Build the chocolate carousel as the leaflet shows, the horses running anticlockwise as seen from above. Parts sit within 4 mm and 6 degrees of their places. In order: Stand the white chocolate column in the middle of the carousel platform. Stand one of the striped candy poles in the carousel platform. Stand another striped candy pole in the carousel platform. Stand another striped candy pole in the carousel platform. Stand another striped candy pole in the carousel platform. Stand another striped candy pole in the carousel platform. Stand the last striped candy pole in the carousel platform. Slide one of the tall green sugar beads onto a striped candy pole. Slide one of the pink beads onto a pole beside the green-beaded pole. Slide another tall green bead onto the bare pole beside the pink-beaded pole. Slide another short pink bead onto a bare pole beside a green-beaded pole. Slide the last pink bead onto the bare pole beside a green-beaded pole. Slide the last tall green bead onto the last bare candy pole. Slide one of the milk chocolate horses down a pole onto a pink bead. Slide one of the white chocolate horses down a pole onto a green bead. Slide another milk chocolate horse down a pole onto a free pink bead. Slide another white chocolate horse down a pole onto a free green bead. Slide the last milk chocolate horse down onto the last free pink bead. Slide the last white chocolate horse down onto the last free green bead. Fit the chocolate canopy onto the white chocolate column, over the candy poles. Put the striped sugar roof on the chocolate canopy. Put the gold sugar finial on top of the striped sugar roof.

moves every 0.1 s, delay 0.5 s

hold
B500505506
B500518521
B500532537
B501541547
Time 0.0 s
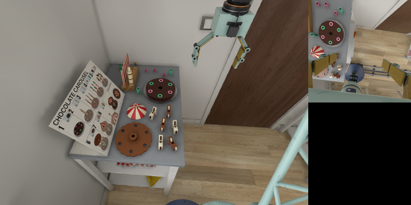C549 R571602400500600500600500493176e560448305

B502540546
B503529533
B502512515
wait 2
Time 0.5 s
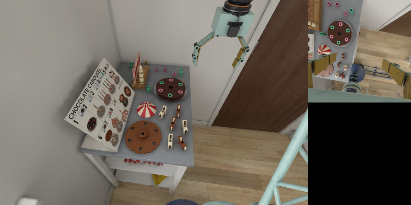C549 R571602400499600500600501493176e564448305

hold
hold
hold
hold
R494500505500497500460
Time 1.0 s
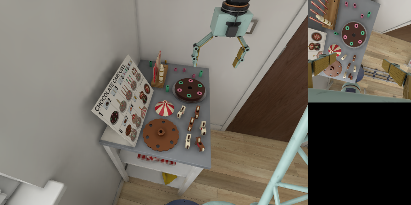C549 R571602400501600500600499493176e558448306

R486499510500494500460
R476499519500490500460
R467498525500487500460
R460498531500483500460
R457498533500482500460
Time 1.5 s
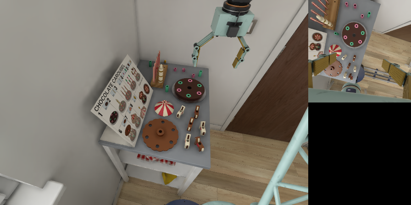C549 R571602400500600500600500493176e560448305

R456498534501481501460
R455499534501481501460
R455498534501481501460
R455498535501481501460
R456498535501481502460
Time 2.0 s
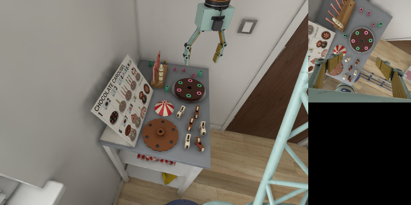C549 R555601412501600499599499517135e554451313

R456498534501481502470
R458499533501482502500
R462498530502484502500
R471499523502487501500
R479500516502491501500
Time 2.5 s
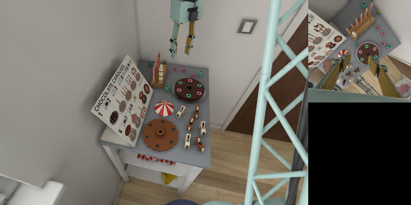C549 R531600430502600499587499550067e543459326

R488499510502495502500
R495500505501498502500
R498500502501499501500
R499500501
hold
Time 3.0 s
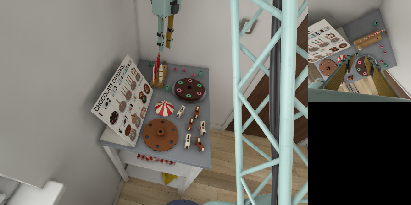C549 R512599445502600499569500573044e532469338

hold
hold
hold
R500502500
R500508500e500508500
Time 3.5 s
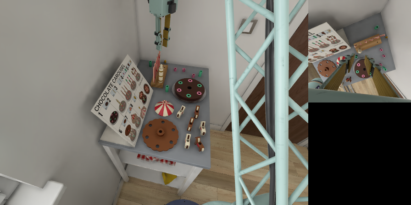C549 R509599447501600500566500575044e531470340

R500517500e500517500
R500525500e500523500
R500528500e500523501
R500524500e500522501
R500521500e500521500
R500519500e500520499
R500519500e500520499
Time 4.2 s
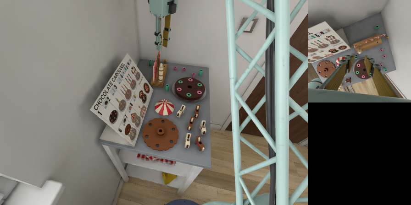C549 R509599447500600500566500575044e531470340

R500515500e501519498
R500507500e501512498
hold
hold
hold
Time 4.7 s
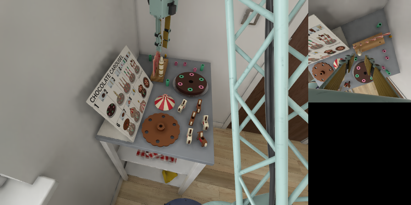C549 R509601447500600500566500575044e531470340

hold
R500508500
R500517501
R500527501
R500530500
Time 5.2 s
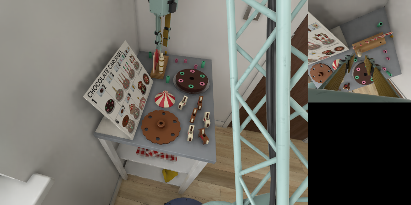C549 R509599447500600500566500575044e531470339

R500533500
R500535500
R500534500
R500530500
R500521500
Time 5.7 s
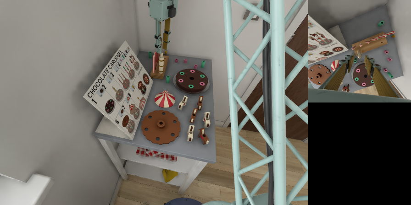C549 R509605447500600500566500575044e530472342

R500513500
hold
hold
R500500500
R500500500500500500480
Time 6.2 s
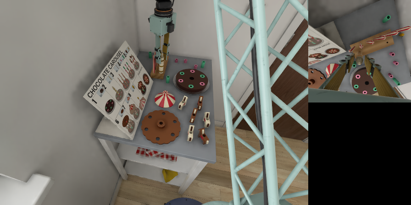C549 R509623447500600499566500575044e529478348

hold
hold
hold
hold
hold
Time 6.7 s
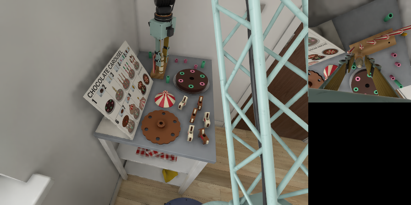C549 R509626447500600500566500575044e529479349

hold
hold
R500498500
R500490500
R500478500
R501463499
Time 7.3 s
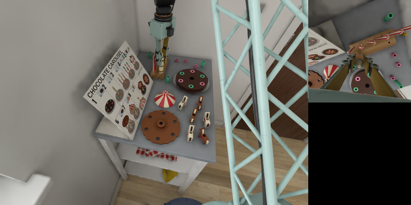C549 R509626447500600500566500575027e529479349

R505453498
R514457494
R525469491
R537488487
R546501484
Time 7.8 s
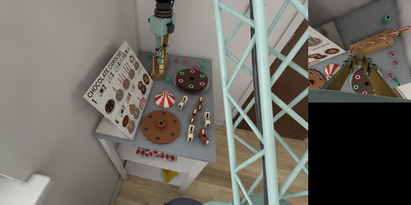C549 R509620447500600500566500575027e529477348

R551512482
R551514481
R550516481
R548515482
R541512484
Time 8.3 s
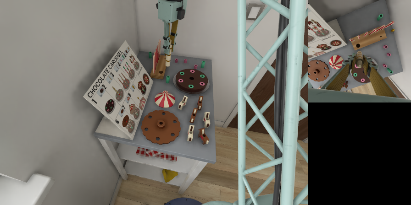C549 R522604443500600500566500575027e536468338

R532509488
R522507492
R514505495
R507502497
R504501499
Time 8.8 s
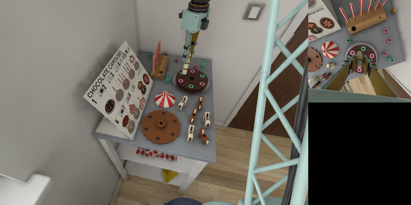C549 R548612433499600500566501575027e549464334

R502500499500500500500
R501500500
hold
hold
hold
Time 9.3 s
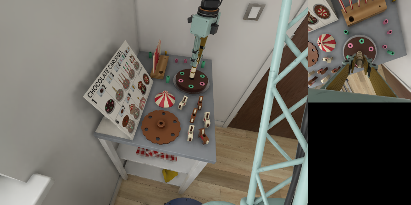C549 R557615430500600500566500575027e554463333

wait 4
R501504500
R501509500
R500511500
R500509499
R500509499
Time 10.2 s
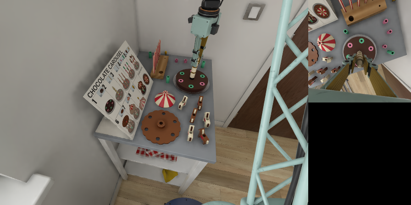C549 R557615430500600500566500575027e554463333

R500511500
R500512500
R500510500
R500506500
hold
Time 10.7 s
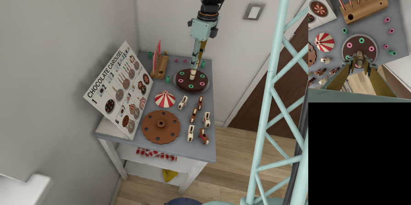C549 R557620430500600500566500575027e555465335

hold
hold
hold
hold
R501500500
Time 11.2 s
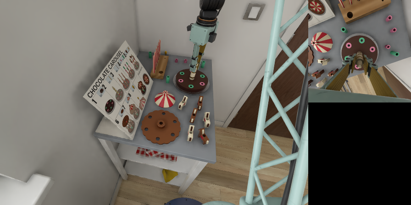C549 R557624430500600500566500575027e555466337

hold
hold
hold
R500500500500500499514
hold
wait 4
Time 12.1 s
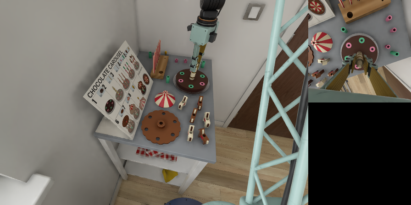C549 R558624430500600500566500575027e555466337

R500495500
R500486500
R500472500
R500459500
R498454500
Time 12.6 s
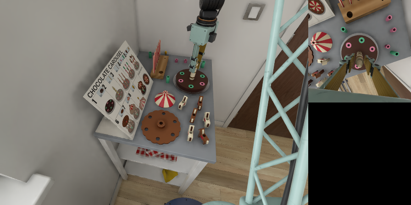C549 R558624430500600500566500575041e554466337

R495459501500501501500
R485470505499503500489
R471482508499505500500
R457490512499506500500
R451494513499507500500
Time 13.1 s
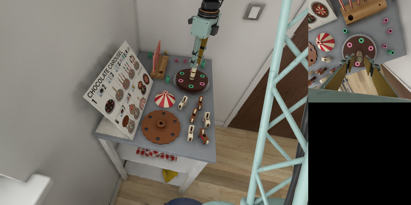C549 R558614430500600500566499575041e554462332

R448496514500508500500
R447500514500509501500
R447502514500509501500
R447505515500508501500
R448509514501508501500
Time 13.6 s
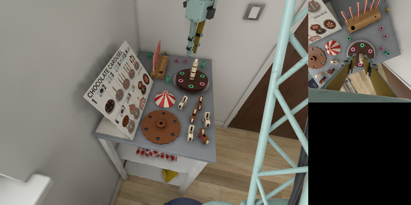C549 R547599432500600500571500571030e549460328

R451512514501508502500
R458514511501507502500
R468513509501505502500
R479509505501503502500
R489506503
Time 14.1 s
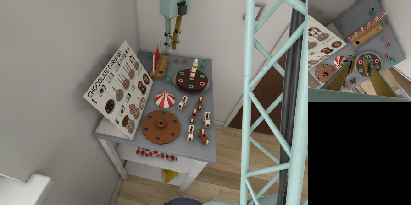C549 R519599440502600499581499559030e535465335

R495503502
R499501501501500501500
hold
hold
hold
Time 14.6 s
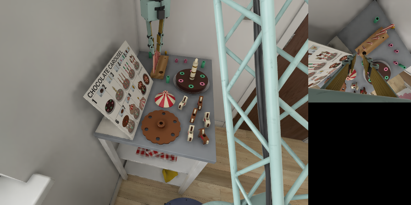C549 R499604445501600499587499549030e525472341

hold
R500511500
R500522500
R500533500
R500535500
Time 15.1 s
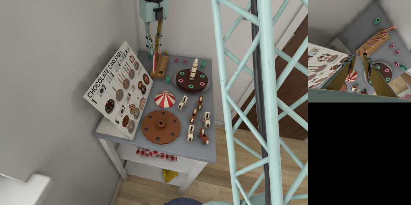C549 R498605446500600500587500549030e525472341

R500528500
R500518500
R500506499
hold
R500500500
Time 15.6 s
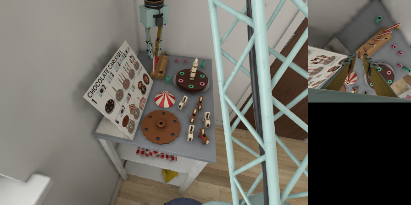C549 R498613446500600500587500549030e524475344

R500500500500500500479
R500500500
hold
hold
hold
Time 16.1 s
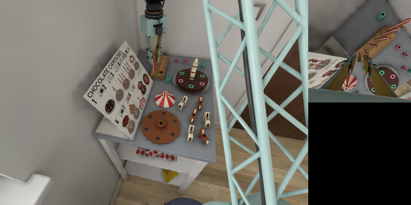C549 R498622445500600500587500549030e523478347

hold
R500499500
R500490500
R500479500
R501464499
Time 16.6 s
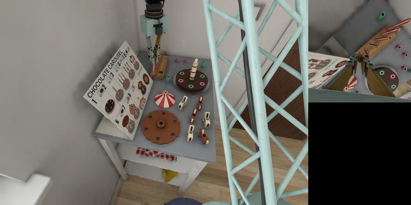C549 R498622446500600500587500549011e523478347

R503455498
R509451494
R517456488
R529470481
R538484474
R542499470
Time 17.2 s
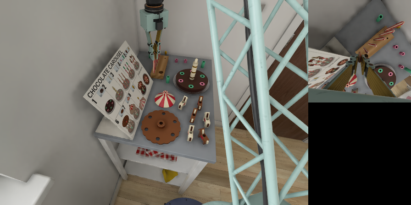C549 R498614445500600500587500549011e524474343

R543508469
R544513470
R545514471
R547514473
R548514476
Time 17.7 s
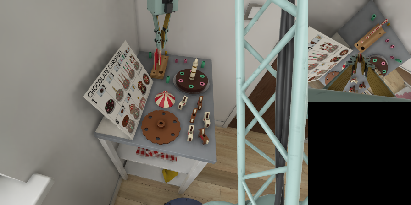C549 R509595438500600501587500549011e532463331

R549514480
R550514484
R551514489
R550513495
R542511501
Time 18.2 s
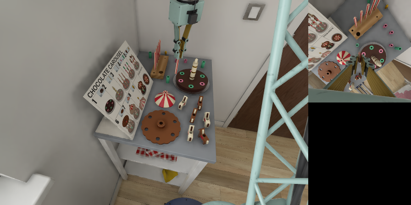C549 R533601422499600501587500549011e544455321

R533509504
R521505505
R514503505
R508501503
R505501502
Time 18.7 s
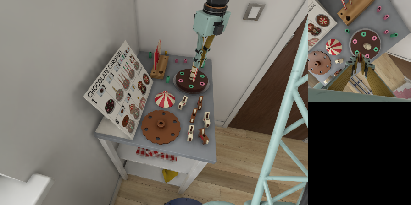C549 R559608415498600501587501549011e556454319

hold
hold
R500500500
hold
hold
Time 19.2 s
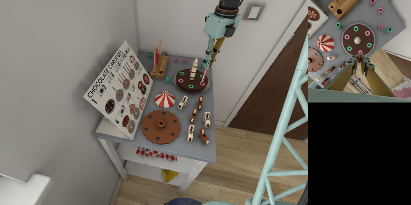C549 R570611416499600500587501549011e561456322

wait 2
R500505500
R501509500
R501511500
R500509500
R500510500
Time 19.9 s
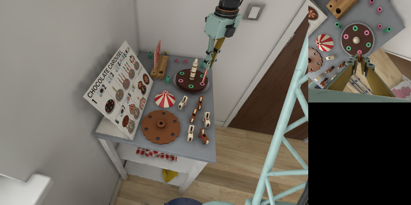C549 R571611417500600500587500549011e561456322

R500512500
R500512500
R500510500
R500506500
hold
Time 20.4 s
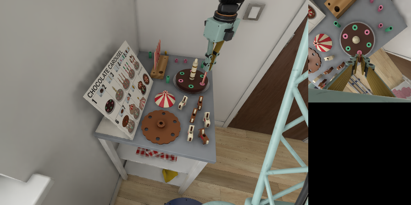C549 R571616417500600500587500549011e561458324

hold
R500500500500500500515
hold
hold
hold
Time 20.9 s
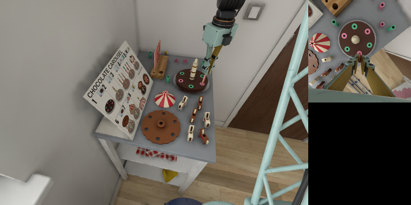C549 R571620417500600500587500549011e561460327

R500499500
R500491500
R500479500
R499464500
R497456502
R488459506
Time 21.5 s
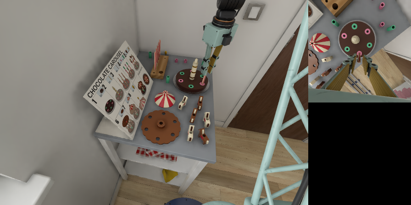C549 R571620417500600500587500549026e561460327

R478467512499500500504
R465480519
R457489524
R452496527
R451498527
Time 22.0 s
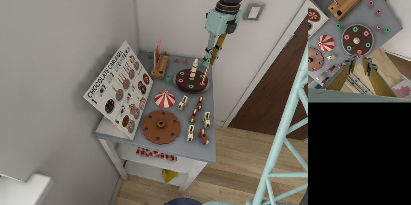C549 R570605417500600501587499549026e560455320

R451499527
R451501527
R452504527
R452506526
R452509526
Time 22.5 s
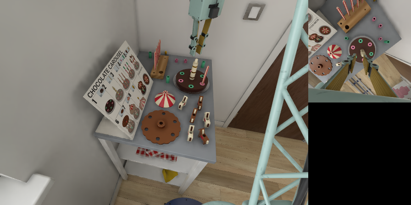C549 R550596428501600499587499549030e552456323

R452511526
R453514526
R456515524
R464514520
R474512514
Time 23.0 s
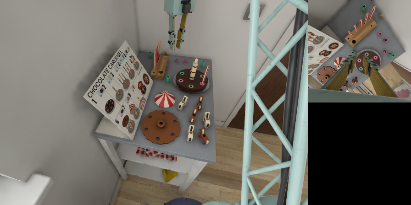C549 R525597442501600499587499549030e539465334

R485507509
R492504505
R497502501
R499501500
hold
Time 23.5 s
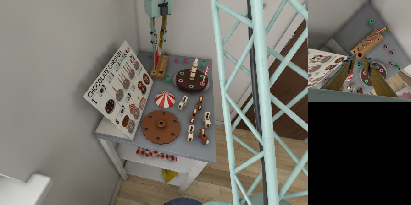C549 R503604454501600498587499549030e527476346

hold
hold
R500511501
R500522501
R500534501
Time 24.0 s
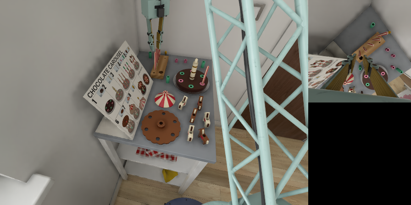C549 R500605455500600500587500549030e525479348

R500535499
R500528500
R500517500
R500508499
hold
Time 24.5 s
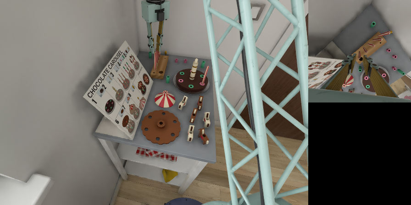C549 R500611456500600499587500549030e525480350

hold
R500499500501500500479
hold
hold
hold
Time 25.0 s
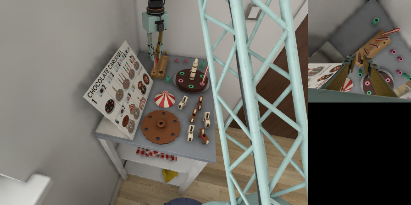C549 R500622455500600500587500549030e524484354

hold
hold
R500498500
R500490500
R500479500
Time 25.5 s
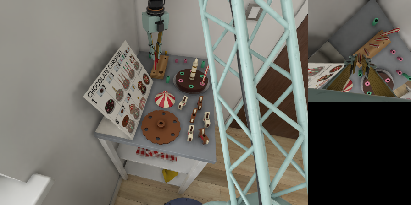C549 R500622455500600501587500549012e524483353

R501465500
R504455499
R514454496
R525462493
R539477490
R548489487
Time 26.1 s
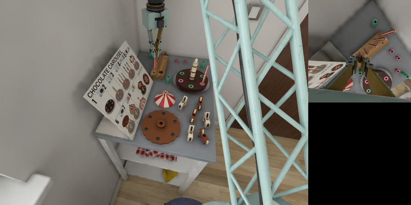C549 R500616455500600501587500549011e524482352

R552498487
R552502486
R553504486
R553504486
R553503485
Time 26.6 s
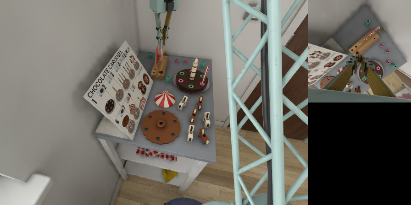C549 R512598452500600501587499549011e531473343

R553503485
R553504486
R552504486
R550506487
R546511487
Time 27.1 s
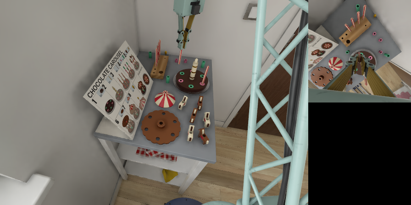C549 R540599445499600501587500549011e545466337

R534517491
R520521495
R508519498
R503514499
R501508499
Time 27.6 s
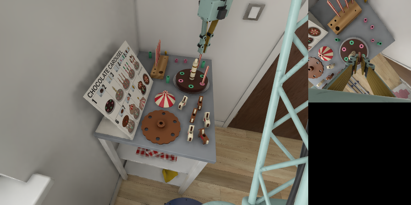C549 R567602437499600501587501549011e558463332

R500505500
hold
R499501500
hold
hold
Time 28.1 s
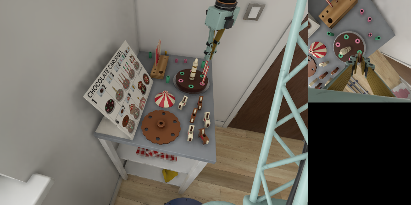C549 R575610435500600500587500549011e563465334

hold
hold
hold
R501504501
R501509501
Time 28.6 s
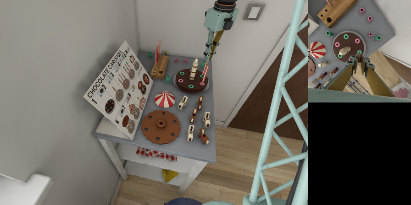C549 R575611435500600500587500549011e563465335

R501511500
R500509500
R500510500
R500512500
R500512500
R500510500
R500506500
hold
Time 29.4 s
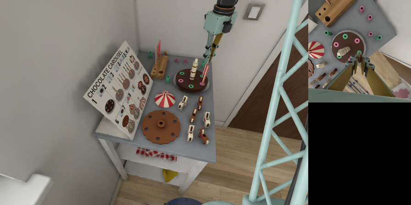C549 R575615435500600500587500549011e563466337

hold
R500500500500500500515
hold
R500500500
hold
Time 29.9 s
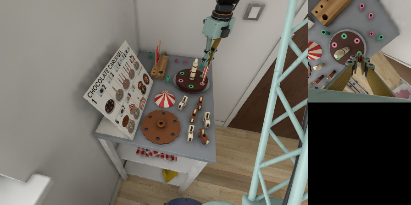C549 R575621435500600500587500549011e564468339

hold
hold
R500495500
R500486500
R500473500
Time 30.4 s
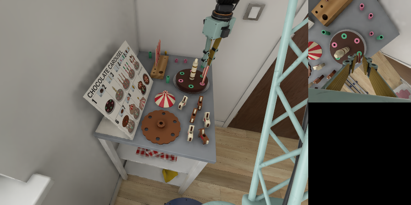C549 R575620435500600500587500549026e564468339

R499460500
R493456503
R483461507
R471474512499500500504
R460485517
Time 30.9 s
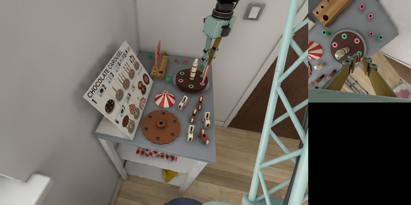C549 R575618435500600501587500549026e563467338

R452492520
R449497521
R449499521
R449501521500500501500
R449503521
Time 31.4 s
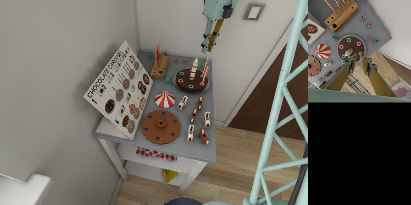C549 R569599438500600501587499549026e559462331

R450505521
R451507520
R450509520
R451512520
R453514520
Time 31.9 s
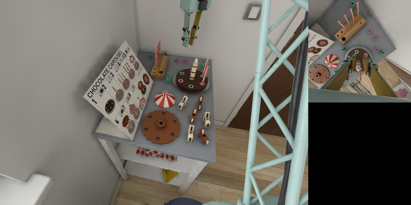C549 R543596449501600500587499549030e547468339

R459514517
R468513513
R480509508
R489506505
R495502502
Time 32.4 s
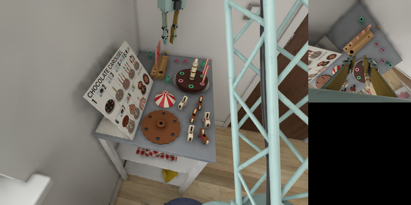C549 R517599459501600499587499549030e534478349

hold
R500500500
hold
hold
hold
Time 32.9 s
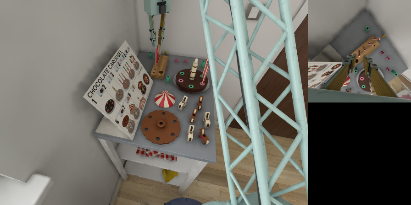C549 R502605465501600499587499549030e526486356

R500510500
R500522500
R500534500
R500536500
R500529500
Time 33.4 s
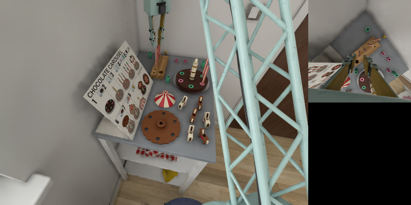C549 R502605465500600500587500549030e526485355

R500517500
R500507499
hold
hold
R500499500500500500479
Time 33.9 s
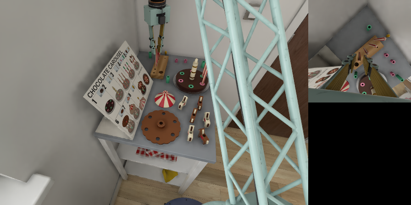C549 R502619466500600500587500549030e525489358

hold
hold
hold
hold
hold
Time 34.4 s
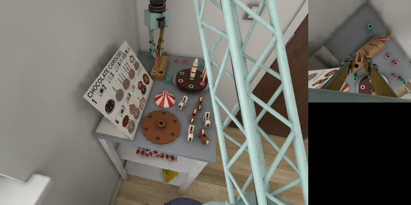C549 R502622465500600500587500549030e525490360

R500498500
R500490500
R500480500
R501468499
R504462496
R511468488
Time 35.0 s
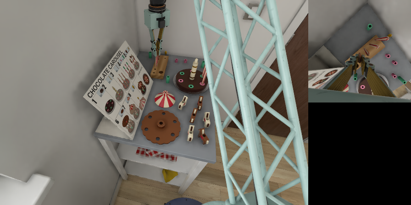C549 R502622465500600500587500549011e525490360

R518480480
R527489471
R534491464
R538494461
R539497460
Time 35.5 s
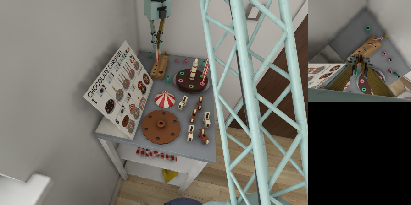C549 R503608464500600501587500549011e526486356

R538501460
R538503460
R538507460
R538509460
R537510461
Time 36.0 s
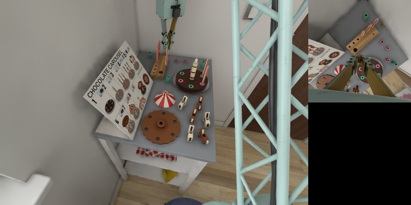C549 R519603447499600502587500549011e535471342

R535511463
R530510469
R523509476
R515506484
R510504490
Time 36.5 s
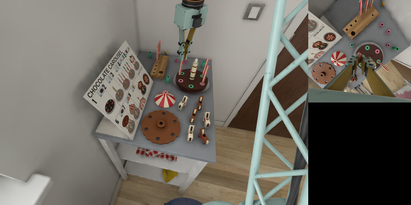C549 R539606426499600502587500549011e545459327

R506502494
R504501496
hold
hold
hold
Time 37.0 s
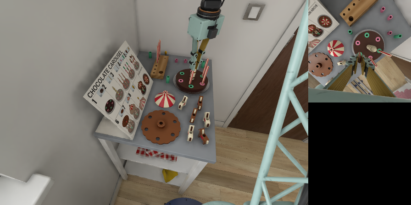C549 R552611413499600501587500549011e552454319

hold
hold
hold
hold
R500505500
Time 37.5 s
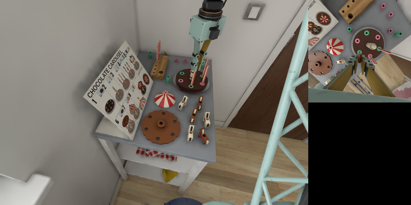C549 R553611411500600500587500549011e552454318

R500510500
R500511501
R500510500
R500510500
R500512500
R500511500
R500510500
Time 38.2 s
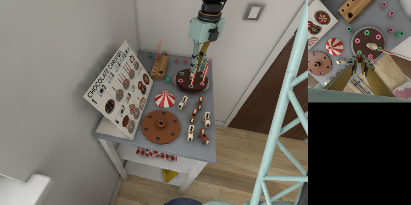C549 R553614411500600500587500549011e552454319

R500506500
hold
hold
R500501500500500500515
hold
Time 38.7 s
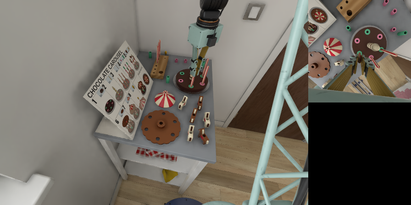C549 R553619412500600500587500549011e552457323

hold
hold
R500498500
R500490500
R500479500
R500466501
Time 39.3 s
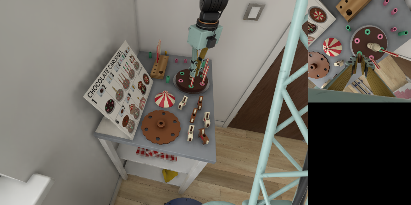C549 R553621412500600500587500549015e552457324

R498460503500500500504
R493466509
R486476518
R478486529
R471490537
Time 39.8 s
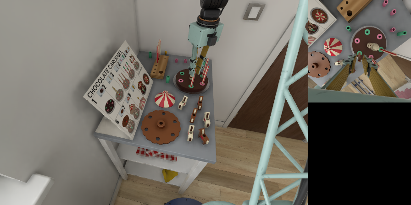C549 R553617411500600500587500549026e552456321

R467493542
R467496544
R466499544
R466501544
R466504544
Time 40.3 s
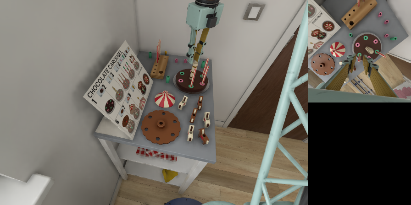C549 R548601419500600500587500549030e550454318

R467506544
R466509544
R466510544
R466512543
R469513541
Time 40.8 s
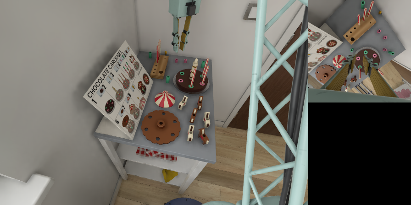C549 R530598441501600499587500549030e541465335

R474511534
R480509525
R488505515
R494504509
R498501504
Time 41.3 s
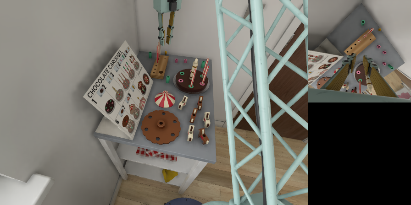C549 R513602463501600498587500549030e531482354

hold
hold
hold
hold
R500511500
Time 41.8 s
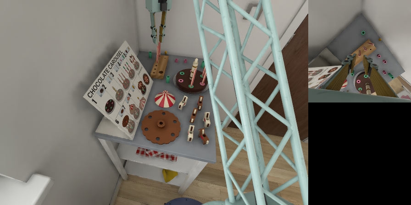C549 R504605475501600499587500549030e526494363

R500522500
R500534501
R500535500
R500529500
R499518500
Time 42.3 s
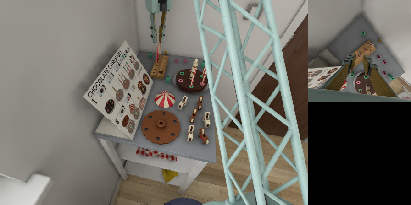C549 R504605475500600500587500549030e526493363

R500507500
hold
hold
R500499500500500500479
hold
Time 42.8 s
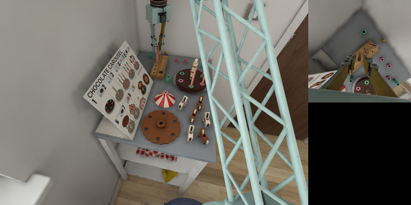C549 R504620475500600499587500549030e526498366

hold
hold
R500499500
R500490500
R500478500
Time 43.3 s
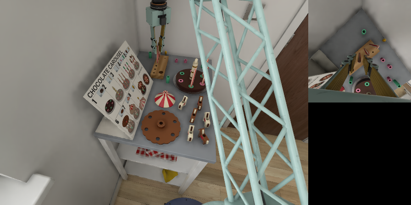C549 R504622475500600500587500549030e526498366

R501462499
R504454497
R514456493500500500500
R525468488
R538485483
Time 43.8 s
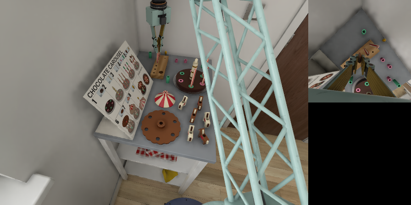C549 R504621475500600500587500549011e526498366

R546499479
R550509476
R550511476
R549512477
R549513477
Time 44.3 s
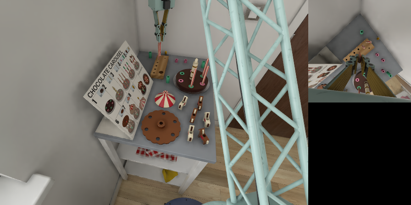C549 R509601472500600501587500549011e530488359

R549512477
R548511477
R541510481
R532508485
R521506490
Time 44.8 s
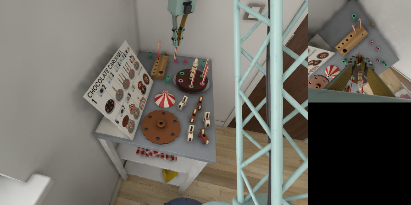C549 R534604461499600501587500549011e543477350

R513504493
R507501496
R505501498
hold
hold
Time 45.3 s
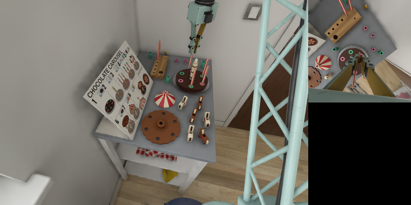C549 R557610450499600501587501549011e555472344

hold
hold
hold
hold
hold
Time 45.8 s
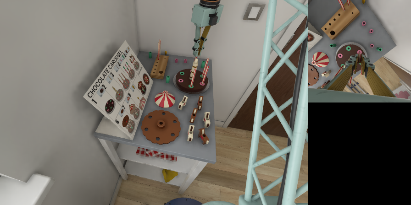C549 R562611448500600500587500549011e557471344

R500504500
R500509500
R500511500
R500510500
R500510500
R500512500
R500512500
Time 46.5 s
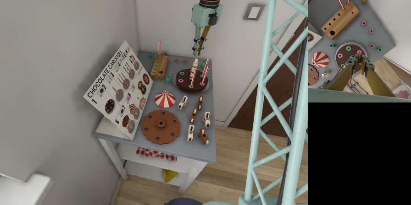C549 R561612448500600500587500549011e556472344

R500510500
hold
hold
hold
hold
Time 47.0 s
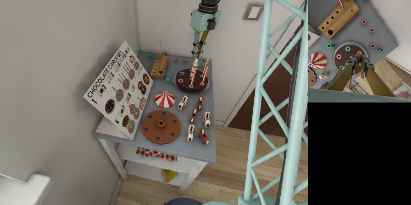C549 R561618448500600500587500549011e557474346

R500500500500500500515
hold
hold
hold
R500495500
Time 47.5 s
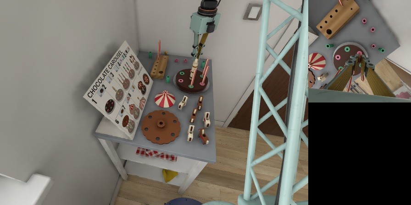C549 R561620448500600500587500549011e557475347

R500487500
R500475500
R499464500
R494463504500500500504
R486471510
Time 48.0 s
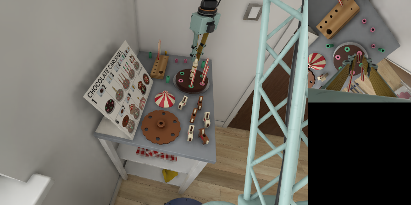C549 R561620448500600500587500549026e557475347

R475483517
R464489523
R458492528
R456495530
R455497530
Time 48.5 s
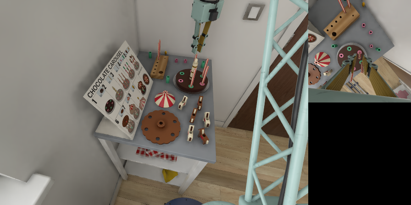C549 R560605449500600501587500549026e556470342

R455499530
R455502530
R455506530
R456509530
R457512529
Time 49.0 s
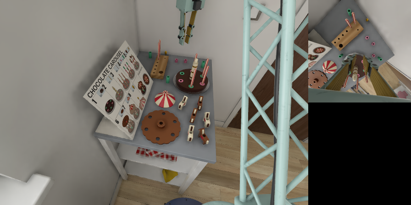C549 R540599462501600500587500549030e547476349

R463513525
R471512519
R481509513
R489507508
R495503504
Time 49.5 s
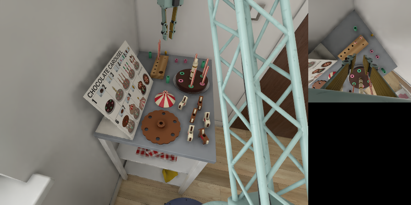C549 R517600477501600499587500549030e534491362

hold
hold
R500501500
hold
hold
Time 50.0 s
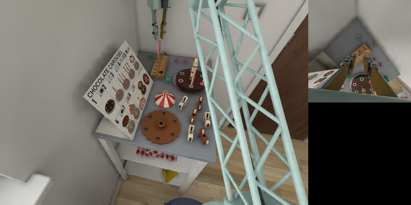C549 R506605485501600499587500549030e527503370

hold
R500510500
R500522500
R500533500
R500535500
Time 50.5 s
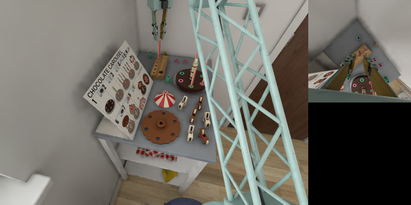C549 R506605485500600500587500549030e527503370

R500528500
R500518500
R500507500
hold
hold
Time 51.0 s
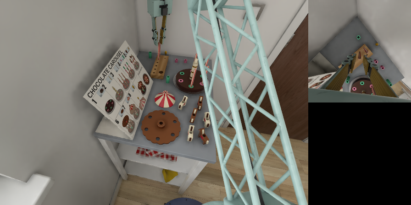C549 R506615485500600500587500549030e527505371

R500500500500500500479
hold
hold
hold
R500498500
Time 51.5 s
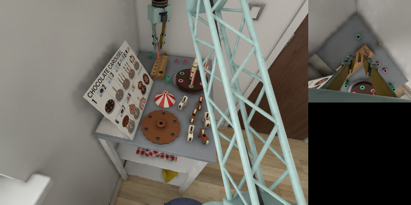C549 R506622485500600500587500549030e526507373

R500490500
R500480499
R501466498
R502456497
R506456489
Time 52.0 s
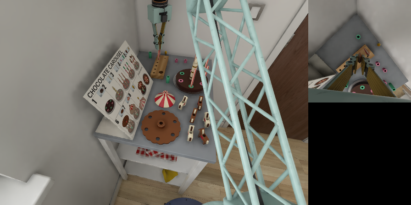C549 R506622485500600500587500549011e526507373

R511465480
R518480469
R522493460
R524504455
R525508454
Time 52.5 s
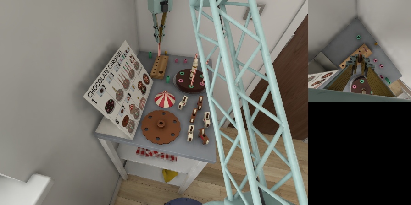C549 R506606484500600501587500549011e527502370

R526510454
R526511454
R525511454
R525511455
R525510456
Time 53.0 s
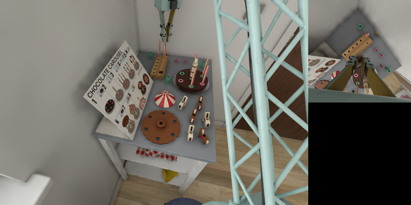C549 R516601465500600501587500549011e533483354

R523510457
R520508464
R515506473
R510504483
R506503489
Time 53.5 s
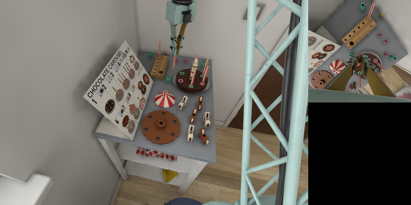C549 R530607441499600502587500549011e541467338

R504502494
R502501496
hold
hold
hold
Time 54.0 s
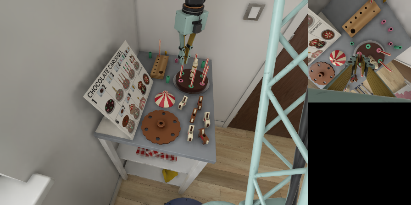C549 R538611425500600501587500549011e545460328

hold
hold
hold
hold
R501505500
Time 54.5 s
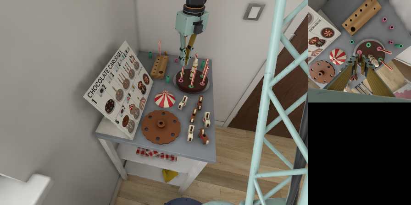C549 R539611424500600500587500549011e546459327

R501509499
R500511499
R500510500
R500511501
R500512500
R500511500
R500509500
R500506500
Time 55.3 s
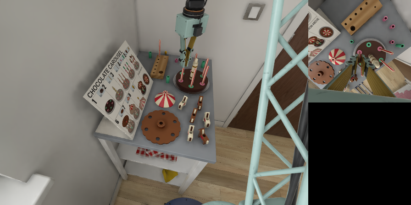C549 R539614424500600500587500549011e546460329

hold
hold
R500500500500500500515
hold
hold
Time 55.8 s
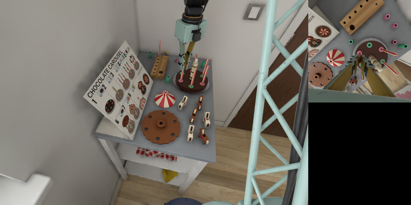C549 R539620424500600500587500549011e545462331

hold
R500499500
R500491500
R500481500
R500469500
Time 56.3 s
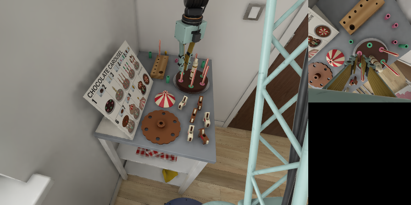C549 R539620424500600500587500549023e545462332

R499463502500500500504
R496469509500501500500
R492481518499503500500
R486494532499505500500
R481500542500506500500
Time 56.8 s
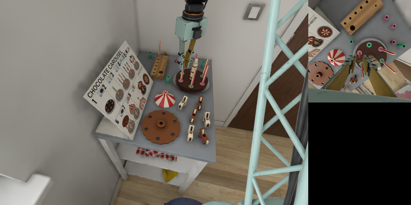C549 R539615424500600500587500549026e546461330

R478503547500506500500
R478503549500506500500
R478503550501507500500
R478503550502507501500
R477503550502507501500
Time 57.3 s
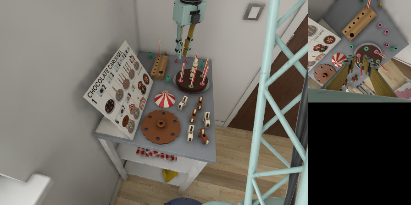C549 R535603434500600500590500544030e544460329

R477503550502507500500
R477504550502507500500
R478504550502506501500
R478503549502506501500
R479504546502506501500
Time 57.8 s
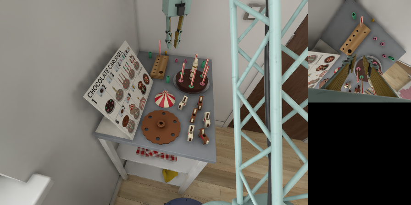C549 R524604459500600499594500533030e538476348

R483504537502505500500
R488504528502504500500
R492502516
R496501509502501501500
R498501504
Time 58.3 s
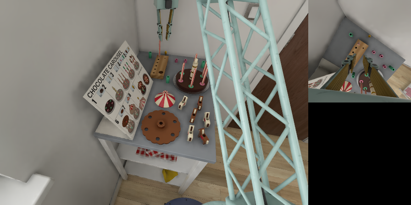C549 R512604484500600498598500521030e531500368

hold
R500501501501500500500
R500500500
hold
hold
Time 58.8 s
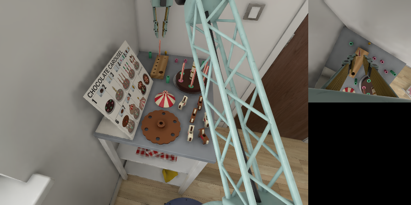C549 R508605494500600499599500516030e528516379

hold
R500511500
R500522500
R500533501
R500535500
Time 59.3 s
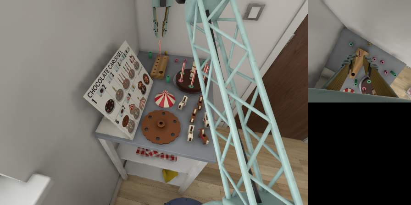C549 R508605495500600500599500516030e528516378

R500529500
R500518500
R500506500
hold
hold
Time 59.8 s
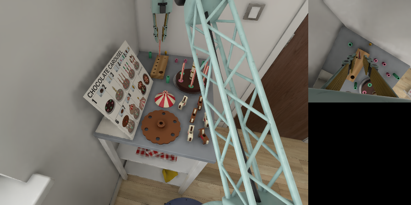C549 R508615495500600500599500516030e527517379

R500500500500500500479
hold
hold
hold
hold
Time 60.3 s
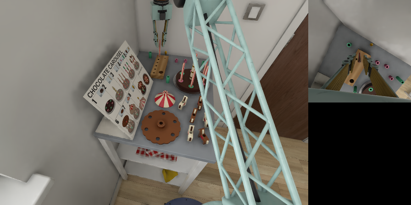C549 R508622495500600500599500516030e527518380

hold
R500498500
R500490500
R500478500
R501463499
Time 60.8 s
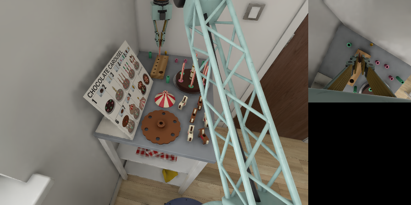C549 R508622495500600500599500516011e527518380

R503454496
R508457487
R515468478
R522484468
R527497461
R530507456
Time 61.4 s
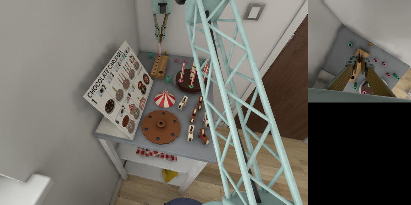C549 R508611494500600500599500516011e528516378

R531510455
R531511455
R531512455
R530512455
R530512457
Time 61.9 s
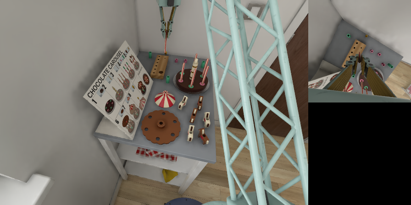C549 R518601479500600501599500516011e533496366

R526510463
R520507471
R513505481
R508503487
R505502493
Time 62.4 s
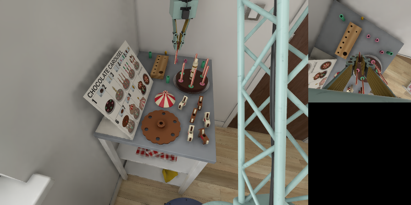C549 R535608455499600502599500516011e542476348

R504501496
hold
hold
R500500500
hold
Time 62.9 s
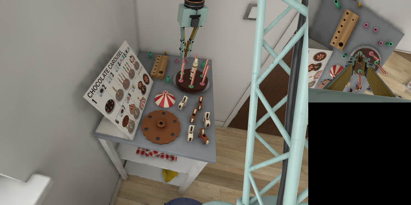C549 R543611443499600501599500516011e547468340

hold
hold
hold
R500505499
R500510499
R500511500
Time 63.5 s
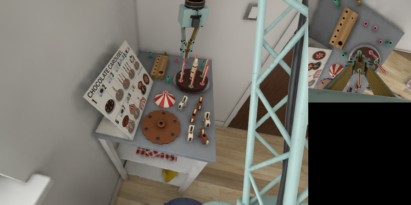C549 R544611442500600500599500516011e548468340

R500509500
R500510500
R500512500
R500512500
R500510500
R500506500
hold
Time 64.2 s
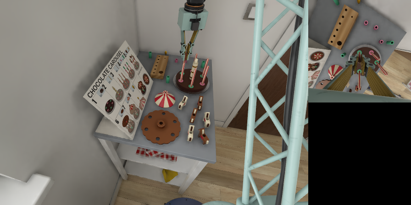C549 R544615442500600500599500516011e548470341

hold
hold
R500500500500500500515
hold
hold
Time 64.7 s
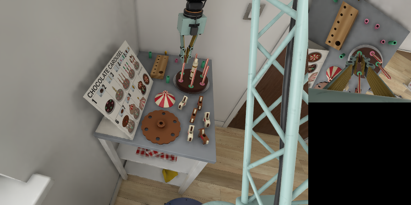C549 R544621442500600500599500516011e547471344

hold
R500498500
R500490500
R500478500
R499464499
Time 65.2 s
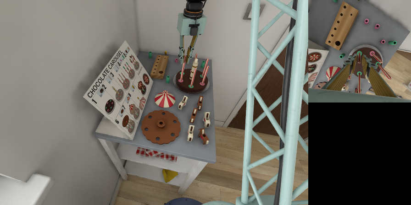C549 R544621442500600500599500516026e547471344

R497456498
R489463495
R480478491500500500506
R468500485
R461515480499500500500
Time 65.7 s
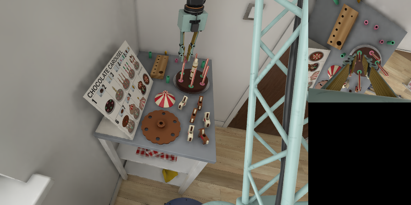C549 R544614442500600500599500516026e548470342

R461531482
R467541484
R477549488
R485550492
R493544497
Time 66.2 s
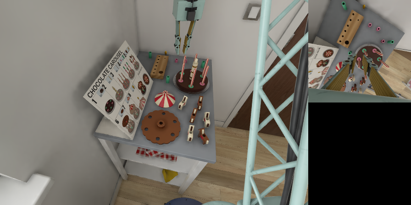C549 R533603437500600501599500516029e544463333

R498534499
R500520499
R500511500
R500503500
hold
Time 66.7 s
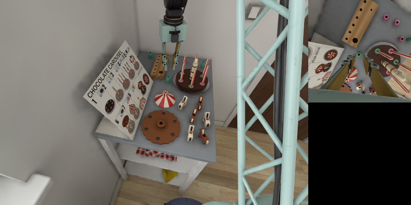C549 R520626430501600500599499516032e535468338

hold
hold
hold
R500507500
R500515500
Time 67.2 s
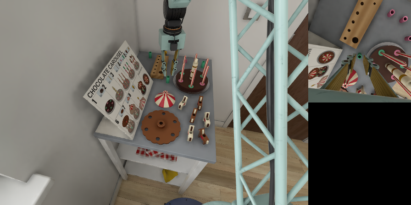C549 R520634431500600500599500516032e534472343

R500522500
R500523499
R500518500
R500512500
hold
hold
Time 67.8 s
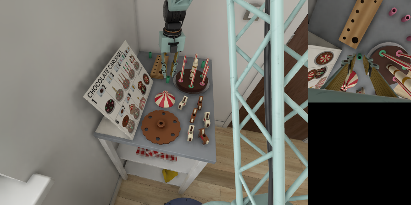C549 R520638431500600500599500516032e534473344

hold
R500500500500500500479
hold
hold
hold
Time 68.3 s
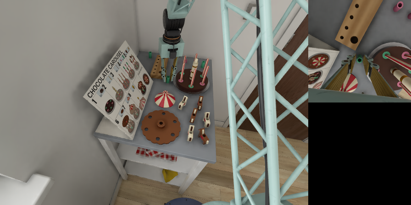C549 R520645431500600500599500516032e533477348

hold
hold
R500498500
R500491500
R501480500
R503466501
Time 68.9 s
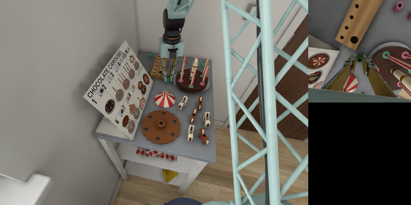C549 R520645431500600500599500516021e533477348

R505455502
R509449504
R514450507
R519452510
R522453512
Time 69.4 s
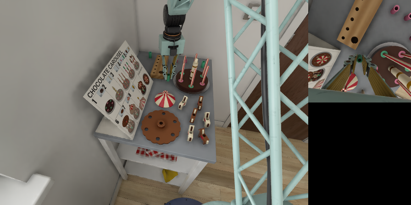C549 R520639431500600500599500516020e534475346

R526456513
R529459515
R529466515
R526474513
R520491510
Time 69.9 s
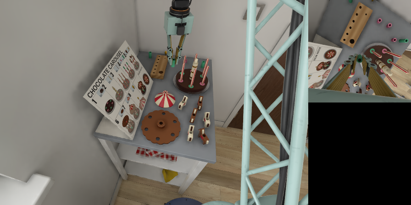C549 R527613434499600501599500516020e539466335

R514504507
R507513505
R503512502
R501508501
R500505500
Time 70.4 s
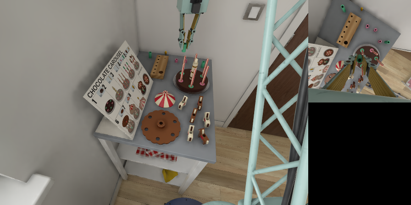C549 R541595441499600500599501516020e546463333

hold
hold
hold
hold
hold
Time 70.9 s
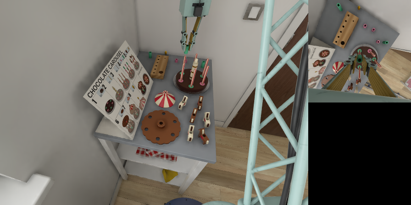C549 R544600442500600500599500516020e548465336

R500507500
R500516501
R500525501
R500531500
R500540500
R500548500
R500552500
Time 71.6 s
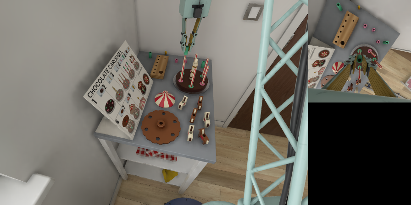C549 R543602442500600500599500516020e548465336

R500548500
R500535500
R500522500
R500509500
R500503500
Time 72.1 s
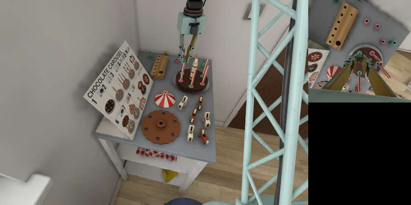C549 R543622442500600499599500516020e547472344

hold
hold
R500500500500500500511
hold
hold
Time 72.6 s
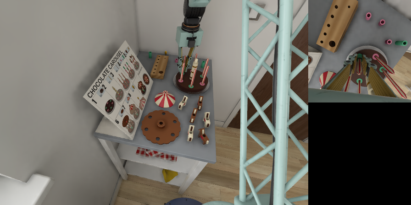C549 R543636442500600500599500516020e547478350

hold
R500498500
R500490500
R500480500
R500466500
R500456500
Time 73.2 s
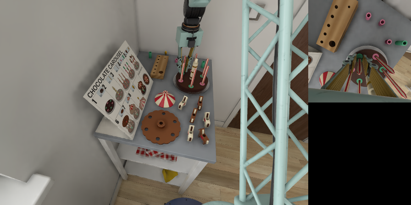C549 R543636442500600500599500516032e547478350

R500448500
R500448500
R500457503
R499469508499501500500
R499489517
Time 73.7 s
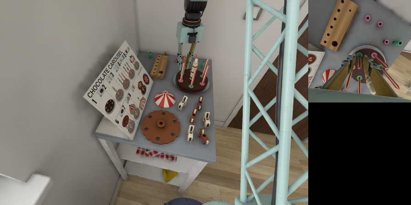C549 R543628442500600500599500516032e547474347

R498506524499502500500
R497524533499503500500
R497533537500503500500
R497538541501503500500
R497538540501503500500
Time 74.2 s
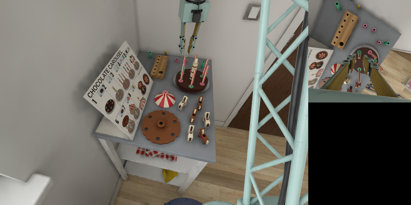C549 R543604444500600501599500516032e548467338

R496538541502503500500
R496538541502502500500
R496537540502503500500
R497536538503503500500
R498530531503502500500
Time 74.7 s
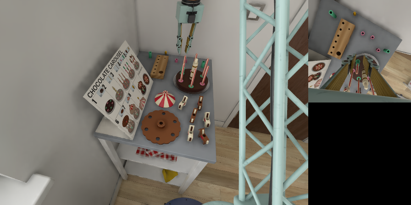C549 R542615461500600499599500511032e547481354

R498521523
R498513514503501500500
R499507507
R500503503
hold
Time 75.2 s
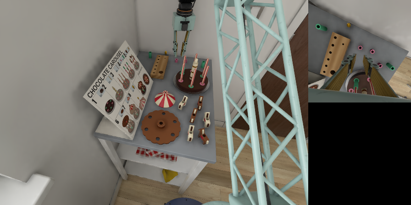C549 R540633481500600498600500506032e545505373

hold
hold
hold
R499506500
R499512500
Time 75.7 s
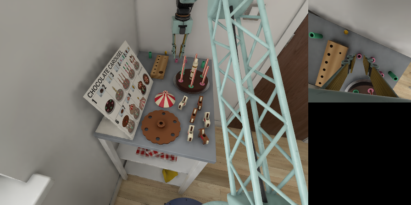C549 R540640488500600499600500505032e545513378

R499518501
R499518501
R500514501500500500500
R500509500
hold
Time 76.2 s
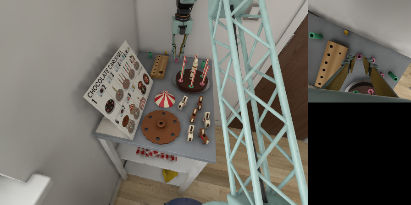C549 R540640488500600500600500505032e545513378

R500501499
hold
R500500500500500500480
hold
hold
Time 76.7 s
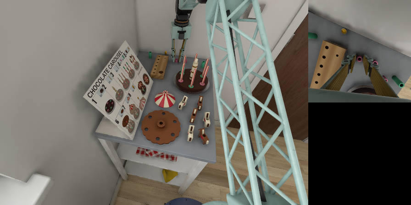C549 R539648489500600500600500505032e545516380

hold
R500499500
R500491500
R501480498
R505467491
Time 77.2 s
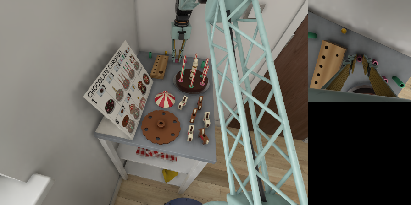C549 R539648488500600500600500505021e545516380

R509458483
R512454477
R514454474
R516456472
R517456470
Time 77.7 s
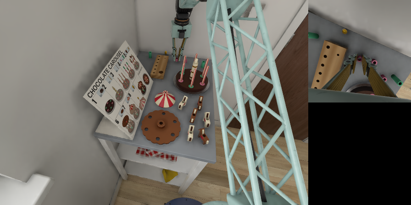C549 R540645488500600500600500505020e545514379

R517459468
R518463466
R520469463
R522476461
R519486465
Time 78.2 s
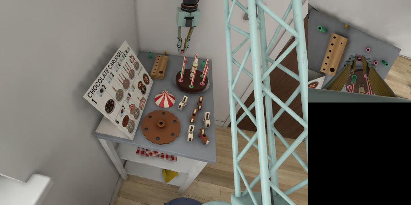C549 R546622477500600502600500505020e549493365

R515495472
R511501481
R507503488
R504503493
R502503496
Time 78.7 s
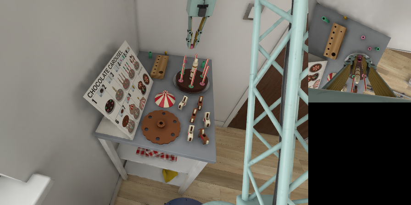C549 R556604458500600502600500505020e554474347

R501501497
hold
hold
hold
hold
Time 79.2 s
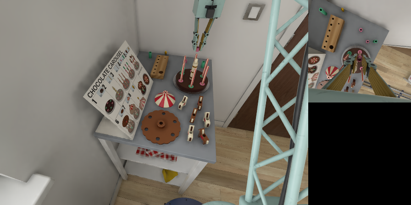C549 R561603448500600500600500505020e556469341

R500507500
R500515500
R501525501
R501530501
R500540500
R500549499
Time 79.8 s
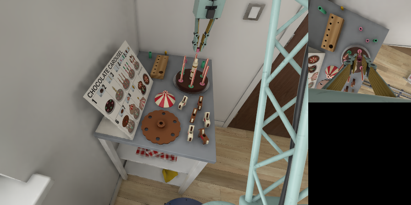C549 R561604448500600500600500505020e556469341

R500552500
R500548500
R500535500
R500522500
R500508500
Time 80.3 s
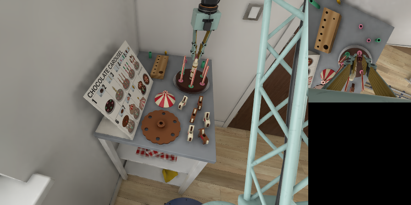C549 R561620448500600499600500505020e557474347

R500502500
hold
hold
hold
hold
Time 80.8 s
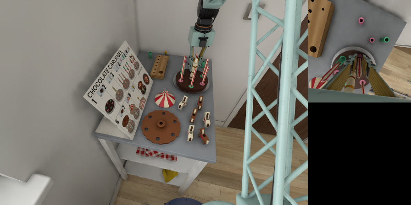C549 R561639448500600500600500505020e557482355

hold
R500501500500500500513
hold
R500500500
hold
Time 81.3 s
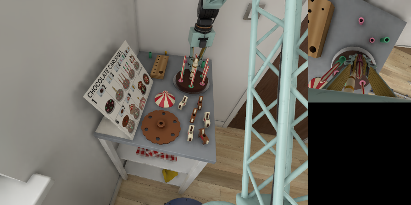C549 R561639448500600500600500505017e557482355

hold
hold
R500496500
R500486500
R500472500
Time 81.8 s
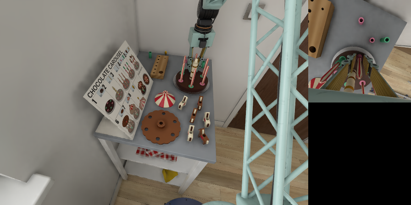C549 R561640448500600500600500505031e557482355

R500457500
R500449500
R500445500
R500448501
R502454503
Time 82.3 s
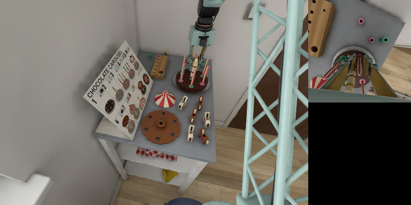C549 R561636448500600500600500505031e557481354

R506466507
R514480514
R521498521
R527517527
R529531529
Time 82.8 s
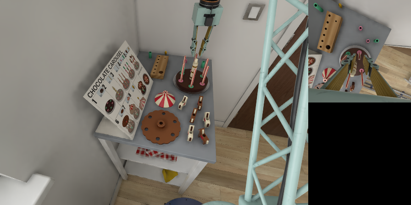C549 R562609448500600501600500505032e556471343

R527541528
R525547524
R522549522
R519545519
R515537515
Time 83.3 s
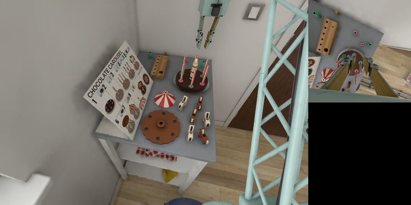C549 R571605458500600500600500505032e561475347

R511526510
R506516505
R503508503
hold
R500501500
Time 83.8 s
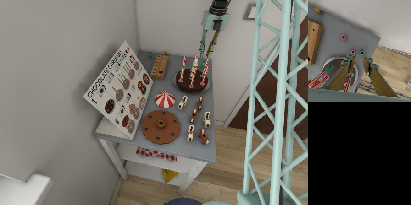C549 R582628469499600498600501505032e568493363

hold
hold
hold
R500507500
R500515500
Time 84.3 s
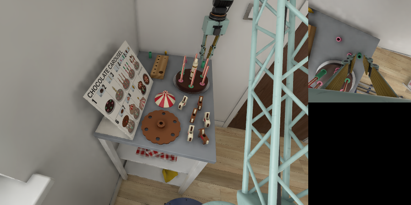C549 R585634472500600500600500505032e570497367

R500523500
R500524500
R500519500
R500511500
R499503499
hold
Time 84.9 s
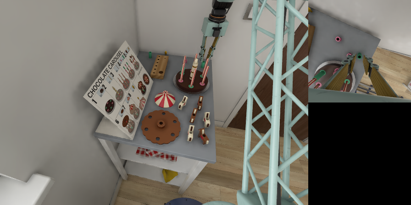C549 R585637471500600500600500505032e570498367

R500500500
R501500501500500500480
hold
R500500500
hold
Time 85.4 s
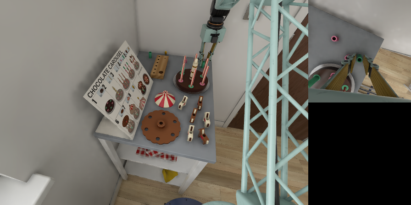C549 R585645471500600500600500505031e570502370

hold
hold
R500499500
R500491500
R499481499
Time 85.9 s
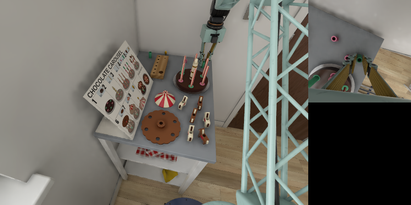C549 R585645471500600500600500505021e570502370

R498467496
R498458491
R496453484
R494453479
R493455475
R493457473
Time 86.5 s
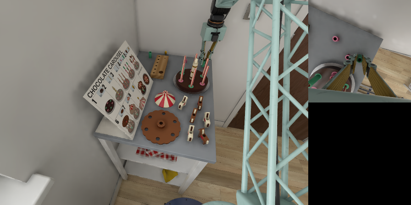C549 R585641471500600500600500505020e570500369

R492459469
R491462467
R490468463
R490475462
R492486466
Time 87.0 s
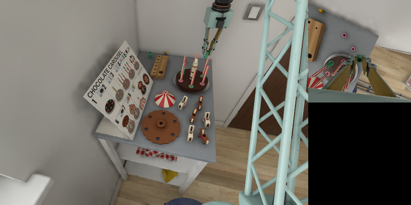C549 R582618463500600502600500505020e567483355

R494496474
R496504483
R497505489
R498504493
R499502496
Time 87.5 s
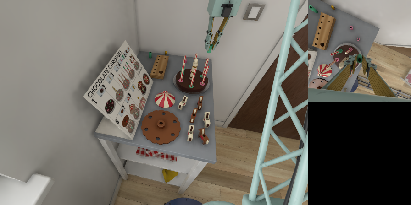C549 R577600445501600502600499505020e564466336

R500501498
hold
hold
hold
hold
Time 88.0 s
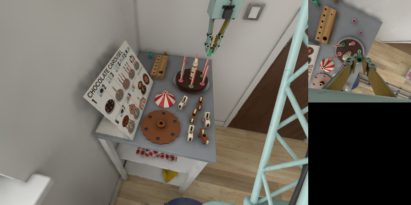C549 R575600436500600500600500505020e563462331

R500507500
R500515499
R500525500
R500531500
R500541500
R500548500
R500551500
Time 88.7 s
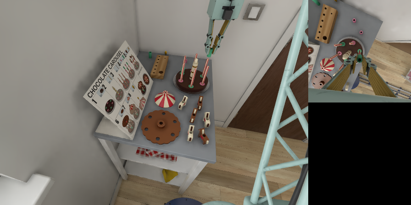C549 R575601435500600500600500505020e563462331

R500548500
R500535500
R500522500
R500509499
R500503500
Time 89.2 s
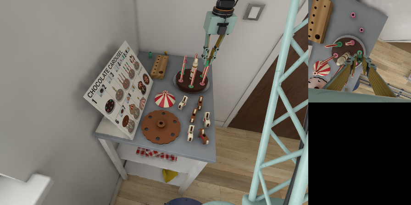C549 R575620435500600499600500505020e564468339

hold
hold
hold
R500500500501500500511
hold
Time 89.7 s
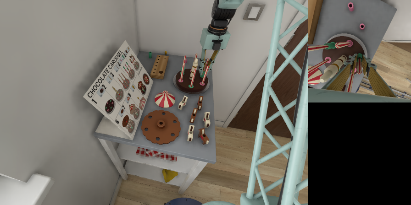C549 R575636435500600500600500505020e564474346

hold
hold
R500498500
R500490500
R500479500
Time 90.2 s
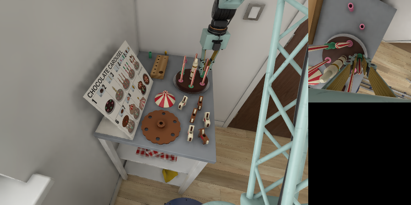C549 R575636435500600500600500505020e564474346

R500464500
R500454500
R500447499499500500500
R500447500
R501454503
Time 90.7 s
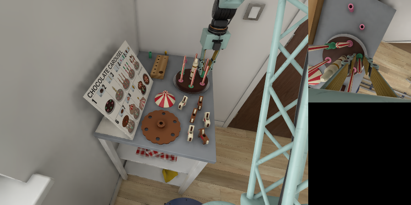C549 R575635435500600501600500505031e564473345

R502465507
R504485513
R506503521
R507519532
R505528540
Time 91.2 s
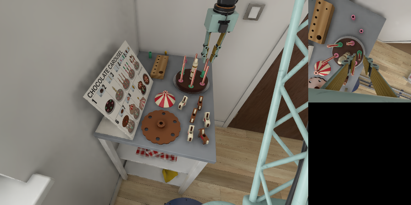C549 R575611435500600501600500505032e563464334

R500533544
R494533543
R489531539
R487533533
R488540524
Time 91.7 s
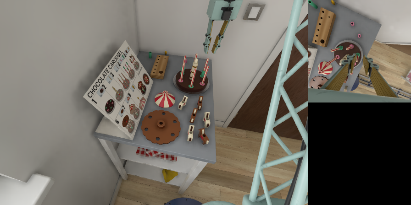C549 R577604444500600500600500505031e564468339

R491546515
R495543508
R498533503
R500520501
R500511500
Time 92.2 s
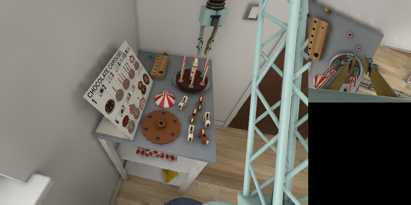C549 R574620464500600498600500504031e564487359

hold
hold
R500500500
hold
hold
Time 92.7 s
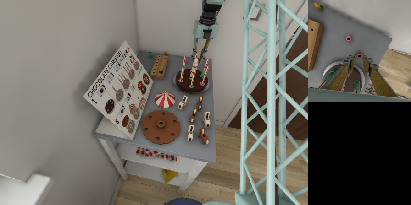C549 R572639469500600499600500505031e563497367

hold
R500506500
R500512500
R500518500
R500518500
R500514500
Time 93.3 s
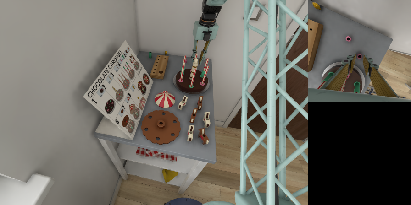C549 R572640469500600500600500505031e563496367

R500509500
hold
R500501500
hold
R500500500500500500480
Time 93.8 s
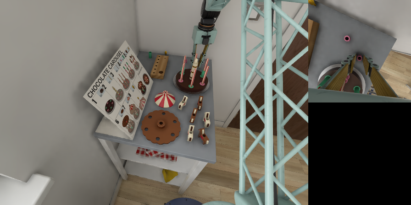C549 R572647469500600500600500505032e563499369

hold
hold
hold
hold
hold
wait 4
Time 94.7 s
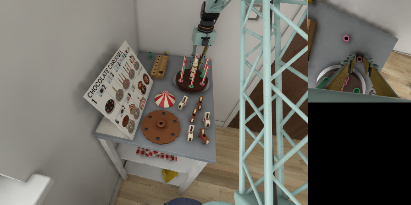C549 R572649469500600500600500505031e563500370

R500498500
R500489500
R500477500
R500461500
R500451499
R500444496
R500444493
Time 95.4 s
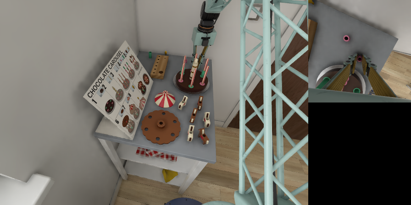C549 R572648469500600500600500505021e563500370

R500445486
R499449477
R499458465
R499468455
R499478447
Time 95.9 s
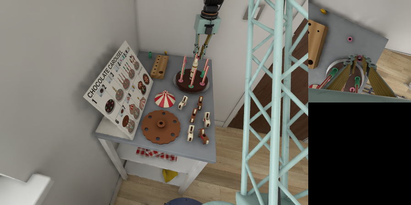C549 R572628468500600501600500505021e562490362

R499485444
R499494443
R499500444
R499506452
R500508462
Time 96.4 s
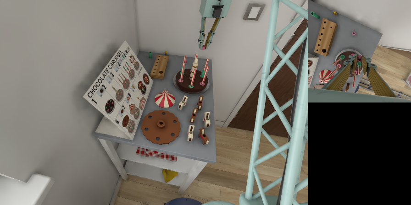C549 R571604454500600502600500505021e561472344

R500508475
R500506484
R499504491
R499503495
R500501497
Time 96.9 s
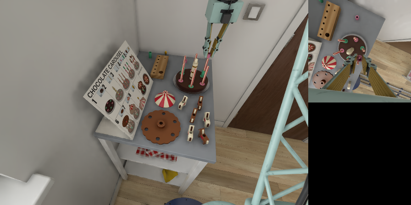C549 R571601426500600502600500505021e560456322

R500501499
hold
hold
hold
R500507500
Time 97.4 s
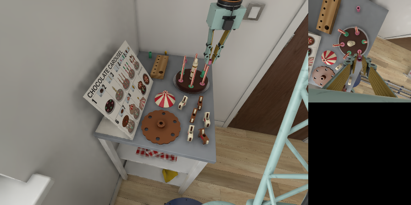C549 R571603417500600500600500505021e560454318

R501515500
R501525501
R500531500
R500541501
R500548500
R500551500
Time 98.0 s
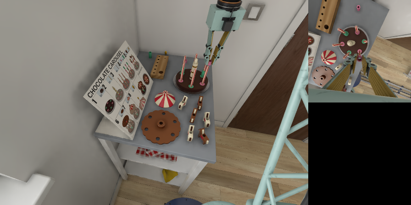C549 R571605417500600500600500505021e560454319

R499547499
R500535500
R500522500
R500509499
hold
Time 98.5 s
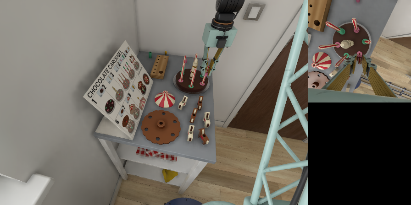C549 R571626417500600499600500505021e561461329

R500500500
hold
hold
hold
R500500500500500500511
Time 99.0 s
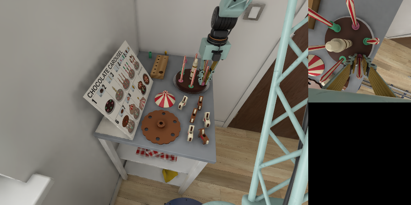C549 R571640417500600500600500505021e562467338

hold
hold
hold
R500494500
R500485500
R500470500
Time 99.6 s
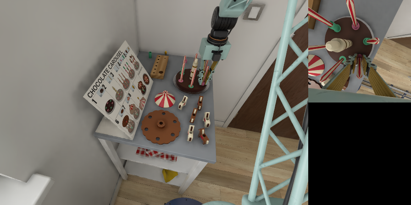C549 R571640417500600500600500505021e562467338

R500457500
R500447500
R500444499
R499448503
R498455507
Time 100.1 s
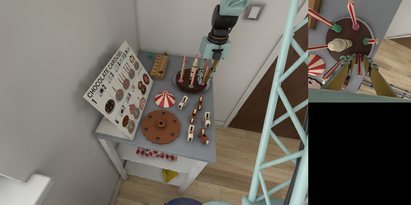C549 R571637417500600500600500505032e562466336

R496465519500501500500
R493475532501501500500
R491486544501501500500
R489495552502501500500
R489501556503502500500
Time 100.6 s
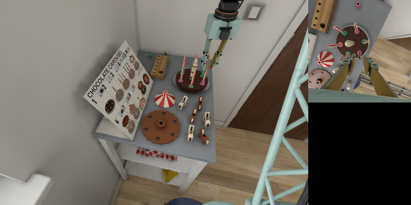C549 R571610417500600501600500505032e561456322

R488509556504502500500
R489517555504501500500
R489522553505501500500
R490526552505501500500
R489530550505501501500
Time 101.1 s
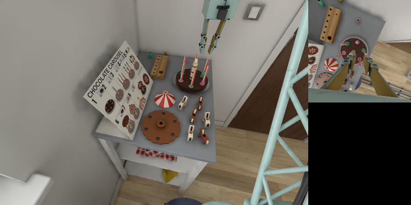C549 R567598434500600502600500503032e558460327

R490535547505502501500
R491539544505502500500
R492544538505501500500
R494549530505500500500
R497547520
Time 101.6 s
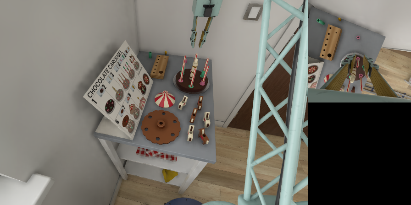C549 R561606462501600506600499500032e556476349

R498541511504500500500
R499529504
R500517501
R500508500
R500503500
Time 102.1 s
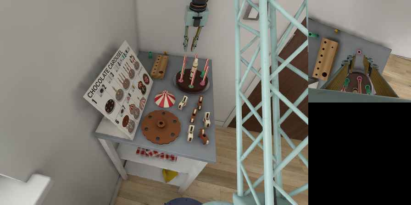C549 R557626483501600509600500498032e554496367

hold
hold
hold
hold
R500496500498503501500
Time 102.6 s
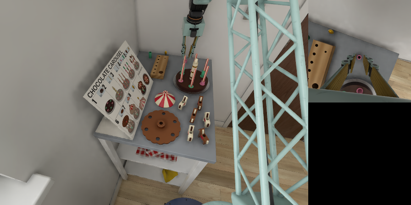C549 R556639486501599512600500498032e554501371

R500493501495506501500
R500496501492508501500
R500504501491508500500
R500519501494506500500
R500529501497504500500
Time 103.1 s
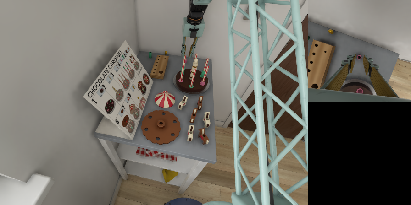C549 R556639486500599512600500498032e554501371

R500528500
R500518500
R500506500
R500502500500500500500
hold
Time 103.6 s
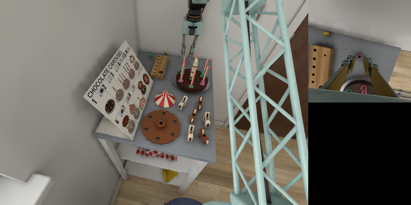C549 R556642487500600501599500486032e554509377

R500500500500500500479
hold
hold
hold
hold
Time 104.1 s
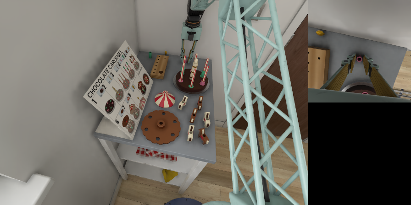C549 R556649487500600500599500485032e554514379

hold
R500498500
R500490500
R500480499
R499466495
R497457491
R495452483
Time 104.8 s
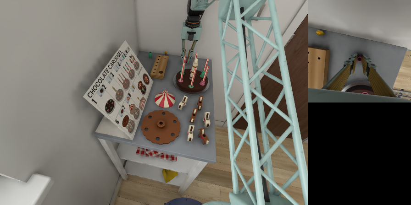C549 R556649487500600500599500485020e554514379

R493454476
R492459470
R490462465
R489465461
R489467459
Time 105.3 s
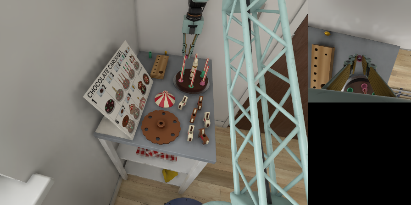C549 R556636485500600501599500485020e554506374

R489471457
R488474455
R487479453
R487484451
R487492451
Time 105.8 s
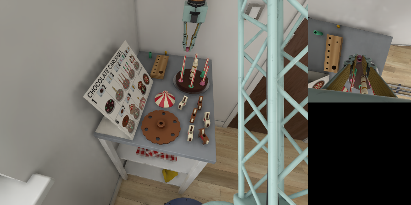C549 R551614469501600503599500485020e551484357

R487498452
R489503461
R492506471
R495507481
R497506488
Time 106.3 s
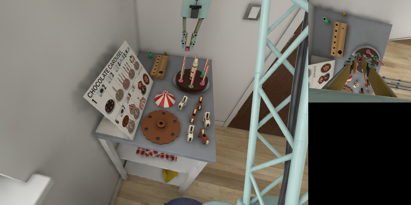C549 R545602445501600503599500485020e548466336

R499503493
R499502495
hold
hold
hold
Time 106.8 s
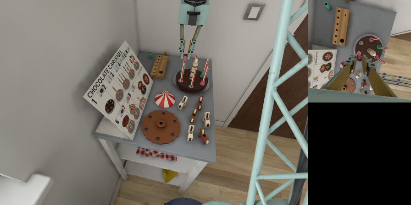C549 R540602426501600501599500485020e546457324

hold
hold
R501508500
R501516500
R500525501
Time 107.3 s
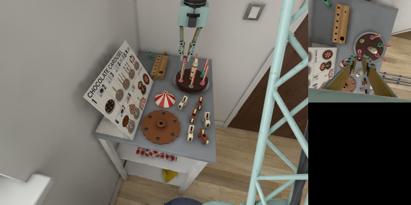C549 R539603424500600500599500485020e546457323

R500530500
R500540500
R500549500
R499551501
R499547500
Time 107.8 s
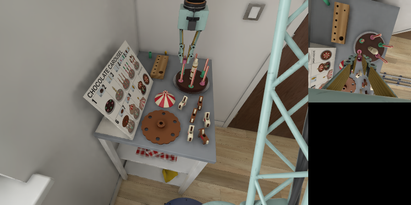C549 R539608424500600500599500485020e546458325

R500535499
R500523500
R500510499
hold
hold
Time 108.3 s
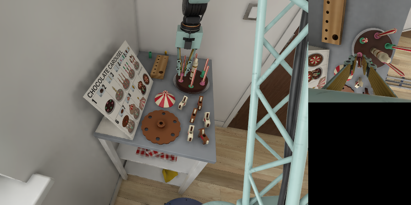C549 R539631424500600499599500485020e545466337

hold
hold
R500500500500500500511
hold
hold
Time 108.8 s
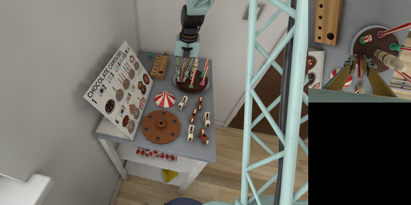C549 R539640424500600500599500485020e545470342

hold
R500498500
R500490500
R500478500
R500463500
R500452500
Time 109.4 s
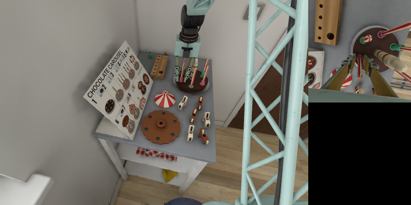C549 R539640424500600500599500485031e545470342

R500446500
R500445501
R498447503
R496450507499499500500
R490465516
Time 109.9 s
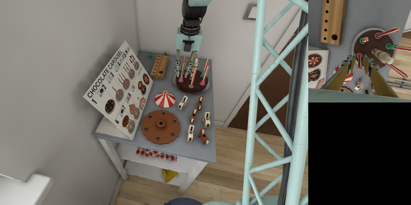C549 R539628424500600501599500485031e545466337

R484482526500499500500
R477502537501499500500
R473515542501498500500
R472523545502498500500
R472525545503498500500
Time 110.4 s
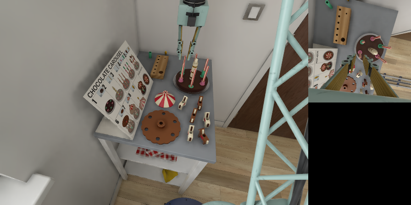C549 R538600426500600501599500485032e545457324

R472524544504498500500
R472525545504498501500
R472525545504498501500
R472525545505498501500
R472526545
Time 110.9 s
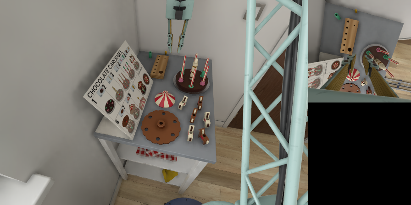C549 R526604446501600502599499488031e540466337

R472525544505499500500
R472525545505498500500
R472525544505498500500
R473525545505498501500
R472525543505498501500
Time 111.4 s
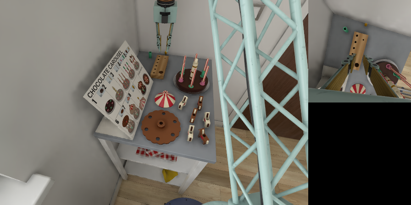C549 R511616469501600505600500491032e531484356

R477521536
R483517527504499500500
R490510518
R494506510
R497503504
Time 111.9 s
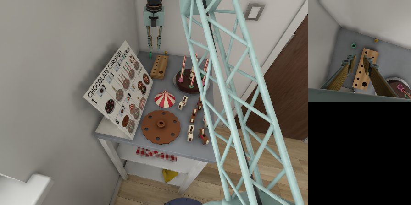C549 R497628492501600508600499494032e522508372

hold
hold
hold
hold
R499507500
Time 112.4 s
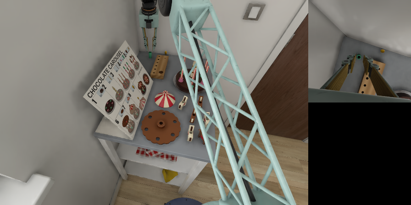C549 R491633502501599511600499495032e517524381

R499515500
R499524499
R500525499
R500519500
R500512500
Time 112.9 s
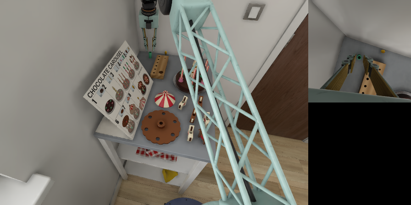C549 R490634502501599512600500495032e517523380

hold
hold
hold
R500500500500500500480
hold
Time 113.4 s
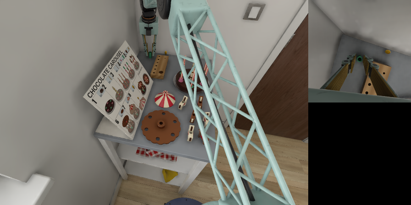C549 R490644502501599512600500495031e516527382

hold
hold
R500498500
R500490500
R501478499
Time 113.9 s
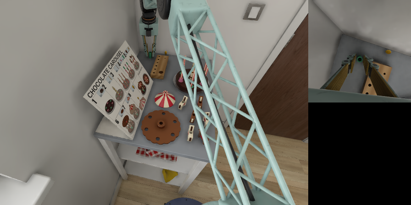C549 R490645502501599512600500495028e516527382

R504464494
R508455488
R514454479
R520458471
R525466464
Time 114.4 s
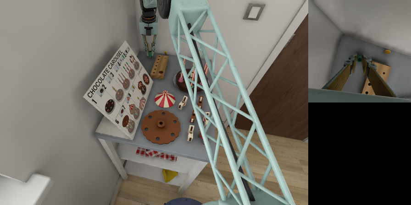C549 R490642502501599512600500495020e516526381

R528470460
R529474459
R529474459497500500500
R528474459
R529475459
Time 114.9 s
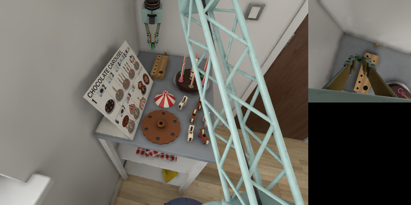C549 R497621492501599514600500495020e521507371

R529477458
R529479457
R530482456
R531485456
R532489456
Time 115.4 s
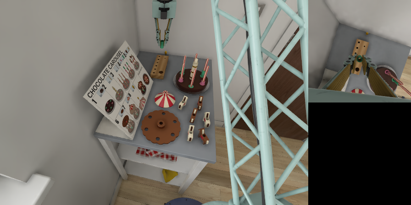C549 R512607470500599515600501496020e530481352

R532492455
R532497454
R532500454
R532504455
R531506457
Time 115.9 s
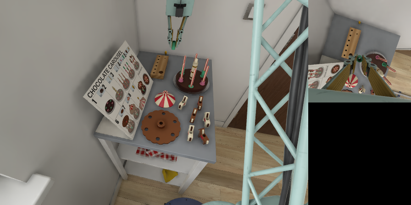C549 R528597448500599515600501496020e540463332

R526508463
R520507472
R513506482
R508504489
R505503494
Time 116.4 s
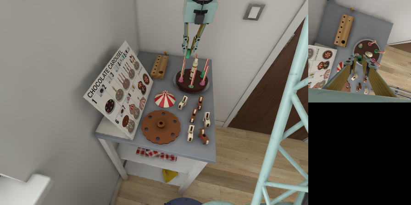C549 R544597423500599514600501496020e548451313

R503502496
hold
hold
hold
hold
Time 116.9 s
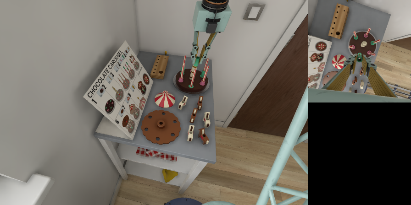C549 R553600412500599513600501496020e552447305

hold
R500507500
R499515500
R499524500
R500530499
R501541500
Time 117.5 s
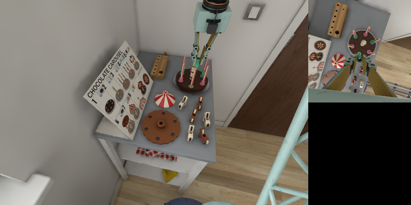C549 R553600411500599512600500496020e552447305

R501549500
R500552500
R500547499
R500535499
R500522500
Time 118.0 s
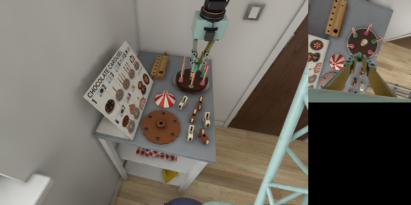C549 R553609411500599512600500496020e552450310

R500509499
hold
hold
hold
hold
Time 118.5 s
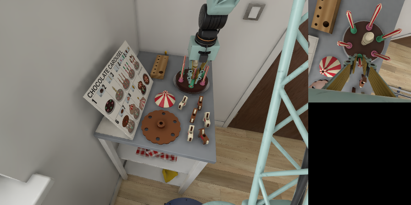C549 R553634411500599511600500496020e552458326

hold
R500500501500500500511
hold
hold
hold
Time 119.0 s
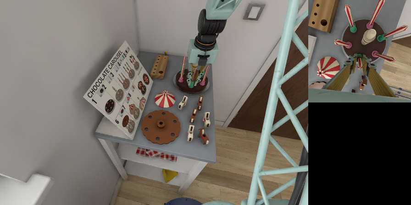C549 R553636411500599512600500496020e552459327

R500498500
R500491500
R500480499
R500465499
R500455500
R500449500
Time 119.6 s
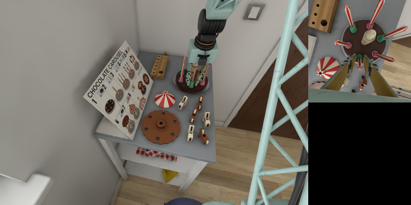C549 R553636411500599512600500496031e552459328

R500448500
R500451497
R501458494499501500500
R503475487498502500500
R505493480497503501503
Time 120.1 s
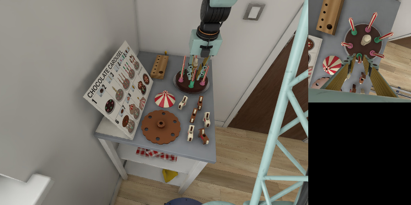C549 R553623411500599513600500496031e552454318

R506515474496504501500
R507530468495505501500
R507538466495506500500
R508539465496506500500
R508539466496505500500
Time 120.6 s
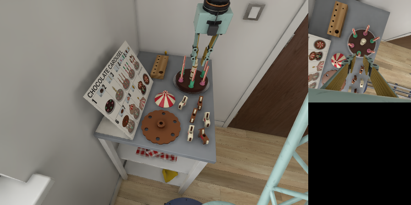C549 R554600408501599512600500494031e552446303

R507537468496505500500
R505529474496504500500
R504521480497503500500
R503513488
R502507494498501500500
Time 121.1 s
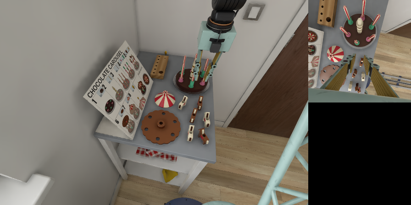C549 R557614392500600506599501485034e554446303

hold
hold
hold
hold
hold
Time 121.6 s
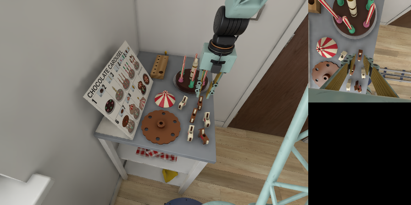C549 R560629379500600502598501479034e556449308

hold
R500510500
R500520499
R500530500
R500532499
R500526500
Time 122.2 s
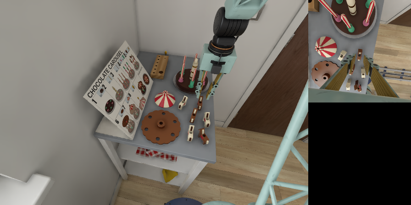C549 R560629379500600500598500478034e556449309

R500515500
R500506499
R500502500
hold
R500499500500500500475
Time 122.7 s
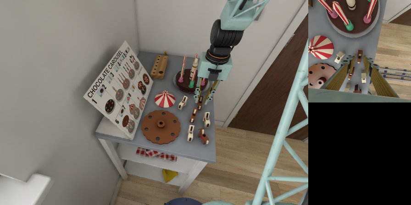C549 R560640379500600499598500478034e557454319

hold
hold
hold
hold
hold
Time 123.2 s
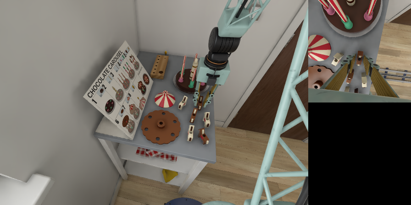C549 R560644379500600500598500478034e557456322

R500499500
R500490500
R500479501
R501465505500502500500
R503456511500504500500
R505450518499507500500
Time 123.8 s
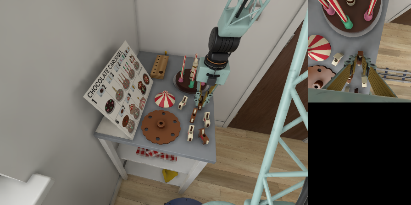C549 R560644379500600500598500478019e557456322

R507451525500509500500
R508454529499511500500
R509456531499512500500
R509459535500514500500
R510463538500515499500
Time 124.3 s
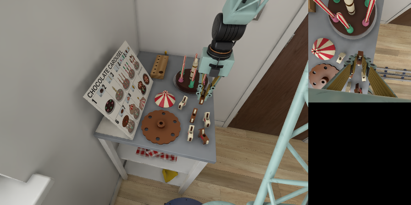C549 R561631381500600501597500476019e556450312

R511472540500515499500
R512482541501515500500
R510493534501513500500
R507501525501510500500
R504505516502507499500
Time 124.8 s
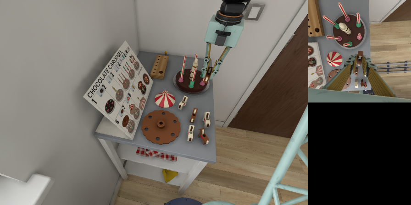C549 R565606396500600500590500456019e557447304

R503505510502504499500
R501503506502502500500
R501503504501501500500
R500501501500501500500
R500500501
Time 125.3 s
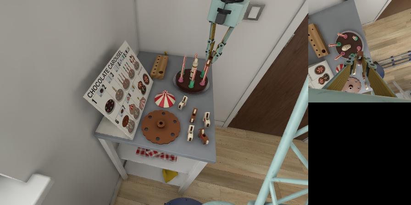C549 R570597413499600499577500436019e560452314

hold
hold
hold
R500507500
R500515500
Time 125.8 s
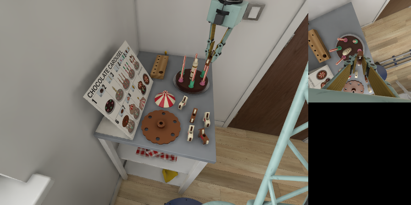C549 R571599417500600500573500432019e560453316

R500523500
R500529499
R500539500
R500548501
R500550500
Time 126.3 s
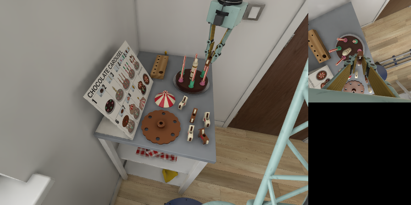C549 R571601417500600500573500432019e560453317

R500547500
R500534499
R500521500
R500508500
R500503500
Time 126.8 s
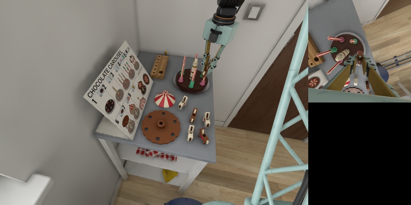C549 R571621417500600499573500432019e561459326

hold
hold
R500500500500500500514
hold
hold
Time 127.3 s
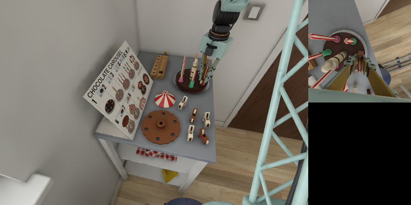C549 R571634417500600500573500432019e562465335

hold
hold
hold
R500498500
R500491500
R500480500
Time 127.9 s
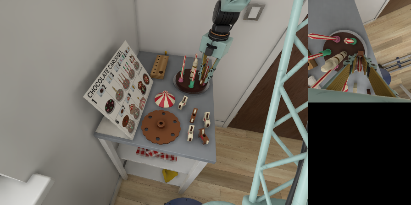C549 R571634417500600500573500432029e562465335

R500466500
R500455500
R500449499
R500449499
R499458495
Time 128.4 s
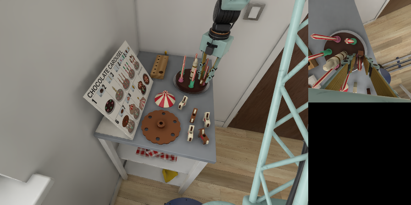C549 R571632417500600500573500432034e562464334

R498469490
R495488480499499500500
R493503472
R488517464499498500500
R483523461499498500500
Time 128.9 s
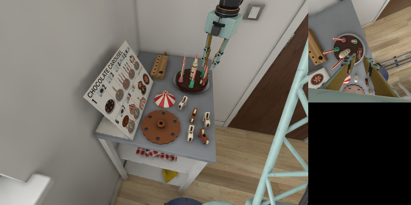C549 R571607417500600501573501432034e561456321

R477526461499498500500
R473527464499498500500
R468527467499498501500
R465526471499498501500
R462525476499498501500
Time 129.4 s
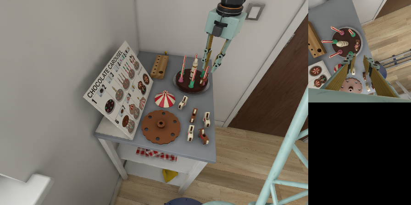C549 R567607403500600501575500434034e558450310

R461524480
R468520486499499501500
R476514490
R485507494499499502500
R492503498
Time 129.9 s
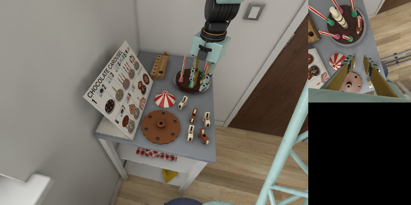C549 R551621385501600501577500436034e552448306

R497501500
hold
hold
hold
hold
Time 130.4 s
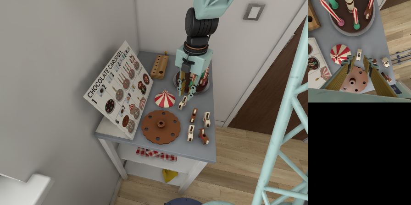C549 R537629379502600501578499438034e544449309

R500510500
R499520500
R499530501
R500532500
R500526500
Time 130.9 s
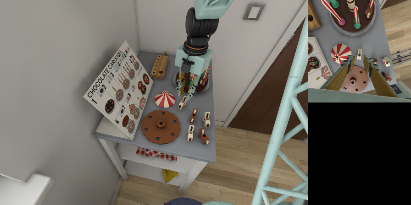C549 R537629379500600500578500438034e544449309

R500516499
R500506499
hold
hold
R500499500500500500476
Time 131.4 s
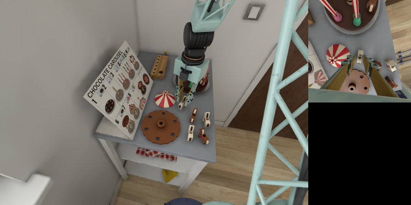C549 R537642379500600499578499438034e543454319

hold
hold
hold
hold
hold
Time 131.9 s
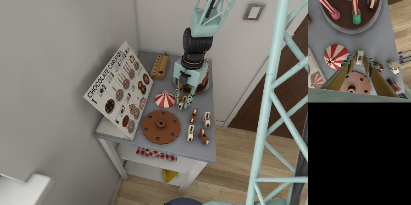C549 R537644379500600500578500438034e543456322

R500499500
R500491500
R500481501500501500500
R502472505500505500500
R505468509500509500500
R508464513499513500500
R509463516499517500500
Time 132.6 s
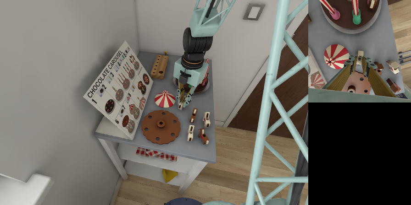C549 R537644379500600500578500438019e543456322

R509462518499518500500
R509462519500518500500
R509463518500518500500
R510466518500518499500
R510471519500518499500
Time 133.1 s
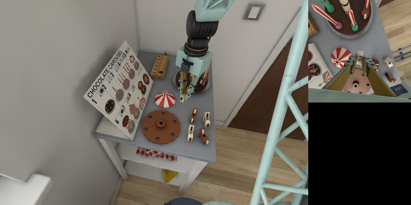C549 R539630383500600501570501429019e545450312

R509474519500518499500
R509479519500518500500
R509483519500518500500
R510488519500518500500
R509492518500518499500
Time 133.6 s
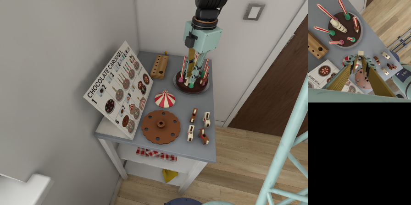C549 R543610392500600500543500410019e548447304

R509496518501518499500
R508500518501517499500
R508502514501514500500
R506502511501511500500
R504502507501507500500
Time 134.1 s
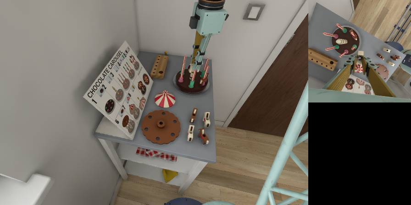C549 R548599402499600500511500401019e550447305

R502503505501504500500
R501502502500503499500
R501501501
R500500501
hold
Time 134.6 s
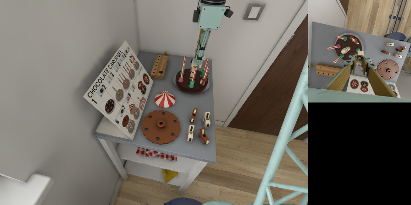C549 R552598410500600500483500401019e552450311

hold
hold
hold
R500506500
R500513501500500501500
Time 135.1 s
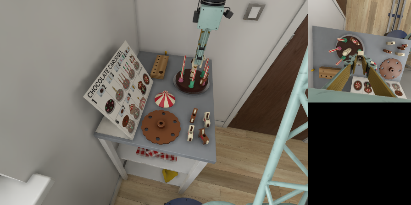C549 R553599411501600500478500402019e552450312

R500520501
R500523500
R500532500
R500540500
R500543500
R499539499
R500528500
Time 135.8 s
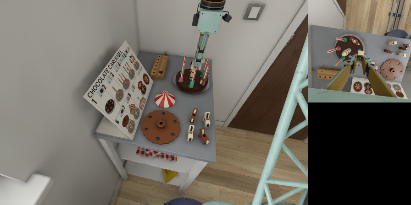C549 R553604411500600499478499402019e552452315

R500517500
R500506500
R500502500
hold
hold
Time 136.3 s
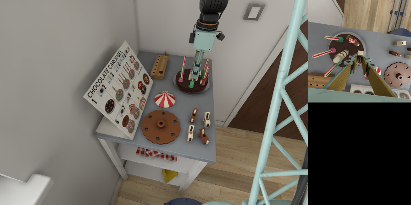C549 R553624411500600499478499402019e552458326

R500500500500500500514
hold
hold
hold
R500499500
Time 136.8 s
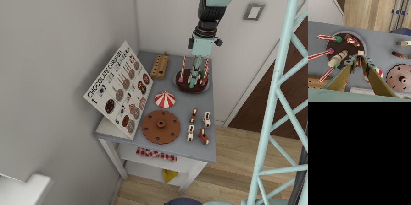C549 R553628411500600500478500402019e552460328

R500491500
R500480500
R500465500
R500455500
R500454498500499500500
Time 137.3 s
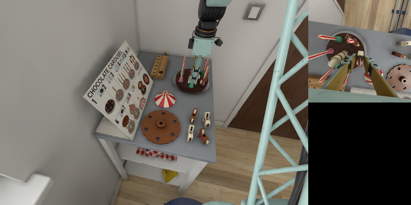C549 R553628411500600500478500402034e552460328

R499460496500497500500
R498471491499493500500
R498481484499488500500
R498488478499485500500
R498491475499483500500
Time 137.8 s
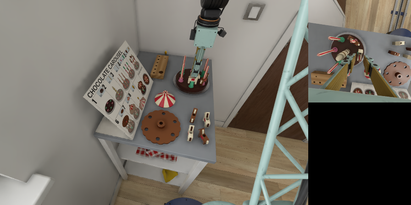C549 R553615411500600501478501402034e552455320

R497493476499482500500
R497497475499482500500
R497500475499482500500
R498503475499482500500
R498506475498482500500
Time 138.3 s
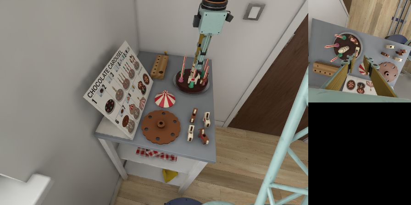C549 R552601405500600501494501400034e552448307

R497509475498482500500
R497513476499482500500
R497516475499482500500
R498520475499482500500
R497522475499482500500
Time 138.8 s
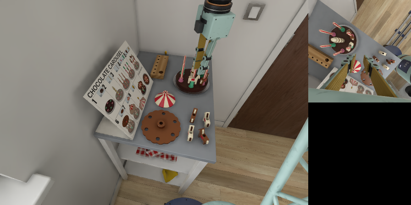C549 R551599392500600502527502404034e551443296

R497523475500482500500
R497525475500482500500
R497525475499482500500
R497525475499482500500
R497524475499483500500
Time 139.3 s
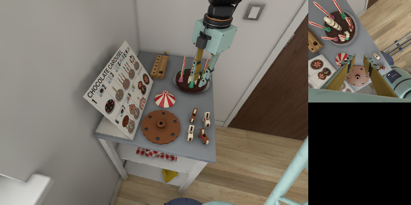C549 R549607378500600501558501418034e551442292

R498522476500484500500
R498518481500487500500
R499512486499491500500
R499507493499495500500
R500504496499497500500
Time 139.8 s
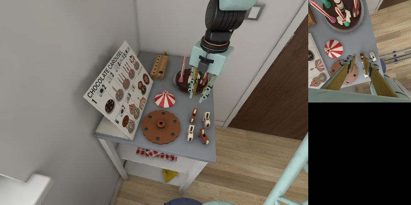C549 R548620365500600501582500442034e550442293

hold
hold
hold
hold
hold
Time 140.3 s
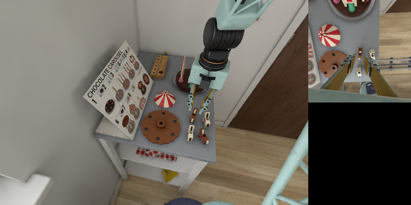C549 R547629357500600501592500461034e549443295

R500509500
R500520500
R500530501
R500532500
R500526500
R500516500
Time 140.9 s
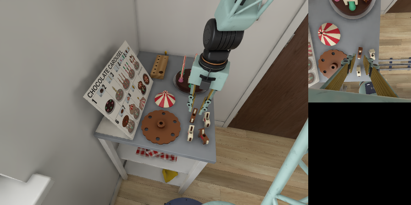C549 R547629356500600500592500462034e549443296

hold
R500502499
hold
R500500500501500500476
hold
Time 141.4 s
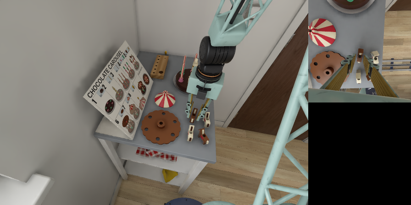C549 R547643356500600499592500462034e549450310

hold
hold
hold
hold
R500499500
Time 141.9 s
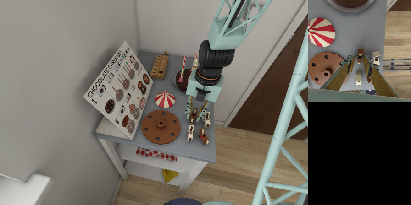C549 R547644356500600500592500462033e549450312

R500490501
R500480502500499500500
R502472509500495500500
R503470518499490500500
R505468527499486500500
R506467533500483500500
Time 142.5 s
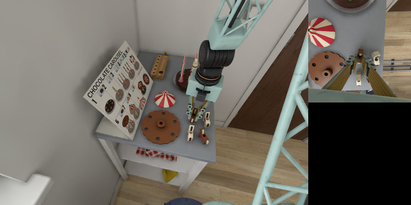C549 R547644356500600501592500462019e549450311

R506466535500481500500
R506465536500481500500
R507465536501481499500
R507466536501481499500
R506466536501481500500
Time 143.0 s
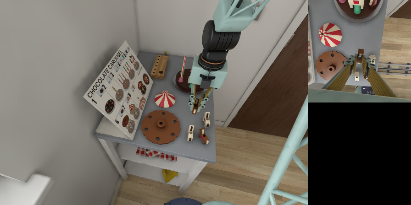C549 R548630363500600500597500474019e550445300

R506465536500481500500
R507465536501481500500
R507466536501480499500
R506469536501480499500
R506473536501481500500
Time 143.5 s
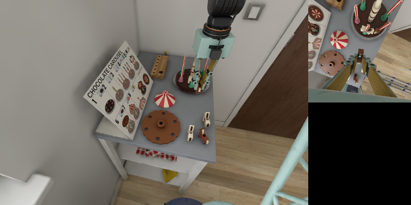C549 R552612381500600500600500509019e552444297

R506479536501481500500
R507484536501481500500
R507490537501481499500
R507495536501481499500
R506502536501481500500
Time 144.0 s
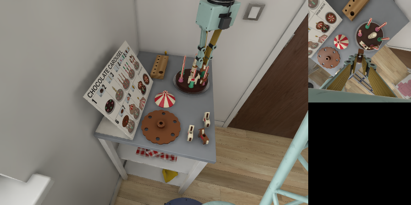C549 R555593400500600500590500543019e553445300

R506507536501481500500
R506513536502481500500
R506517536502481500500
R506520535502481500500
R506521533502482500500
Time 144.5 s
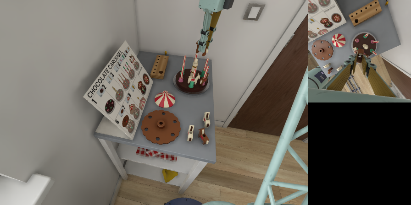C549 R558585418500600499570501571019e554450312

R505519527502486500500
R504515520502490499500
R502510513502493499500
R501506508502495500500
R501503505502497500500
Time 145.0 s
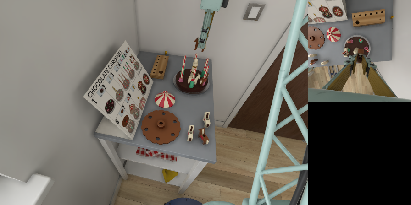C549 R561592437499600498541502591019e556461329

R501502503501498500500
hold
hold
R500499500
hold
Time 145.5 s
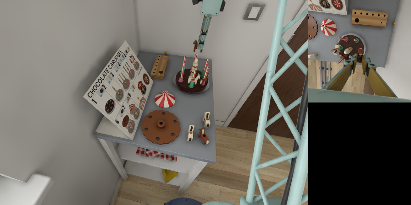C549 R563599446500600499524501597019e557467338

hold
hold
R500508501
R500516501
R500524501
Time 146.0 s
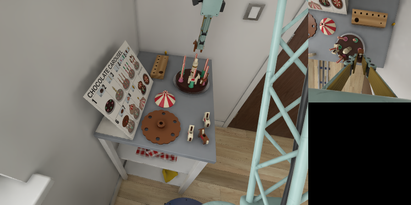C549 R563599447500600500522500598019e557468339

R500528500
R500539500
R500548500
R500551500
R499547500
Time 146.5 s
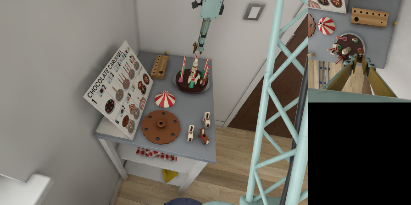C549 R563603447500600500522500598019e557469340

R499535500
R500521500
R500509499
R500503500
hold
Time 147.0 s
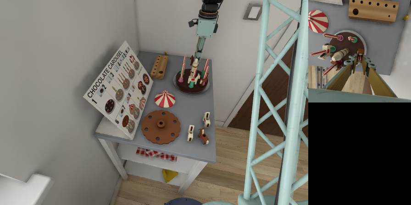C549 R563626447500600499522501597019e558476348

hold
R500500500500500500514
hold
hold
hold
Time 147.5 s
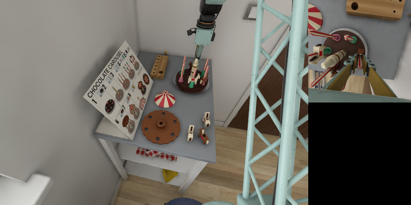C549 R563634447500600500522500598019e558479352

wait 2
R500495500
R500485500
R500470500
R500457500
R500448500
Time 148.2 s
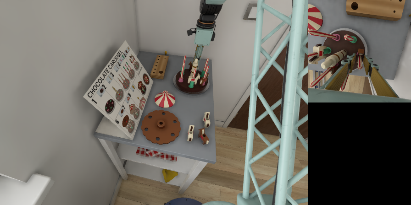C549 R563634447500600500522500598034e558479352

R500445499
R500448495499502500500
R500456488499505500500
R500468477499510500500
R500479466499514500500
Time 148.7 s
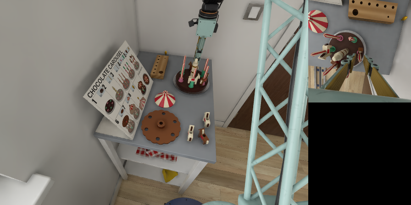C549 R563620448500600501522499597034e558475347

R500486457499517500500
R500491454499518501500
R500496453498519501500
R500501454498519500500
R500505453498519500500
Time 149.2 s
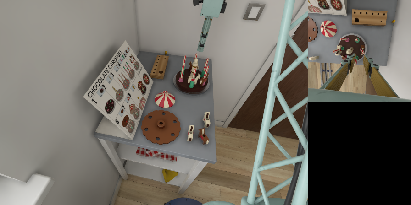C549 R563597440500600501532499595034e557464334

R500508452498519500500
R500513453498519501500
R499518454498519501500
R500522454498519500500
R500525454498518500500
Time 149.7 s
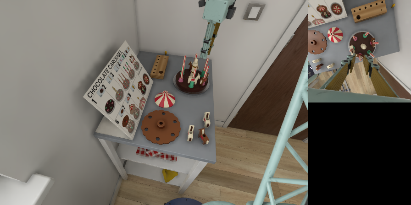C549 R563595416500600502562498579034e556452314

R500528454498518500500
R500529453498519500500
R499529453498519500500
R500529454498518501500
R500527455499518501500
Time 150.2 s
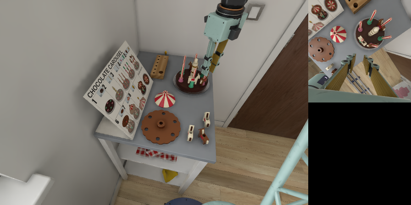C549 R563604392500600502585499552034e556445300

R500526457499517500500
R499522463498514500500
R500517473498511500500
R500510483498507500500
R500505491499504500500
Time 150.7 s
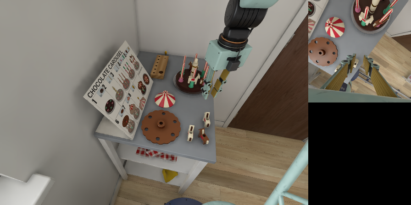C549 R563620367500600501598500520034e556443293

R500503496
hold
hold
hold
hold
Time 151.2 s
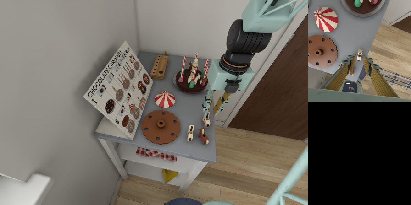C549 R563629352500600501600500499034e557442292

hold
R500509500
R500520501
R500530501
R500532500
R500525500
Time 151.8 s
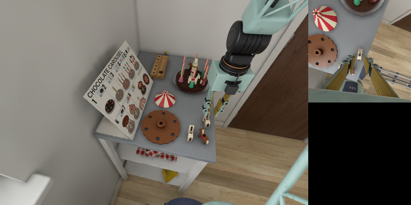C549 R563629352500600500600500498034e557442292

R500515500
R500506499
hold
hold
R500499499500500500476
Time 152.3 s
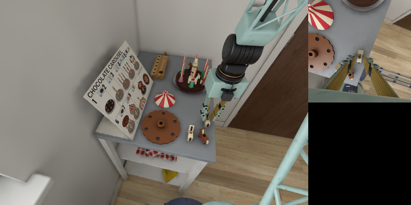C549 R563640352500600500600500498034e558447305

R500500500
hold
hold
hold
hold
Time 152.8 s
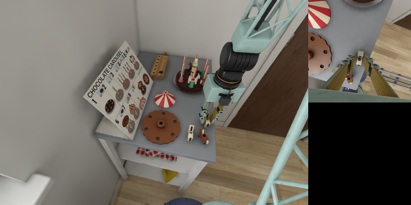C549 R563644352500600500600500498034e559449310

R500498500
R500490500
R500479501
R501465506
R502455512499499500500
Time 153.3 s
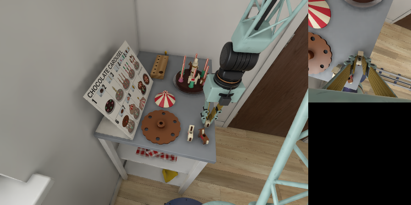C549 R563644352500600500600500498019e559449310

R503452522499497500500
R504456532499496500500
R506463540499496500500
R507467544500496500500
R507469547501495500500
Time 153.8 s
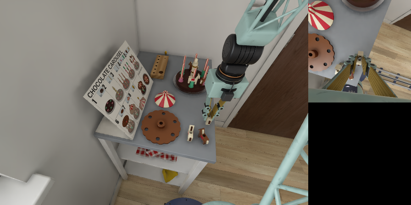C549 R563636353500600501600500498019e558445300

R506470548501495500500
R507473549501495500500
R507476550501495500500
R507479552501494500500
R508483553501494499500
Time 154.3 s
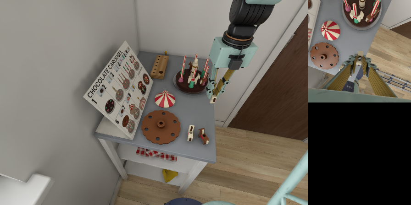C549 R566614369500600499600500505019e557442291

R508489555502494499500
R508494556502494500500
R508500557502494500500
R508504554502495500500
R507508545502496499500
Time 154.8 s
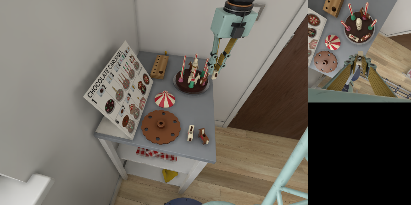C549 R569599395499600499599501515019e559445301

R505508534503496499500
R503507523503497500500
R502505515
R502504509
R501502505
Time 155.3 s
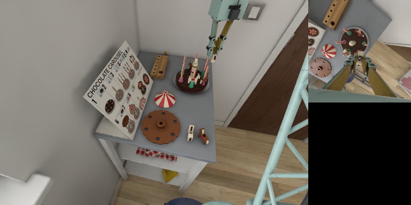C549 R573596423499600498597501525019e561456321

R501500503
hold
hold
hold
R500500500500499500500
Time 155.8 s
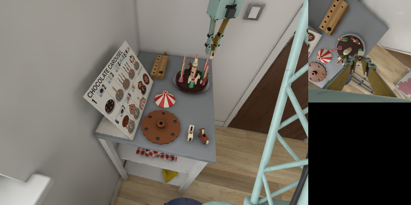C549 R575599434500600499596501529019e563462330

hold
hold
R500506500
R500513499
R500520500
R500523499
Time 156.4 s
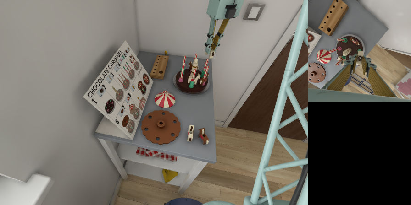C549 R575599435500600500596500529019e563462330

R500532500
R500540500
R500543501
R500539500
R500528500
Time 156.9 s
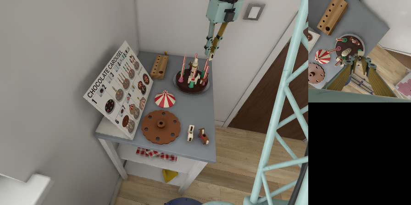C549 R575604435500600500595500530019e563463332

R500517499
R500507500
hold
R500500500
hold
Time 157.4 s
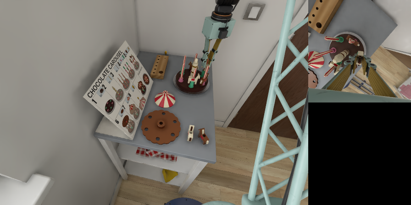C549 R575624435500600499595501530019e564470341

R500500500500500500514
hold
hold
hold
hold
hold
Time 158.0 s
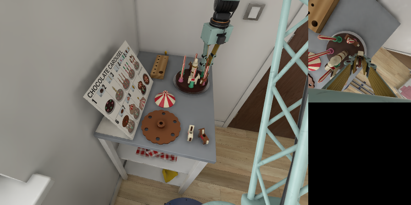C549 R575628435500600500595500530019e564471343

R500498500
R500490500
R500479500
R500464500
R500454499
R499453496
R499460490
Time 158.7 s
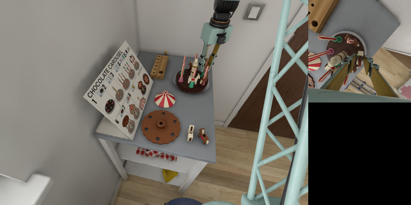C549 R575628435500600500595500530034e564471343

R497473477
R496482462
R494486454
R494488455
R496491466
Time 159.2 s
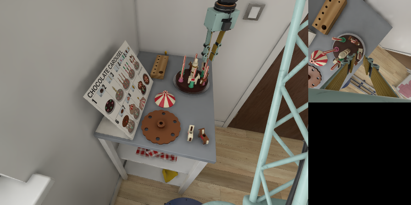C549 R575609435500600501595500530034e563464334

R498495479498500500500
R499498490
hold
hold
hold
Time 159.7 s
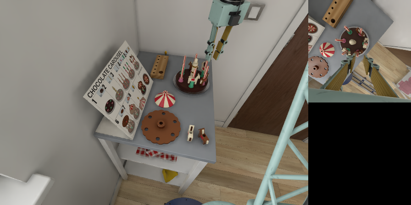C549 R573599416500600502595499530034e561452315

B500499500
B499495504
B498487512
B496477521
B494467530
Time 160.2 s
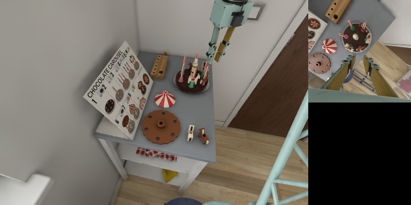C549 R572597410500600501595500530034e560450310

B493458537
B490450544
B486444550
B483439555
B480436558
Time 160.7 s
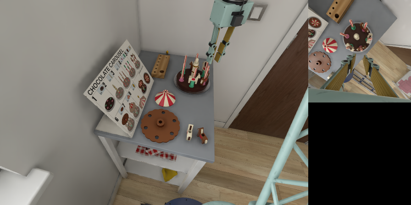C549 R572597410500600500595500530034e560450311

B476435560
B473435561
B471437560
B469440558
B468446555
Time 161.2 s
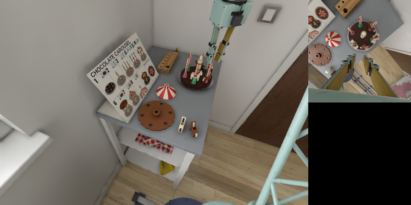C549 R572597410501600500595499530034e560450311

B469452551
B471459545
B474466538
B479474530
B484481522
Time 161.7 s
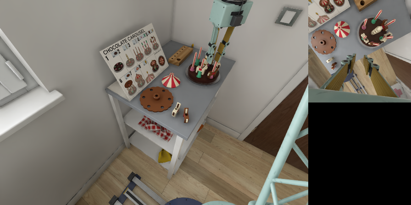C549 R572597410501600500595499530034e560450311

B491489513
hold
R500501501
hold
hold
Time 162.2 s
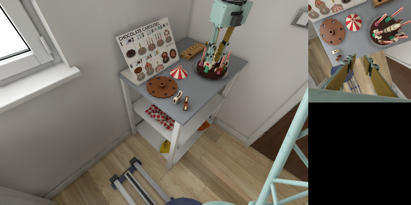C549 R572597410501600500595499530034e560450311

hold
R496505496500502500500
R490510490500505500500
R482518483500508500500
R476524478500511500500
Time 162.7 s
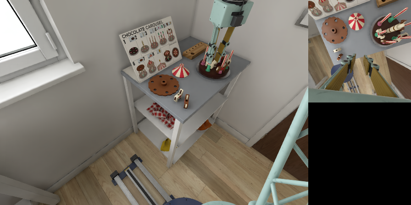C549 R572597410500600500595500530034e560450311

R472529474500513500500
R470530471500514500500
R469531470500514501500
R469531471500514501500
R471530472500514501500
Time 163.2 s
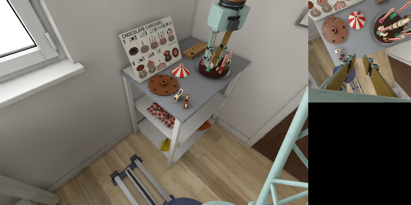C549 R568602407500600500597500523034e559450310

R473527473499513501500
R480522479499510501500
R486515486499507502500
R491508492500504502500
R495504496
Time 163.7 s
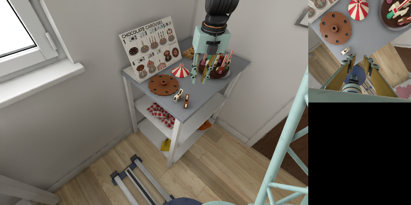C549 R552618392501600500600499498034e552449309

R498502498
hold
hold
hold
hold
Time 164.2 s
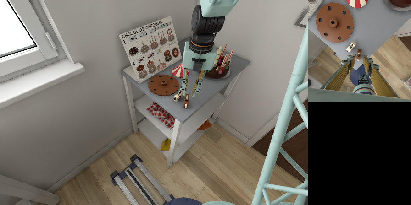C549 R543629382501600501598499481034e547450310

hold
hold
hold
R499500501
hold
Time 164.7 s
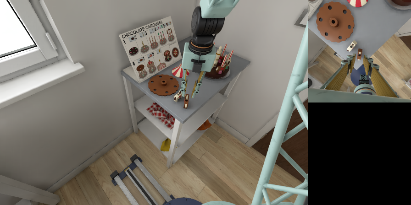C549 R542629382500600500598500481034e547450311

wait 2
R500509500
R500520500
R500530501
R500532500500500500500
R500526500
R500516500
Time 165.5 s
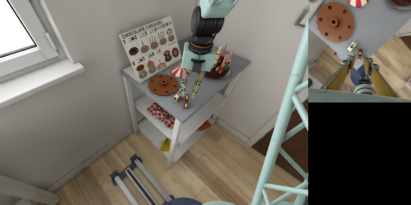C549 R542629382500600500598500481034e547450311

R500505500
hold
hold
R500500500500500500476
hold
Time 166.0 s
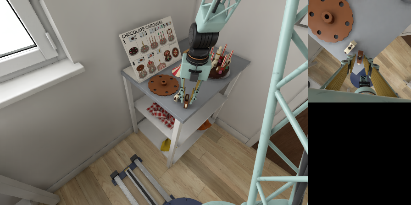C549 R542643382500600499598500481034e546456322

hold
hold
hold
hold
hold
hold
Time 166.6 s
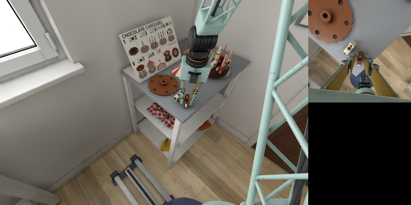C549 R542644382500600500598500481034e546457324

R500490500
R500478500500499500500
R502463502500497500500
R503456507500493500500
R506459513499488500500
R508469517499484500500
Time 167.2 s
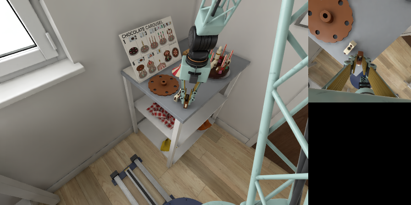C549 R542644382500600500598500481019e546457324

R509480520499482500500
R509485520500481499500
R509488521500481499500
R509488520500481499500
R509488519500481500500
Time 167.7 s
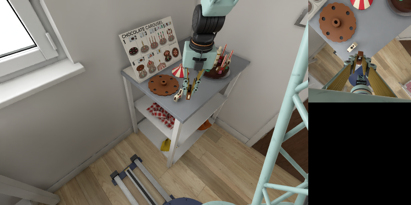C549 R543626385500600501600500491019e548450310

R509487519501481500500
R509488520501481500500
R509488519501481500500
R510488519501481499500
R510487519501482499500
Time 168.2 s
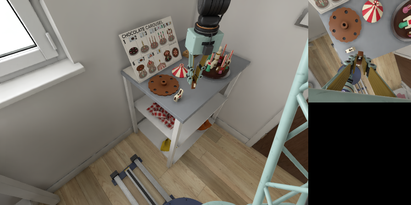C549 R548617395500600499597500526019e550450311

R509487520500482500500
R509488519500481500500
R509488519500481500500
R509488519501481499500
R509488520501481499500
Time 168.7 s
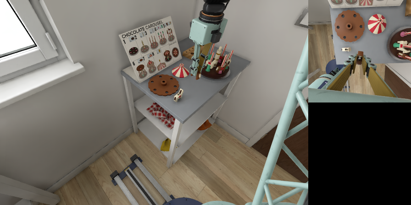C549 R553611405500600499581501558019e552451314

R509488519501482500500
R509488519501482500500
R509487519501481500500
R509488519500481500500
R509489519500481500500
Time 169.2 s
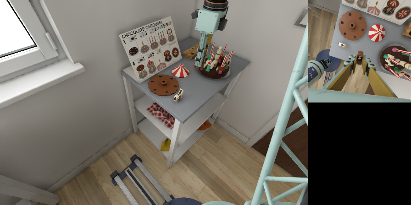C549 R558604415500600499556501583019e554454318

R509490520501481500500
R509491519501482499500
R509493519501482499500
R509494519500481500500
R509495519501481500500
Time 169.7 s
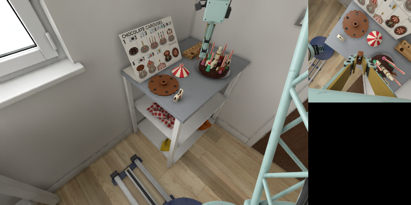C549 R562597425500600499525501597019e557456322

R509498519501481500500
R509499519501481500500
R510500519501482500500
R510502520501482500500
R509503520501481499500
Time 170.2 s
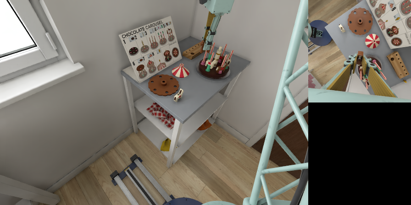C549 R567592436500600499489501599019e559460329

R509505519501481499500
R509506519501481500500
R509506519501481500500
R509507519501481500500
R509507519501482500500
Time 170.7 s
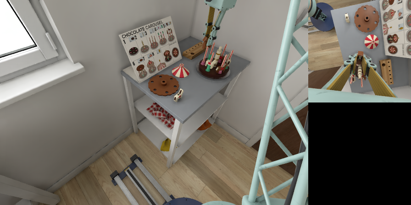C549 R572592446499600499456500590019e561466336

R510507519501482500500
R509507519501481500500
R509507518501482499500
R508506516501485499500
R506505513501488500500
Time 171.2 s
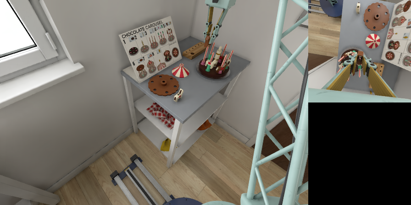C549 R577595456500600499427500568019e564473345

R504503509501491500500
R502502505501494500500
R501501503
R501500502501498500500
hold
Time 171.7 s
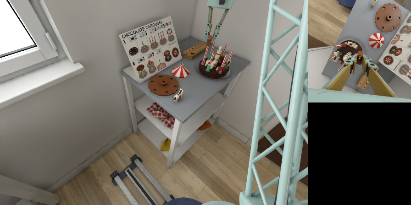C549 R582598465500600499409501541019e567482354

hold
hold
hold
hold
R500507500
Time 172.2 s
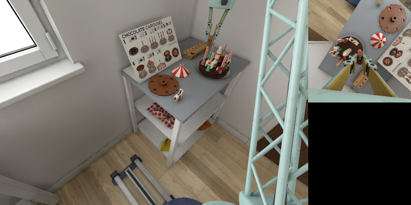C549 R583599469500600500405500532019e568484356

R499515500
R499524500
R500529500
R501539500
R500548500
R500551500
R500545500
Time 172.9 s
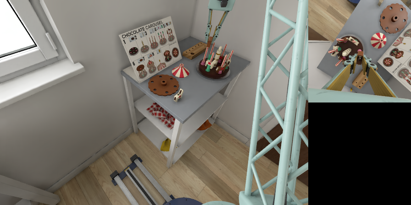C549 R583602469500600500405500531019e568484356

R500533500501500499500
R500521500
R500509500
R500503500
hold
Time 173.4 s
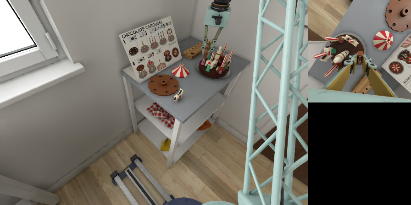C549 R583624469500600499405500531019e569491362

hold
R500501500500500500514
hold
hold
hold
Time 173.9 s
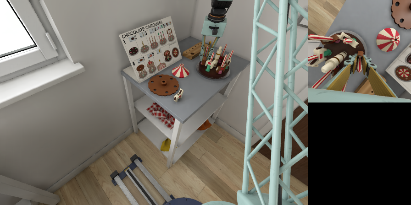C549 R583634469501600500405501531019e569495365

R500498500
R500489500
R500477500
R500462500
R500451500
R499445499
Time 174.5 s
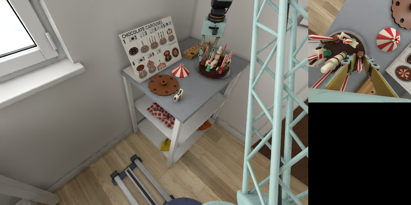C549 R583634469501600500405501531034e569495365

R498447498499501501500
R494459492499502501500
R489474484499503500500
R481493472499505500500
R475507463499507500500
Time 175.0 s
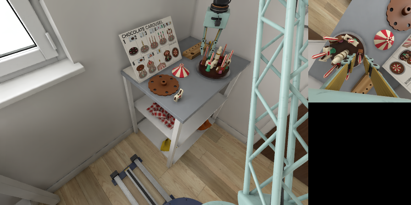C549 R583620469501600501405500531034e568489360

R472515457499507500500
R470516455499507500500
R470516455499508500500
R470516455498508501500
R470517455498508501500
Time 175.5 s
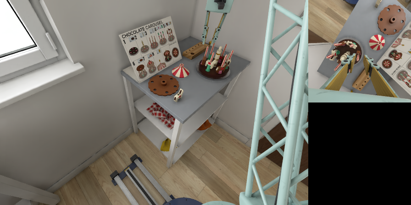C549 R578602462500600501407500536034e565478351

R471518455498508501500
R470517455498508501500
R471517456498508501500
R470517456498508501500
R470517455498508501500
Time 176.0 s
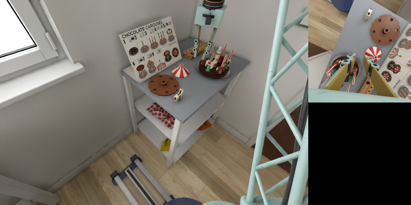C549 R563611439501600501413500549034e557466336

R470517455499508501500
R472517457499507501500
R477513465498506501500
R483510475498504501500
R490506485498503501500
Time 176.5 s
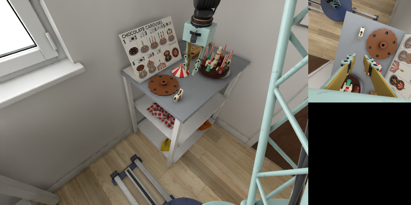C549 R547620415501600501421500561034e549458325

R494503492
R498501498
hold
R500500500499500501500
hold
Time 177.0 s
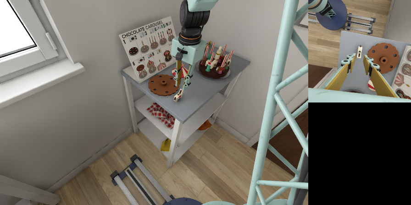C549 R534628395502600501429500570034e542454318

hold
R500509501
R500520501
R500530501
R500532499
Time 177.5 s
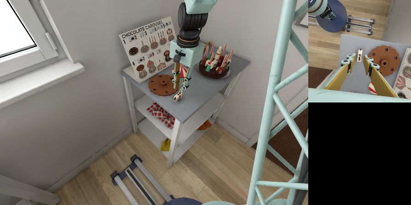C549 R532629393501600500430501571034e541454318

R500526499
R500516500
R500506500
hold
hold
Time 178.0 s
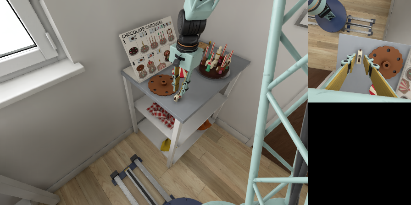C549 R532636393500600499430501571034e541457324

R500499500501500500476
hold
hold
hold
hold
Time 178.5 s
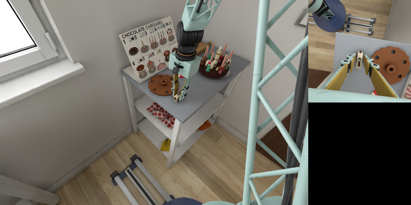C549 R532644393500600499430501571034e540461329

hold
hold
hold
R500490500
R501480502500502500500
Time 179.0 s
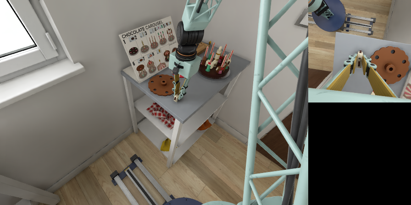C549 R532644393500600500430500571019e540461329

R504476505499506500500
R507479510499511500500
R509482513499516500500
R510482515500518500500
R512484517500519500500
R512483517500519500500
R512484516500519500500
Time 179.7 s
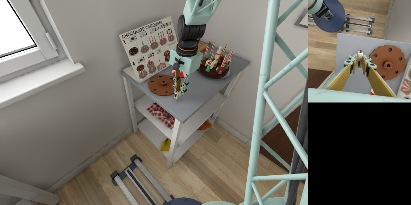C549 R533638394500600501433500574019e541458324

R512483516501519499500
R512484517501519499500
R512483516500519499500
R512483517500519499500
R512484516500519499500
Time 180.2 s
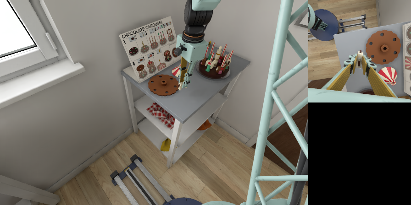C549 R539628402499600499460500592019e545457323

R512484516501519500500
R512484516501519500500
R511483516500519500500
R511484516500519499500
R512484517500519499500
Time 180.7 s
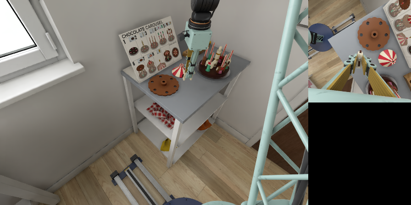C549 R545619410500600499495501600019e548456322

R512484517501519499500
R512484516500519500500
R511484516500519500500
R512484517501520500500
R512484516501519499500
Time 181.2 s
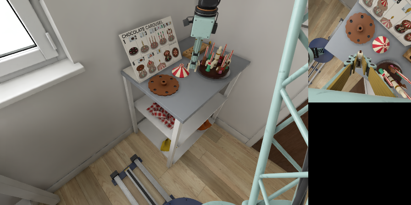C549 R551610419500600499530501595019e551457323

R512483516500519499500
R511483516500519500500
R512483517500519500500
R512483517501519500500
R512484517501519499500
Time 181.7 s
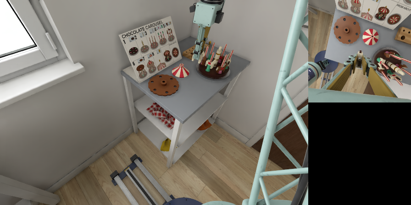C549 R557601428500600500562501578019e554458325

R512485516500519499500
R512486516500519500500
R511487515500518500500
R506492509501511500500
R502498504501504499500
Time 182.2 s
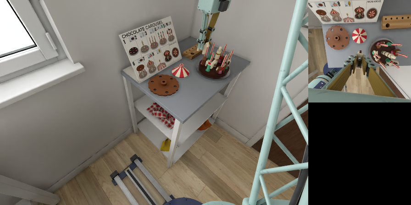C549 R564592436500600500586501552019e557460329

hold
hold
R505496506500507500500
R510492513500516500500
R512492517499519501500
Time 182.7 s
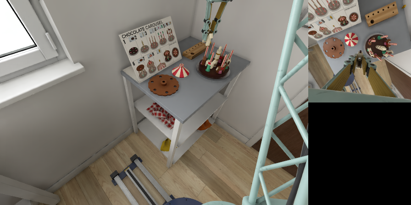C549 R569585444499600499597501523019e560463333

R512495517500519500500
R512498517500519500500
R512500516501519500500
R512502516501519500500
R512504516501519499500
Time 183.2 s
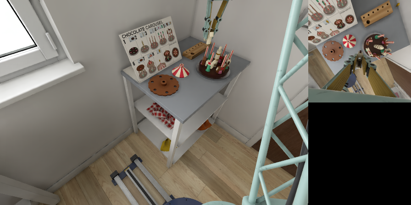C549 R571583447500600500599500511019e560464334

R512507517501519499500
R512508516500520499500
R512510516501520500500
R512511517501519500500
R512512516501518500500
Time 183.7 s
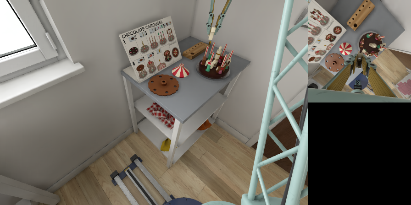C549 R577582455499600499597500476019e564471342

R511511516501519499500
R512512516501519499500
R512511516501519499500
R512512517501519500500
R512511517501519500500
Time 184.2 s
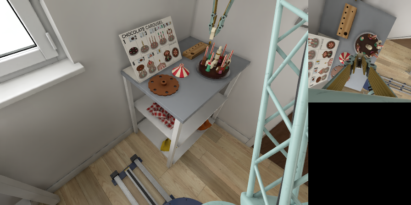C549 R584587464500600499582500443019e568479350

R512512516501519500500
R511511515501519500500
R510510514501516499500
R508508511501513499500
R505506507501509499500
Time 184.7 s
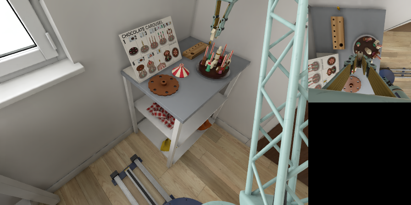C549 R590593473500600499557499418019e571488359

R504503505501505500500
R502501503501503500500
R502501502
hold
hold
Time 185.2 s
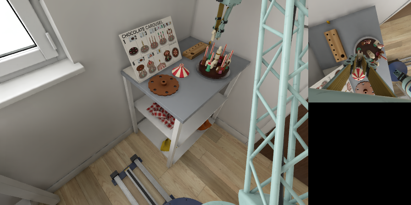C549 R595598480500600499529499404019e575497366

R500500500500501500500
R500500500
hold
hold
R500507499
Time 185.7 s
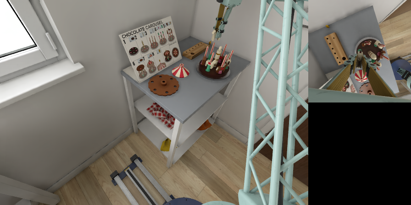C549 R597599482500600500523500403019e575498367

R500513498
R500519499
R500522500
R500532500
R500541500
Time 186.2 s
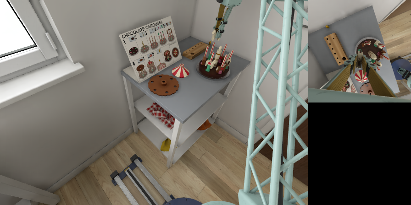C549 R597599482500600500522500403019e575498367

R500543501
R500539501
R500528500
R500517500
R500506499
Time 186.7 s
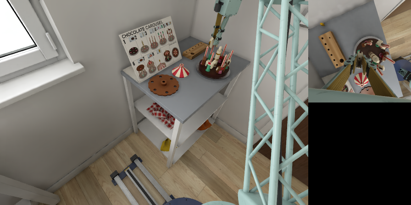C549 R597613481500600499522500403019e576500368

hold
hold
hold
R500501501499500500514
hold
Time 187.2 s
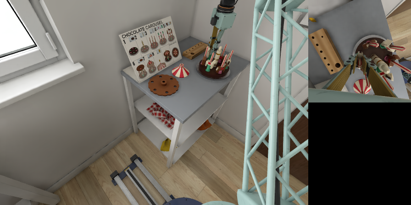C549 R597628482500600500522500403019e576506372

hold
hold
hold
hold
R500494499
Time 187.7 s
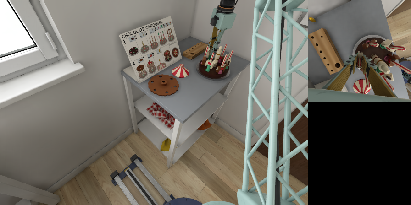C549 R597628482500600500522500403022e576505372

R500485500
R500470500
R500457500
R499449499500500500500
R496448498
R490456494
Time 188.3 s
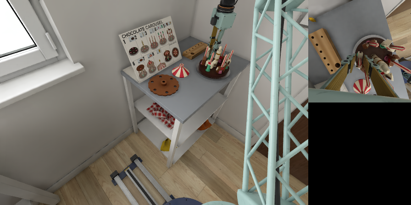C549 R597627481500600499522499403034e576506372

R481470487
R471489481499500500522
R462506475
R458517471
R458521470
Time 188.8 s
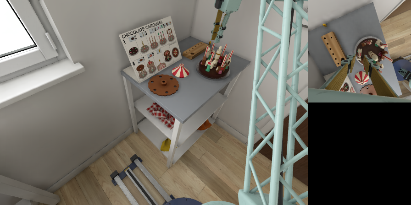C549 R596603481500600501522501403034e575498367

R458522471
R458522471
R458522471
R458522471
R458522471
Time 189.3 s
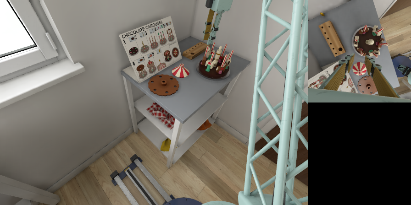C549 R578603469501600500522500402052e566485357

R458522471
R458522471
R458522471
R459522471
R459523471
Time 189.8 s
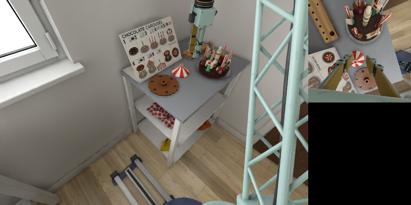C549 R556615453501600500522500402056e554476349

R458523471
R458522472
R463519475
R471515480
R481510486
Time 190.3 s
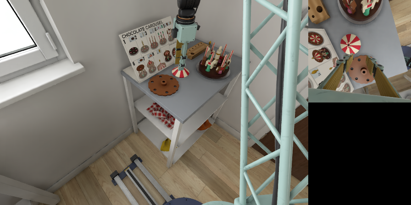C549 R534627438501600500522500402056e543472344

R489506492
R495502497
hold
R500500500
hold
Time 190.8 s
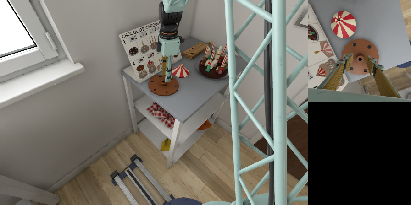C549 R515637425501600500522500403056e531471341

hold
hold
R500505500
R500512500
R500517500
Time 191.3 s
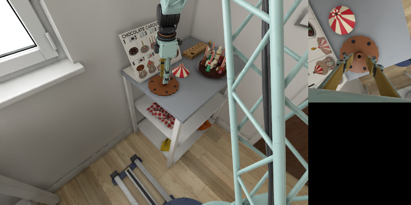C549 R513639424500600500522500403056e530471341

R500518500
R500514500
R500508500501500500500
R500503499
hold
hold
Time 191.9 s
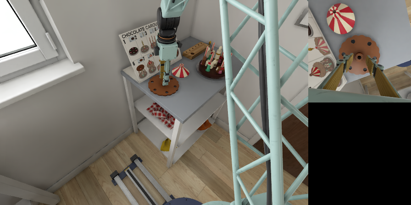C549 R513643424500600499522499403056e530473344

R500499500500500500473
hold
hold
hold
hold
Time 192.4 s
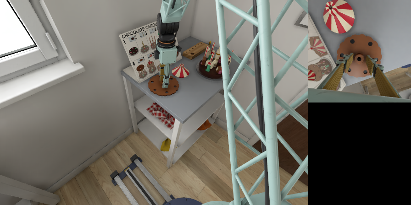C549 R513647423500600500522500403056e529475346

hold
R500499500
R500491500
R500479500
R503462502
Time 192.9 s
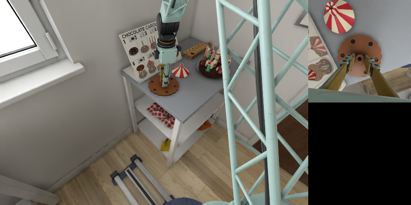C549 R513647424500600500522500403039e529475345

R508452504
R520452509
R532459514
R540466519
R543468519
R543470520
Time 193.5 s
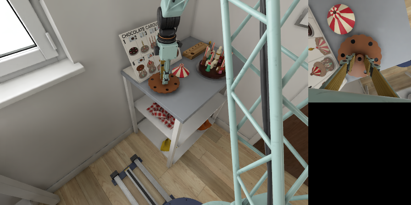C549 R513639424500600501522500403038e530471341

R543470520
R544471520
R545472520
R546475521
R546479522
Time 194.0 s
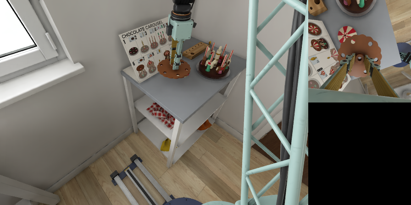C549 R530617431499600499522500403038e541465335

R548483522
R549486523
R550490523
R550494523
R550500522
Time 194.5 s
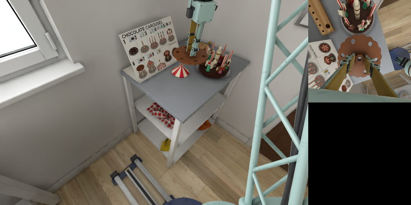C549 R553603442499600499522500403038e553466336

R549503522
R541505519
R531505514
R520504509
R513504506
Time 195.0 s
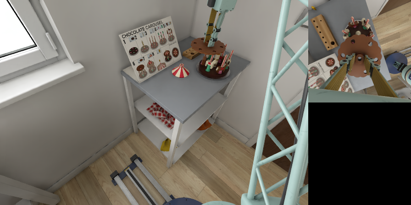C549 R579596453499600499522499403038e565472344

R507502504
R504500502
hold
hold
R500499500
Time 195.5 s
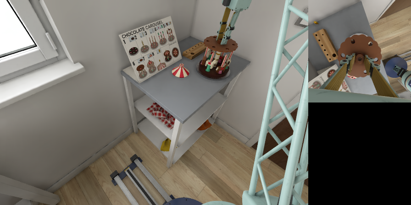C549 R598598462499600499522499403038e575481352

hold
hold
R500504500
R501508500
R501511500
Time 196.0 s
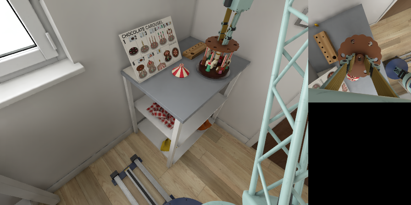C549 R601599463500600500522500403038e576482352

R500509500
R500510500
R500512500
R500512500
R500510500
R500505500
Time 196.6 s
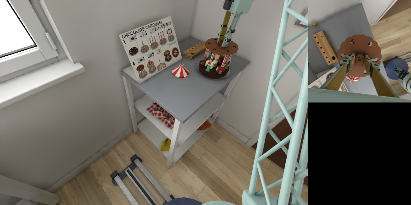C549 R601603463500600500522500403038e577483353

hold
hold
R500500500500500500514
hold
hold
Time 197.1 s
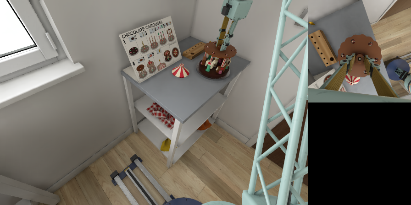C549 R601609463500600500522500403038e577485355

hold
R500495499
R499485499
R495477499500500500489
R489475499
R477481498
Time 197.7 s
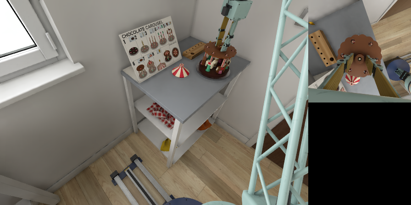C549 R601609464500600500522500403053e577485355

R462488496
R451498495
R448509494
R450520495
R452527494
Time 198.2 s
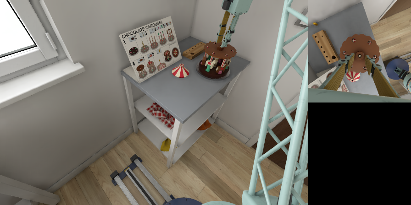C549 R599601463500600500522500402042e575482352

R455531495
R457535495
R459537496
R461539495
R466535496
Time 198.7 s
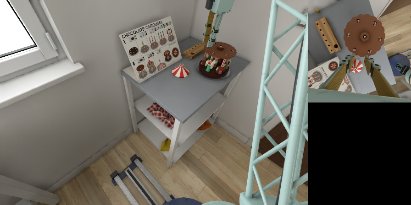C549 R575602460501600500522500402042e563477350

R473528497
R482518498
R490511499
R496505499
hold
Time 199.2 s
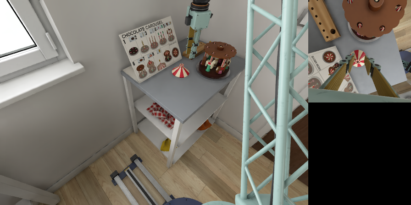C549 R553621458501600500522499402042e552481354

hold
R500500500
hold
hold
R500510500
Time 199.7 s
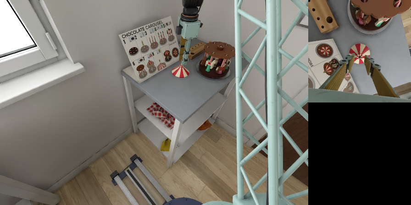C549 R544630457501600500522500403042e547484356

R500519499
R500522500
R500514500
R500507500
hold
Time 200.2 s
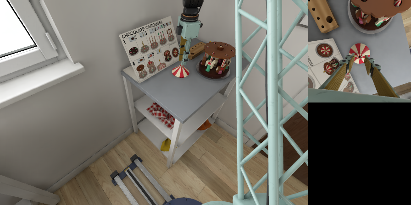C549 R544630457500600500522500403042e547483356

hold
R500499500500500500475
hold
hold
hold
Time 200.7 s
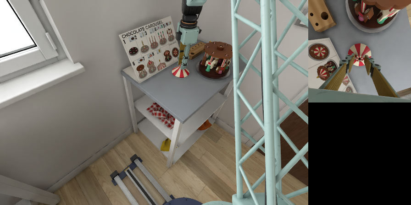C549 R544638457500600500522500403042e547487359

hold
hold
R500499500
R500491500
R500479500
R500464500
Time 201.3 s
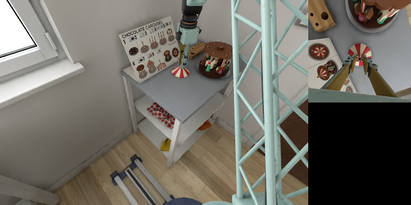C549 R544638457500600500522500403027e547487359

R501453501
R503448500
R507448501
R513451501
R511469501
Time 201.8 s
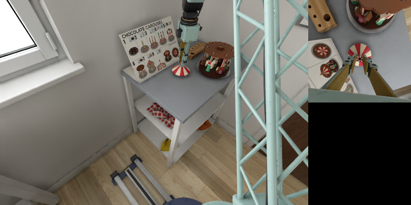C549 R544632457500600500522500403027e547485358

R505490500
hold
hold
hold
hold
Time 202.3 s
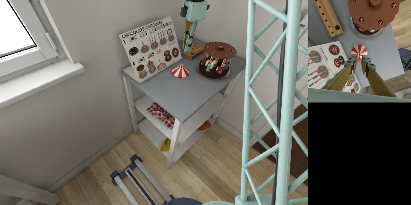C549 R547606457500600501522501403017e549476348

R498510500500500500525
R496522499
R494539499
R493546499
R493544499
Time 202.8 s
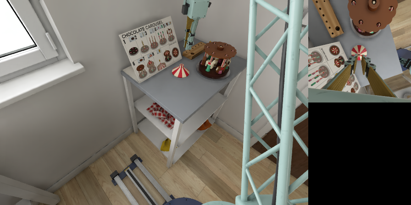C549 R548605457500600500522500403017e550475348

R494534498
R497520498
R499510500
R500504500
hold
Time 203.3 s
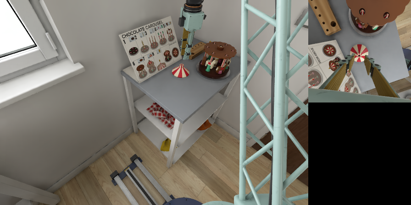C549 R545622457500600499522499403042e548480353

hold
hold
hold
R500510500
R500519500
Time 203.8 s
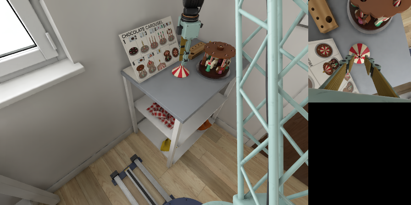C549 R544630456500600500522500403042e547483356

R499521500
R499514500
R500506500
hold
hold
R500500500500500500475
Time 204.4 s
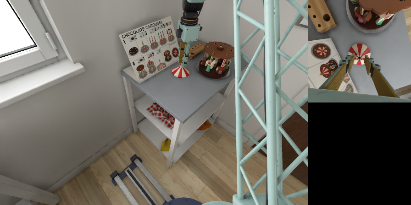C549 R544636456500600499522499403042e547485357

hold
hold
hold
hold
hold
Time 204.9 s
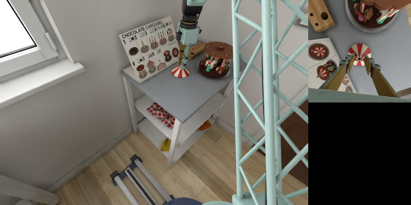C549 R544638456500600500522500403042e547486359

R500498500
R500490500
R500479500
R500464500
R501453501
R503447500
R507447501
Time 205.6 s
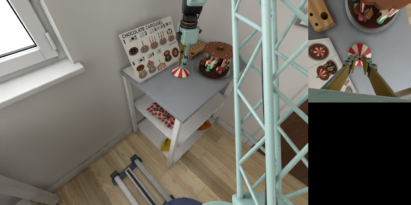C549 R544638456500600500522500403025e547486359

R514449502499499500500
R521451503500498500500
R530458504500497500500
R538465505499497500500
R546474506499497500500
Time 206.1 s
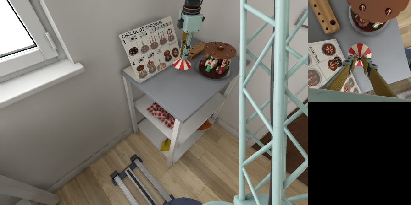C549 R544619456500600501522500403025e548479352

R550481506500496500500
R552486506500496499500
R553489507500496499500
R553495507500496499500
R551499506501496499500
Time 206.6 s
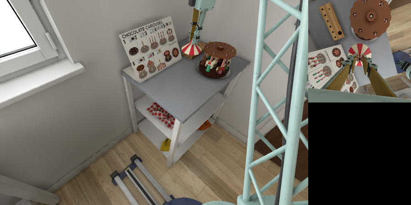C549 R557595458500600500526500403025e554473345

R541504505501497498500
R531504504500498498500
R521504503500499498500
R513503502
R507503500501499499500
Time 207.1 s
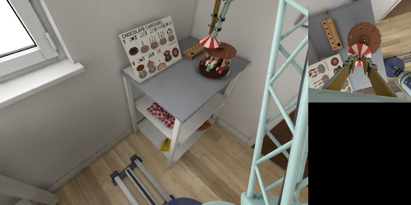C549 R584587461499600500533500406025e568476348

R505501500
hold
hold
hold
hold
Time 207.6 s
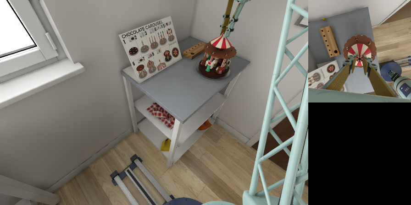C549 R600589463499600500537500407025e576480350

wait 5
R500504499
R500508500
R500510500500501500500
R500509500
R500509500500500500500
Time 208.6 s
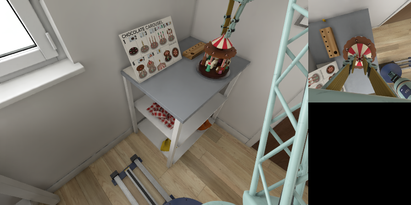C549 R601590463500600500537500407025e576480350

R500509500
R500509500
R500508500
R500505500
hold
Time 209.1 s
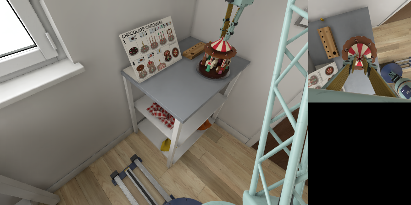C549 R601594463500600500536500407025e576481351

hold
hold
R500500500500500500516
hold
hold
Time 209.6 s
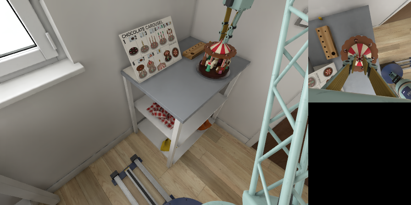C549 R601598463500600500537500407025e576482352

hold
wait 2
R500496500
R500488500
R500478500
R500470500
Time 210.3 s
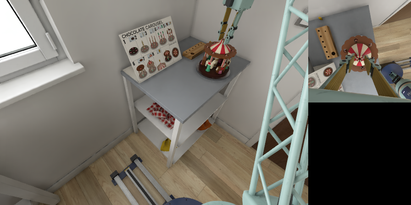C549 R601598463500600500537500407041e576482352

R500471500
R500479500
R500490500
hold
hold
hold
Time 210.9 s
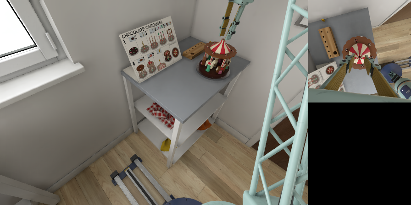C549 R601590463500600500537500407041e576480350

R500500500
R499500500
B504505498
B512513494
B521523490
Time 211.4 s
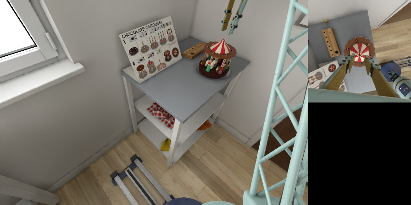C549 R601584463500600500537500407041e576479349

B529532487
B535539484
B539544481
B542548479
B542551479
R500500500 B540551480
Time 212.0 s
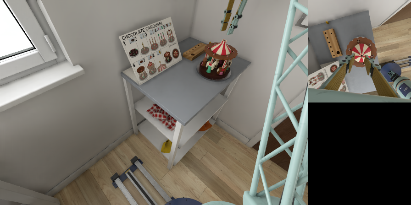C549 R600584463500600500537500407041e575479349

B538548481
B534543482
B528537485
B520529489
B513520492
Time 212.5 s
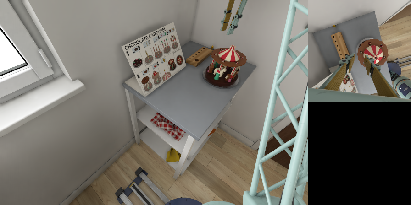C549 R601584463500600500537500407041e576479349

B507509496
hold
hold
hold
hold
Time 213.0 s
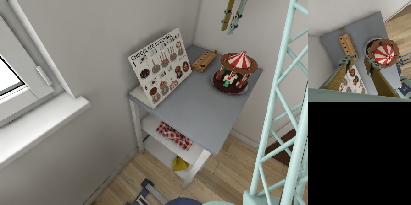C549 R601584463500600500537500407041e576479349

hold
hold
R502506505501498499488
R504512512501496499500
R507522521502494498500
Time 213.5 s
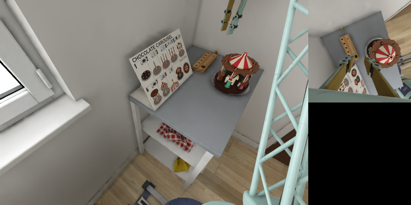C549 R601584463500600500537500407041e576479349

R511529528504492497500
R512534533505491496500
R513536535506490495500
R513537537506489494500
R514536536506489494500
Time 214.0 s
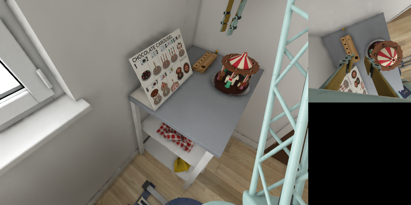C549 R602587466501600501540500408038e576481351

R514537537506489494500
R514537537507489494500
R513537537507489494500
R513536537506489494500
R512536536506490494500
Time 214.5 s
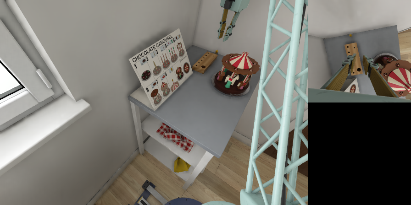C549 R608605484507599507556502417029e578495363

R511532533506491493500
R509525525505492494500
R506517519504494496500
R504509512504497497500
R502504506
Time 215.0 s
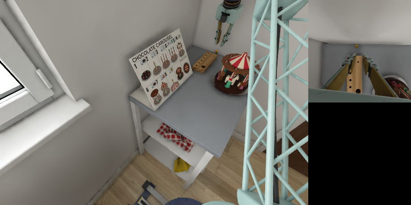C549 R615625503513598516572502430029e580513376

R500502502502499499500
hold
hold
hold
hold
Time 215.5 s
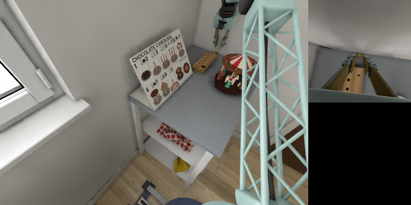C549 R619635513518596522578499438029e581525382

hold
R500507501
R500514502
R501522502
R500523501
R500518500
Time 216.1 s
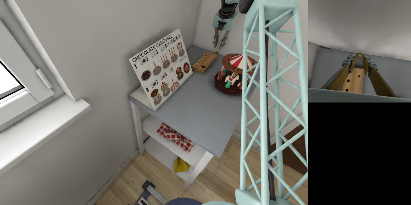C549 R619635513518596523579500439029e581524382

R500511500
R500504499
hold
hold
R500500500500500500479
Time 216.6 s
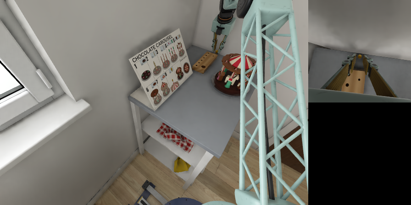C549 R619644514518596523579500439029e581528384

hold
hold
hold
hold
hold
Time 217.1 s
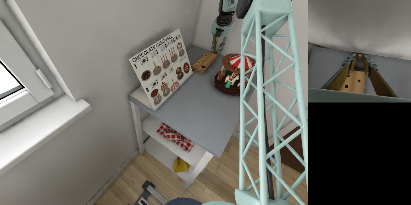C549 R619646514518596523579500439029e581529384

R500498500
R500489500
R500478499
R500463496
R500453492
R499448484
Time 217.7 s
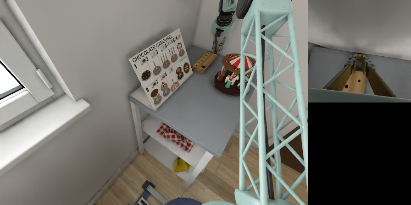C549 R619646514518596523579500439016e581529384

R499449477
R499454469
R499458463
R499462458
R499464455
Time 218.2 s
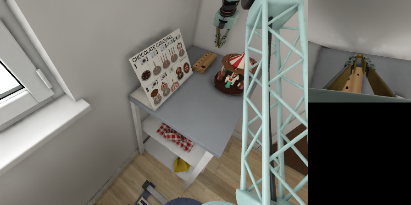C549 R619629511518595524579500439016e581521380

R499467453
R499469453
R499471451
R499473450
R499478449
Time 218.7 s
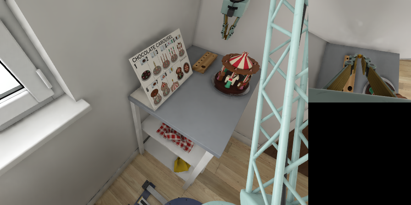C549 R618607493519595525579501439016e579495363

R499481448
R499486445
R499489444
R499495444
R498500446
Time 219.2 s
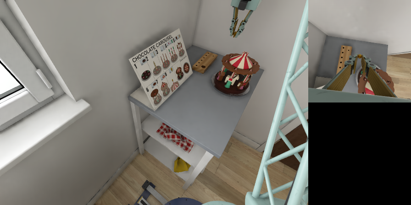C549 R618591468519595526579501439016e576472341

R498503454
R499504464
R500505476
R500504484
R500503491
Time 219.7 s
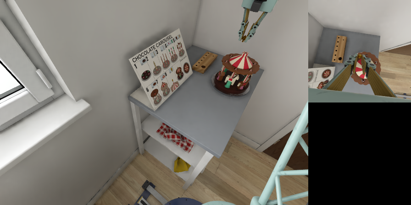C549 R617585439519595525579501439016e573455317

R500502495
R500501498
hold
hold
hold
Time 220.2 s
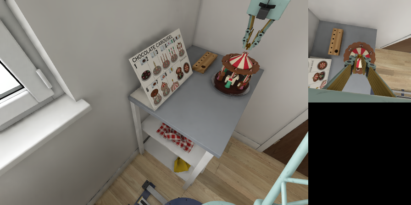C549 R616587424518595524579500439016e572449306

hold
hold
hold
R501500500
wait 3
R500505500
R501509499
R501511500
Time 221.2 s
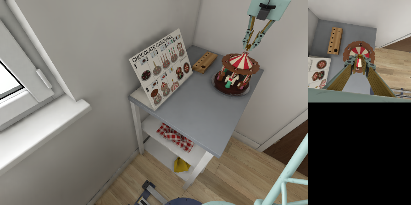C549 R617587423518596523579500439016e572449305

R500509500
R500509500
R500509499
R500506499
hold
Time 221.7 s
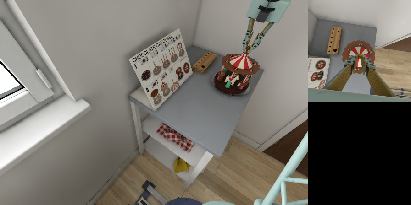C549 R617590423518596523579500439016e572449306

hold
R500500501500500500513
hold
R500500500
hold
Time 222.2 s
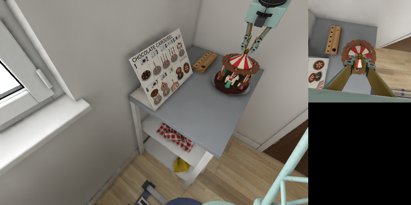C549 R617594423518596523579500439016e573450308

R500498500
R500492500
R500483499
R499475496499500501500
R497472492498500502540
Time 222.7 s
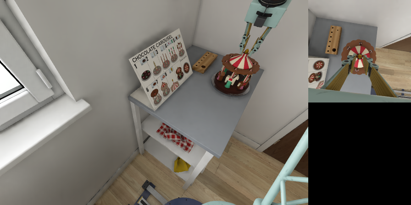C549 R617594423518596523579500439030e573450308

R493475481496500503540
R489481470493500505540
R487484462491500507540
R486484458490501508540
R486483457489500508532
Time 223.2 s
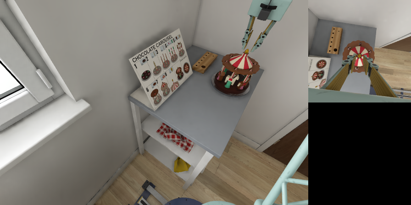C549 R617586422517596523579500439030e572448305

R487485461490500507500
R490489471491500506500
R492493479493500505500
R496497488495500503500
R498499493496500502500
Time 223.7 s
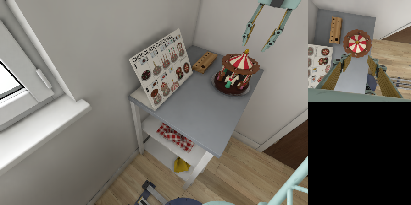C549 R610575405508599511579501438070e570444294

R499499497
hold
hold
hold
hold
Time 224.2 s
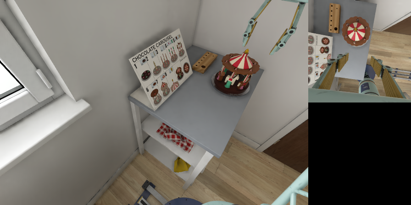C549 R606571393501600502579500439100e569442288

hold
hold
hold
hold
hold
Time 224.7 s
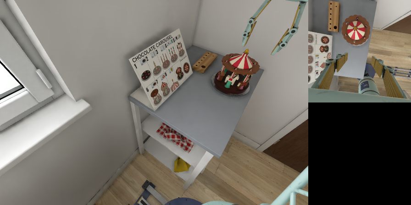C549 R606571392500600500579500439100e569442289

hold
hold
hold
hold
hold
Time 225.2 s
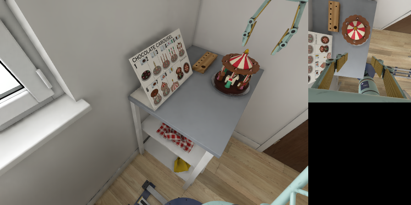C549 R606571392500600500579500439100e569442289

hold
hold
hold
hold
hold
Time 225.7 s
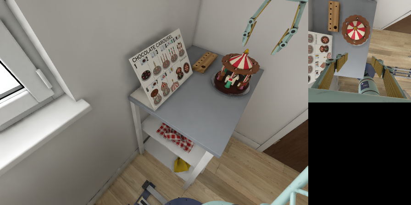C549 R606571392500600500579500439100e569442289

done
